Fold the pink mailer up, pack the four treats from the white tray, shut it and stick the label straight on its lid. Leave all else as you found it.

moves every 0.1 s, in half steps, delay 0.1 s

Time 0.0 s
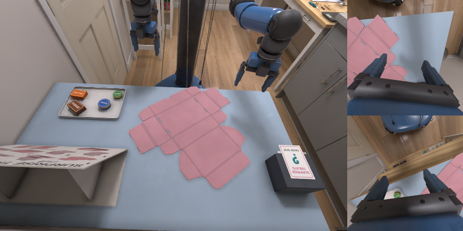C555 R471608416500600500596500471094e469573492 L578608361500600500596500471094e574565440

hold
B502500502
B506501506
B512503512
B518504517
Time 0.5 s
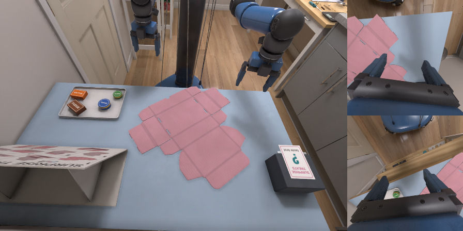C555 R473608413500600500596500473094e469573488 L581607361500600500596500473094e575565438

B523505522
B527506527
B531507530
B533507531
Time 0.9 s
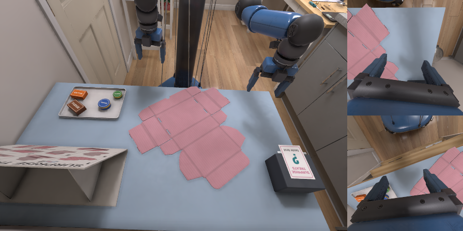C555 R481608396500600500598500481094e471573472 L592608353500600500598500481094e580565430

B533508532
B532508532
B531507531
B528506528
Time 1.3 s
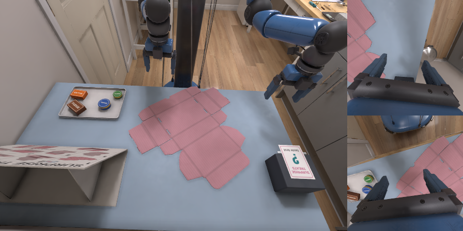C555 R491608380500600500599500489094e474573457 L605608346500600500599500489094e586565423

L500498502 B525505525
B520504520
B515503514
B509502508
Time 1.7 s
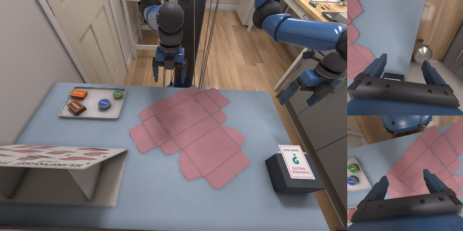C555 R500608367500600500600500497094e478573440 L617608341500600500600500496094e593565416

hold
hold
hold
hold
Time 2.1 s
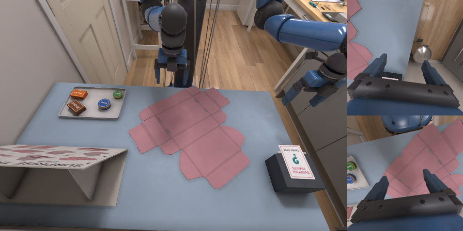C555 R501608366500600500600500497094e479573439 L618608341500600500600500497094e593565416

hold
R501500498
hold
hold
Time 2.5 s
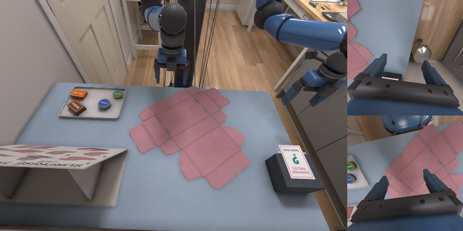C555 R501608366500600500600500497094e478573439 L618608341500600500600500497094e593565416

hold
R494512485500492500496 L473508510500494500497
R487526468500482500492 L445518520500488500493
R485530461500480500500 L422528527500482500500
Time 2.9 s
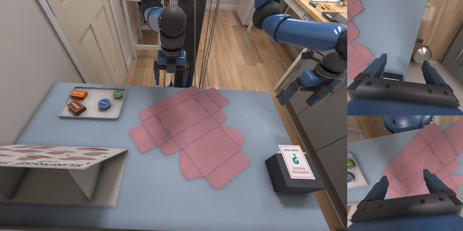C555 R500610364500600500600500501093e479573438 L614609343500600500600500500094e592565417

R485530461500480500496 L408532529500478500489
R485528461500480500500 L405532534500478500500
R487528464498480499496 L404532536500478500496
R488528465498480499500 L405532534499478502500
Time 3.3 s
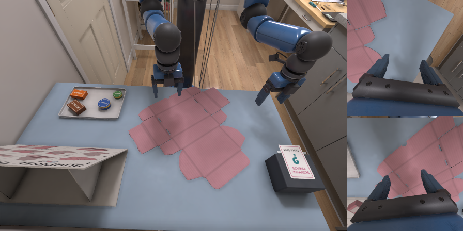C555 R496617354500600500598500519078e479571431 L591617350501600500598499518079e583571429

R488528465500480500497 L405532534499478502495
R487528462500480500500 L405534534500478500500
R485530461498480499500 L405534532500478500500
R485530463497480501500 L405532532501478503500
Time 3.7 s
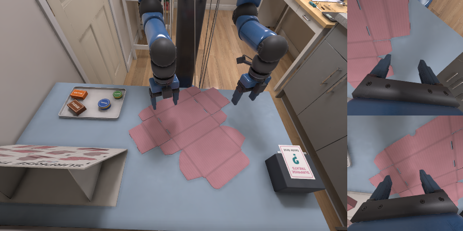C555 R494623347500600501595499532075e479569426 L573623357501600500595499533074e579573435

R487528464497480501497 L403532533501478503500
R487528462500480500507 L403532533499478502500
R487528462500480500500 L407534533499478502503
R487528462498480499500 L419528528499482502500
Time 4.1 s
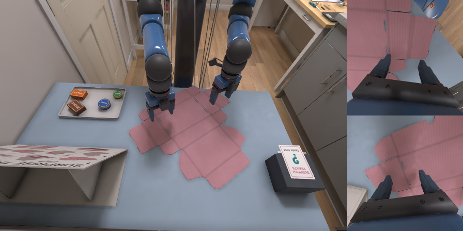C555 R491631338500600501588500548072e479564416 L550631365501600500587500550074e575574441

R488526467498480499500 L436522521500486500500
R492514479 L465512512500492500495
L488502504
hold
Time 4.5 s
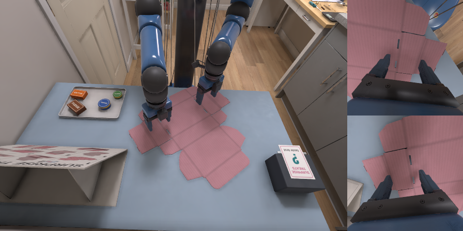C555 R489635333500600500583500556072e479561411 L541635368501600500583499556077e573574441

L502498501499500502505
hold
hold
R500500500500498500500
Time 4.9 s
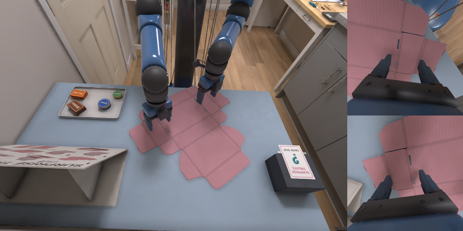C555 R489634333500600500583500555072e479561411 L541634368500600500583500556072e573574441

hold
L500500500
R500502500 L500502500
R498518499 L498518499
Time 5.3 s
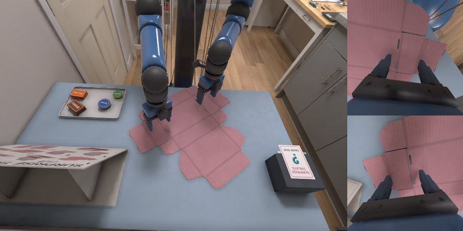C555 R489635333500600500583500556072e479561411 L541635368500600500583500556072e573574441

R499534497 L496534499
R499536497 L498536499
R499528497 L500528500
R500518500 L500520500
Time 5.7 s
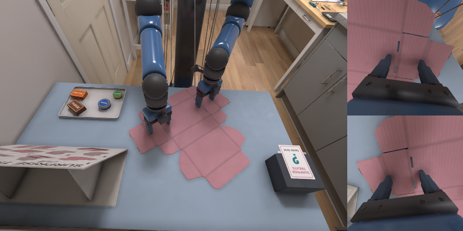C555 R489641332500600500583500556072e479560409 L540641367500600500583500556072e573574440

R501512503 L503512499
R499506508500508500500 L508506494500506500500
R499508516502516501500 L518506485500516500500
R499506523502524501500 L527508475500524500500
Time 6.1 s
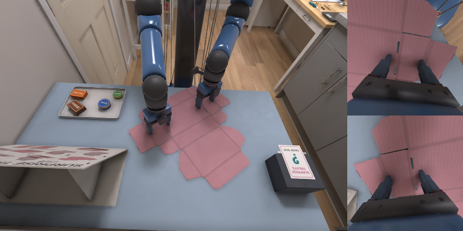C555 R488643333500600500585500553072e479559408 L541642367500600500585500553072e572574439

R501508530500530500500 L531508470500530500500
R503506535500532500500 L533508469500532500500
R505508537502532501500 L532508466498532499500
R505508535502532501500 L528506465500532500500
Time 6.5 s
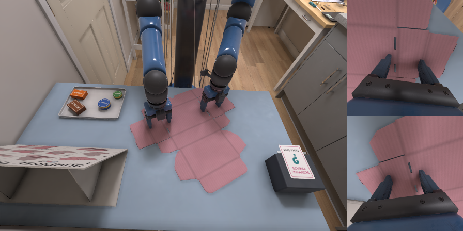C555 R489642340500600499594500533072e478564415 L547642361500600500594500533072e573573436

R507508536502532501500 L525506462500532500500
R510506535500532500500 L523508463498532499500
R512508535502532501500 L520508464498532499500
R512508533502526501500 L516508470500526500500
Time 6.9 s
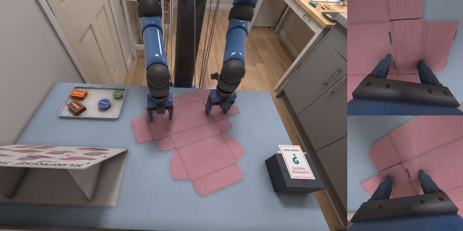C555 R490642347500600499600500510072e478568423 L552642354500600500600500510072e573571430

R511508525502520501500 L513508475500520500500
R506508515502512501500 L508508484
L502508492500504500500
hold
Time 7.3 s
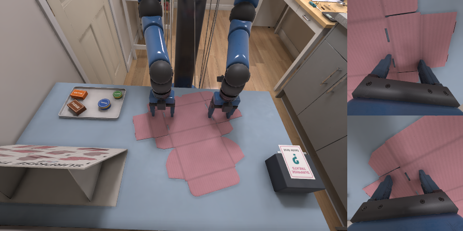C555 R492643351500600499600500497072e478570428 L554642350500600500600500497072e573570426

hold
R504506514502508501500 L502506488500508500500
R508506526502518501500 L505506478500518500500
R513508532500526500500 L505508472500526500500
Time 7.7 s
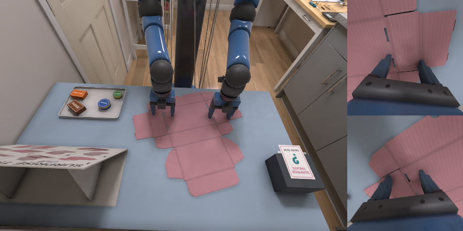C555 R492643353500600500600500493072e478570429 L555642348500600500600500493072e573569425

R515506537500532500500 L504508468498532499500
R518508542502534501500 L502508469500534500500
R521508538502534501500 L499506466500532500500
R523508539503534499500 L497508465500532500500
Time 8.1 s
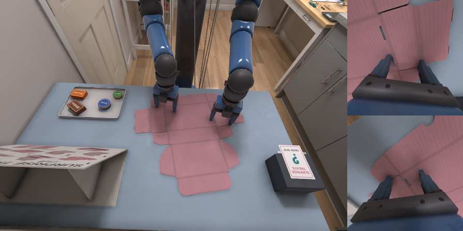C555 R496642360499600499595500470072e478572436 L555642342500600500595500470072e572567419

R524508537503532499500 L494508467500532500500
R523508533503528499500 L494508473500528500500
R518508527500522500500 L494508479499524502500
R511506516500514500500 L496506488500514500500
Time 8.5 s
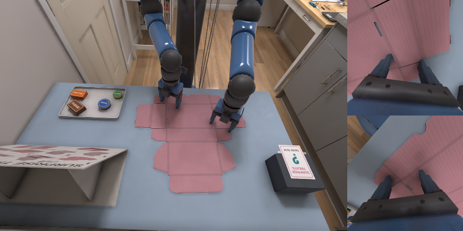C555 R500643367500600500586500450072e477574442 L554642336500600500586500449072e570563412

hold
hold
hold
R502496501 L498496499
R499482497501498498500 L501484498499496502500
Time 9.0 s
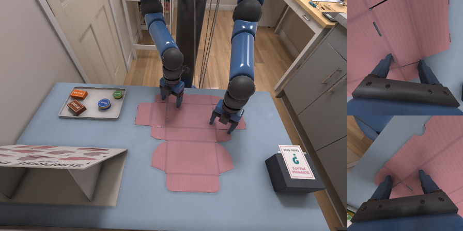C555 R501643369500600499584500446072e477574444 L554642335500600500584500446072e570562410

R490464472499486497500 L503478490499486502500
R481458449499476497500 L506482487501476503500
R474468432499472496500 L509484484501470504500
R471484423500470494500 L509486484501468504500
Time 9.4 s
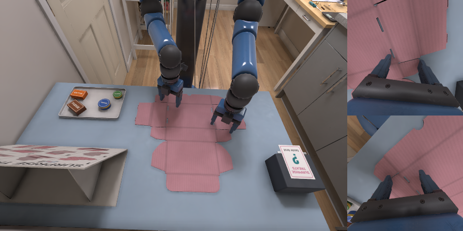C555 R498636361502600499590498457072e478573437 L555639333498600500590502457072e571562409

R470494419499470496500 L508488484501470504500
R470500419499470497500 L506490483501470504500
R471502417497470497500 L505494485501470503500
R471502421497470497500 L504494487501470503500
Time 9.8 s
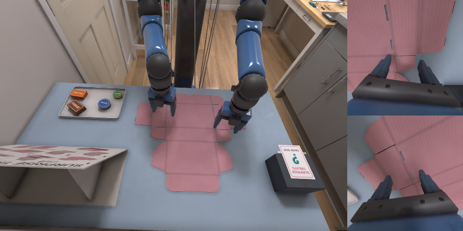C555 R493635346505600500597495476072e478568424 L557636330495600500597505476072e572561407

R474502432498474499500 L504494489501474503500
R480502445498480499500 L502496494501480503500
R489500469498488499500 L499496497501490503500
hold
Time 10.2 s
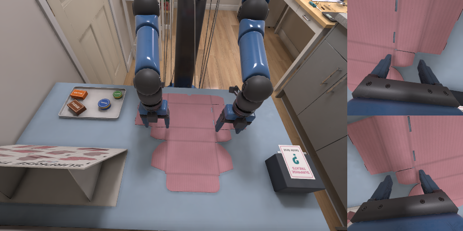C555 R487635329507600500600493497072e476558407 L557635327493600500600507497072e572559404

hold
hold
hold
hold
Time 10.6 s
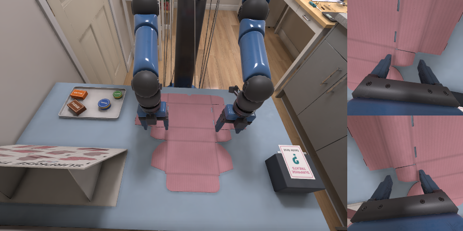C555 R487635329507600500600493498072e476559407 L557635327493600500600507497072e572559404

R503522497 L499522497
R508542496501502498500 L495542496500498500500
R507538498 L494540498
R507524498 L494526498
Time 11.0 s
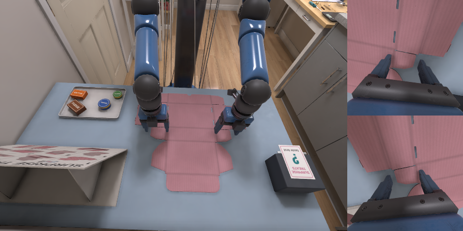C555 R487640329508600500600492497072e477557405 L557640327493600500600507497072e572557402

R510512501 L492512499
R515506501 L485508501
R517506499 L481506500
R515504499 L483504501
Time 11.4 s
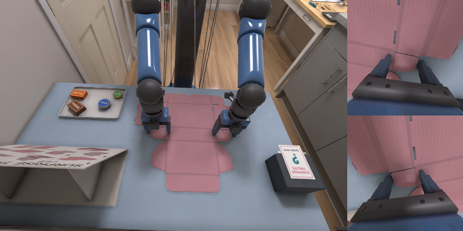C555 R489642329507600500600493497073e478555403 L555642327494600500600506498073e571555400

R511498499 L487498500
R511488499 L487490500
R513480500 L487480500
R516474501 L487474502
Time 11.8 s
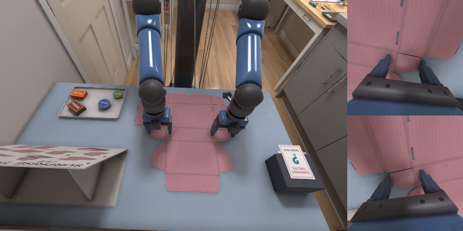C555 R490642329506600500600494497075e478556403 L554642327495600500600505498074e570556401

R520472502 L482472503
R518474502 L482474503
R504486501 L495486503
R487500502 L512500502
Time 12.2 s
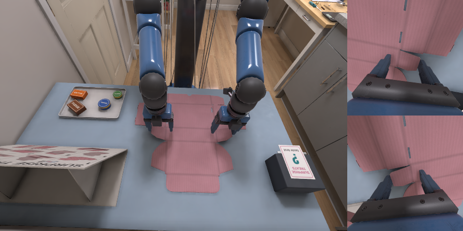C555 R491636329506600500600494497074e479557405 L553636327495600500600505498074e570557403

R479512501 L521512501
R480518502 L521518501499500502500
R489514501 L513514500
hold
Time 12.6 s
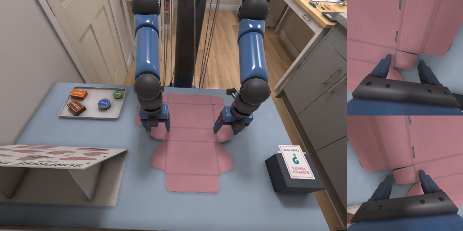C555 R487638329508600500600492497072e477557405 L557638327493600500600507498072e572558403

hold
hold
R502512501 L497512501
R504522499 L496522501
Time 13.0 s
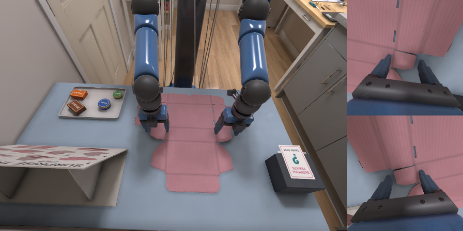C555 R487640329508600500600492497072e477557405 L557640327493600500600507498072e572557402

R511520499 L488520498
R517512499 L482508498
R513504500 L480490502
R506502500 L480474502
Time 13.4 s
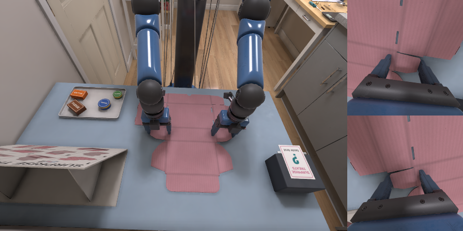C555 R489642328507600500600493496073e478555403 L554641327493600500600507498073e571556401

L477466501
L470468501
L461470502500500506500
L453474501501500511484
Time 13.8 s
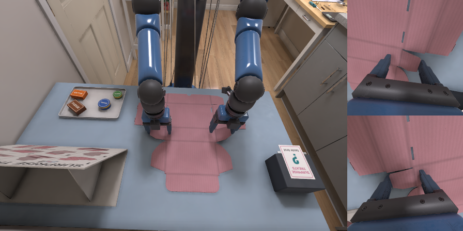C555 R489642329507600500600493497074e478555403 L551634327494600500600506498074e569557403

L451480501500500513500
L451486501501500515470
L459494503500500519500
L466504501500500519467
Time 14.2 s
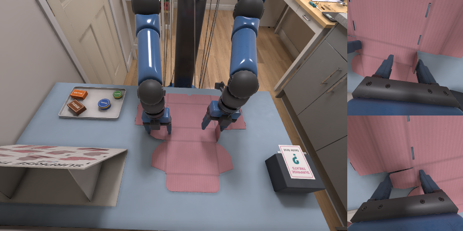C555 R489642329507600500600493496073e478555403 L539631327483598500598517498047e567557404

L472516501500500519500
L477526499500500519500
L485532499501500517500
L494534500499500515500
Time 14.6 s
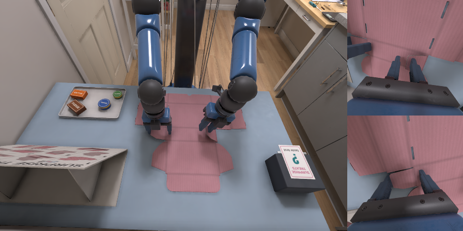C555 R490642329507600500600493496073e478555403 L534635327471596500596529498028e568557402

L498532499499500508500
R504498499 L500526500
R508486501 L500514500
R517474499
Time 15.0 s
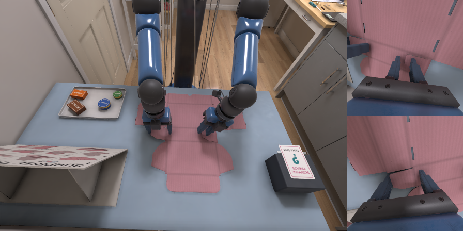C555 R490641329507600500600493497073e478555403 L534639327466594500594534498027e568554399

R523470499
R530470499
R539472498500500494500 L499512502501500503500
R545474498499500489484
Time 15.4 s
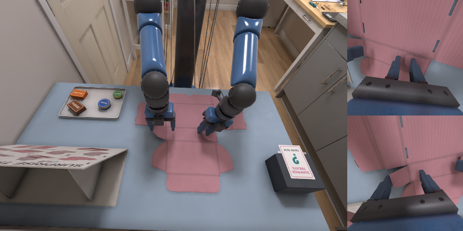C555 R494634329507600499600493496074e479557405 L533639327467594500594533498028e568554399

R547480497500500487500
R549486497501500485469
R543494497501500484500
R535506497500500481465
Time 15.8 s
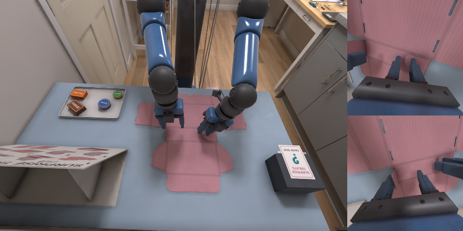C555 R504630329516599499599484497056e481557406 L534639327466594500594534498027e568554399

R527518496500500481500
R522528497500500481500
R514534496499500483500
R508536496498500487500
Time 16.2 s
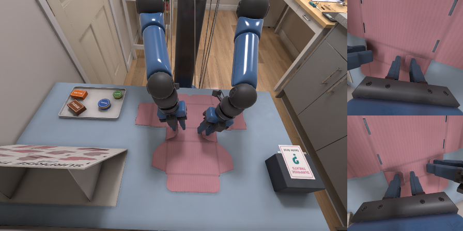C555 R510635328531595499595469497028e481556404 L534639327466594500594534498027e568554399

R503532497501500492500
R501524498501500498500 L502510501
R494500498500500506500 L506496502500500494500
R488478498500500513500 L510480501500500487500
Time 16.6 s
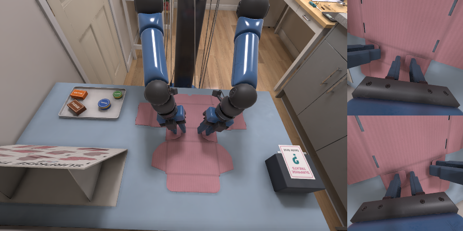C555 R510639328533594499594467497028e480554402 L534639327468595500595532498028e568555400

R479466499502500520500 L519468500500500481500
R472464501503500524500 L528464499500500475500
R465474503501500528500 L535472501501500473500
R461484502501500528500 L540482500501500473500
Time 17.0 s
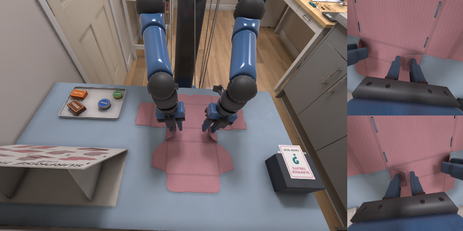C555 R505633328519598500598481497028e481556404 L539633327482598500598518498028e567557402

R461498498502500526500 L540496494502500475500
R463508490501498521500 L535508488501502477500
R471522493502500513500 L528522490
R480526498 L520528498501500496500
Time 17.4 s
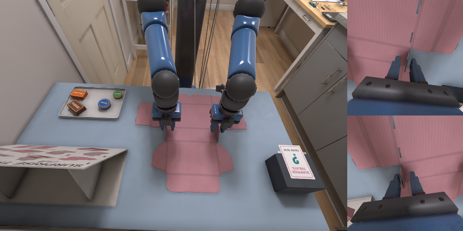C555 R497633327502600501600498497028e482555403 L547633326499600501600501497028e566555401

R491516503 L510516501
R497504501
hold
R499498502500500500472 L499500502498500499472
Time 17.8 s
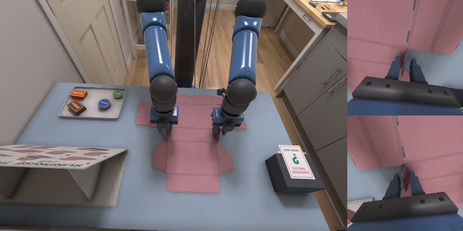C555 R495636327501600502600499496028e482553401 L549636326500600502600500497028e566554399

L500502500
R500500500
hold
hold
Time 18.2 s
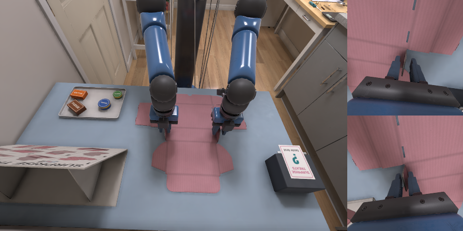C555 R495636327501600502600499496012e482554401 L549636325500600501600500497023e566554399

hold
hold
hold
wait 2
R501498503489500503500 L501498503490500499500
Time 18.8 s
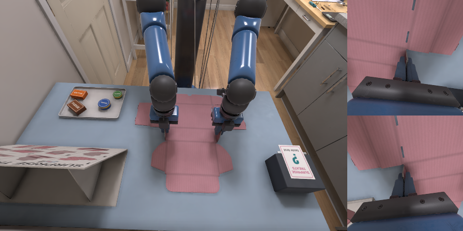C555 R495636327501600502600499497006e482554401 L549636326500600501600500497007e566554399

R502496507476500503500 L500494506477500499500
R500494513464500501500 L500492513464498501500
R499494515455500502500 L499492515456498500500
R500494519447500502500 L501492517449500500500
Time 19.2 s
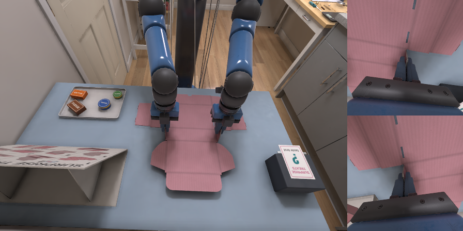C555 R495635328500598482600499497006e480566419 L549635327499598481600500498006e569566417

R500494519441500502500 L501494517442500502500
R500498519436500502500 L502496520436500502500
R499500521438500503500 L501498521439498501500
R500504525453500501500 L501502523453500501500
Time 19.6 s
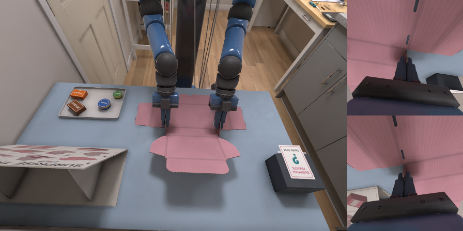C555 R496633332499584446600500497006e477573440 L549634330498584446600500497006e574573437

R502508526470500501500 L500506525470500501500
R501514523485500499500 L501512523485500499500
R501520523 L501518523
R500528525 L501526523
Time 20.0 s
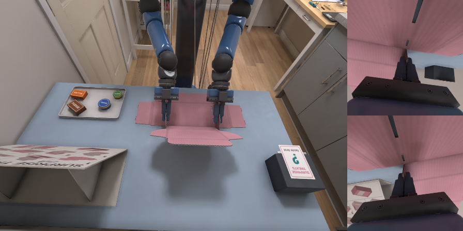C555 R496633337499567426600499498006e474575455 L549633336498566425600500497006e578575452

R499536527 L501534523
R497538522 L502536520
R497536516 L502534513
R498534512506502500500 L501532509
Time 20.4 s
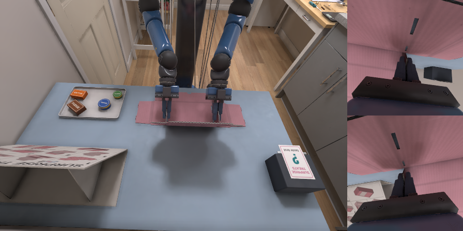C555 R496636341499566425600499498007e473575458 L549636340498566425600500497007e579575455

R498530508508502501500 L502528507509500499500
R497522503523502499500 L502520501523500499500
R497512497542502499500 L502510494540498499500
R497502489557502500500 L502502488556498497500
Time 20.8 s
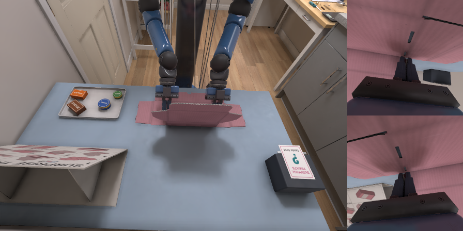C555 R496638343498573431600500497007e474575455 L549638341498573431600500497007e578575451

R498498487564500498500 L501496485564500498500
R499496483568500497500 L499494483568500499500
R499494485566502497519 L499492483566500498519
R499496489543502497500 L501494490542500499500
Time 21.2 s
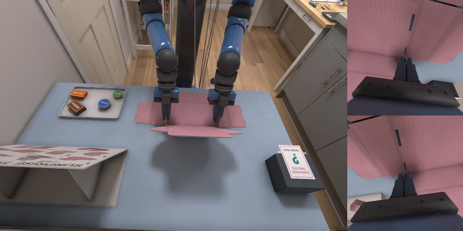C555 R496636340499594465600500498007e478573437 L549636339499594466600500497006e573573435

R499500497517500499500
hold
R501494504
hold
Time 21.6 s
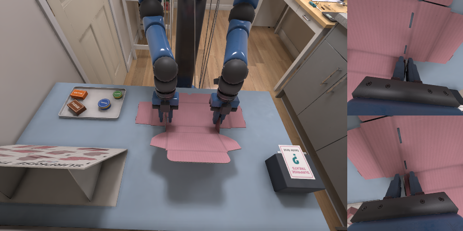C555 R496635339500599485600500497026e479569426 L549636338499599484600500497025e571569424

L499500497500500500500
hold
hold
hold
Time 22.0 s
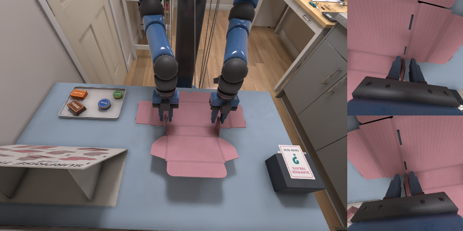C555 R496635339500599484600500497026e479569426 L549636338499599484600500497026e571569424

hold
hold
hold
R499482502 L500480500
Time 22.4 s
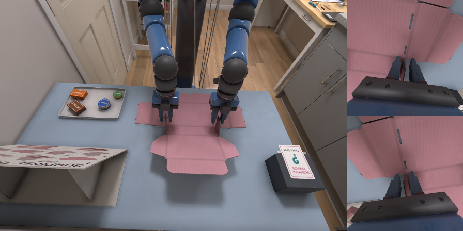C555 R496635339500599484600499497026e479569426 L549635338499599484600500497026e571569424

R499462502 L499460502
R501448504 L499448504
R501450511500500500518 L501450511502500501518
R493478540505500497500 L510478539506500502500
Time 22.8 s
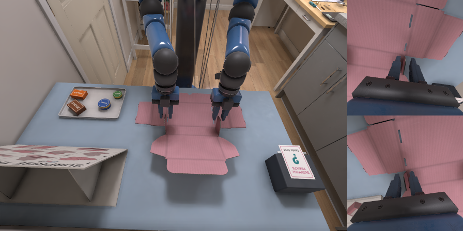C555 R496628339500599484600499497026e479569427 L549628338499599484600500497026e571569425

R485512571510500495536 L521512570510500503536
R480528586512500496500 L525530584511500504500
R480530586512500496540 L526530587511500504531
R482530587510500495532 L526530587511500506500
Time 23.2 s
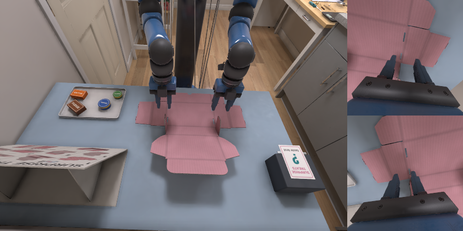C555 R493628352503599490600497497040e477573437 L552628351497599490600503497055e574573434

R481528584510500495500 L523528583511500506500
R485524573510500495500 L521524572511500504500
R488520557509498497500 L517520556510500503500
R494512532 L508512532
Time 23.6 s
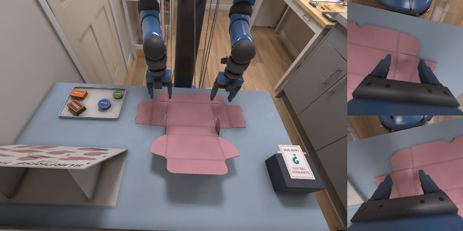C555 R489634370507600497600493497072e473575451 L558634368493600497600506498072e578575448

R497504510
hold
L501500498
hold
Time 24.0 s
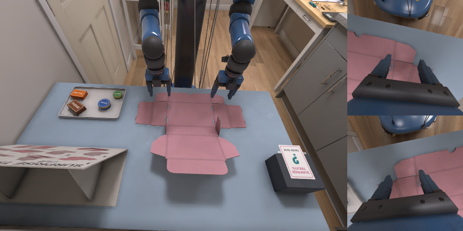C555 R488635374507600500600493497072e473575454 L559635373493600499600507498072e579575451

hold
R504520501 L497520501
R506540502 L495540503
R506538500 L493538502
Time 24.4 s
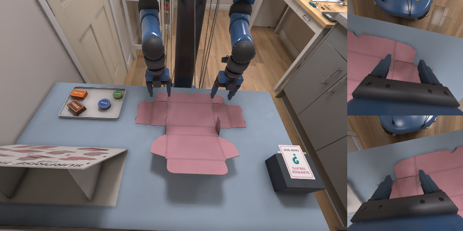C555 R489637374507600500600493497072e473575454 L559637373493600500600507498072e579575451

R504526499 L494526500
R509514499 L490514499
R515506501 L485508501
R517506499 L483506501
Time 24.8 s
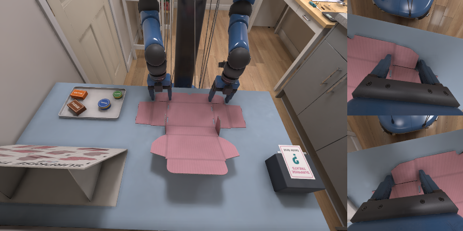C555 R490643374506600499600494497073e473575453 L557642373494600499600506498073e578575450

R515504499 L484504499
R513496498 L487498500
R511488499 L487490500
R513480498 L487480500
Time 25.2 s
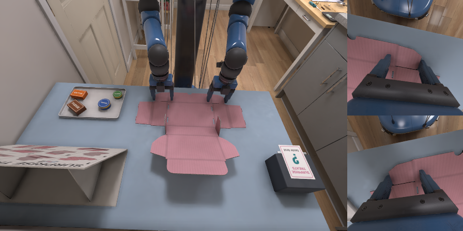C555 R491643375505600500600495497074e474575453 L556643373495600500600505498075e578575450

R515474499 L485474499
R519470500500500494507 L483472501501500504507
R519472500 L481472500
R504486499 L496484501500500506500
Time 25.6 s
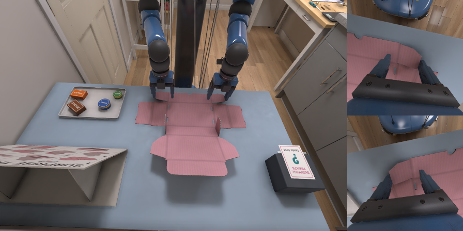C555 R492637374505600500600495497074e474575453 L555638373495600500600505498075e578575450

R487500500 L513500500
R479512501499500496514 L521514499
R480518502 L519518500
R489514501499500502486 L512512502
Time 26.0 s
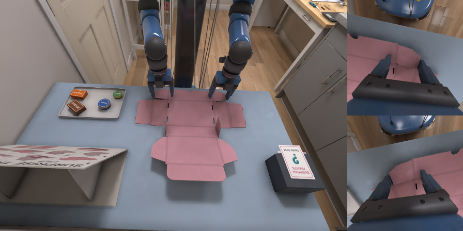C555 R490637374508600500600492497086e473575454 L557637372493600500600507498072e579575451

hold
hold
hold
hold
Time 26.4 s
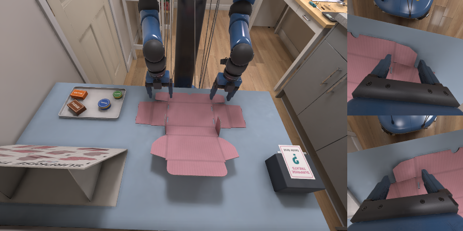C555 R489638374507600499600493497072e473575454 L558638373493600500600507498072e579575451

hold
R501512503 L498512499
R506522502 L496524501
R512520502 L489520501
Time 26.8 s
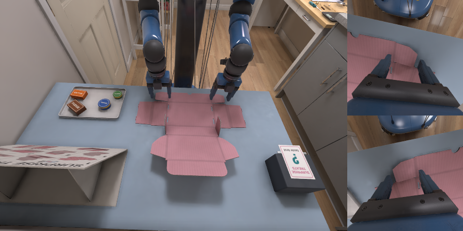C555 R489640374507600499600493497072e473575454 L558640373493600500600507498072e579575451

R517512499 L483508501
L480490502
R504500499 L480474502
L477468501
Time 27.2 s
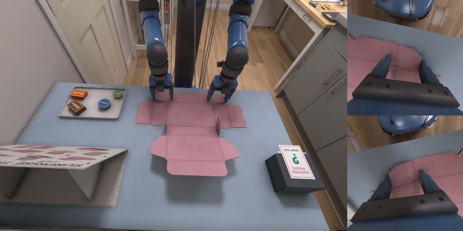C555 R491643375507600500600493497073e473575453 L556641373493600500600507498074e578575450

L470468501
L462470500500502506500
L456472500501502511483
L453478501501500515500
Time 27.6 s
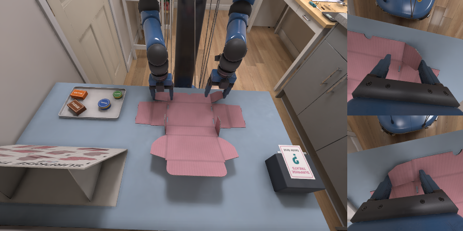C555 R491643375506600500600494497073e473575453 L551634373493600500600507498073e578575450

L453484501501500515469
L458494501501500517500
L465504499500500519460
L473516500500500519468
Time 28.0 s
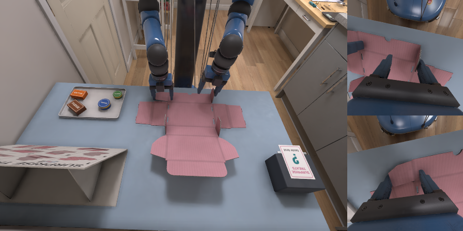C555 R491643375507600500600493497072e473575453 L540631373483599500598517497060e577575449

L479526501500500519500
L485532501500500519500
L493534502501500515500
L497532501499500508500
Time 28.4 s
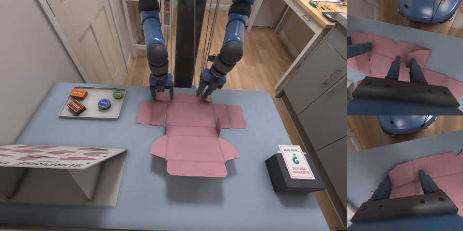C555 R491642375507600500600493497072e473575453 L536636373469595501595531498028e578575449

R503498499 L500526500
R509486499 L500516500
R515474499
R521468499
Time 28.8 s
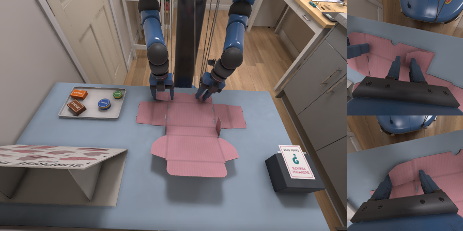C555 R492641375507600499600493497073e473575453 L535639373466594500594534497027e578575449

R528468499
R536470499502500494500
R542474499501500490485
R547478497500500487500
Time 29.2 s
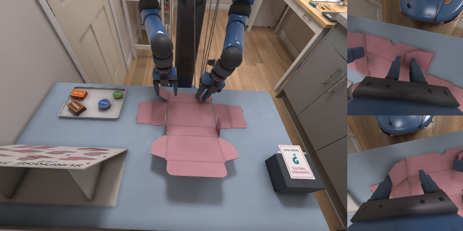C555 R497634375508600499600492497073e474575452 L535639373466594500594534497027e578575449

R548484495501500485470
R541494497499500483500
R535504497500500481470
R528516497500500481500
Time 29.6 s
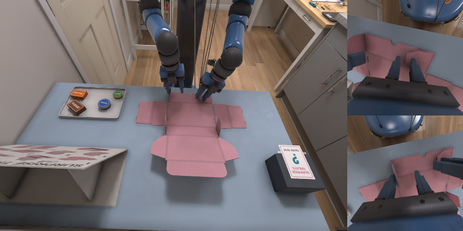C555 R507630374518598499598482497043e475575451 L535639373466594500594534497027e578575449

R522528497500500481500
R515534499499500483500
R507536498501500485500
R503532499501500492500
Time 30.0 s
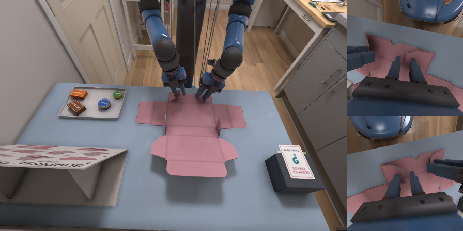C555 R512635374531595499595469497028e474575452 L535639373466594500594534497027e578575449

R501522498496500499500 L502510501498500499500
R496498499485500506500 L506496500487500496500
R490478499473500512500 L511480499472498489500
R480468502460502520500 L521468501458496482500
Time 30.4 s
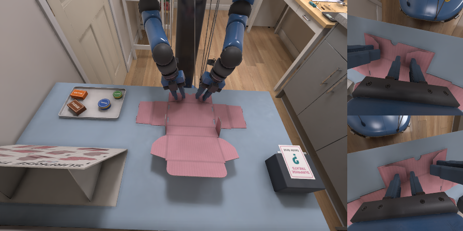C555 R512639374533594495594467498028e473575454 L535639373467594496595532496027e578575452

R472466503451506526500 L528466503449494477500
R465474503447510527500 L535474503447492476500
R459482503445512526500 L540482500445490476500
R458496505446512524500 L542496501444488477500
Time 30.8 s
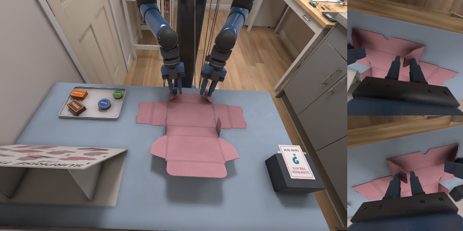C555 R506633374515591462599485503028e468575471 L541633373483591462599515492028e585575468

R461506502447512520500 L539506502447486483500
R471514493454508512500 L530514493454492491500
R482516484463502505472 L518516483463498498472
R491512489479500501500 L509512486479500501500
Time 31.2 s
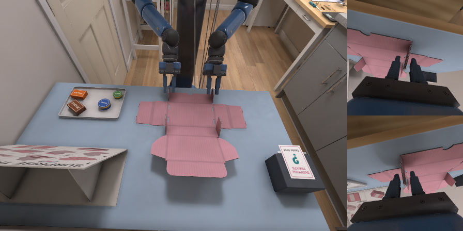C555 R498633374498571430600499497028e459572482 L549633373498571430600500498028e595572478

hold
hold
R500500500
hold
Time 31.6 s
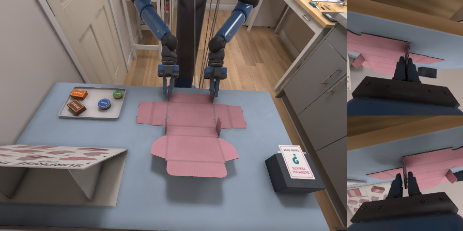C555 R497635373498564423600500497011e458572483 L550635371498564423600500498007e595572479

hold
hold
R497500497512500502500 L501500496511500497500
R498498493525500500500 L501498492524500497500
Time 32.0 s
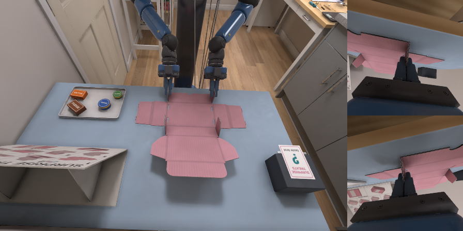C555 R497635373498565424600499497007e458572482 L550635371498565424600501498006e595572478

R499498489536500499500 L502498488535500497500
R498500487544498500500 L501500485545500498500
R499500485554498501500 L499500483554500497500
R499502483561498501500 L499502483560502497500
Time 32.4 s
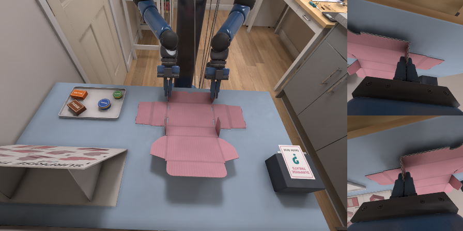C555 R497634370499586449600499496006e467574473 L550634368499586449600500498006e586574469

R500504481564498498500 L500504481564502498500
R498506480566500498500 L500508481566500498500
R498510480563500500500 L501510479564500498500
R499512479555498499500 L501512479556500497500
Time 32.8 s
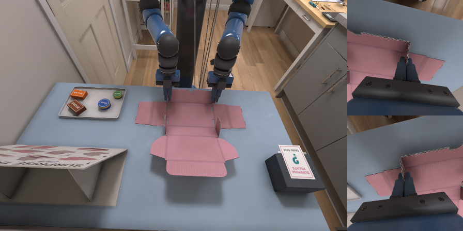C555 R497634366500600494600500497006e476574446 L550634364500600493600500498006e576574444

R499514479534498499500 L501516477534500499500
R499518477 L502520475
R499522479500500500500 L501524477
R499526479 L501528479
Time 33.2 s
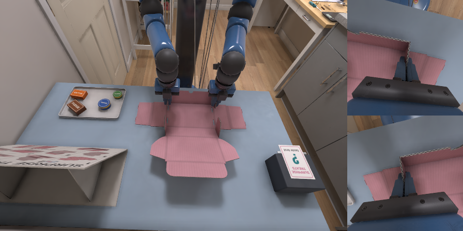C555 R497636362501600510600500497007e478571433 L550636360501600509600500498007e572571430

R498528480 L502532482
R499530485 L502532486
R497528489 L502532488
R498526493496500501500 L502528492496502501500
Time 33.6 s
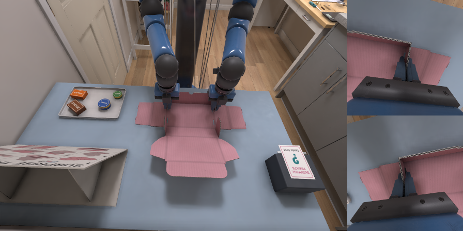C555 R497639358501600509600500497007e479570429 L549639356500600509600500498007e571570427

R498514499481500500500 L502516501481502500500
R500502506462500500500 L502504507464500501500
R501494511447498502500 L503496511447500502500
R499490515438498503500 L503492516439500501500
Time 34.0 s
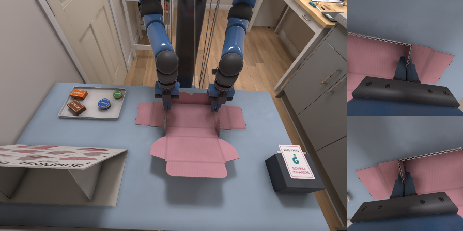C555 R497638358500599485600499497006e476574443 L549637356500599484600500498007e575574441

R498490518434500503500 L502492520435502500500
R498490518436500502520 L502492520439502501520
R500496513462498500500 L502498513462502500500
hold
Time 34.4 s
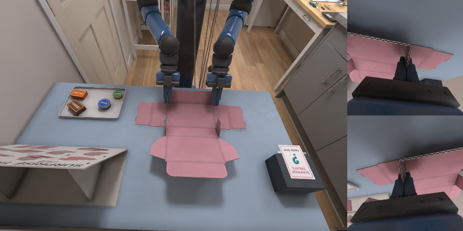C555 R497634361499584445600499497006e470575467 L550634360499584445600500498006e583575464

L503510499500500500500
R499504497500500500500
R500500500500500500500 L500500500
hold
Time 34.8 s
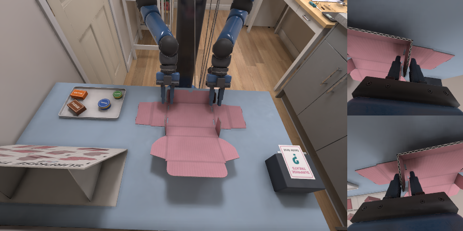C555 R497635361499584445600500497026e469575467 L550635359499584445600500498026e583575464

hold
hold
R500502500
hold
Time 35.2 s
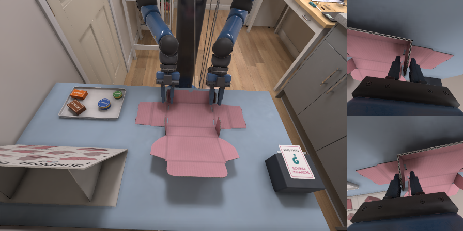C555 R497634361499584445600499497026e469575467 L550635360499584445600500498026e583575464

hold
hold
R500482506 L500482506
R499462508 L499462510
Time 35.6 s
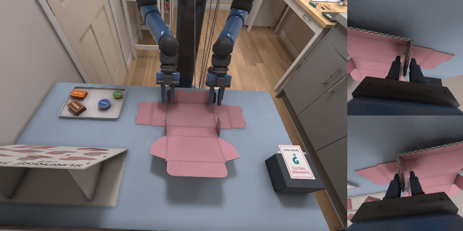C555 R497634361499584446600499497026e469575467 L550634360499584445600500498026e583575464

R501450511 L501452511
R498450508502500501510 L504450508502500501510
R481466487513500498500 L523462489514500502500
R465488465527500496520 L544478468527502502520
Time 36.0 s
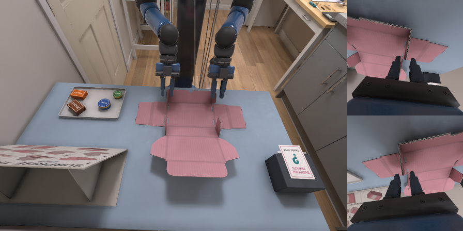C555 R495624362499586449600499497026e470575467 L552623361498586449600501498032e583575465

R455502458532498494500 L554494459533502502500
R449508462533498494522 L554506463533502502511
R444516473533498496500 L554518471533500502500
R442526485533500496503 L555530480533500502503
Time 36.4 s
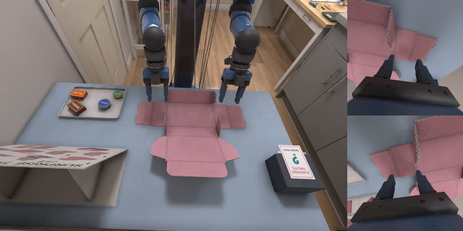C555 R486625355504595468600496498057e473575455 L562624354495595468600504497057e579575453

R439534495533500496500 L555538486533502502500
R438538496531498495500 L554542488531502502500
R447536495527500496500 L548540488527500502500
R458530495521500499500 L537532491522500503500
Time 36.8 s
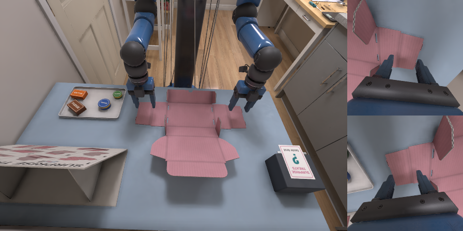C555 R471633353508600494600492497060e471572436 L575633350493600494600507497060e580573433

R476516496513500500500 L521518494513500500500
hold
hold
hold
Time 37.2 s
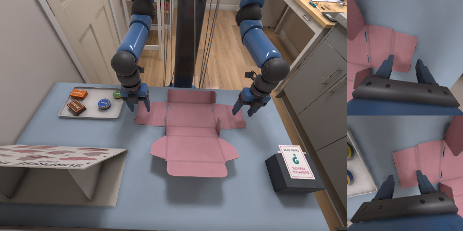C555 R468636352508600500600492497060e470571432 L578636349492600500600508497060e581571429

hold
L500500500
R501512498 L498512499
R504532499 L496532499
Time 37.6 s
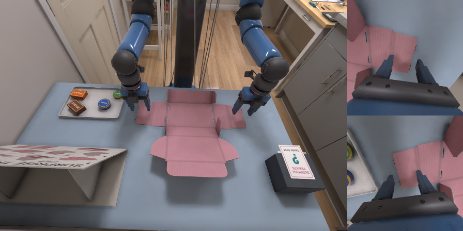C555 R468636352508600500600492497060e470571432 L578637349493600500600507497060e580571429

R507538498 L494538498
R504530499 L494530500
R506518500 L493518502
R513508500 L489508501
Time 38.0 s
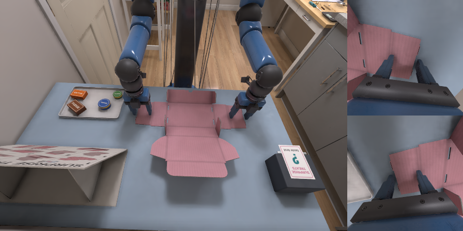C555 R469643352508600500600492497060e470571431 L577642349493600500600507498060e580571428

R516506501 L483508501
R517506499 L480506502
R515502499 L485502501501500504500
R513494500 L489496501
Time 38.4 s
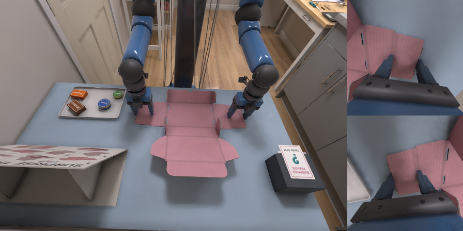C555 R471643352506600500600494497062e471571431 L575643349494600500600506497062e579571428

R513484500 L489486501
R515476501 L487476502
R516472501 L484470503
R523470501 L480468504
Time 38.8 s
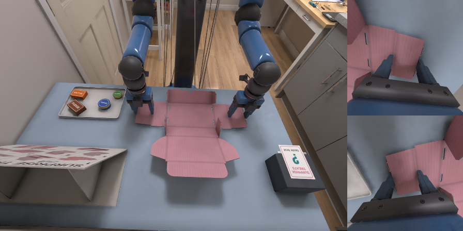C555 R471639352506600500600494497063e471571431 L574639349494600500600506498063e579571429

R527470501 L474470502
R531472502 L470474503
R521482501 L480482502
R497496501 L502496501
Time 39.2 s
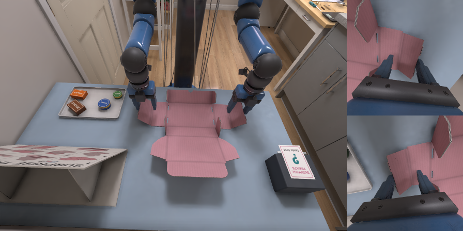C555 R475632352506600499600494497061e472571432 L571632349495600499600505498062e579571429

R477514501 L523516501
R464538501 L534538499
R468540502 L532538500
R484520503 L516520501
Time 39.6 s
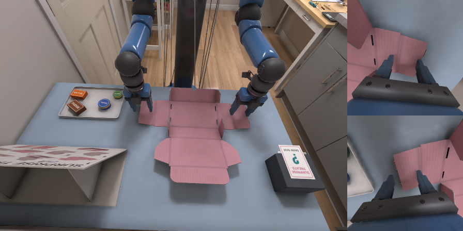C555 R470637352508600500600492497060e471571432 L576637349492600500600508498060e580571429

hold
hold
L500498500
hold
R503500499 L503498499
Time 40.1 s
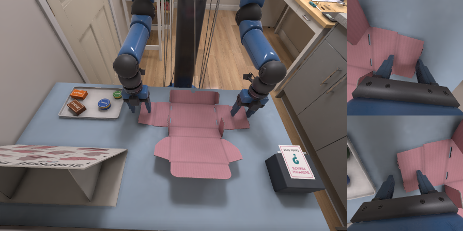C555 R469638352508600500600492497060e470571432 L577639349492600500600508497060e580571429

R513500498 L511500497
R525502500 L518502497
R521512501 L513512498
R508520501 L504520499
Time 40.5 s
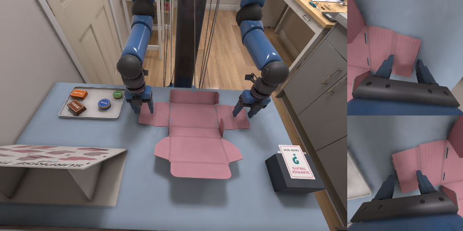C555 R472639352508600500600492497060e471571432 L580639349492600500600508498060e581571428

R508518501 L491520501
R515512501 L481510500
R513506500 L480492502
L482476503
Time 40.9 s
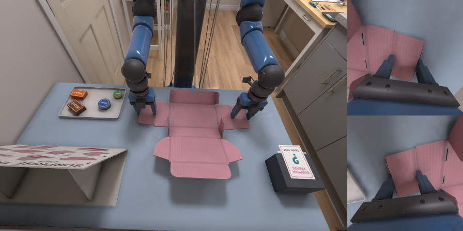C555 R474643352508600500600492497061e471571431 L578642349493600500600507498061e581571428

L477468501
L470468501
L461472502
L455480502499502502481
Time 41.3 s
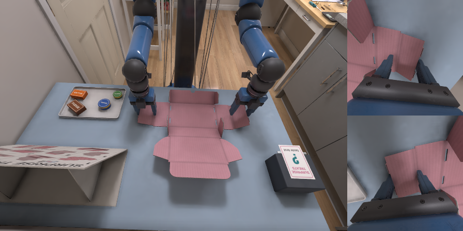C555 R474642352507600500600493497062e472571431 L574634349494600499600506498063e579571429

L446494503500502500500
L451504503501500498462
L477504501501500496500
L504502499501500498468
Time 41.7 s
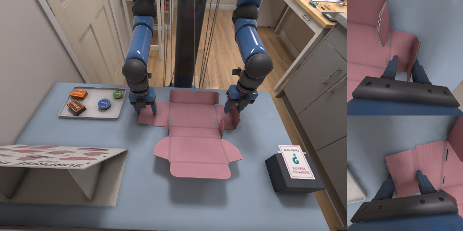C555 R474643352507600500600493497060e472571431 L565633349498600500600502497025e576571429

L517502499500500500500
L519502500501500498488
L515502499501500498500
L511502499500500500500
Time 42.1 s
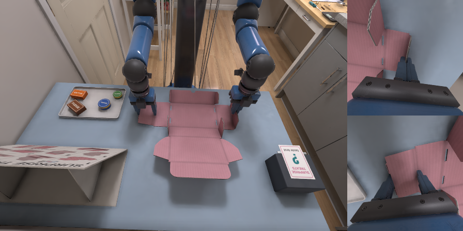C555 R474643352507600500600493497062e472571431 L570633349501600500600499497003e577571429

hold
hold
L500502500
hold
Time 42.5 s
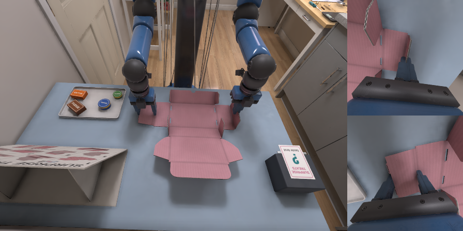C555 R474643352507600500600493497061e472571431 L570633349501600500600499497002e577571429

R504498501 L500504500
R508488501 L500508500
R515476499 L500512500
R521468499
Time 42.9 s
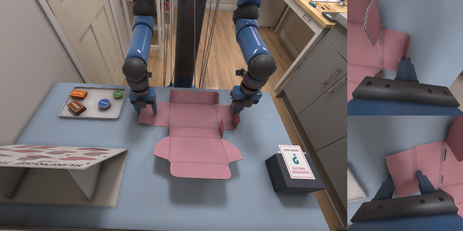C555 R475641352507600500600493497061e472571431 L571633349500600500600500497002e577571429

R528468499
R536474499
R543480497500500500483
R549490497501500503500
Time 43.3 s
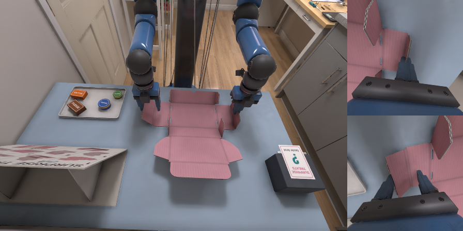C555 R480634352507600499600493496061e473571432 L571633349501600500600499497002e577571428

R547498497501500504463
R523504499501500504500 L500506500
R496504499501500503460 L500502500
R484502499500500500462
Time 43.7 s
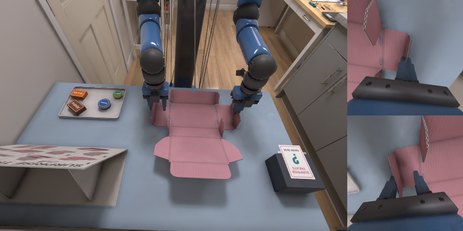C555 R487633352502600500600498496038e476571431 L571633349500600500600500497002e578571428

R481502500499500502470 L497502501
R483502501
R485502499499500502500
R494500500500500500500
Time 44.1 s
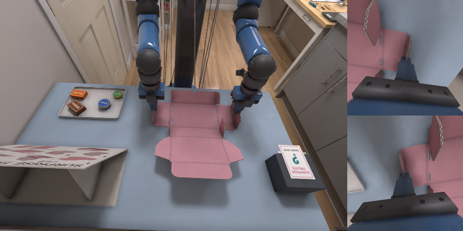C555 R482634352500600500600500496002e475571431 L571633349501600500600499497002e577571429

hold
hold
hold
R500490500 L497492501
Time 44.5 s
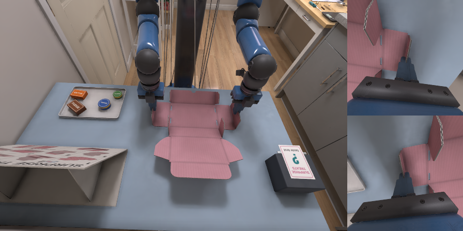C555 R482633352500600500600500497002e475571432 L571633349500600500600500497002e578571429

R502480501 L496480501
R508470501 L492470499
R515462499 L485462499
R521458499 L479458501
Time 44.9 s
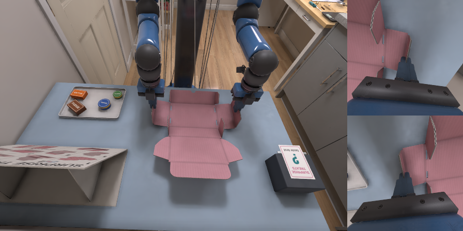C555 R483627352499600500600501496002e475571432 L569628349501600500600499497002e577571429

R530460499 L472460501
R534466499 L466466501
R539472498 L460472501
R541480497 L458480501
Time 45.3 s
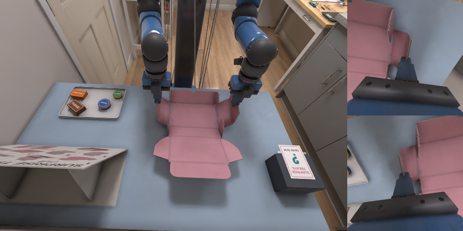C555 R488620352499600500600501496002e476571430 L564620349502600500600498497002e576571428

R543486497 L456486500
R540492499 L458494501
R534498499 L464500501
R524502497 L475504500
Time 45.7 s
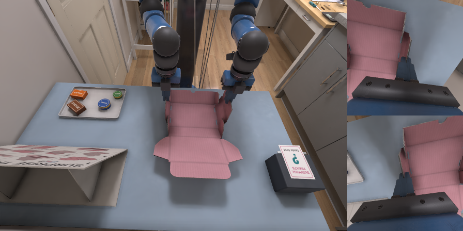C555 R497617351499600500600501496002e479570429 L556616350501600500600499497002e573570427

R513504498 L487508500
R498504499 L503508499
R483506501 L518510497
R466512500 L534516499
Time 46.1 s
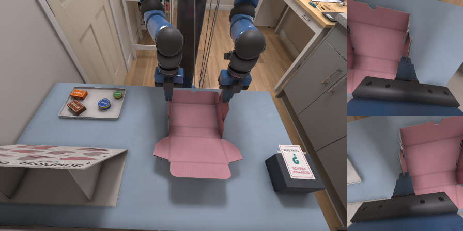C555 R498616351500600500600500497002e480569428 L554616350500600500600499497002e572570426

R456518500 L545522498
R456526500 L545530498
R462530500500500500540 L539532498500500500540
R477522499500500500540 L521524499499500502540
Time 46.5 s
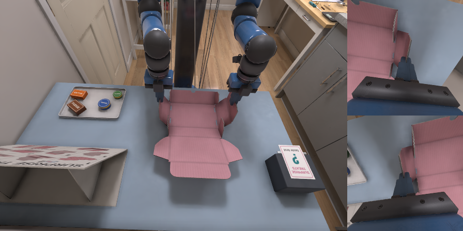C555 R489620352500600500600500497002e477570430 L564620349501600500600499497002e575571427

R494510500501500498540 L504510499499498502540
R500504500501500498540 L500502500500498500536
R500500500500500500527 L502500501500500500500
hold
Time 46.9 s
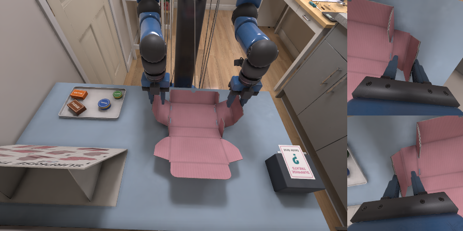C555 R487622352501600500600499497040e476571431 L565622349500600500600500497045e576571428

hold
hold
hold
hold
R500484500 L500484500
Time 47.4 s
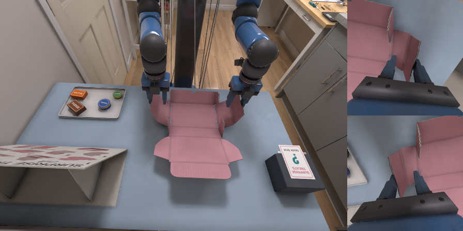C555 R487622352500600500600500497046e476571430 L565622349500600500600500497046e576571428

R500468500 L500466500
R500454500 L500454500
R503454505500500500478 L497456497500500500477
R517480520 L483480474
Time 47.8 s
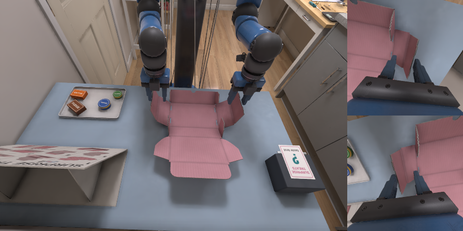C555 R487616352500600500600500497046e476570430 L565616349500600499600500497046e576571428

R530510537500500500460 L466510449500500500460
R538524546 L460526436500500500462
R539526547500502500460 L460528436
R538524544500502500473 L462524441
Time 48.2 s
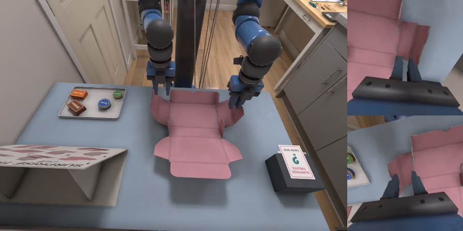C555 R494616360500600499600500497020e477573438 L558617338500600500600500497002e572565415

R533522540 L468520450
R521514526 L482512471
hold
hold
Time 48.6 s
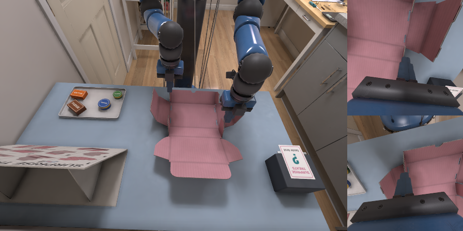C555 R499620366500600499600500496000e477574443 L553620330500600500600500497000e570561408

L500500500
R499502502 L500502500
R499512502 L499512497
R499524502 L499524497
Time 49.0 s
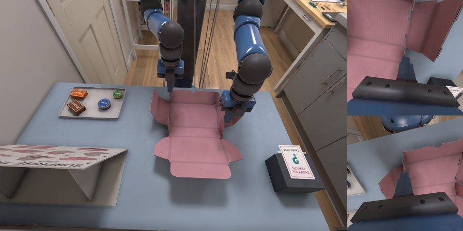C555 R500620367500600499600500496000e477574443 L553621329500600499600500497000e570561408

R500524500 L500524500
R500516500 L499516502
R499510491 L501510511
R500512481 L501508523
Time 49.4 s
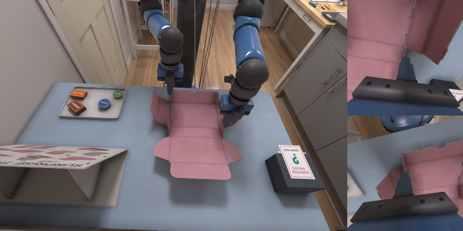C555 R500624367500600499600500496000e477574443 L553624329500600499600500497000e569560407

R499512477 L501510536
R499514477 L500512544
R499516477 L501518547
R501518477 L501524547
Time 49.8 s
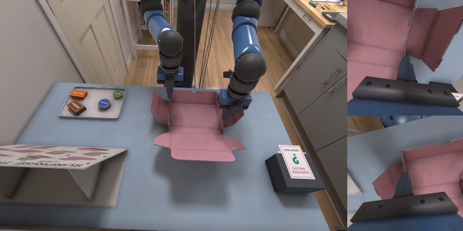C555 R499625362500600499600500496000e478573439 L553624335500600498600500497000e570564414

R501520471 L500526544
R500524466 L499528542
R501530465 L499532535
R499532470 L500534532
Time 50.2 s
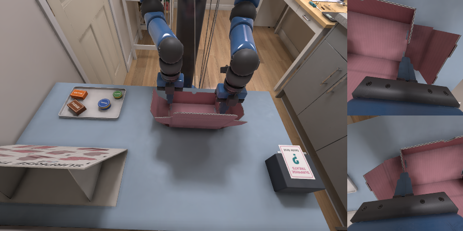C555 R500627356500600499600500496000e479571433 L553627345500600498600500497000e572569423

R500526481 L501528521
R499518491 L499518508
R499512496 L499514502
L501514503
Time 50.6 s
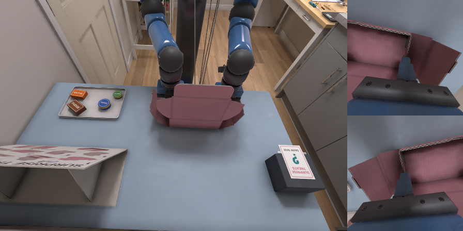C555 R500630351500600500600500496000e480570429 L552630349500600498600500497000e572570427

hold
hold
hold
L501502503
L501488503
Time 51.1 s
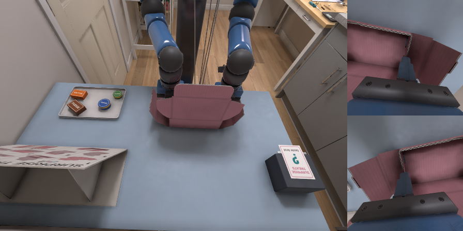C555 R500630351500600500600500496000e480570428 L552630349500600498600500497000e572570428

L500464500
L505444497
L530446497496500501500
L556454495489500501500
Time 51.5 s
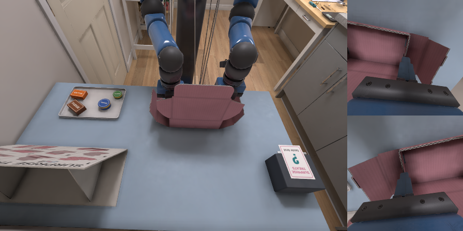C555 R500630351500600499600500496000e480570428 L554621350500600498600500497000e573571428

L570458493485500501500
L572464492482502503500
L573488490480502504500
L567514488481502506500
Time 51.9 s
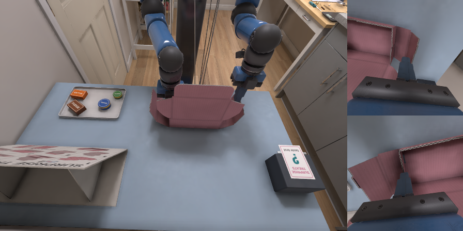C555 R500630351500600499600500496000e480570428 L569613349498599486600502496000e578573436

L548532488483502507500
L527538488487500506500
L511528491492500504500
hold
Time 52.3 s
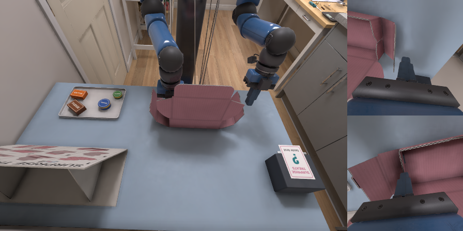C555 R500630351500600499600500496000e480570428 L578618347493597475600506495000e580574440

hold
hold
hold
hold
L500504494
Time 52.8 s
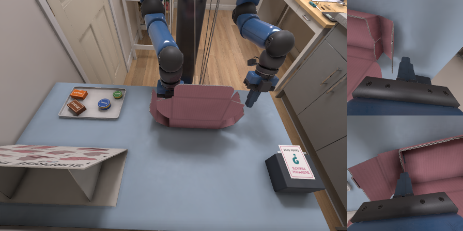C555 R500630351500600499600500496000e480570428 L578619347492596474600507495000e580574441

hold
hold
hold
L499528496
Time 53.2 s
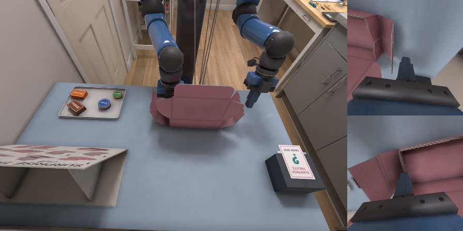C555 R500630351500600499600500496000e480570428 L578620346492596474600507495000e580574441

L496554492
L494554492
L491540489500498500500
L487524489
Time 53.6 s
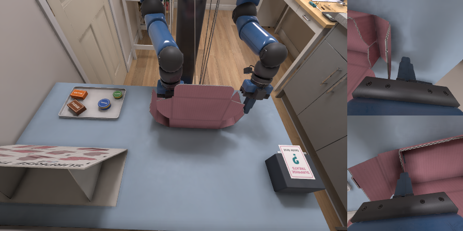C555 R500630351500600499600500496000e480570428 L577629346492596474600507495000e580574440

L485512489500500500514
L480496489500500500510
L478484489500500500530
L482478492
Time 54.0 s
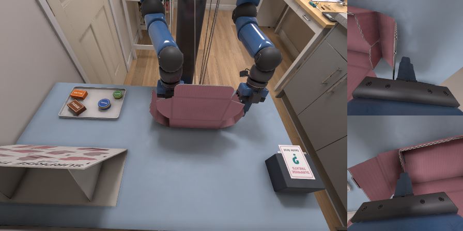C555 R500630351500600499600500496000e480570428 L574630344492596474600507496003e580574439

L482478496500500500540
L482478498
L480480498502500501540
L473484498501500498537
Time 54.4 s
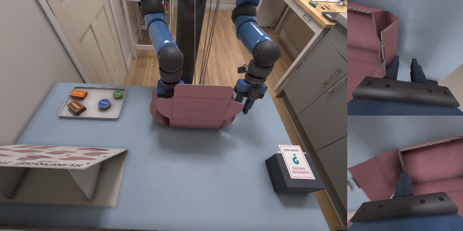C555 R500630351500600499600500496000e480570428 L570625343492596474600507496040e579574438

L467490498499500496533
L460492500501498492500
L456494500501496490500
L456498500500496487500
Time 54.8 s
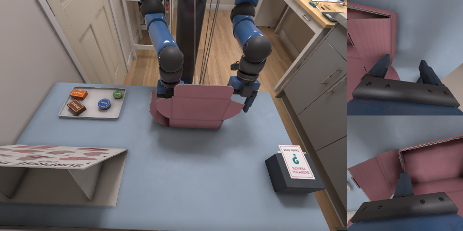C555 R500630351500600499600500496000e480570428 L561622344498596474600501497079e576573437

L456506498500498487500
L463514498497498491500
L470520494491498495497
L479526493485500501500
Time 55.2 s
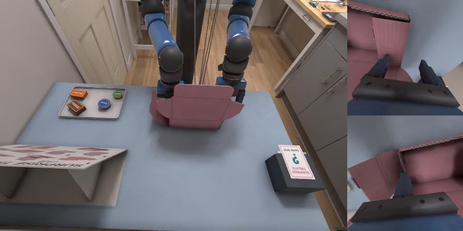C555 R500630351500600499600500496000e480570428 L554623344506596471600494499079e574573436

L484530491482502505480
R500510500 L485534487476504509500
R500506500 L486536485473504510477
L492536487473502506500
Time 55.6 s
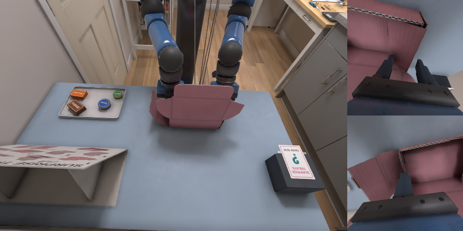C555 R500630351500600499600500496000e480570429 L550630342501590457600498498053e575574441

L497532489472500501484
L507526492473500499500
L511520493473500499494
L515516494477500499500
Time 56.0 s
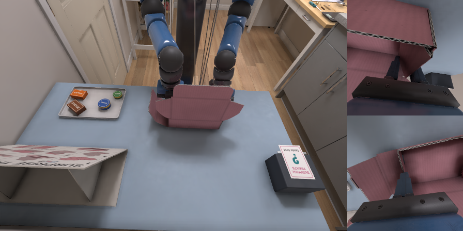C555 R500630351500600499600500496000e480570429 L550635339499579439600499498028e577575448

L516512497485500501500
L517510499494500500500
R500508500 L515508499
hold
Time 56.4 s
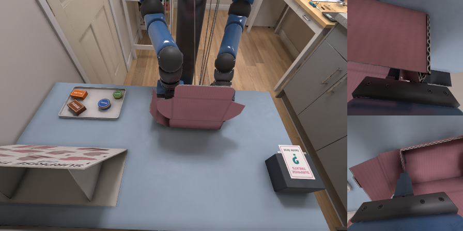C555 R500630351500600499600500496000e480570428 L552637339498573431600501497026e579575453

L507508498501498498495
hold
hold
hold
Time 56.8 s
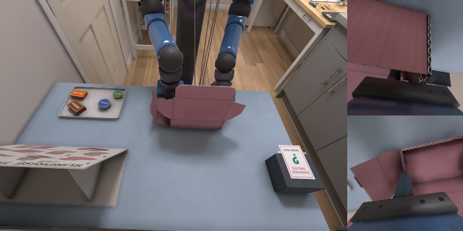C555 R500630351500600499600500496000e480570428 L552637339498573431600501497022e579575453

L509508499
L509514499500496494500
L511518499501494492500
L513522500499492489500
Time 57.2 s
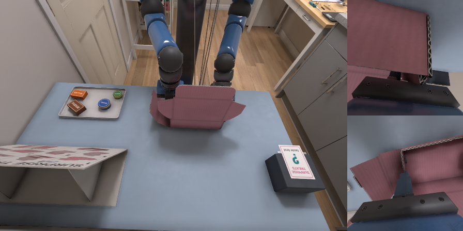C555 R500630351500600499600500496000e480570428 L552637339500573431600498499022e578575452

L515524501500488487500
L515524501499486485500
L513522500498488487497
L511524499497490491508
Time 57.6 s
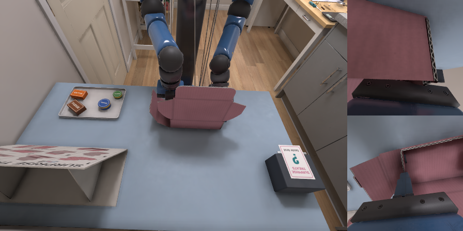C555 R500630351500600499600500496000e480570428 L554638339511573433599490506023e577575450

L511528499497490491500
L510530501
L510532501497490491500
hold
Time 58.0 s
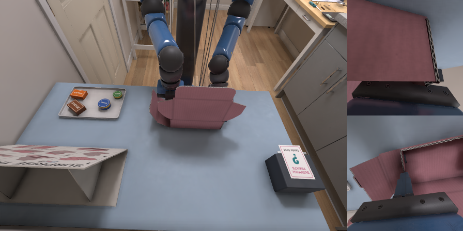C555 R500630351500600498600500496000e480569428 L554638339513573433599488507024e577575449

hold
L508532501496492494506
hold
hold
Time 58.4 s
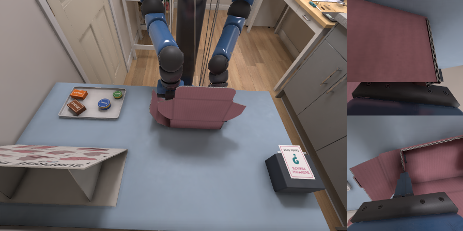C555 R500630351500600498600500496000e480570428 L554638339513573433599488507024e577575449

L509518499496496499500
L508506496496502505500
L506498496495508509500
L502494494496514511500
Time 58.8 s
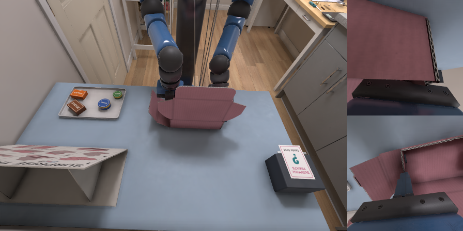C555 R500630351500600499600500496000e480570429 L554638339510574433599491506022e577575450

L504502495497512510515
L506510496
R501500498500500500500 L501500498500500500500
L500498500501498498492
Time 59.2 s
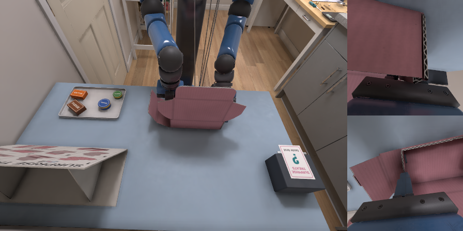C555 R500630351500600499600500496000e480570429 L554638339502573432600497500035e578575452

L501500498
R500504500
hold
hold
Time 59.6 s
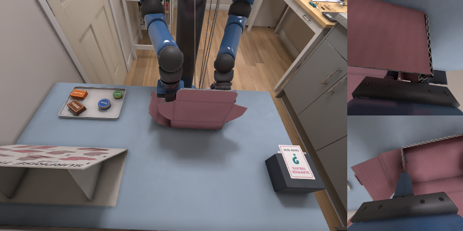C555 R500630351500600499600499496000e480570429 L554637339503573432600496501023e578575452

R499510502502500501500 L508514501499494491500
R499514502504498501500 L515524501499486483500
R499514504 L512526502501488485500
L510528501499492491500
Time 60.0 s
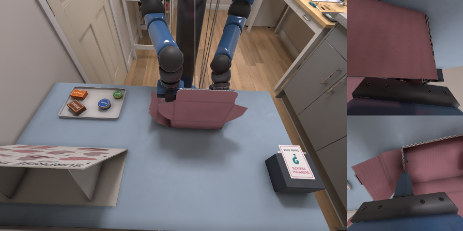C555 R500630351500600499600500497000e480569428 L555638339512572432599489506022e577575449

L510530501498492493500
L510534503
hold
hold
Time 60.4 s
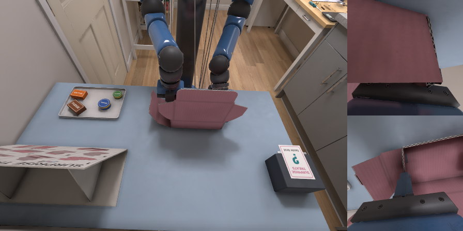C555 R500630351500600499600500497000e480569428 L555638339514573433599488507023e577575449

hold
R503514503 L506524502497496497493
R506514502 L502516501496498499500
R508514502 L502508501
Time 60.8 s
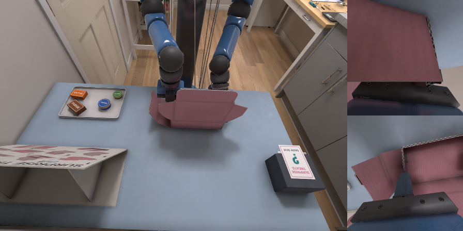C555 R500630351500600499600500497000e480569428 L555639339513574434599489507023e577575449

R508514502 L503502499494498498505
L502500501494500498504
hold
L501506498
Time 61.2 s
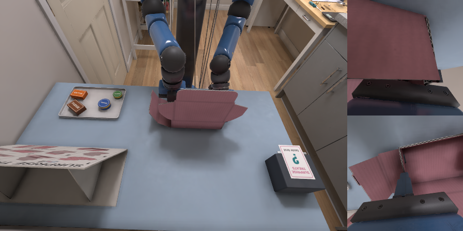C555 R501630351500600500600500497000e481569428 L555638339513574434599489507020e577575450

L499512497
L499518497495498496500
L501522498
L501526498495496496500
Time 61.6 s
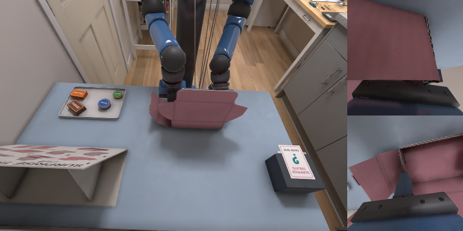C555 R502630351500600499600500497000e481569427 L555638339513574433599489507020e577575449

L501530498
hold
hold
R497502501
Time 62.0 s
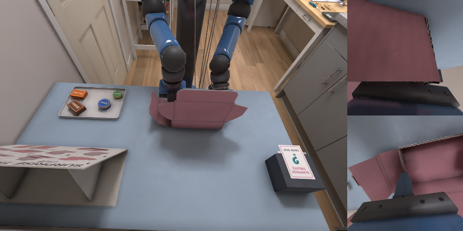C555 R502630351500600499600500497000e481569427 L555639339513574434599488507021e577575449

R497488503
R499464497
R494448494500500500500
R467456491492500498500
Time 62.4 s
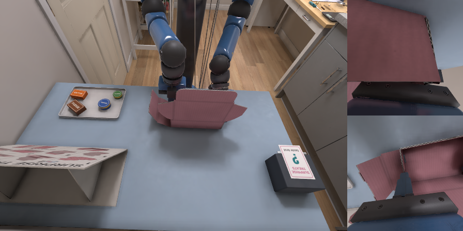C555 R501623352500600500600500497000e481569428 L555639339512574434599489506021e577575449

R438470490487498496500
R422480489483500494500
R418488488481500494500
R418498488480500496500
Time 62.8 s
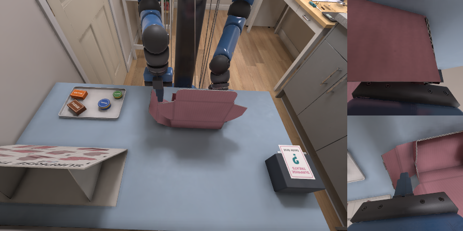C555 R488617351503599489600496497000e476572433 L555639339512574434599489506021e577575449

R422506489482500496500
R434516491485498499500
R450524492487498500500
R473518493
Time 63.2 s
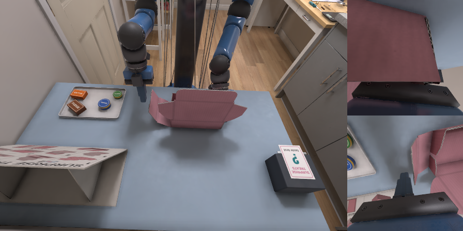C555 R472619349506597475600493499000e471574442 L555639339512574434599489506021e577575449

hold
R497504495
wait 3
R498504493
R497506491
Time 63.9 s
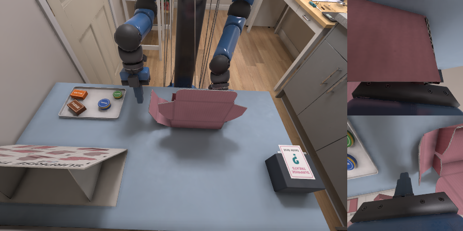C555 R470620349506596474600494499000e471574443 L555639339512574434599489506021e577575449

R495506490
hold
hold
R508530496
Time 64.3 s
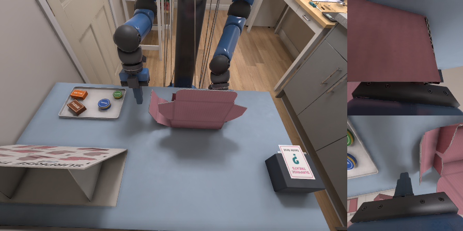C555 R470620349506596474600494499000e471574442 L555639339512574434599489506021e577575449

R516554495501500498500
R513556492
R513542487
R526526485
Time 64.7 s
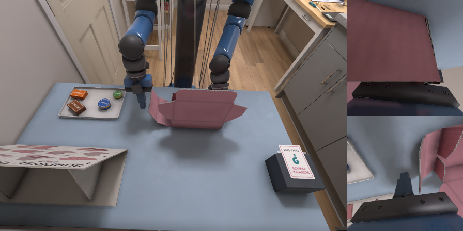C555 R473629348507596474600493499000e472574442 L555639339512574434599489506021e577575449

R540514486500500500514
R537498485500500500510
R526486485500500500530
R516480489
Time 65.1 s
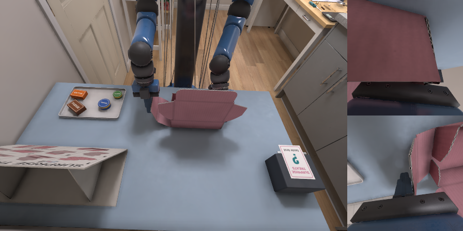C555 R480631346506596474600493499000e473574441 L555639339512574434599489506021e577575449

R513480492501500498540
R517480493503500499540
R521482494502500501540
R525486494501500503540
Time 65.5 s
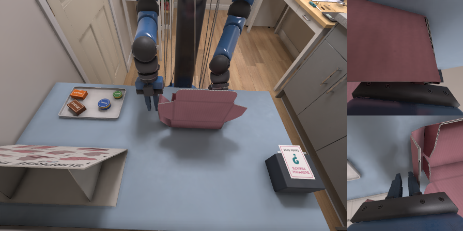C555 R484625345506596474600493499034e474573439 L555639339513574434599489506021e577575449

R531492495501500504539
R537496495500502506500
R542496495501502511500
R544500493502502513500
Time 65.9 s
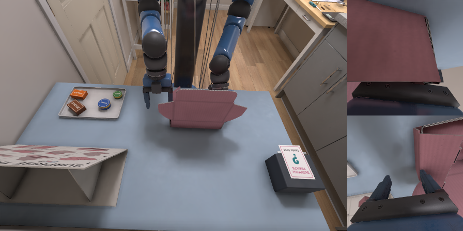C555 R491622345502596474600498498079e477573438 L555639339513574434599489506021e577575449

R542508493500504513500
R534516492498504508500
R526520492492502504496
R518526489487500502500
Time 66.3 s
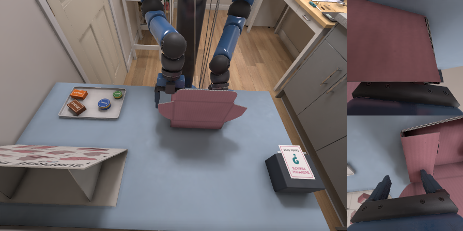C555 R499623345494596473600505496080e479572436 L555639339513574434599489506021e577575449

R515532486480498498480
R514538483475496492500
R512540483474496489472
R506538483474498496500
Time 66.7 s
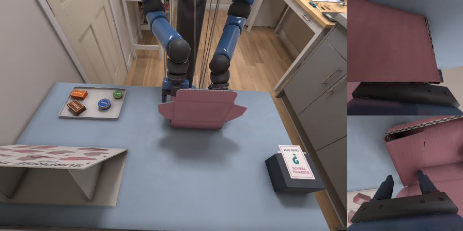C555 R503629343496591459600503496060e479573441 L555639339513574434599489506021e577575449

R499534485472500501484
R494530487472500503500
R493526489475500500493
R488522492479500499500
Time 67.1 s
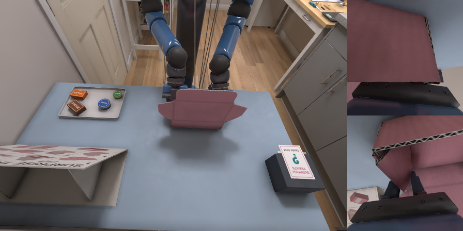C555 R503634341497581441600502497031e477575448 L555639339512574434599489506021e577575449

R485520495485500499495
R485516495
R485514495
R487512496501502503496
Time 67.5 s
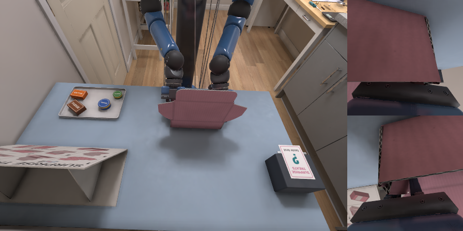C555 R502636340499573432600500498024e475575453 L555639339513574434599489506021e577575449

hold
R491512495503502503496
R493516496503504505500
R491516495501508509500
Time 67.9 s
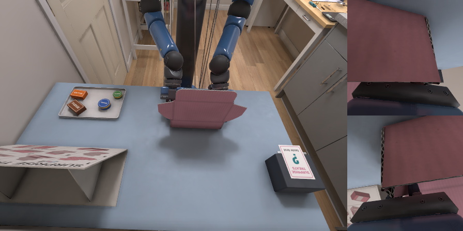C555 R501637341498573432600500497018e475575453 L555639339512574434599489506021e577575449

R490514497502512513500
R490514497501514515500
R493512496502512513500
R497514497501510511500
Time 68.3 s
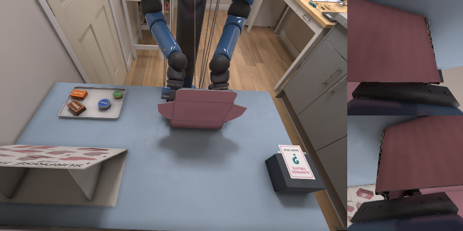C555 R500638341487573433599509490019e477575450 L555639339512574434599489506021e577575449

R497518495
R499524496499504504497
R499528496
R499532496499506504500
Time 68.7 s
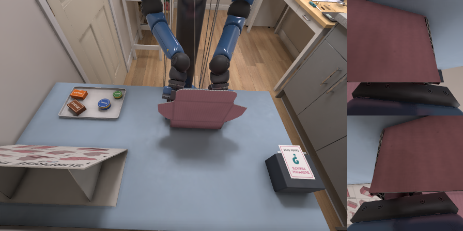C555 R500638341484573433599511488021e477575449 L555639339512574434599489506021e577575449

R499534496499506504505
R499534496496506505500
hold
hold
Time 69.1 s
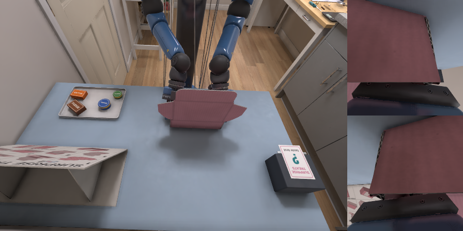C555 R500638341483574435599512488021e478574448 L555639339512574434599489506021e577575449

hold
L503528497495494496500
hold
hold
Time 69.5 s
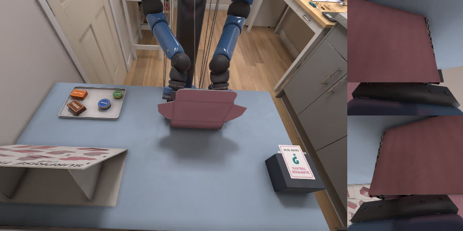C555 R500639341483574435599512488021e478575448 L555639339512574434599488506021e577575448

R496526494495506503500
R493518496496504501500
R493512496
R493506496
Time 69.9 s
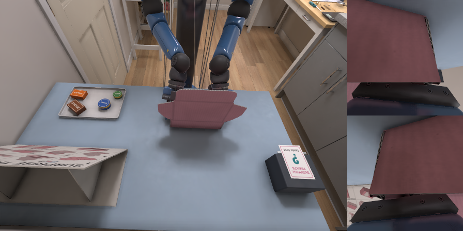C555 R500639341484574435599511488020e477575449 L555639339513574434599489506021e577575449

R494504494
hold
R496508494
R496514494
R493520496
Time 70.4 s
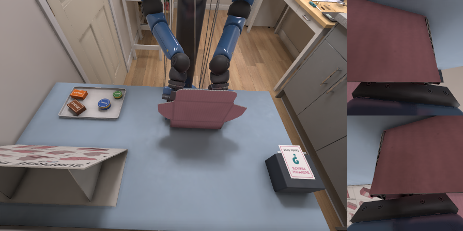C555 R500638341484574435599511488020e477575449 L555639339513574434599489506021e577575449

R493524496494504504500
R493528496496506505500
R493532496
hold
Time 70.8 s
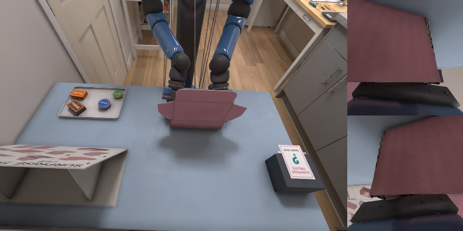C555 R500639341484574435599511488020e477575448 L555639339512574434599489506021e577575448

hold
hold
hold
R491532495496508507500
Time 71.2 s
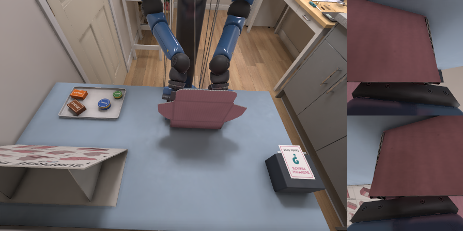C555 R500639341484574435599511488021e477575448 L555639339512574434599489506021e577575449

R490532497496508507515
hold
hold
hold
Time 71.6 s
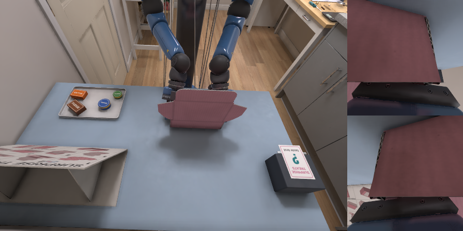C555 R500639341483574435599512488021e477575448 L555639339513574434599489506021e577575449

R491530495496508507496
hold
hold
hold
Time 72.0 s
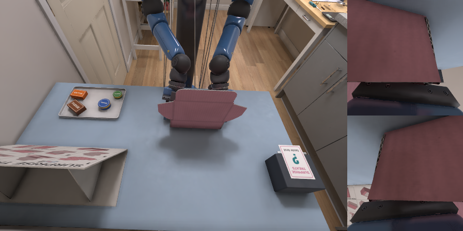C555 R499639341482574436598513488023e478575448 L555639339513574434599489506021e577575449

R493526496492508504495
hold
R491526495492508506494
hold
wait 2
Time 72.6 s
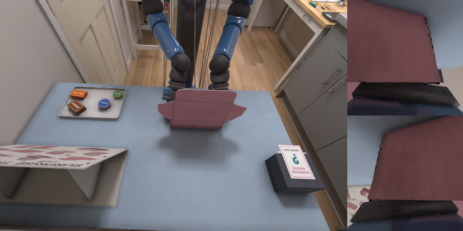C555 R499639341483575436598512488021e478575448 L555639339513574434599489506021e577575449

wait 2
L499512497495494496514
L494496500495494496509
L491476508
L486458517493496496500
L484448530
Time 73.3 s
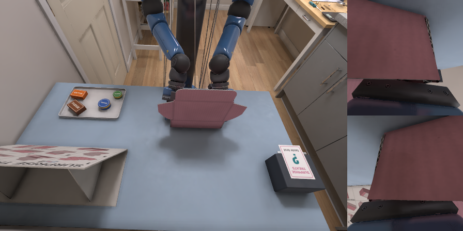C555 R500639341485575435599510489022e477575449 L555637340513574434599488507020e577575450

L490448537498498499492
L492436525508504509500
L494420511517508520494
L496414501521512526500
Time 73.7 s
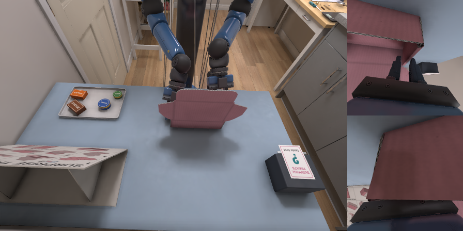C555 R500639341483574436598512487022e478575448 L552621348509575435600492505019e581576458

L492418498521514526494
L486424491521514526500
L483428486520514528496
L479432480520514528500
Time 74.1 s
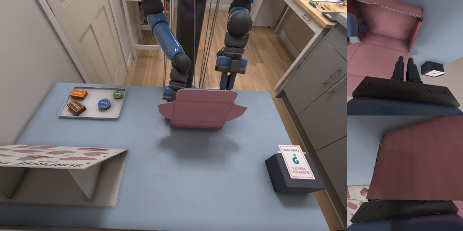C555 R500639341483574436598512487022e478575448 L550603349487584447599512496007e578575452

L476438477520512528500
L475442473520512528500
L473442468518514527493
L468446462518514527500
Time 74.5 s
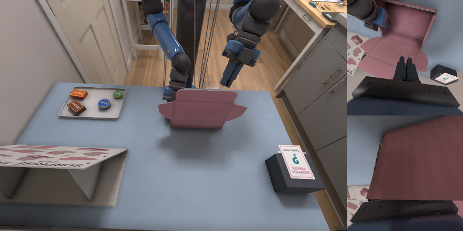C555 R500639341483574436598512487022e478575448 L545589345465586462594533490001e577573436

L464452457520514528500
L458460448520514528500
L455468445518514527500
L460476449515512524500
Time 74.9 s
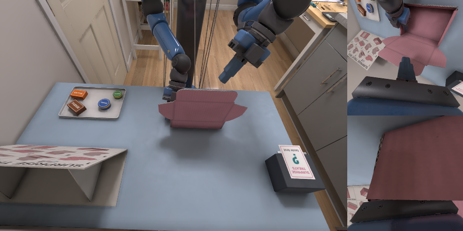C555 R500639341483574436598512487022e478575448 L537579338447581476585551487000e576568421

L468484456513508519500
L482494473510504509500
L494502487503502503500
hold
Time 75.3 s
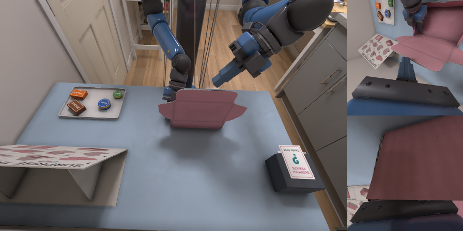C555 R500639341482574436598512487022e478575448 L530575330435575488576563487000e575562409

hold
hold
hold
L501506492
L499508489
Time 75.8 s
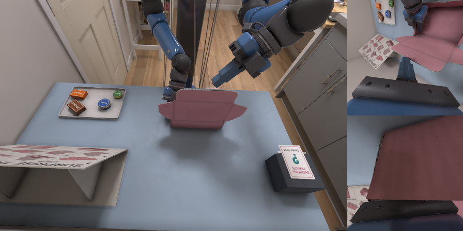C555 R500639341482574436598512487022e478575448 L530575330435575488576564486000e575562409

hold
hold
hold
L502516492
L502528492
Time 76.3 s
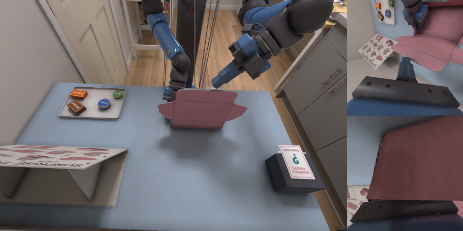C555 R500639341482574436598512487022e478575448 L530576329435575488576564486000e575562409

L502526494
L501518496
L500514513
L502514532
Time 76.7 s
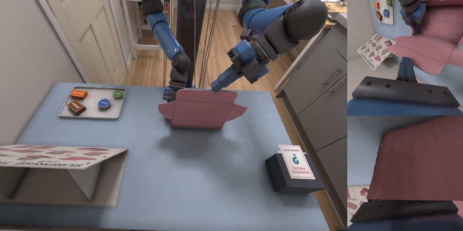C555 R500639341482574436598512487022e478575448 L530579329435575488576564486000e576563410

L502518545
L501524547
L502532539
L501540528
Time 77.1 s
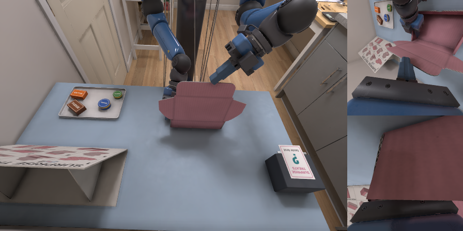C555 R500639341482574436598512487022e478574447 L531580340434574487575564486000e577568421

L501550528
L501558530
L501558517
L501548503
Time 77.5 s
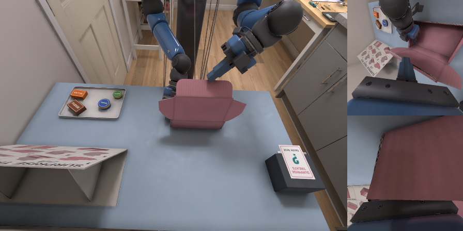C555 R500639341482574436598512487022e478575448 L531587347434574488575564486000e577571428

L500542494
L499540489
L501534485
L501526484
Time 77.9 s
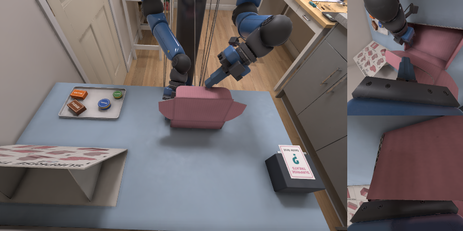C555 R500639341482574436598512487022e478575448 L531595348435575488576564486000e577572431

L499520483
L501514485
L501490490
L500464494
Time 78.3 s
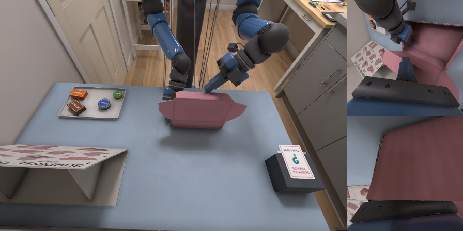C555 R500639341482574436598512487022e478575448 L531598346435575488576564486000e577571430

L499448489
L500442481
L499440472
L498444468
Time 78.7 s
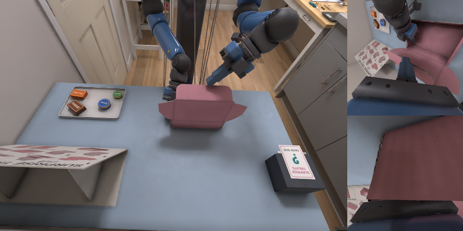C555 R500639341482574436598512487022e478575448 L531587345435575488576564486000e577570426

L499468477
hold
hold
hold
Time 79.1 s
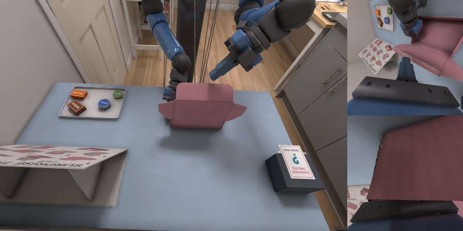C555 R500639341482574436598512487022e478575448 L531579341435575488576564486000e576568420

hold
R495514496494506506514
R499502496494506506510
R499494496
R499486496
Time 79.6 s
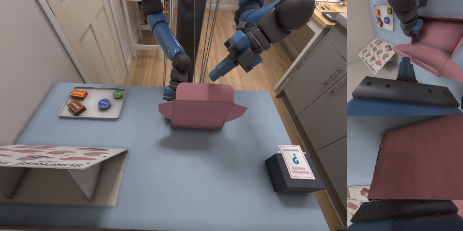C555 R500639341482575436598512487022e478575448 L531580341435575488576564486000e576568420

L502498501
R497494501
L499500502
hold
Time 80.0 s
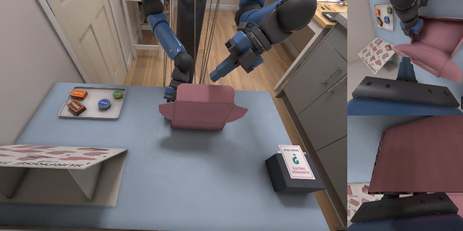C555 R500638340479573434598514485032e478575448 L531579340435575488576564486000e576568420

hold
hold
hold
hold
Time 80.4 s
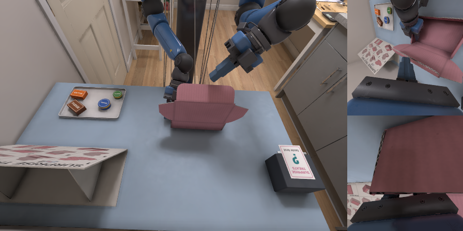C555 R500638340479572434598515484032e478575448 L531580340435575488576564487000e576568420

hold
hold
R499500502
R501498504
hold
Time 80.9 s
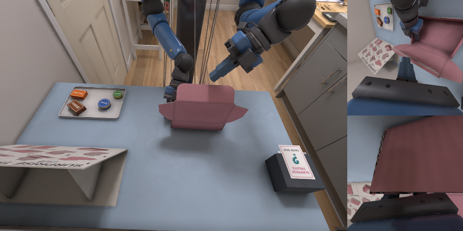C555 R500637341479572434598515484032e478575448 L531580340435575488576564487000e576568420

R501498503
hold
hold
R503488509 L513502492496508499514
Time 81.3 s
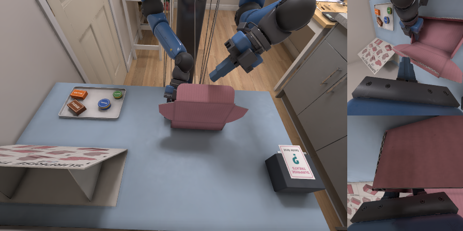C555 R500637341479572434598515484032e478575449 L531580340435575488576564486000e576568420

R506472521 L529504482490518497509
R510460533 L540504475486526498500
R513454538500498500503 L545506471482530498514
R510454535505486497500 L548508469482532498500
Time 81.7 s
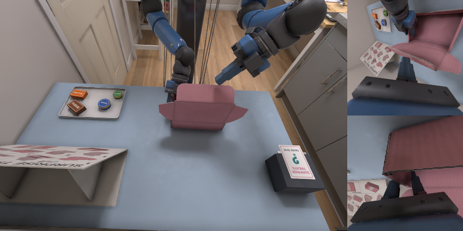C555 R502630346479572434598515485032e475575455 L537581336435575492574561470007e579565414

R501454528509474497507 L550510470482532496511
R486462525509468497500 L550512470482532496500
R466472527511466497511 L549514472482532496506
R437488524513466500500 L550516476482530496500
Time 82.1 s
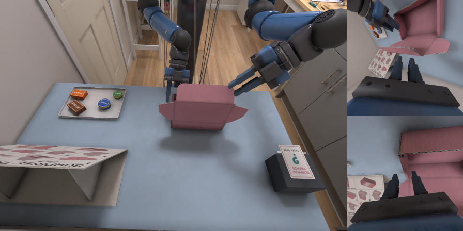C555 R502622352491576436599513502039e471576462 L547583330435576497566555448019e582562408

R416502519514466502500 L553520480483530494505
R409510521513466504500 L552528488483532494500
R410512523513466504504 L549532497480532496505
R413512526513466504500 L545536504480530498500
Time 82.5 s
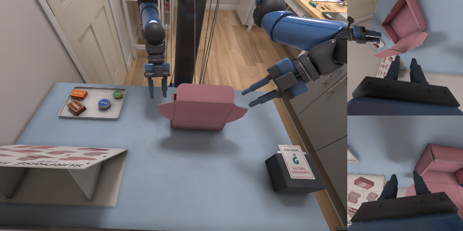C555 R483622358508583445594512532047e472575470 L560588326437578503550544425035e587557402

R415512529513466504500 L541536509480530498500
R415512533511466504500 L535534514480530496500
R415512533511466504500 L530534516482532496500
R415512533514464502500 L528532518482532496500
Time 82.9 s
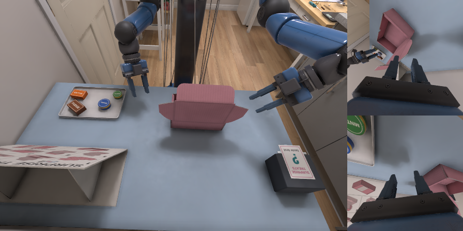C555 R464624364520588456582510556047e474575466 L568596328440580506531530410035e590557403

R415514533514464502504 L526530517482532496500
R417514534514466502500 L524528516482532496500
R424512532516468503500 L522526516484532497500
R438508528513472504500 L519520513486528498500
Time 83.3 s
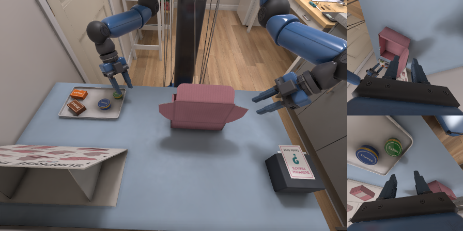C555 R448626371528591469567505574047e471576459 L573602331443581509511519402035e591558404

R453508520511476504504 L514514509488520498500
R475506513508486502497 L509508505494512498500
R491500503
hold
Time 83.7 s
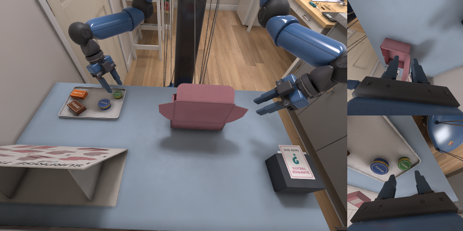C555 R438628375531593480554500584051e466575452 L576606333446583512495511401035e591558405

hold
hold
hold
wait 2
L501498504
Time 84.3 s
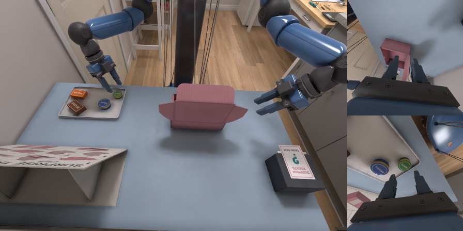C555 R438628375530593481554500584048e466575452 L576605333446583512495511401035e591558404

L500496506
L500494506
hold
hold
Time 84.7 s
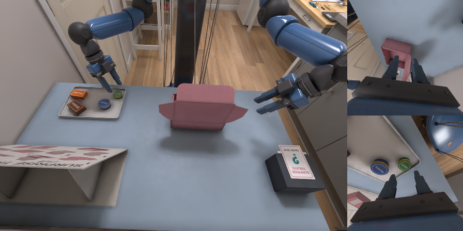C555 R438628375530593481554500584048e466575452 L576605334446583512495511401035e591559405

hold
R500500500502492501500
R502500501502482501500
R502500501500474500500 L500500500
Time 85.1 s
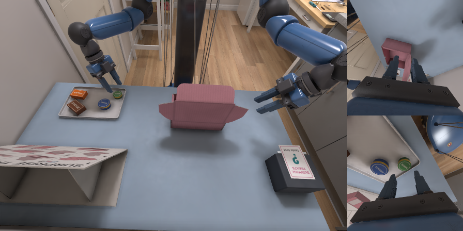C555 R438628375531593482552500586048e466575451 L576605334446583512495511401035e591559405

R501500503500470500500
R501500503500468500500
R501500503500468500500
R501500503500468500500
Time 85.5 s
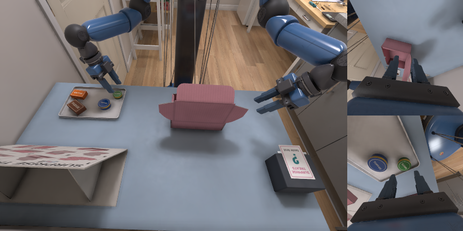C555 R438628376534593489532500595048e464574448 L576605334446583512495511401035e591559405

R501498503500470500500
R500498500500474500500
R500500500500478500500
R500500500500488500500
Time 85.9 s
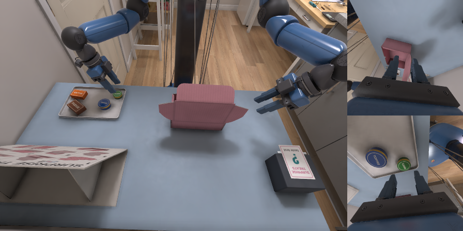C555 R438628376535593497510500600048e462574444 L576605334446583512495511401035e591559405

hold
hold
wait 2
R501498503
hold
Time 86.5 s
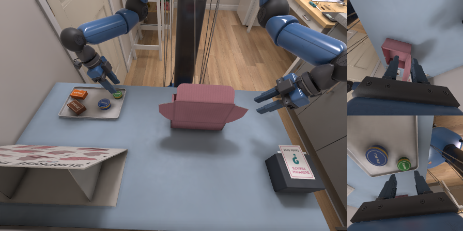C555 R438628376536593499504500600048e461573443 L576605334446583512495511401035e591559405

hold
hold
R504522501
R506544502
R504548501
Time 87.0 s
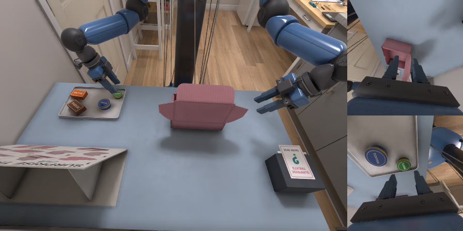C555 R439631376536593499504500600048e462574444 L576605334446583512495511401035e591559405

R503542499
R501530498
R500520500
R499510502
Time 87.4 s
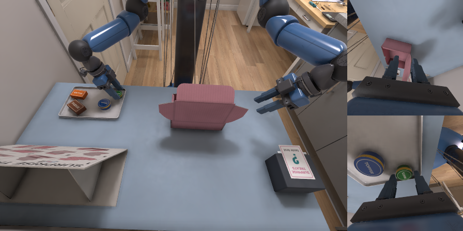C555 R439639376536593499504499600048e461573443 L576605334446583512495511401035e591559405

hold
hold
R500498500500500500485
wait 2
R500500500
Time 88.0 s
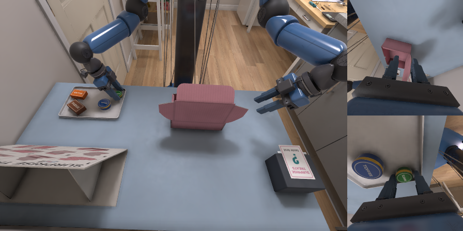C555 R439640376536593499504500600048e461573443 L576605334446583512495511401035e591559405

hold
hold
hold
hold
R500478500500500500490
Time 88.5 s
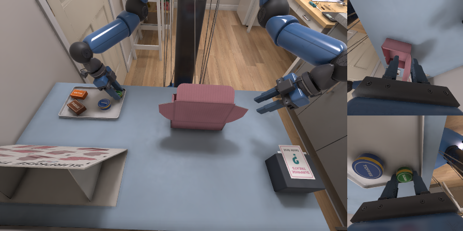C555 R439640376536593499504500600041e461573443 L576605334446583512495511401035e591559405

R502458501500502500500
R507458498500514500500
R515466494500528500500
R531472489500534500500
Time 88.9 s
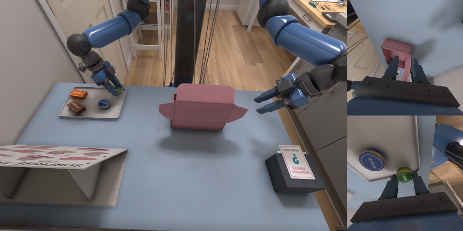C555 R440633376535594496512500599040e462574445 L576605334446583512495511401035e591559405

R547474484500536500500
R560476478499536497500
R566480473499534497500
R571482471499534497500
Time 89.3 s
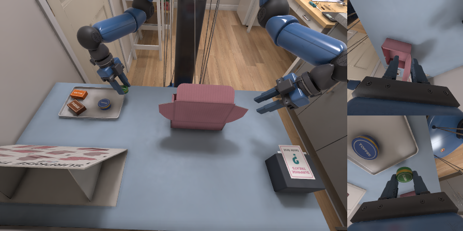C555 R451627372533593487538500592040e467575450 L576605334446583512495511401035e591559405

R571482469498536499500
R571482469498536499500
R571482469499534497500
R573482471499534497500
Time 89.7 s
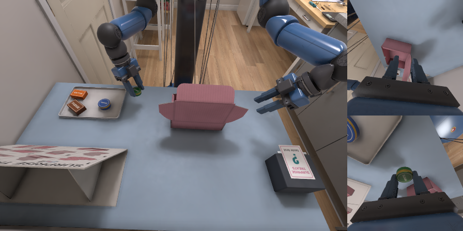C555 R467623365528593478561500579040e471575455 L576605334446583512495511401035e591559405

R572482473500536500500
R571484475500536500500
R571484477500534500500
R569486481501534498500
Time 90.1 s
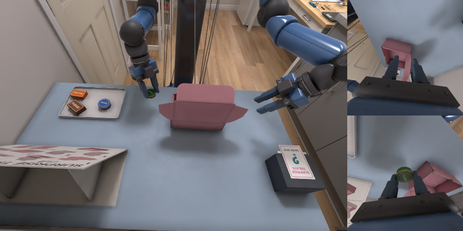C555 R483620359521593471580501560040e472575455 L576605334446583512495511401035e591559405

R568490480501536498500
R564494477500536500500
R563498474500534500500
R560502471498534499500
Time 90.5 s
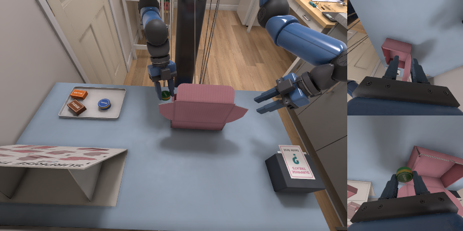C555 R497618354512594467593501536040e474575452 L576605334446583512495511401035e591559405

R556506470499536497500
R552510469501536498500
R549514468500534500500
R539514471500530500500
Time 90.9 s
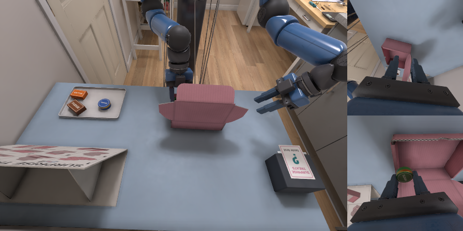C555 R510620347503593464599500510040e478574444 L576605334446583512495511401035e591559405

R530512478501524498500
R516506489
R505500497500504500500
hold
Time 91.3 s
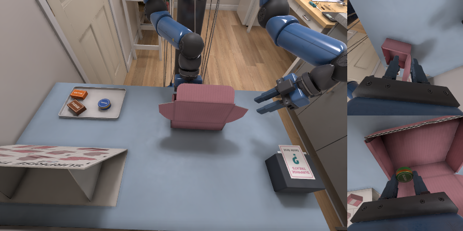C555 R515622343499594465600500496040e483572437 L577605334446583512495511401035e591559405

hold
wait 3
R498500499
hold
R500500500
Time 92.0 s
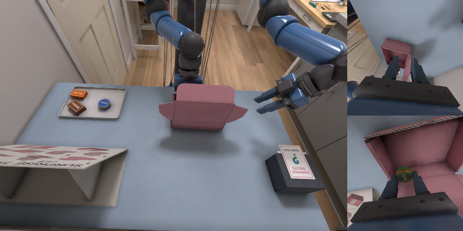C555 R515622343498594465600500495040e483572437 L576605334446583512495511401035e591559405

hold
hold
R500516494
R500534487500498500500
R499548483
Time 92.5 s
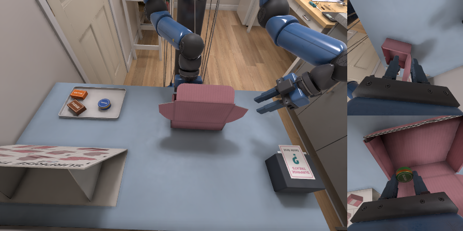C555 R515624343498594465600500495040e483572436 L576605334446583512495511401035e591559405

R499554483
R499552489
R499544496
R500530500
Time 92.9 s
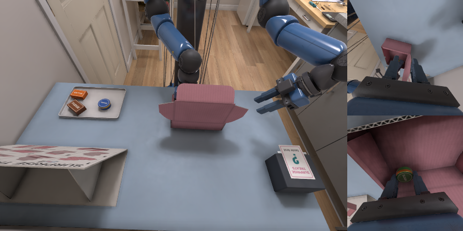C555 R515635339499594465600500496040e484571433 L576605334446583512495511401035e591559405

R499518502
R500508500
R500504500500500500515
R500500500500500500508
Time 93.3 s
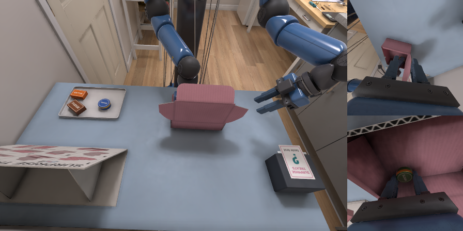C555 R515640339499593465600500496040e484570432 L576605334446583512495511401035e591559405

hold
hold
hold
R500500500
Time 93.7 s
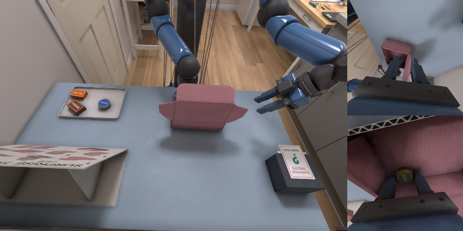C555 R515640339499594465600500496055e484570432 L576605334446583512495511401035e591559405

hold
hold
R500472500
R501444504498500499504
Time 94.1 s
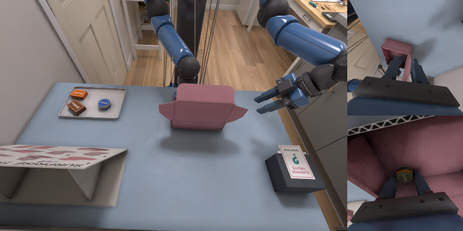C555 R515638339499594465600500496048e484570432 L576605334446583512495511401035e591559405

R506426521497496497500
R505422542496492494510
R483434553492490491500
R453456552492490493506 L499498502498500499500
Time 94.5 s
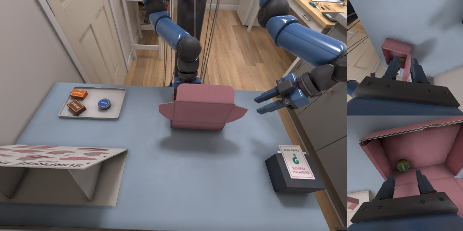C555 R515624345503592462600497500058e482573439 L577605334446583512495511401035e591559405

R426482534497498497500
R405502515503506503503
R398512504506508506500
R397514500506508506503
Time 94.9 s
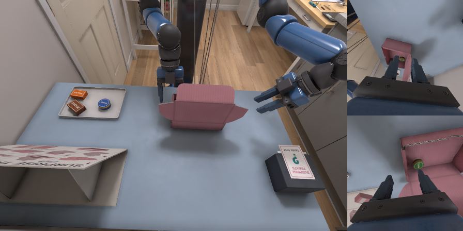C555 R495621351504592461600496500067e474575451 L576605334446583511495510401035e591559406

R398514502504506506500
R399512507503504505504
R398508511
R399508513
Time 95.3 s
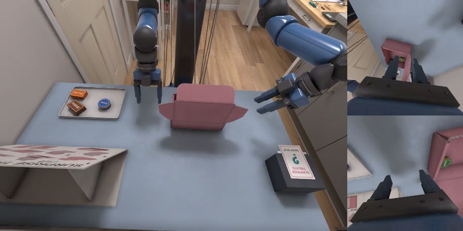C555 R476623352500593463600499497074e473575453 L577605334446583511495510401035e591559406

R401508514499500502500
R400508516
R402508516
R401508518
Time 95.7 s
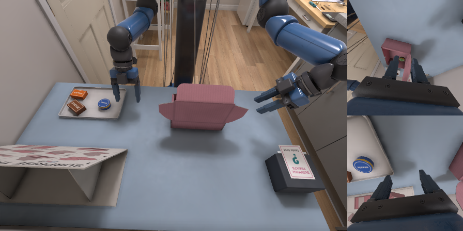C555 R454625355500593463600499497074e471575455 L576605334446583511495510401035e591559406

R401508518502502501500
R403510519
R417508517501502503500
R434504514501502503500
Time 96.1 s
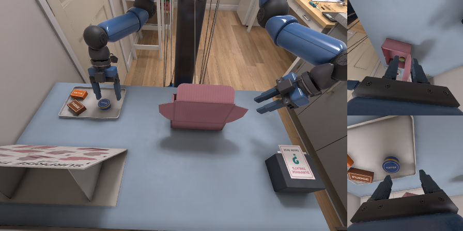C555 R433627359500593464600499497074e469575452 L576605334446583511495510401035e591559406

R463502509
R489500503502500501500
hold
hold
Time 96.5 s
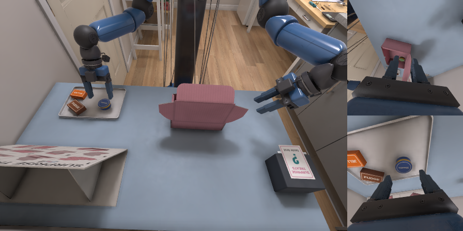C555 R426628360499593464600499496074e467575451 L576605334446583511495510401035e591559406

hold
hold
R498522499
R499544497
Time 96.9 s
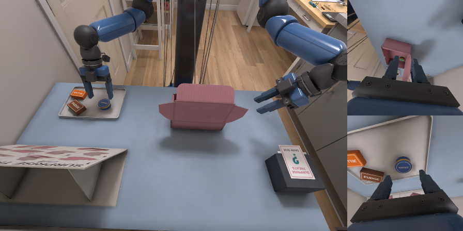C555 R426628360499593464600500496074e467575450 L576605334446583511495510401035e591559406

R499548497
R500542500
R499532502
R499520502
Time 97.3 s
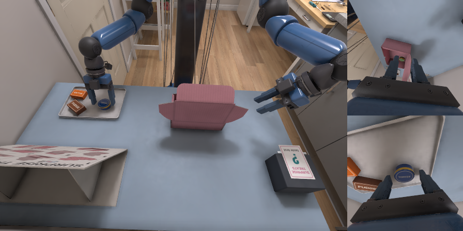C555 R426639360499594465600500496074e466575450 L576605334446583511495510401035e591559406

R500508500
R502502501
hold
R500500500500500500469
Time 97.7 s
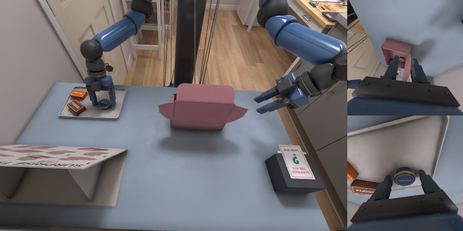C555 R426640360499594465600500496074e466575449 L576605334446583511495510401035e591559406

hold
hold
hold
hold
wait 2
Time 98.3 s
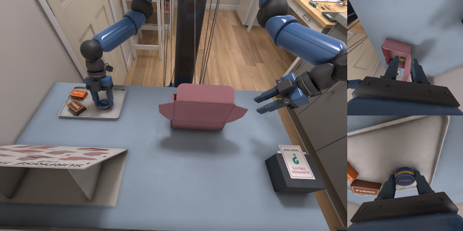C555 R426640360499594465600500496050e466575449 L576605334446583511495510401035e591559406

hold
hold
R499500502500500500490
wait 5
R502478501
R506456500
R532444498
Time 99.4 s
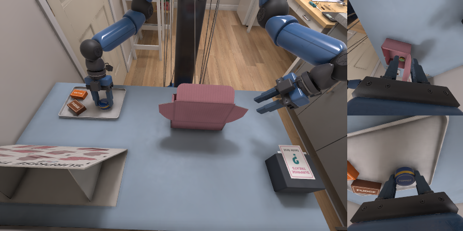C555 R426637360499593465600500496050e467575450 L576605334446583511495510401035e591559406

R562444497499500502500
R587454497
R600468497
R602476498499500497500
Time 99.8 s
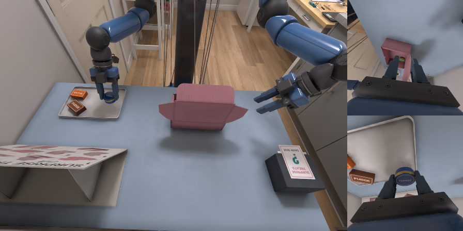C555 R438627360498593464600501496050e470575454 L576605334446583511495510401035e591559406

R602476496
R603476494499500497500
R604478492499500497500
R604480492499500497500
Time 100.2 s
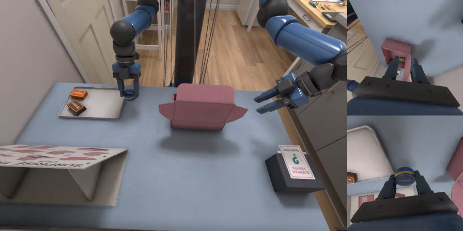C555 R463621359498593464600500495050e472576459 L576605334446583511495510401035e591559406

R604484490499500497500
R604490484
R604494479
R604500477
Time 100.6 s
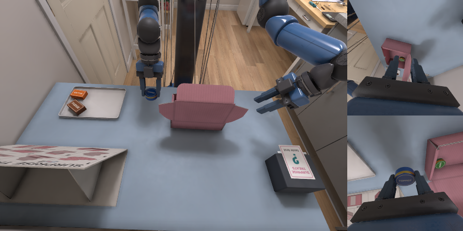C555 R483619357498593463600500495050e473576456 L576605334446583511495510401035e591559406

R603504475
R602508472500498500500
R602510470
R602510470
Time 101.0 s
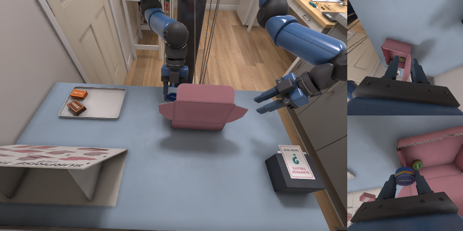C555 R509620350498593463600500496050e480574443 L576605334446583511495510401035e591559406

R598510471
R584508475503500499500
R566506479
R538502487
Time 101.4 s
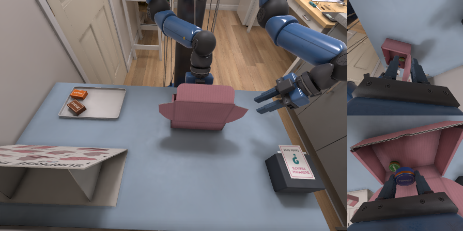C555 R527622345498593464600500495050e487571435 L576605334446583511495510401035e591559406

R511500497500498500500
hold
hold
hold
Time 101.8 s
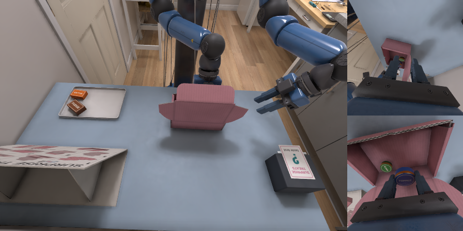C555 R532622343499593464600500496050e490569432 L576605334446583511495510401035e591559406

hold
R500516494
R498534487
R497548482
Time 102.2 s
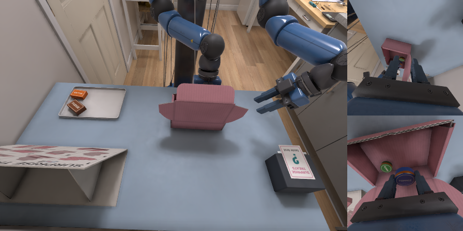C555 R532625342499593465600500496050e490569431 L576605334446583511495510401035e591559406

R497554482
R500552487
R499544496
R500530500
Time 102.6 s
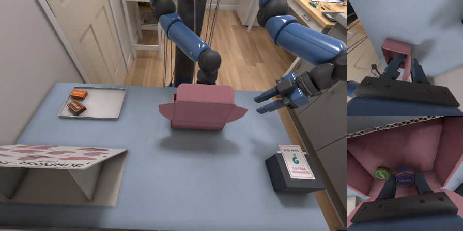C555 R531635339498594465600500496050e492567428 L576605334446583511495510401035e591559406

R500518500
R499508502
R500504500500502500514
R500502500500502500508
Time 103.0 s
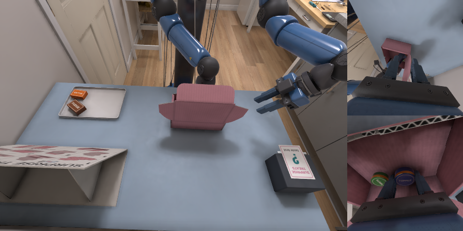C555 R531640339499593464600500496050e492567427 L576605334446583511495510401035e591559406

hold
hold
hold
hold
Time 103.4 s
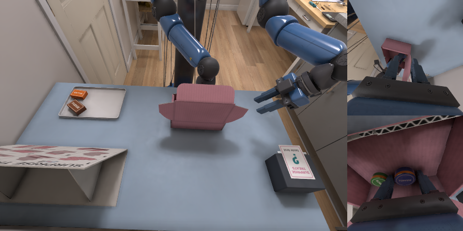C555 R531641339498593464600500495063e492567427 L576605334446583511495510401035e591559406

hold
hold
R499472502
R494446504500498500500
R466440514502494501500
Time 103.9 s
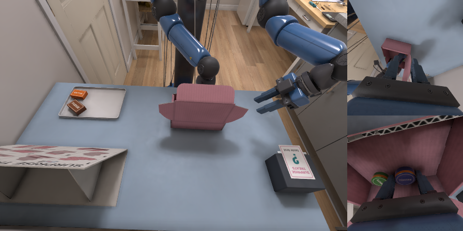C555 R531638339498593464600500495058e492567427 L576605334446583511495510401035e591559406

R434444529503490503500
R419448536503486505500
R416452538505482504500
R413458535507480504500
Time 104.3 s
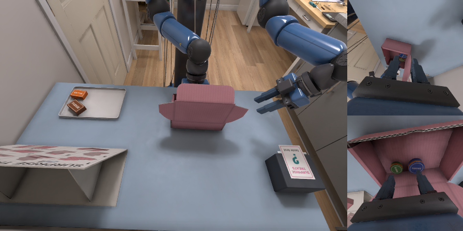C555 R520626344499594465600502503058e484572436 L576605334446583511495510401035e591559406

R410464531507480504503
R405476526507478504500
R401486518507478504500
R399494513508480502500
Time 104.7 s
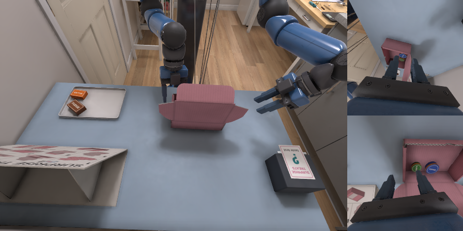C555 R500618351502595470598503519058e477574445 L576605334446583511495510401035e591559406

R398502511506480502495
R397508506506480502500
R398510504506480502500
R400512503506480502505
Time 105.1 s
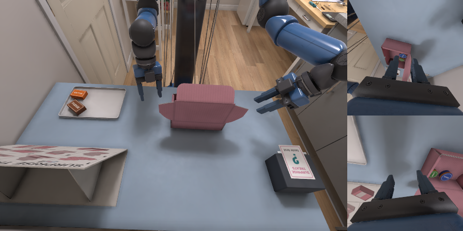C555 R475618354506597476593503536061e472575446 L576605334446583511495510401035e591559406

R400514503507480504500
R398514502507480504500
R398512502507480504500
R400512503507480504500
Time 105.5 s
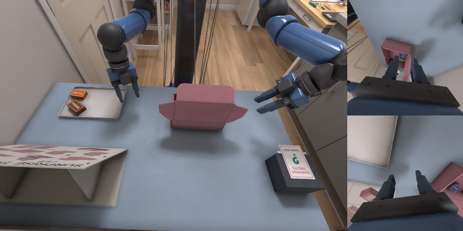C555 R456621354508598481587502548056e468574443 L576605334446583511495510401035e591559406

R400514503505480504500
R398514502505482504500
R398512502505482504500
R400512503505482504500
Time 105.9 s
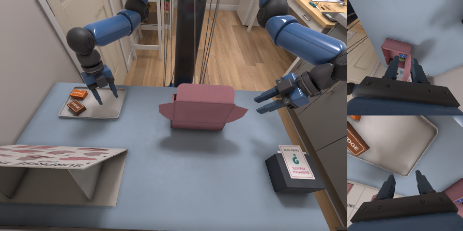C555 R433624355509599487579501561056e461571435 L576605334446583511495510401035e591559406

R399512505505482504500
R398512504505480504500
R399512505505480504500
R415508504505482504500
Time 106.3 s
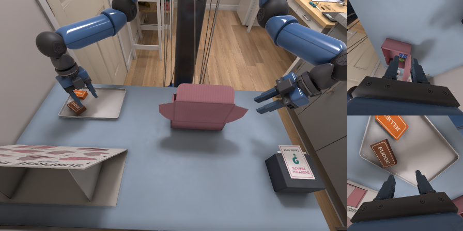C555 R408627355508599492568500574056e447565425 L576605334446583511495510401035e591559406

R434506503503484503500
R461502502501490503500
hold
hold
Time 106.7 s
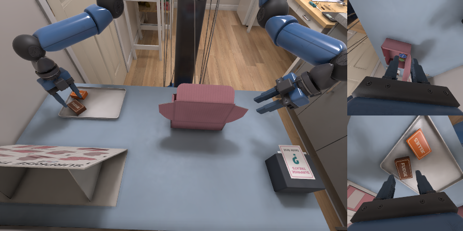C555 R396629356508600495560499580056e441561421 L576605334446583511495510401035e591559406

R502500501
R500504500
R500522500
R502540501499498502500
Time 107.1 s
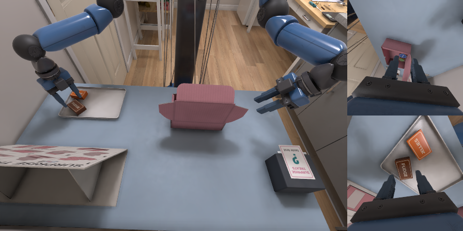C555 R396629356507600495560499580056e441561421 L577605334446583511495510401035e591559406

R502546501
R500542500
R500532500500500500500
R499520502
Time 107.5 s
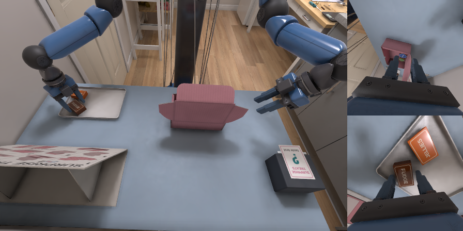C555 R396639356507600495560500580056e440559419 L576605334446583511495510401035e591559406

R499508502
R500502500
hold
R500500500500500500480
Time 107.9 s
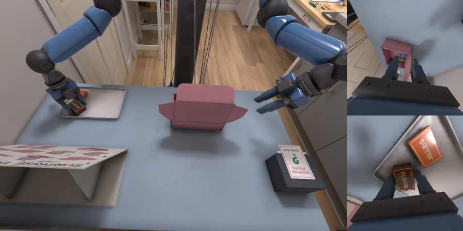C555 R396641356507600495560500580056e440559419 L576605334446583511495510401035e591559406

hold
hold
R500498500
hold
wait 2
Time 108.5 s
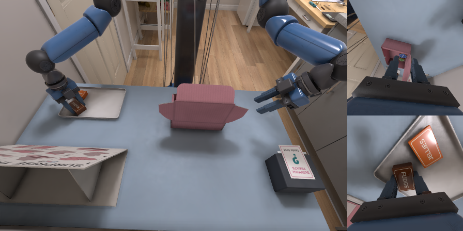C555 R396641356507600495560500580043e440559419 L576605334446583511495510401035e591559406

hold
R500498500500500500490
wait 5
R499478502
R506456502500502500500
R535448503501512498500
R568450503499524497500
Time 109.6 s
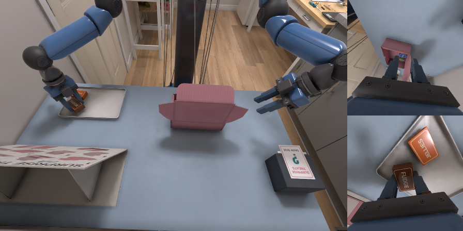C555 R397637356507600495560500580043e441561421 L576605334446583511495510401035e591559406

R594462503499528497500
R606474503499528496500
R609482500499528496500
R609486500499528496500
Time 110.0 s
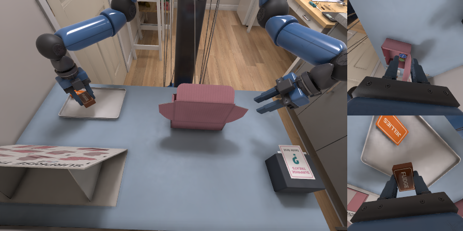C555 R415628357507600493574499567043e453568429 L576605334446583511495510401035e591559406

R609486500499528496500
R609486500499528497500
R609484500501526498500
R609484500501524498500
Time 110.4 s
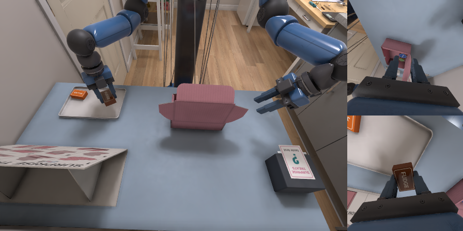C555 R438625357507599491587499550043e463572437 L576605334446583511495510401035e591559406

R609486500501520498500
R609486500501516498500
R607486501500512500500
R607486501500510500500
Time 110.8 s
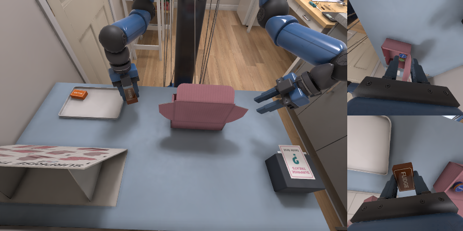C555 R465621357505599490594499534043e471574442 L576605334446583511495510401035e591559406

R609488500500510500500
R610492498502512501500
R609498496503518499500
R609502494503524499500
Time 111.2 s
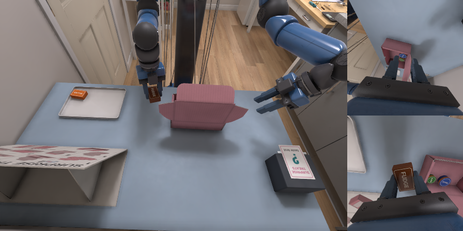C555 R486619357503599490596500527043e474574441 L576605334446583511495510401035e591559406

R607510493503530499500
R604516492501532498500
R590518496500528500500
R570518498502522501500
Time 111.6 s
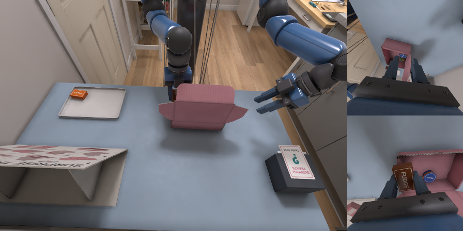C555 R512621355501600491600499504043e483571434 L576605334446583511495510401035e591559406

R540510499500512500500
R513502500
hold
hold
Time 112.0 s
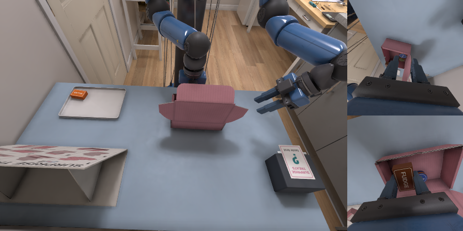C555 R519623355500600491600500496043e485570432 L577605334446583511495510401035e591559406

hold
R500516500
R500534500
R500548500
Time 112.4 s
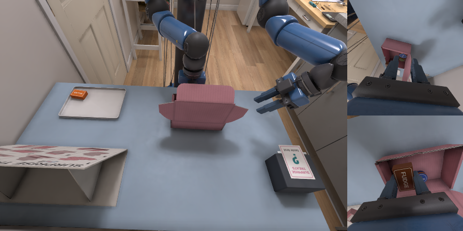C555 R519626355500600491600500496043e485570433 L576605334446583511495510401035e591559406

R500554500
R500552500
R500544500
R500530500
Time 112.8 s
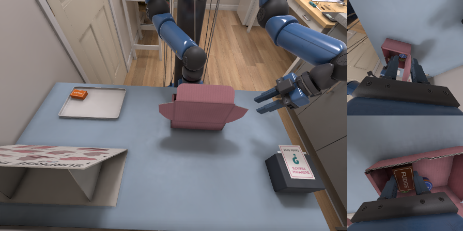C555 R519636355500600492600500496043e485570432 L576605334446583511495510401035e591559406

R500518500
R499510502
R499504502500500500514
R499502502500500500507
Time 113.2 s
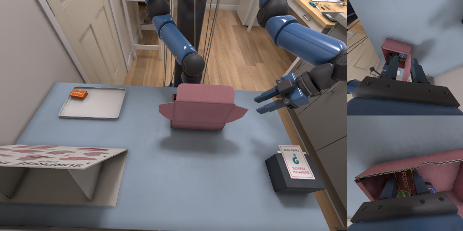C555 R519641355500600491600500496043e485570432 L576605334446583511495510401035e591559406

hold
hold
hold
hold
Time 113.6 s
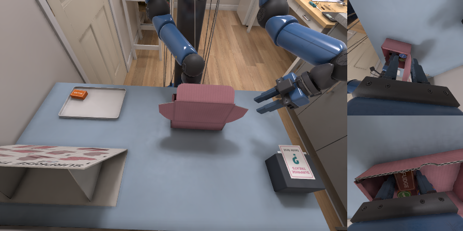C555 R519642355500600491600500496057e485570432 L576605334446583511495510401035e591559406

R500498500
hold
hold
hold
R500472500
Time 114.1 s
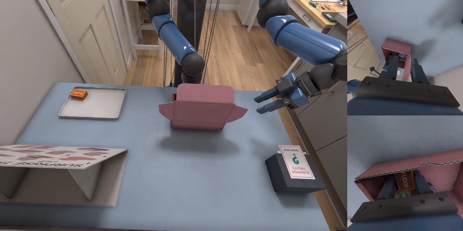C555 R519641355500600491600500496050e485570432 L576605334446583511495510401035e591559406

R499444504500498500503
R489424515500492500500
R474416529502482501505
R446434537501474498500
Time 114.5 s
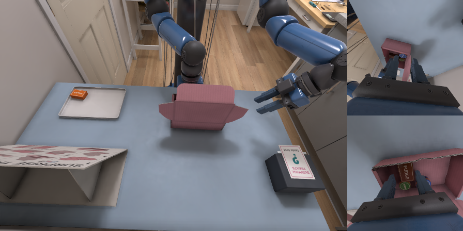C555 R517629357500600491600500500055e484571434 L576605334446583511495510401035e591559406

R419462536501470496500
R400488524501468496500
R394504509499466497504
R392512500498466499500
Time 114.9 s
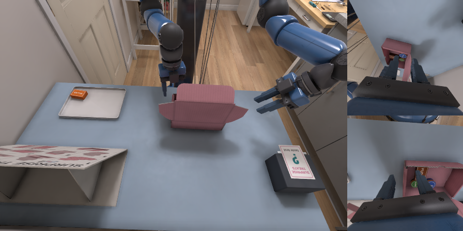C555 R499621363505600492597497523059e477574444 L576605334446583511495510401035e591559406

R393514499500466500500
R392512500500466500500
R393510507499466502503
R391508513499464504500
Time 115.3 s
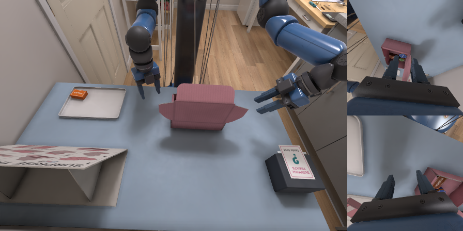C555 R476624363508599493588496548062e472575447 L576605334446583511495510401035e591559406

R391506519499464502500
R393504524501464503500
R393502524501464504500
R392504521501464504500
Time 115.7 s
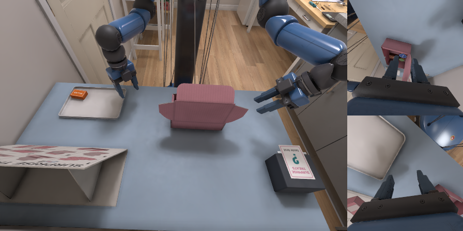C555 R453625367509599495572497570062e469575447 L576605334446583511495510401035e591559406

R393504519499466502505
R391504517499466502500
R390506514501466503500
R391508513501466503500
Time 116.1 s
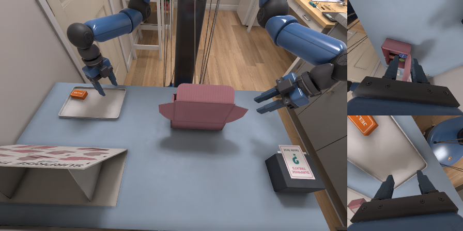C555 R429626371509599496551498586062e464574444 L576605334446583511495510401035e591559406

R391508511499468502505 L500500500
R389506510499468502497
R392506509499470502500
R406506509499474504500
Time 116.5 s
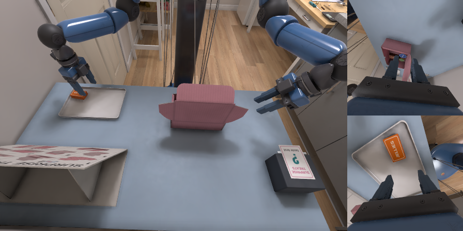C555 R405628374510600499528499596067e453570437 L576605334446583511495510401035e591559406

R425504509499480504500
R458500507499488502500
hold
hold
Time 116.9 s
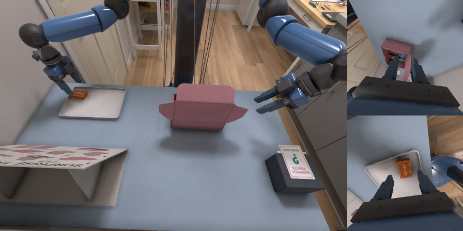C555 R392629375509600499516500599064e444567432 L576605334446583511495510401035e591559406

hold
hold
hold
R499522502500500500496
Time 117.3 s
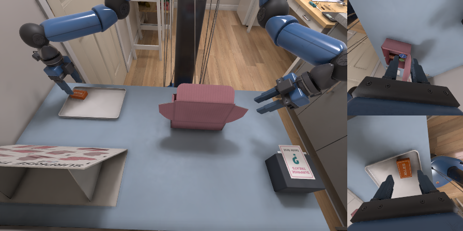C555 R393629375508600499516500599064e444567432 L576605334446583511495510401035e591559406

R499544502
R499548502
R500542500500500500506
R500532500
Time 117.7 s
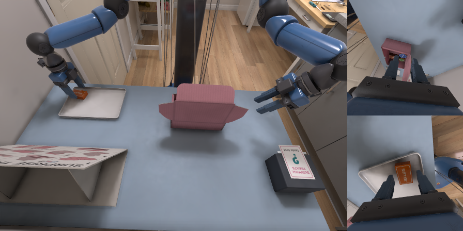C555 R392637376509600499516499599060e444566432 L576605334446583511495510401035e591559406

R500520500
R500508500
hold
hold
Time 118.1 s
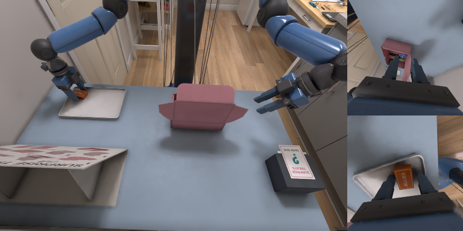C555 R392641375509600499516499599060e443566431 L576605334446583511495510401035e591559406

R500500500500500500473
hold
hold
hold
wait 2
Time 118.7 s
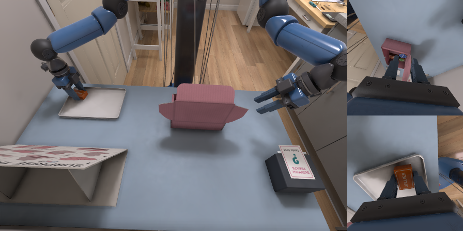C555 R392641375509600499516499599039e443566431 L576605334446583511495510401035e591559406

hold
R499498502500500500492
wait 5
R502498501
hold
hold
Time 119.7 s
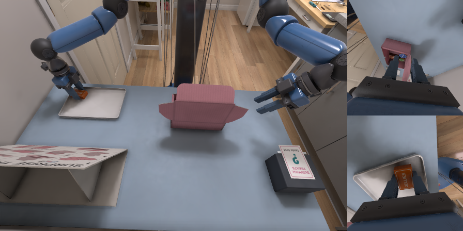C555 R392641376509600499516499599039e443566431 L576605334446583511495510401035e591559406

hold
R500478500
R504456499500502500500
R531446495500512500500
R563448493501522498500
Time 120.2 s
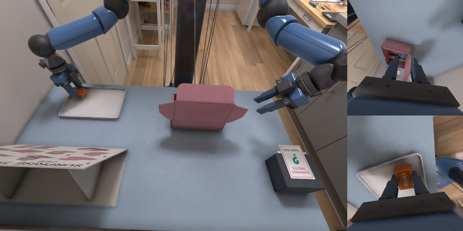C555 R393636375508600499517500599039e444566432 L576605334446583511495510401035e591559406

R586460488501524498500
R598476484499524496500
R604486484501524496500
R604490484501524498500
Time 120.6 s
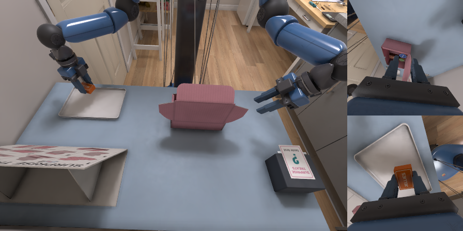C555 R410628373509600497533500594039e454571437 L577605334446583511495510401035e591559406

R602490483501524498500
R602490485501526498500
R602490485500528500500
R604490484500528500500
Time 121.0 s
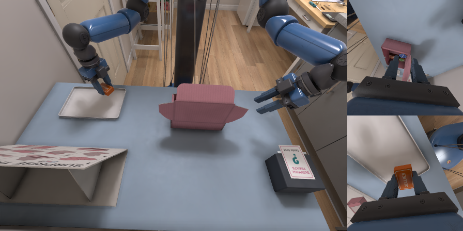C555 R432625369509600496550499586039e463573442 L576605334446583511495510401035e591559406

R602488483501530498500
R602490483501532498500
R602490483498534499500
R602490483498534499500
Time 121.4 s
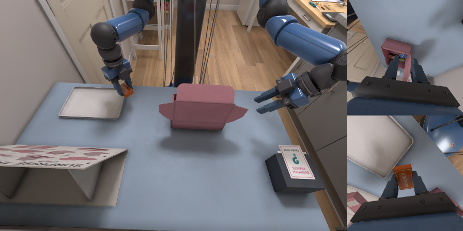C555 R455623366507600495569499573039e469574446 L576605334446583511495510401035e591559406

R601490481500534500500
R601492481501534498500
R603494481499536497500
R602494483498536499500
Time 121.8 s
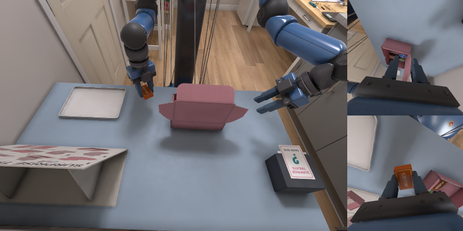C555 R477621362505600493585499552039e472574445 L576605334446583511495510401035e591559406

R602496483500534500500
R604496486501532498500
R603500488499530497500
R603502488499528497500
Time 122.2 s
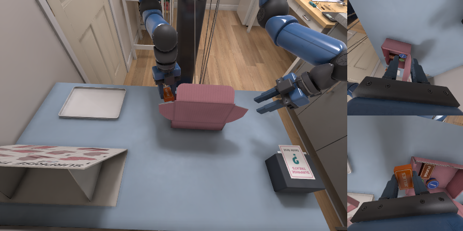C555 R500620358503600492596500528039e478573440 L576605334446583511495510401035e591559406

R602504489499526497500
R604506492500524500500
R604508492500522500500
R599508493501518498500
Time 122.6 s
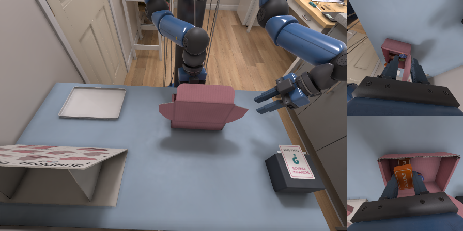C555 R522621356501600491600500508039e486570433 L576605334446583511495510401035e591559406

R588508495501514498500
R569506495502510501500
R537502497502506501500
R511498499
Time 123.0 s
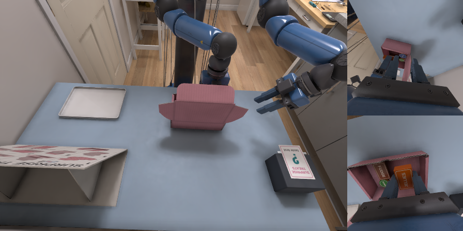C555 R543623355499600492600500496039e497565425 L577605334446583511495510401035e591559406

hold
hold
hold
hold
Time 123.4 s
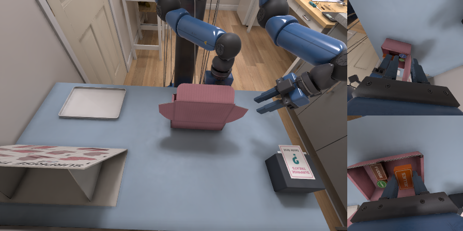C555 R543623355500600492600500496039e497565425 L576605334446583511495510401035e591559406

R502516501
R502534501
R500548500
R500554500
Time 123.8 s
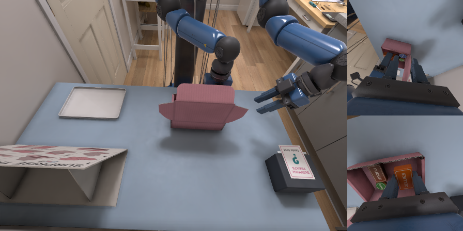C555 R543627355499600492600500496039e497565425 L577605334446583511495510401035e591559406

R500552500
R500544500
R500530500
R500518500
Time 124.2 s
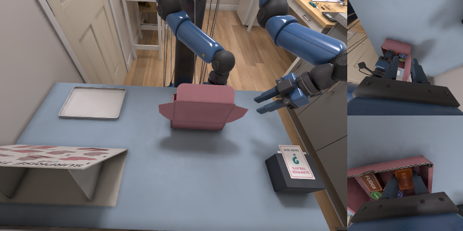C555 R543639355500600492600500496039e498564423 L576605334446583511495510401035e591559406

R500510500
R500504500498500499514
R499500502498500499509
R499500502
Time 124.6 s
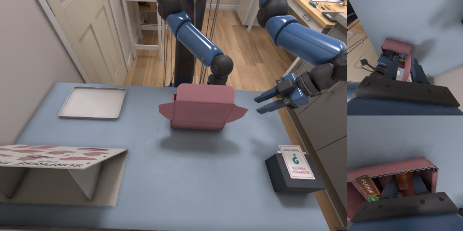C555 R543641355500600491600500496041e498564423 L576605334446583511495510401035e591559406

hold
hold
hold
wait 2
R500472500 L497496497
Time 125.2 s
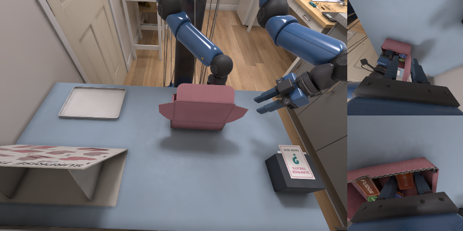C555 R543641355500600491600500496048e498564423 L576605334446583511495510401035e591559406

R494446500500498500503 L495496496
R470448501497486497500 L493494496
R444460498493472496497 L494494494498500499500
R429464498492466493500 L494494494
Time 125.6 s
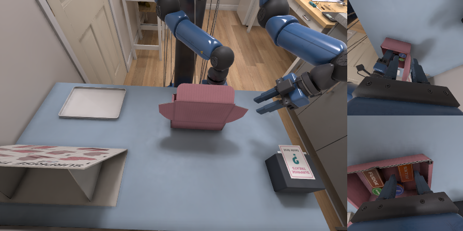C555 R541633355501599490600499500048e495566426 L576604333446583511495510401035e591559405

R427464497492466491493 L493494496
R430466496493466489500 L493494496
R432468495491466489500 L494494494498500499500
R432472495491466489500 L494496494
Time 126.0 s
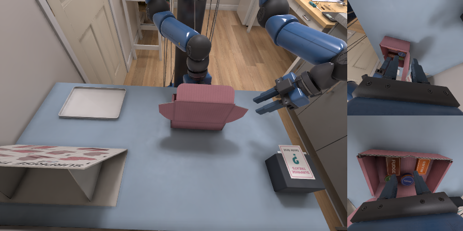C555 R525625354511598486596493526044e484571434 L574603332446584511495509401035e590558404

R430476494491466489496 L494496494
R431478492490468491500 L494494494
R431482492490468491500 L494494494498500499500
R427486493491466489500 L495494496
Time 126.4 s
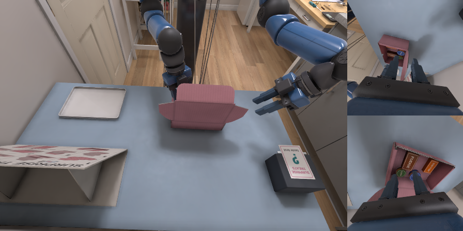C555 R510619352524596483586488550040e477573439 L573602331446584510495509401035e590558403

R422488493490466491495 L495496496
R423486485490466492500 L493496496497500501500
R427480474491466495500 L490496497
R441468455490466497500 L490496497
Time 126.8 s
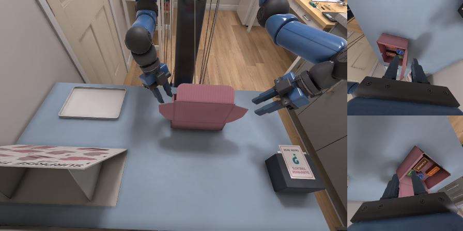C555 R494616350536592484569486571035e472573439 L572601330446584509495507400035e589557403

R459458440490464499500 L492496498498500499500
R481456443492464499500 L492496498
R499458453492466498500 L492496498497500501500
R509464465492466493500 L492494498
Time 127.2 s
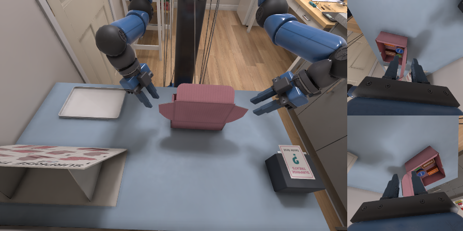C555 R484608339542590488546490588035e468568425 L570600329447584508495506400035e588558403

R512470477490466491500 L492494499
R516474484492466491500 L492494499
R516478489492468491500 L492494499497500501500
R515482492494472492500 L492494498
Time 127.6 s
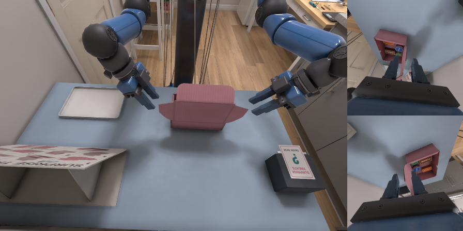C555 R487601333549587494521494597035e467563415 L568599328446584507495505400035e588558403

R512486496496478492500 L492496498
R509490497497486495500 L494496498498500499500
hold
hold
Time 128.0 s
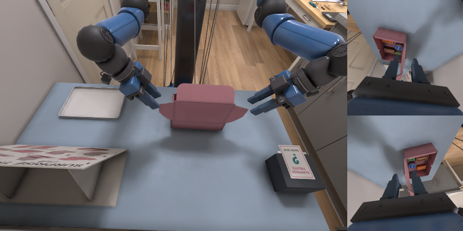C555 R489598332554584501504497600035e466560410 L566598328446584506495503400035e587558404

hold
R512520502 L487520502
R523540499500500500490 L473540504502498501490
R527546501 L472544503
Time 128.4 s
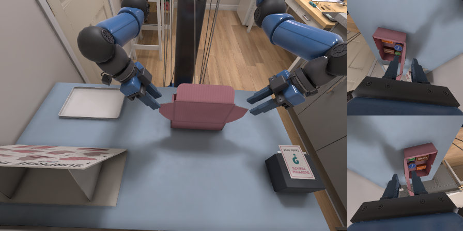C555 R490600332554584500504497600035e467561410 L565600328446584506495503400035e587558404

R525538500500500500485 L476538503500500500485
R516526501 L484526503
R508512501 L491514501
R504504501
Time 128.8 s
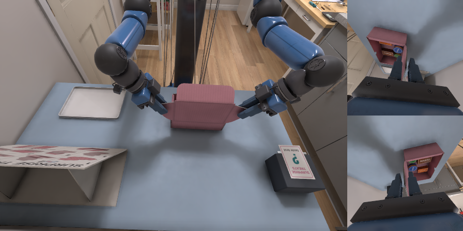C555 R496608332554584501504496600020e469561411 L560608329446584506495504400020e585559405

L499500502
hold
R500500500500500500486 L500500500500500500486
hold
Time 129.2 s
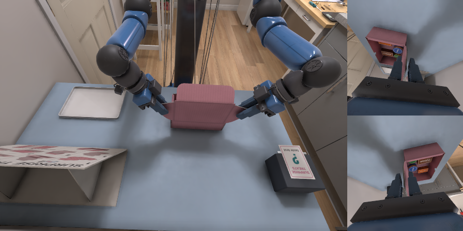C555 R496609332554584501504497600020e469561411 L559609329446584506495504400020e584559405

hold
hold
hold
hold
hold
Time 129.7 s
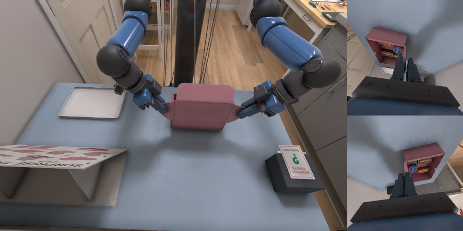C555 R496609332554584501504497600007e469561411 L559609329446584506495504400007e584559405

R500498500500500500497
L499498502500500500497
hold
hold
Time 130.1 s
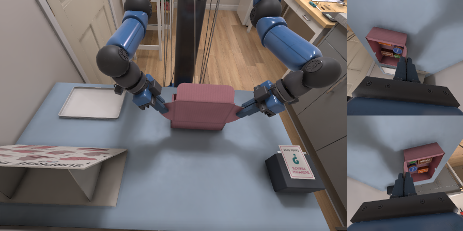C555 R496609332554584501504496600006e469561411 L559609329446584506495504400006e584559405

R501498504500512500500 L501498504500488500500
R501498509499526502500 L500498506500474500500
R502498513499538502500 L498498512499460497500
R504498514499550502500 L498498514499450497500
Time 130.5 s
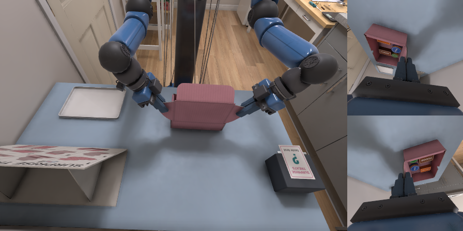C555 R496609333553584491521496598006e470565418 L559609330446584496513504401006e584564412

R507498517499558502500 L494500517501442498500
R508498515499562502500 L492500516501438498500
R510500514499564502500 L491500516499436497500
R513500513499564502500 L489500513499436497500
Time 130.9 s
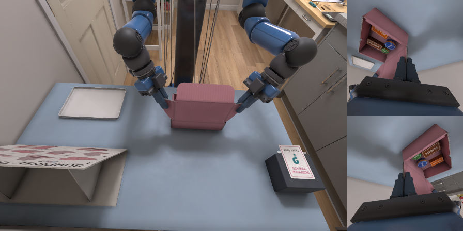C555 R497609336542585469563498578006e472572433 L558609333455585472556503417006e581571429

R515500513497564501500 L487500513498436499500
R517500512496564501500 L485502514496436501500
R517502514492562499500 L484502516491440501500
R517502514487558500500 L484504516487442502500
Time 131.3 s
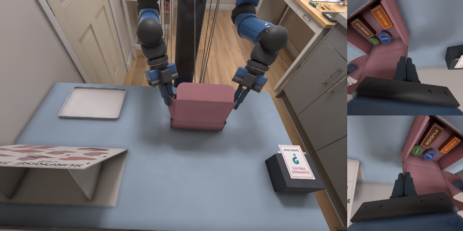C555 R500609339524585452590499545006e474574443 L556609336471584454585501448006e579574440

R515504513484554499500 L484506516485444501500
R515506513482550496500 L487506515484450503500
R513506513478542495500 L487508515481460506500
R510508514476532496500 L491510514477468507500
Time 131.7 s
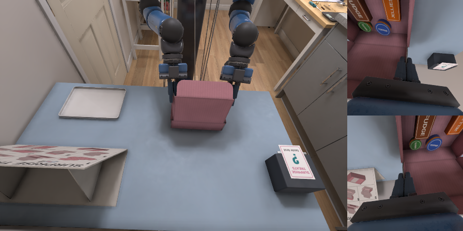C555 R503610342503577437600501505006e475575452 L553610339492577437599499486006e579575452

R508510515473520498500 L494512517473480506500
R505514516471508499500 L498514518472492503500
R503514518470502501500 L500516519472498501500
R501516517472500501500 L501518517474500502500
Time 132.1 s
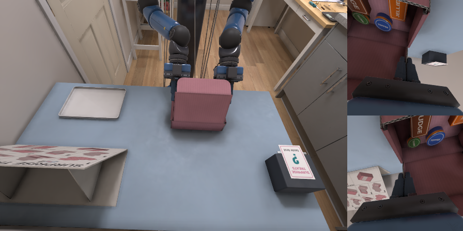C555 R504612345494562422600499492006e472576461 L552612343498562421600501499006e582575462

R501518517477496501500 L499520516477504501500
R501520515482496503500 L501522515482504498500
R500522513484496503500 L502522513486504498500
R499520510489496503514 L501522511490504499500
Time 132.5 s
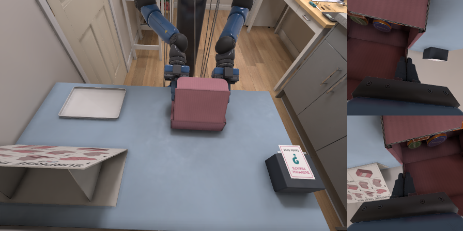C555 R504616348495547412600499494006e468575468 L553615346497547412600501497006e586574470

R500514506495498503500 L500516506494502500500
hold
L501506498503500499500
hold
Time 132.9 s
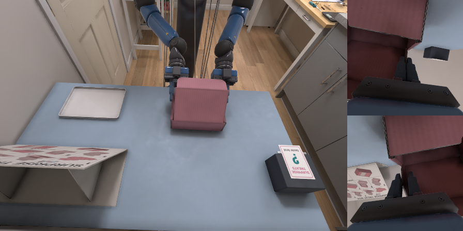C555 R505618350496543410600500496020e467575469 L553617347495542409600501495006e587574472

hold
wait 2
R499502497
R497502497
hold
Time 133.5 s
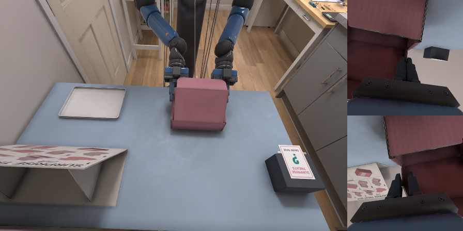C555 R504618349496544410600501496020e467575469 L553617347495543410600500495006e587574472

hold
hold
R501494515500500500506
R502484532
R503478543
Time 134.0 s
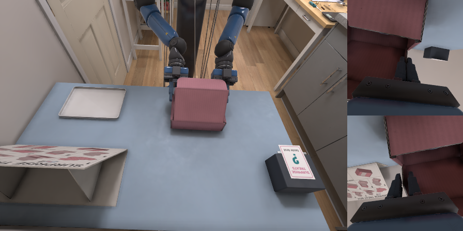C555 R504617352496544410600501496020e465574472 L553617347495543410600500495006e587574472

R501476549500498500508
R501478542506488508500
R500482532513480519504
R501484528516476522500
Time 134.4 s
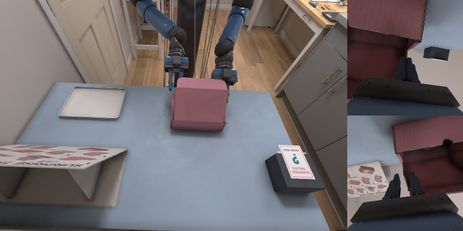C555 R505613361498545411600503500028e460573477 L553617347495543410600500495006e586574472

R506482532517474520506
R513476536517472518500
R520474536518472516505
R529474528515472518500
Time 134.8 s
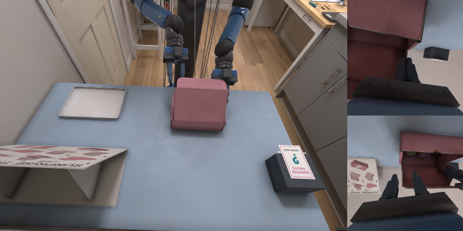C555 R506608368507556418596517520038e457571482 L553617347495543410600500495006e587574472

R534476519515472520504
R533480509515472520500
R531482502515472520504
R529484495515474520500
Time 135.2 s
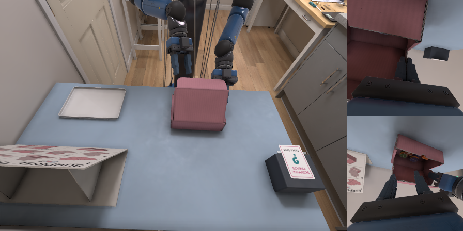C555 R513603373515567427587527542047e458572480 L553617347495543410600500495006e587574472

R527486490517474520503
R523488487517474520500
R520488483517474520503
R520490479518474521500
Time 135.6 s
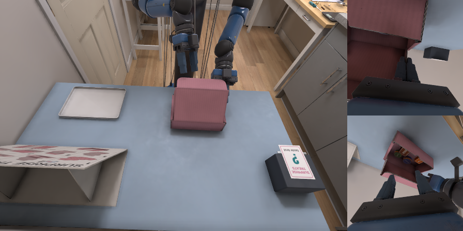C555 R519600371518577439571533562054e465575471 L553617347495543410600500495006e587574472

R518492477519474519500
R516492476519476519500
R514492475517476520500
R513492473517474518500
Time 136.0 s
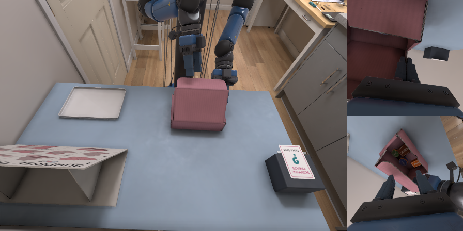C555 R523598367516587454552532579057e474576457 L553617347495543410600500495006e587574472

R511494472517474518500
R511496472517474518500
R511498472517474518500
R511498472517474520500
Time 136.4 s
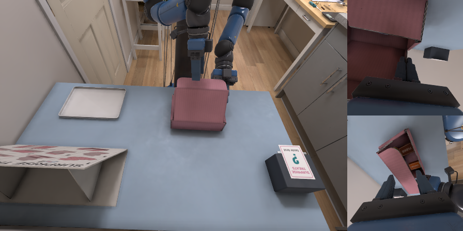C555 R526597360510595470528527592057e484572439 L553617347495543410600500495006e587574472

R511498472517474520500
R510498476513476517500
R508498482510482514500
R505498491506490508500
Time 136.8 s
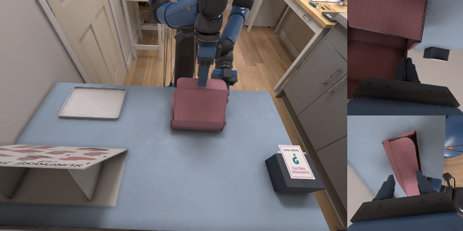C555 R528596355501598482507518598057e491568428 L553617347495543410600500495006e587574472

hold
hold
R499516496
R500532494
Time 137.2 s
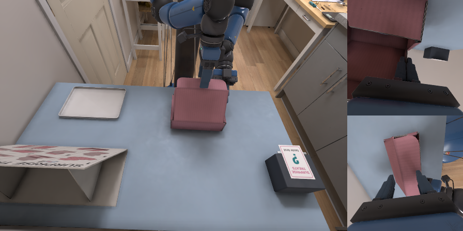C555 R529596354499599483504517599057e491568428 L553617347495543410600500495006e587574472

R499530496
R501520498 L499504497503500499514
R500510500
hold
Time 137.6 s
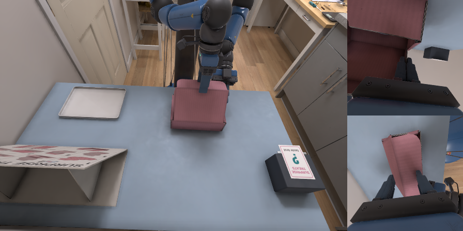C555 R529602353499599483504517599057e491568428 L553617348495543410600500495006e587574472

L501502498500500500500
hold
hold
hold
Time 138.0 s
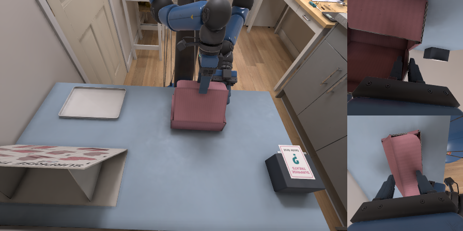C555 R529602353499599483504517599057e491568429 L553618347495543410600500495020e586574472

hold
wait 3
L501492515500500500506
L502484532
L501478547
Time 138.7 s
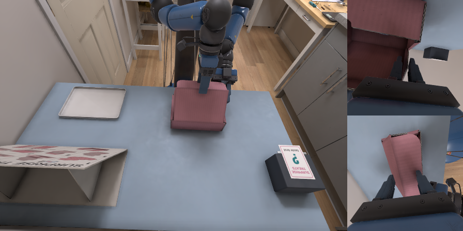C555 R529602353499599483504517599057e491568429 L553617350495543410600500495020e587574473

L505476548503500499505
L522482522507504498500
L538486494511510497500
R500502500 L547486480514512496500
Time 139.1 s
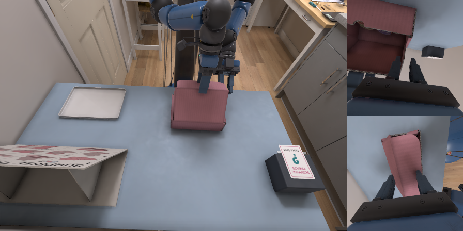C555 R529602353499599483504517599057e491568429 L556613356494547412600499493026e591572480

L550486474516514495500
L556486472521516494500
L557484473521518494495
R500500500 L555482467523522495500
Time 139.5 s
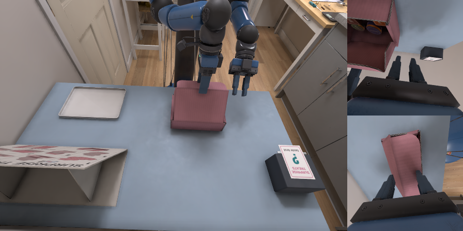C555 R529602353499599483504517599057e491568429 L568609351486559420598498482020e582573479

L549484461525524494492
L516492452523524493500
L478502446523524493496
L455512445525524494500
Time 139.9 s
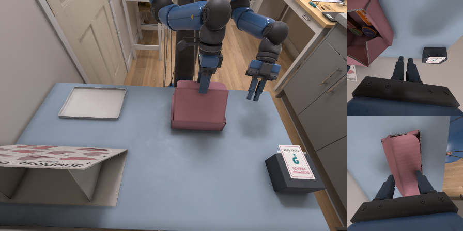C555 R529602353499599483504517599057e491568429 L574607342476572435593498464007e579575461

L446520446526524492494
L442532452527522494500
L440540457527522496500
L439544461526522498500
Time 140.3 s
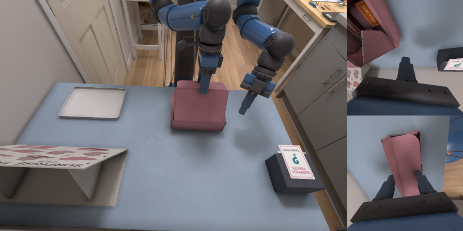C555 R529602353499599483504517599057e491568429 L561614329469585458584504446000e580573433

L437548462526524498500
L433552466526524498500
L435554472524522497500
L447548487522520497500
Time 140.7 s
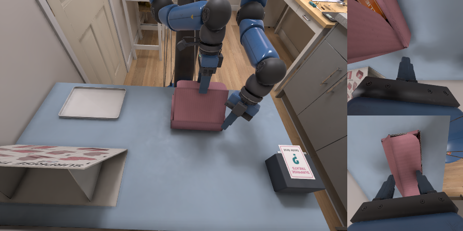C555 R529602353499599483504517599057e491568429 L546626322465592481574514434000e575564412

L461538498518516495500
L479522501509508497500
hold
hold
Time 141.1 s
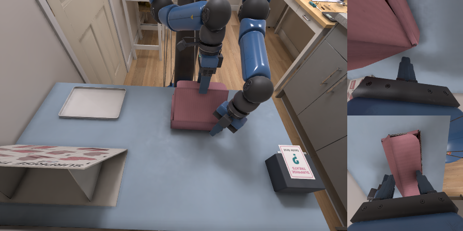C555 R529602353499599483504517599057e491568429 L541631321466594492569519430000e572558403

hold
L499504510
R500502500 L498506518
R499516502 L499506516500502500500
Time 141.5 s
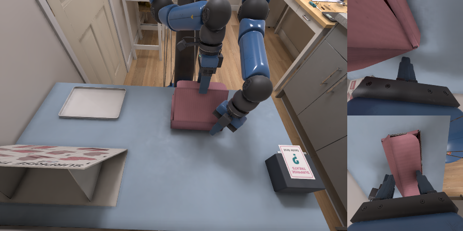C555 R529602353499599483504517599057e491568429 L541632323466594492569519430000e572558404

R497534501500502500500 L499502508
R497542501
R498544499
R499544497496500501500
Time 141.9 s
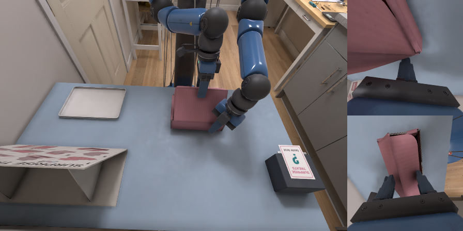C555 R529609354499599484505516599057e490569430 L541632324466594492568519430000e572560406

R499542497494500500500
R500540500489500501500
R499540504483500501500
R499536508480500502500
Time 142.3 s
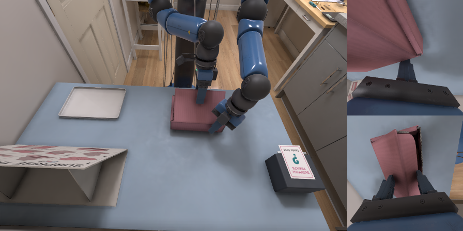C555 R529618354499597477505523597059e488570433 L541632324466594492568519430000e572560406

R501530511480500502500
R500520506487498500500
hold
R500502500500500500500
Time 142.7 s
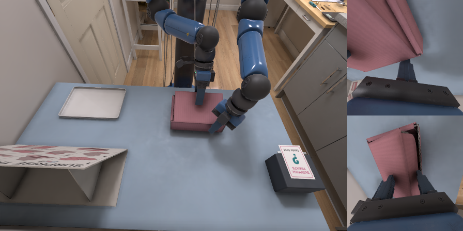C555 R529623355499594466504534594059e485573441 L541632324466594492568519430000e572560406

hold
hold
R500506506513500500500
R501512511525500500500
R501516511534500500500
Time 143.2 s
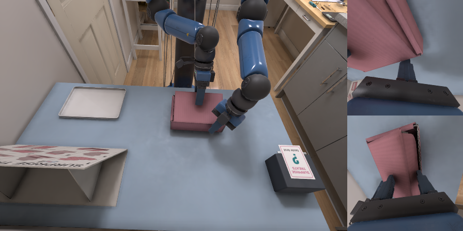C555 R529623356499595469504531595059e485572440 L541632324466594492568519430000e572560406

R499516508536500499500
R500514506537500497500
R501496498494500500500
hold
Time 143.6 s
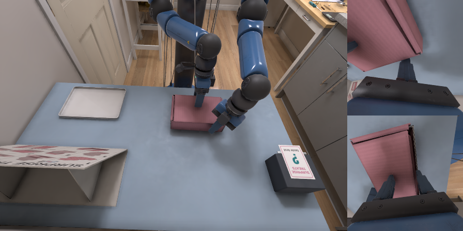C555 R529626357500600493505507600058e489569431 L541632324466594492569519430000e572560406

R499494502489500501500
hold
hold
R501510498530500499500 L501502496
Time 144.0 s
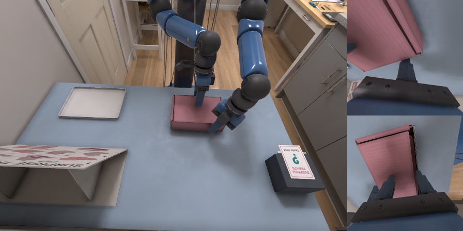C555 R529625357499599483504517598057e488571435 L541632324466594492568519430000e572560406

R500516500554502497500 L501502496501498498500
R501506498539502496500 L501502496
R499502502515500499500 L501502498500500500500
L499500502
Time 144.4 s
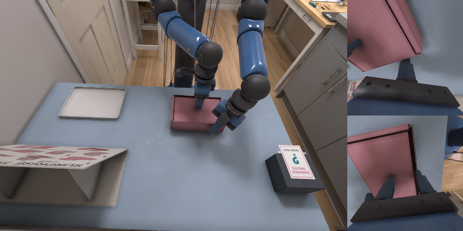C555 R529627357501600509505491599057e492565422 L541633323467594492569518430000e572560406

hold
hold
hold
hold
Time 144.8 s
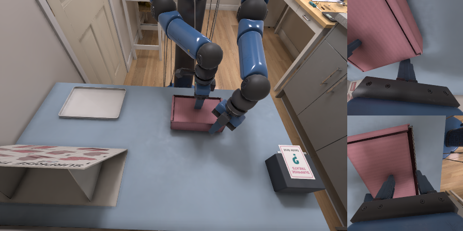C555 R529627357501600509505491599058e492565422 L541632324467594492569518430000e572560406

L503500499
hold
hold
hold
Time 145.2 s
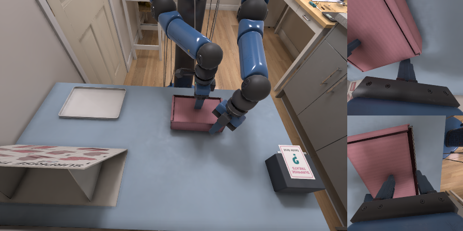C555 R529627357501600509505491599057e492565422 L541632324467594492569518430000e572560406

R498488499 L499484496
R496476499500502500503 L502470488498502499514
R487478494499514502500 L522474484485508493507
R478488491499528502495 L543484485473514485510
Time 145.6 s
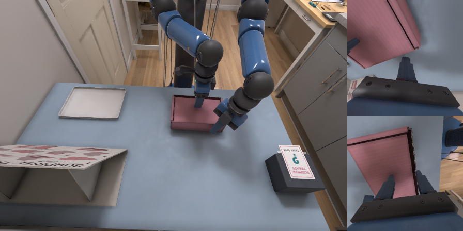C555 R528623357501600509507491599057e491565423 L542628322468594490568516429000e572559405

R472492489497534501500 L551488485468516483500
R472494489497536501489 L551486485469514486500
R471496486497536501500 L551488487473514487508
R471494484497536501497 L549488485475512486508
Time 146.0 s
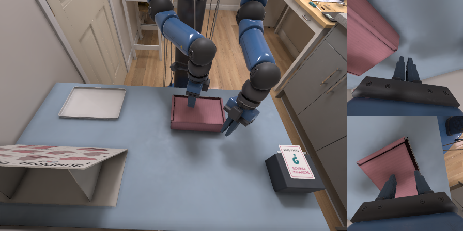C555 R522622354502600508532492594049e489566423 L553626319476593472560491420014e575565413

R471494484497536501500 L551490485475512486500
R473496487497534501497 L551488485475512487505
R470496488497534501500 L551488487475512487500
R470494488497534501497 L550488489475512487504
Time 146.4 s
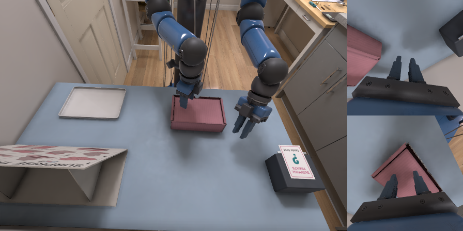C555 R515621350503600505559495580043e486566423 L565623315483588455549468419023e579568421

R471494486497534501500 L552490490475512487500
R473496487497536501497 L551490492475514487505
R471496486497536501500 L551490492475514487500
R471496486497534501500 L551492493473512487505
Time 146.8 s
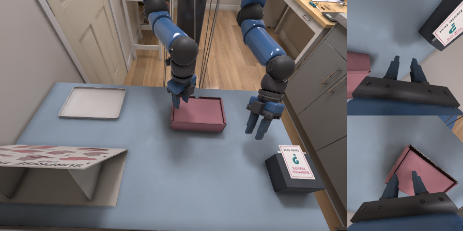C555 R509620347503600502579496562037e484567422 L577621313485579441537449422032e581571428

R471494486497534501500 L550492495473514487500
R473494487497536501497 L549494497473514487503
R473494487497536501507 L549496499475514487500
R471494486497534501500 L550496502475514487500
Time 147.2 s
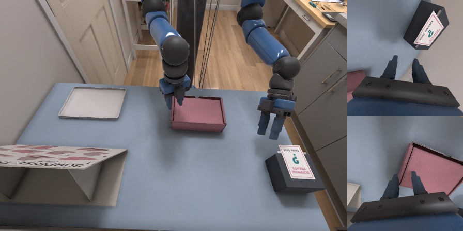C555 R503619345502600500591498541034e482567422 L586620312485569429525433430040e583572432

R471494486497534501500 L550496502473512487500
R469496486497534501500 L549496504473512487500
R470496488497534501500 L549494504475512487500
R472494489499534502500 L549496505477512488500
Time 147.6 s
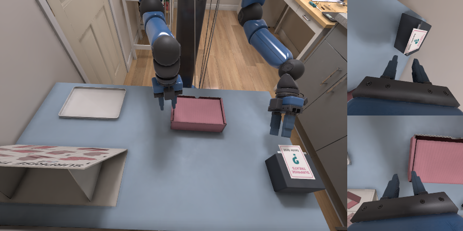C555 R497618342501600498599499516034e480567421 L597619313483555418511418443040e585573436

R474494489499530502500 L549496505477512488500
R480496491497524501500 L546496507478512489500
R489498494497514501500 L528496503486506491500
R496500499500504500500 L508498501
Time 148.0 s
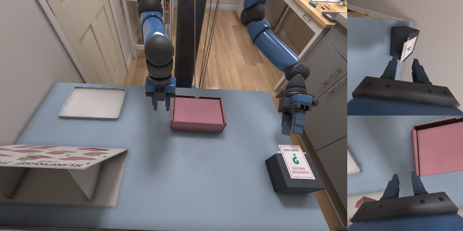C555 R492617339500600496600500495034e479566420 L608618314480542411499410457040e588573437

hold
hold
hold
hold
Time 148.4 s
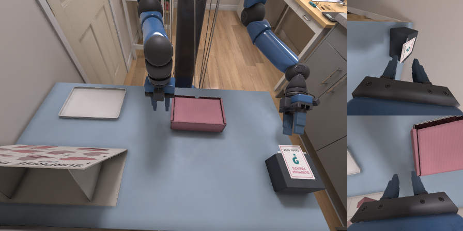C555 R491617340500600497600500495034e479566420 L608618314481542411499409458040e588573437

R503498499
hold
R502498501
hold
hold
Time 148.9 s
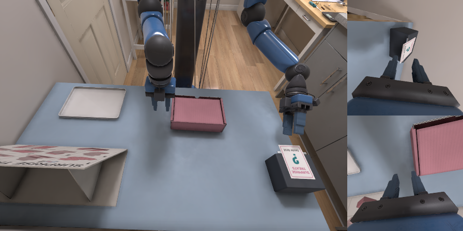C555 R492617339500600497600500495034e479566420 L608618314481542411499409458040e588573437

L497508476500502500500
L494518454500502500496
L493520449
L492520460500500500490
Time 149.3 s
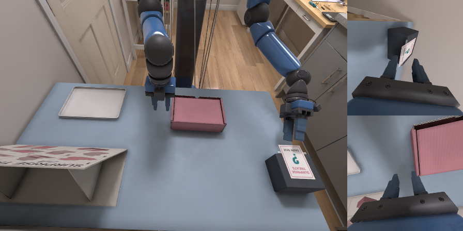C555 R492617340500600497600500495034e479566420 L607620307480542411499409458040e590571431

L493512470
L495508484
L498502493
hold
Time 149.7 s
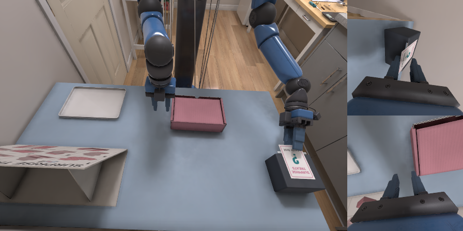C555 R492617339500600497600500495034e479566420 L606623301480541411499409458030e592568423

hold
L500500500500500500470
hold
hold
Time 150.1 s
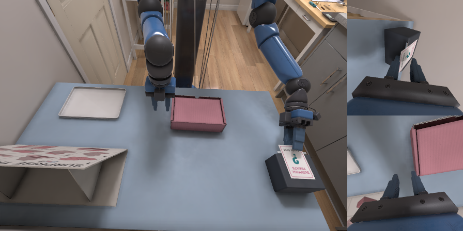C555 R492617339500600497600500495034e479566420 L606623301480541411499409458030e592568423

hold
hold
hold
hold
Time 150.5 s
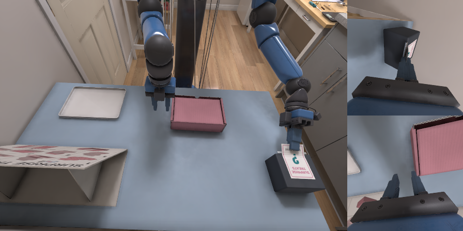C555 R492617339500600497600500495034e479566420 L606623301480541411499409458000e592568423

hold
L499490502
L500476500
L499458497
L499442497
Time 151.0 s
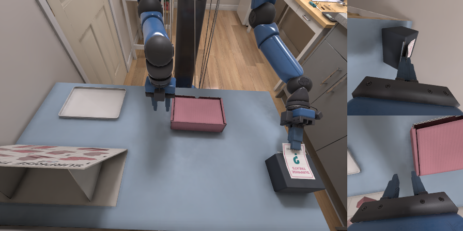C555 R492617339500600497600500495034e479566420 L606619301480542411499409458000e591569425

L499428502
L495428509
L464456526
L429488542498502499500
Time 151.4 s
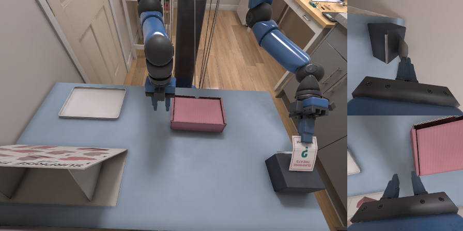C555 R492617339500600497600500495034e479566420 L605606302480542411499409458000e590570428

L414502552
L413502554
L415502554497500501500
L415504554497502501500
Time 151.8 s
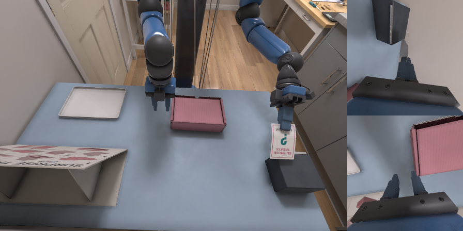C555 R492617339500600497600500495034e479566420 L588605312480541411498409458000e583574442

L415504552497502501500
L414504552
L414504552
L413502554498502499500
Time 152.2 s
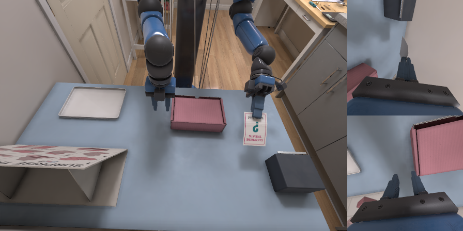C555 R492617339500600497600500495034e479566420 L570606324479540411499409459000e580576456

L413502554
L415504552497502501500
L415504552
L414504552497500501500
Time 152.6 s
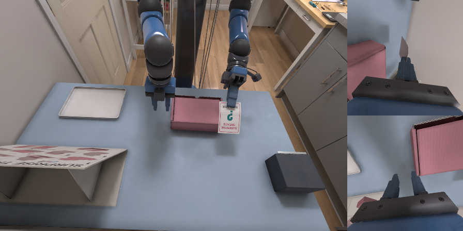C555 R492617339500600497600500495034e479566420 L551607335479539410498408461000e582575465

L414504552
L415504552497502501500
L428502546
L444502534
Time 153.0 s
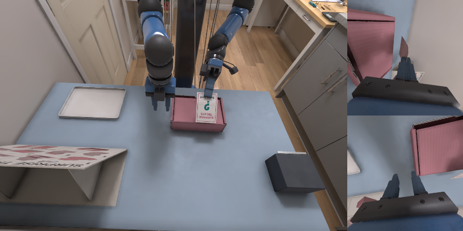C555 R492617339500600497600500495034e479566420 L532607347478537410498407462000e587575467

L468500519
L490500505
hold
hold
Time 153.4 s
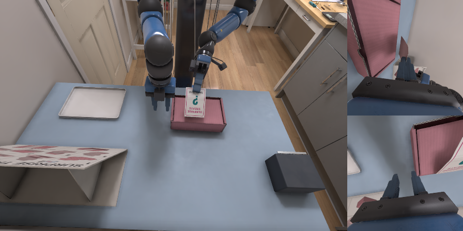C555 R492617339500600497600500495034e479566420 L524608352478537410498407463000e588575466

L501518498
L499536497
L499540502
L501540511
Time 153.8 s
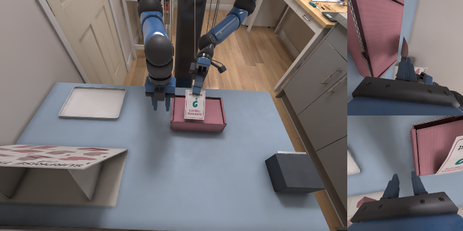C555 R492617339500600497600500495034e479566420 L524612351478537410498407462000e587575465

L501540517
L501538517
L501536515
L501532511
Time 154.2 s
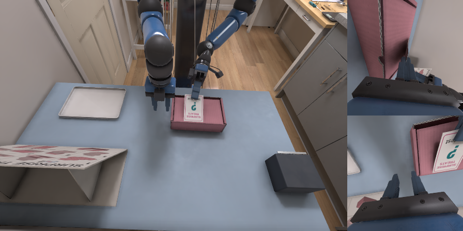C555 R492617339500600497600500495034e479566420 L524620354478537410498407463000e587575465

L500520506
hold
hold
hold
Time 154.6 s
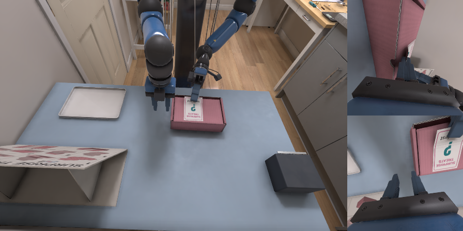C555 R492617339500600497600500495034e479566420 L524625356478537410498407463000e587575465

R521504499
R544508493
R562512491
R573516490
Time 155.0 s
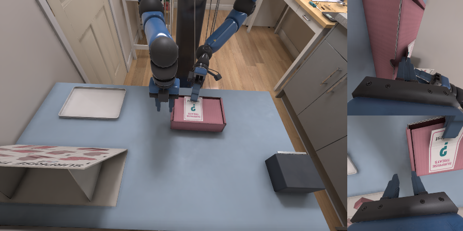C555 R498618338500600497600500495034e482565418 L524625356478537410498407462000e587575465

R579516490
R579514490
R577514490
R570516491
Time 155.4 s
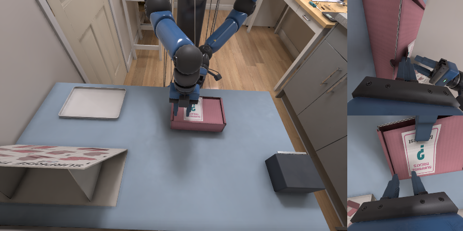C555 R513622336499600497600500495034e488562414 L524625356478537410498407462000e587575465

R544518495
R515520499
R501518498
R498514499 L500498500500498500514
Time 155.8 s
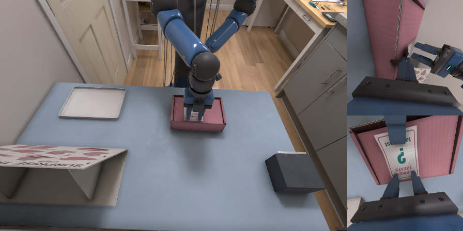C555 R523626335499600497600500495034e493558410 L524625356478537410498407462000e587575465

R497508501 L500500500500500500509
L500502500500500500500
L500500500
R497508501
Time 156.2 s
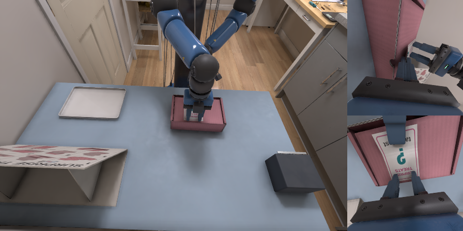C555 R523627335500600497600500495034e493558410 L524624356478536410498407463007e587575465

hold
L501504504
L501502515504500499500
L503500528506500500500
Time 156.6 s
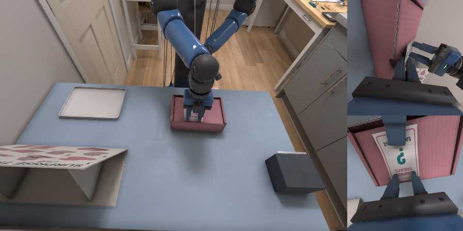C555 R523627335500600497600500495034e493558410 L524624356478536409498407463008e587575465

L504496539511500499500
L501494542517500499500
L500504544521500499500
L501520542521500499500
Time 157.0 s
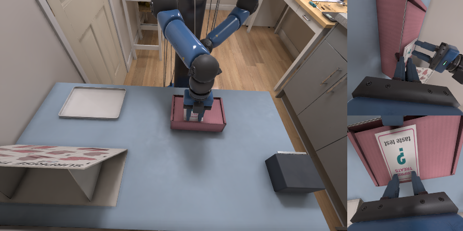C555 R523627335500600497600500495034e493558410 L525623363478544413498410456009e592574468

L500536525519500500500
L500546506519500500500
R498508506 L500542494515500499500
R498508512 L499532489511500499500
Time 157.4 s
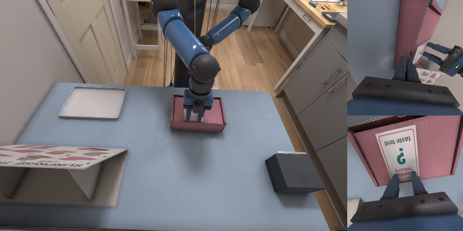C555 R523627335500600497600500495034e493558410 L525630369479556420498418443009e593574469

R499508527 L499516491506500500500
R501508542 L501506498
R501510555
R502510559
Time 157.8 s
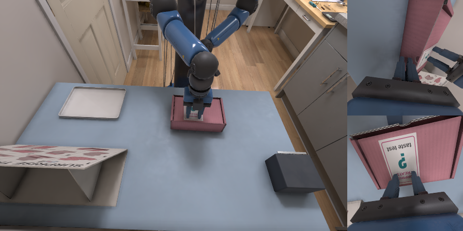C555 R523627341500600496600500495034e491563417 L525635368479561423497421438009e591574467

R501510561
R500510563
R502510558
R501510549
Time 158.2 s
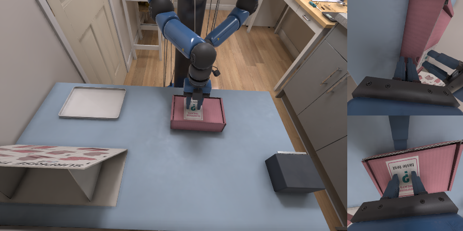C555 R524627351500600496600500495034e489567426 L525635368479561423497421438008e591574468

R499508535
R498506525
hold
hold
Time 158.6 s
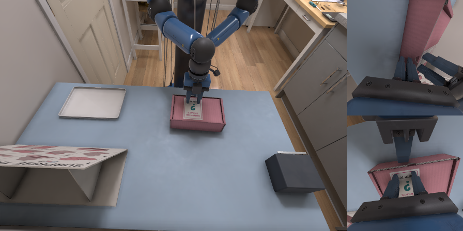C555 R524628358500600496600500495034e487570431 L525635368479561423497421438008e591574468

hold
R499498504
R499488504
R500474500 L504496508
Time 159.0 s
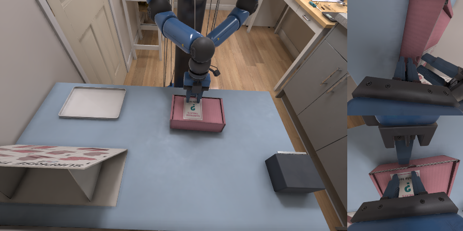C555 R524627359500600497600500495034e487570431 L525635368479561423497421439008e591574467

R494464500500500500510 L511492518500500500513
R467462498498500499500 L528490524
R441464495497500497519 L548488522500500500526
R426466495497500497500 L555484518
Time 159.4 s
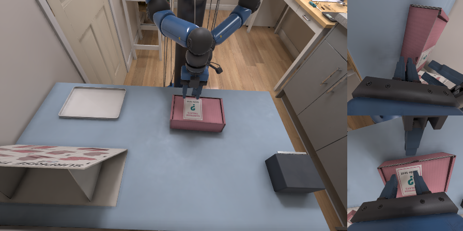C555 R517619358501600495600499495053e484571433 L531633372479561423497421438017e595573473

R424466494495500496506 L556482516500500500531
R424468494 L554478516
R427468493497500497500 L554472514498500499504
R437472494 L556464510
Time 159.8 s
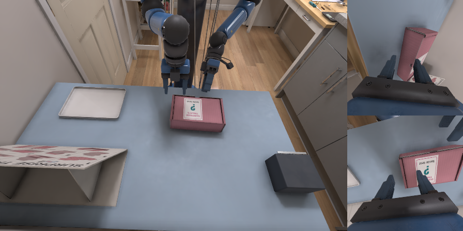C555 R503612357504600493600496495059e480572436 L541628375479561424497421438050e598570481

R451476496498500499500 L553462507
R473486498 L532476504
R492496499 L512492502
hold
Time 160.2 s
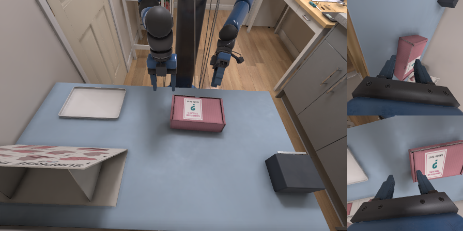C555 R494608356505600491600495495059e477572437 L550622377479560423497421439050e597567491

L501500498
hold
hold
hold
hold
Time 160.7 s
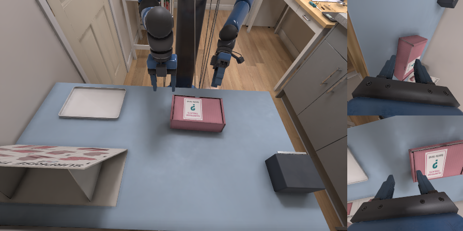C555 R494608356504600491600495495059e477572436 L550622377479560423497421439050e597567491

hold
hold
hold
hold
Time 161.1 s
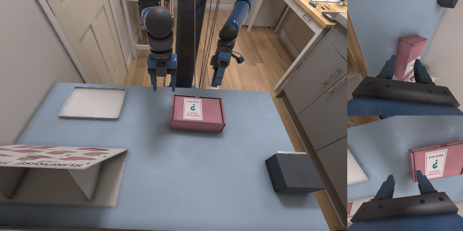C555 R494608356504600491600495495059e477572436 L550622377479560423497421439050e597567491

hold
hold
hold
hold
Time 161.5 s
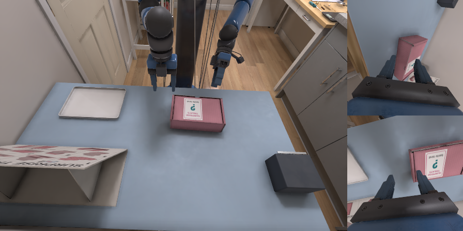C555 R494608356504600491600495495059e477572436 L550622377479560423497421439050e597567491

done
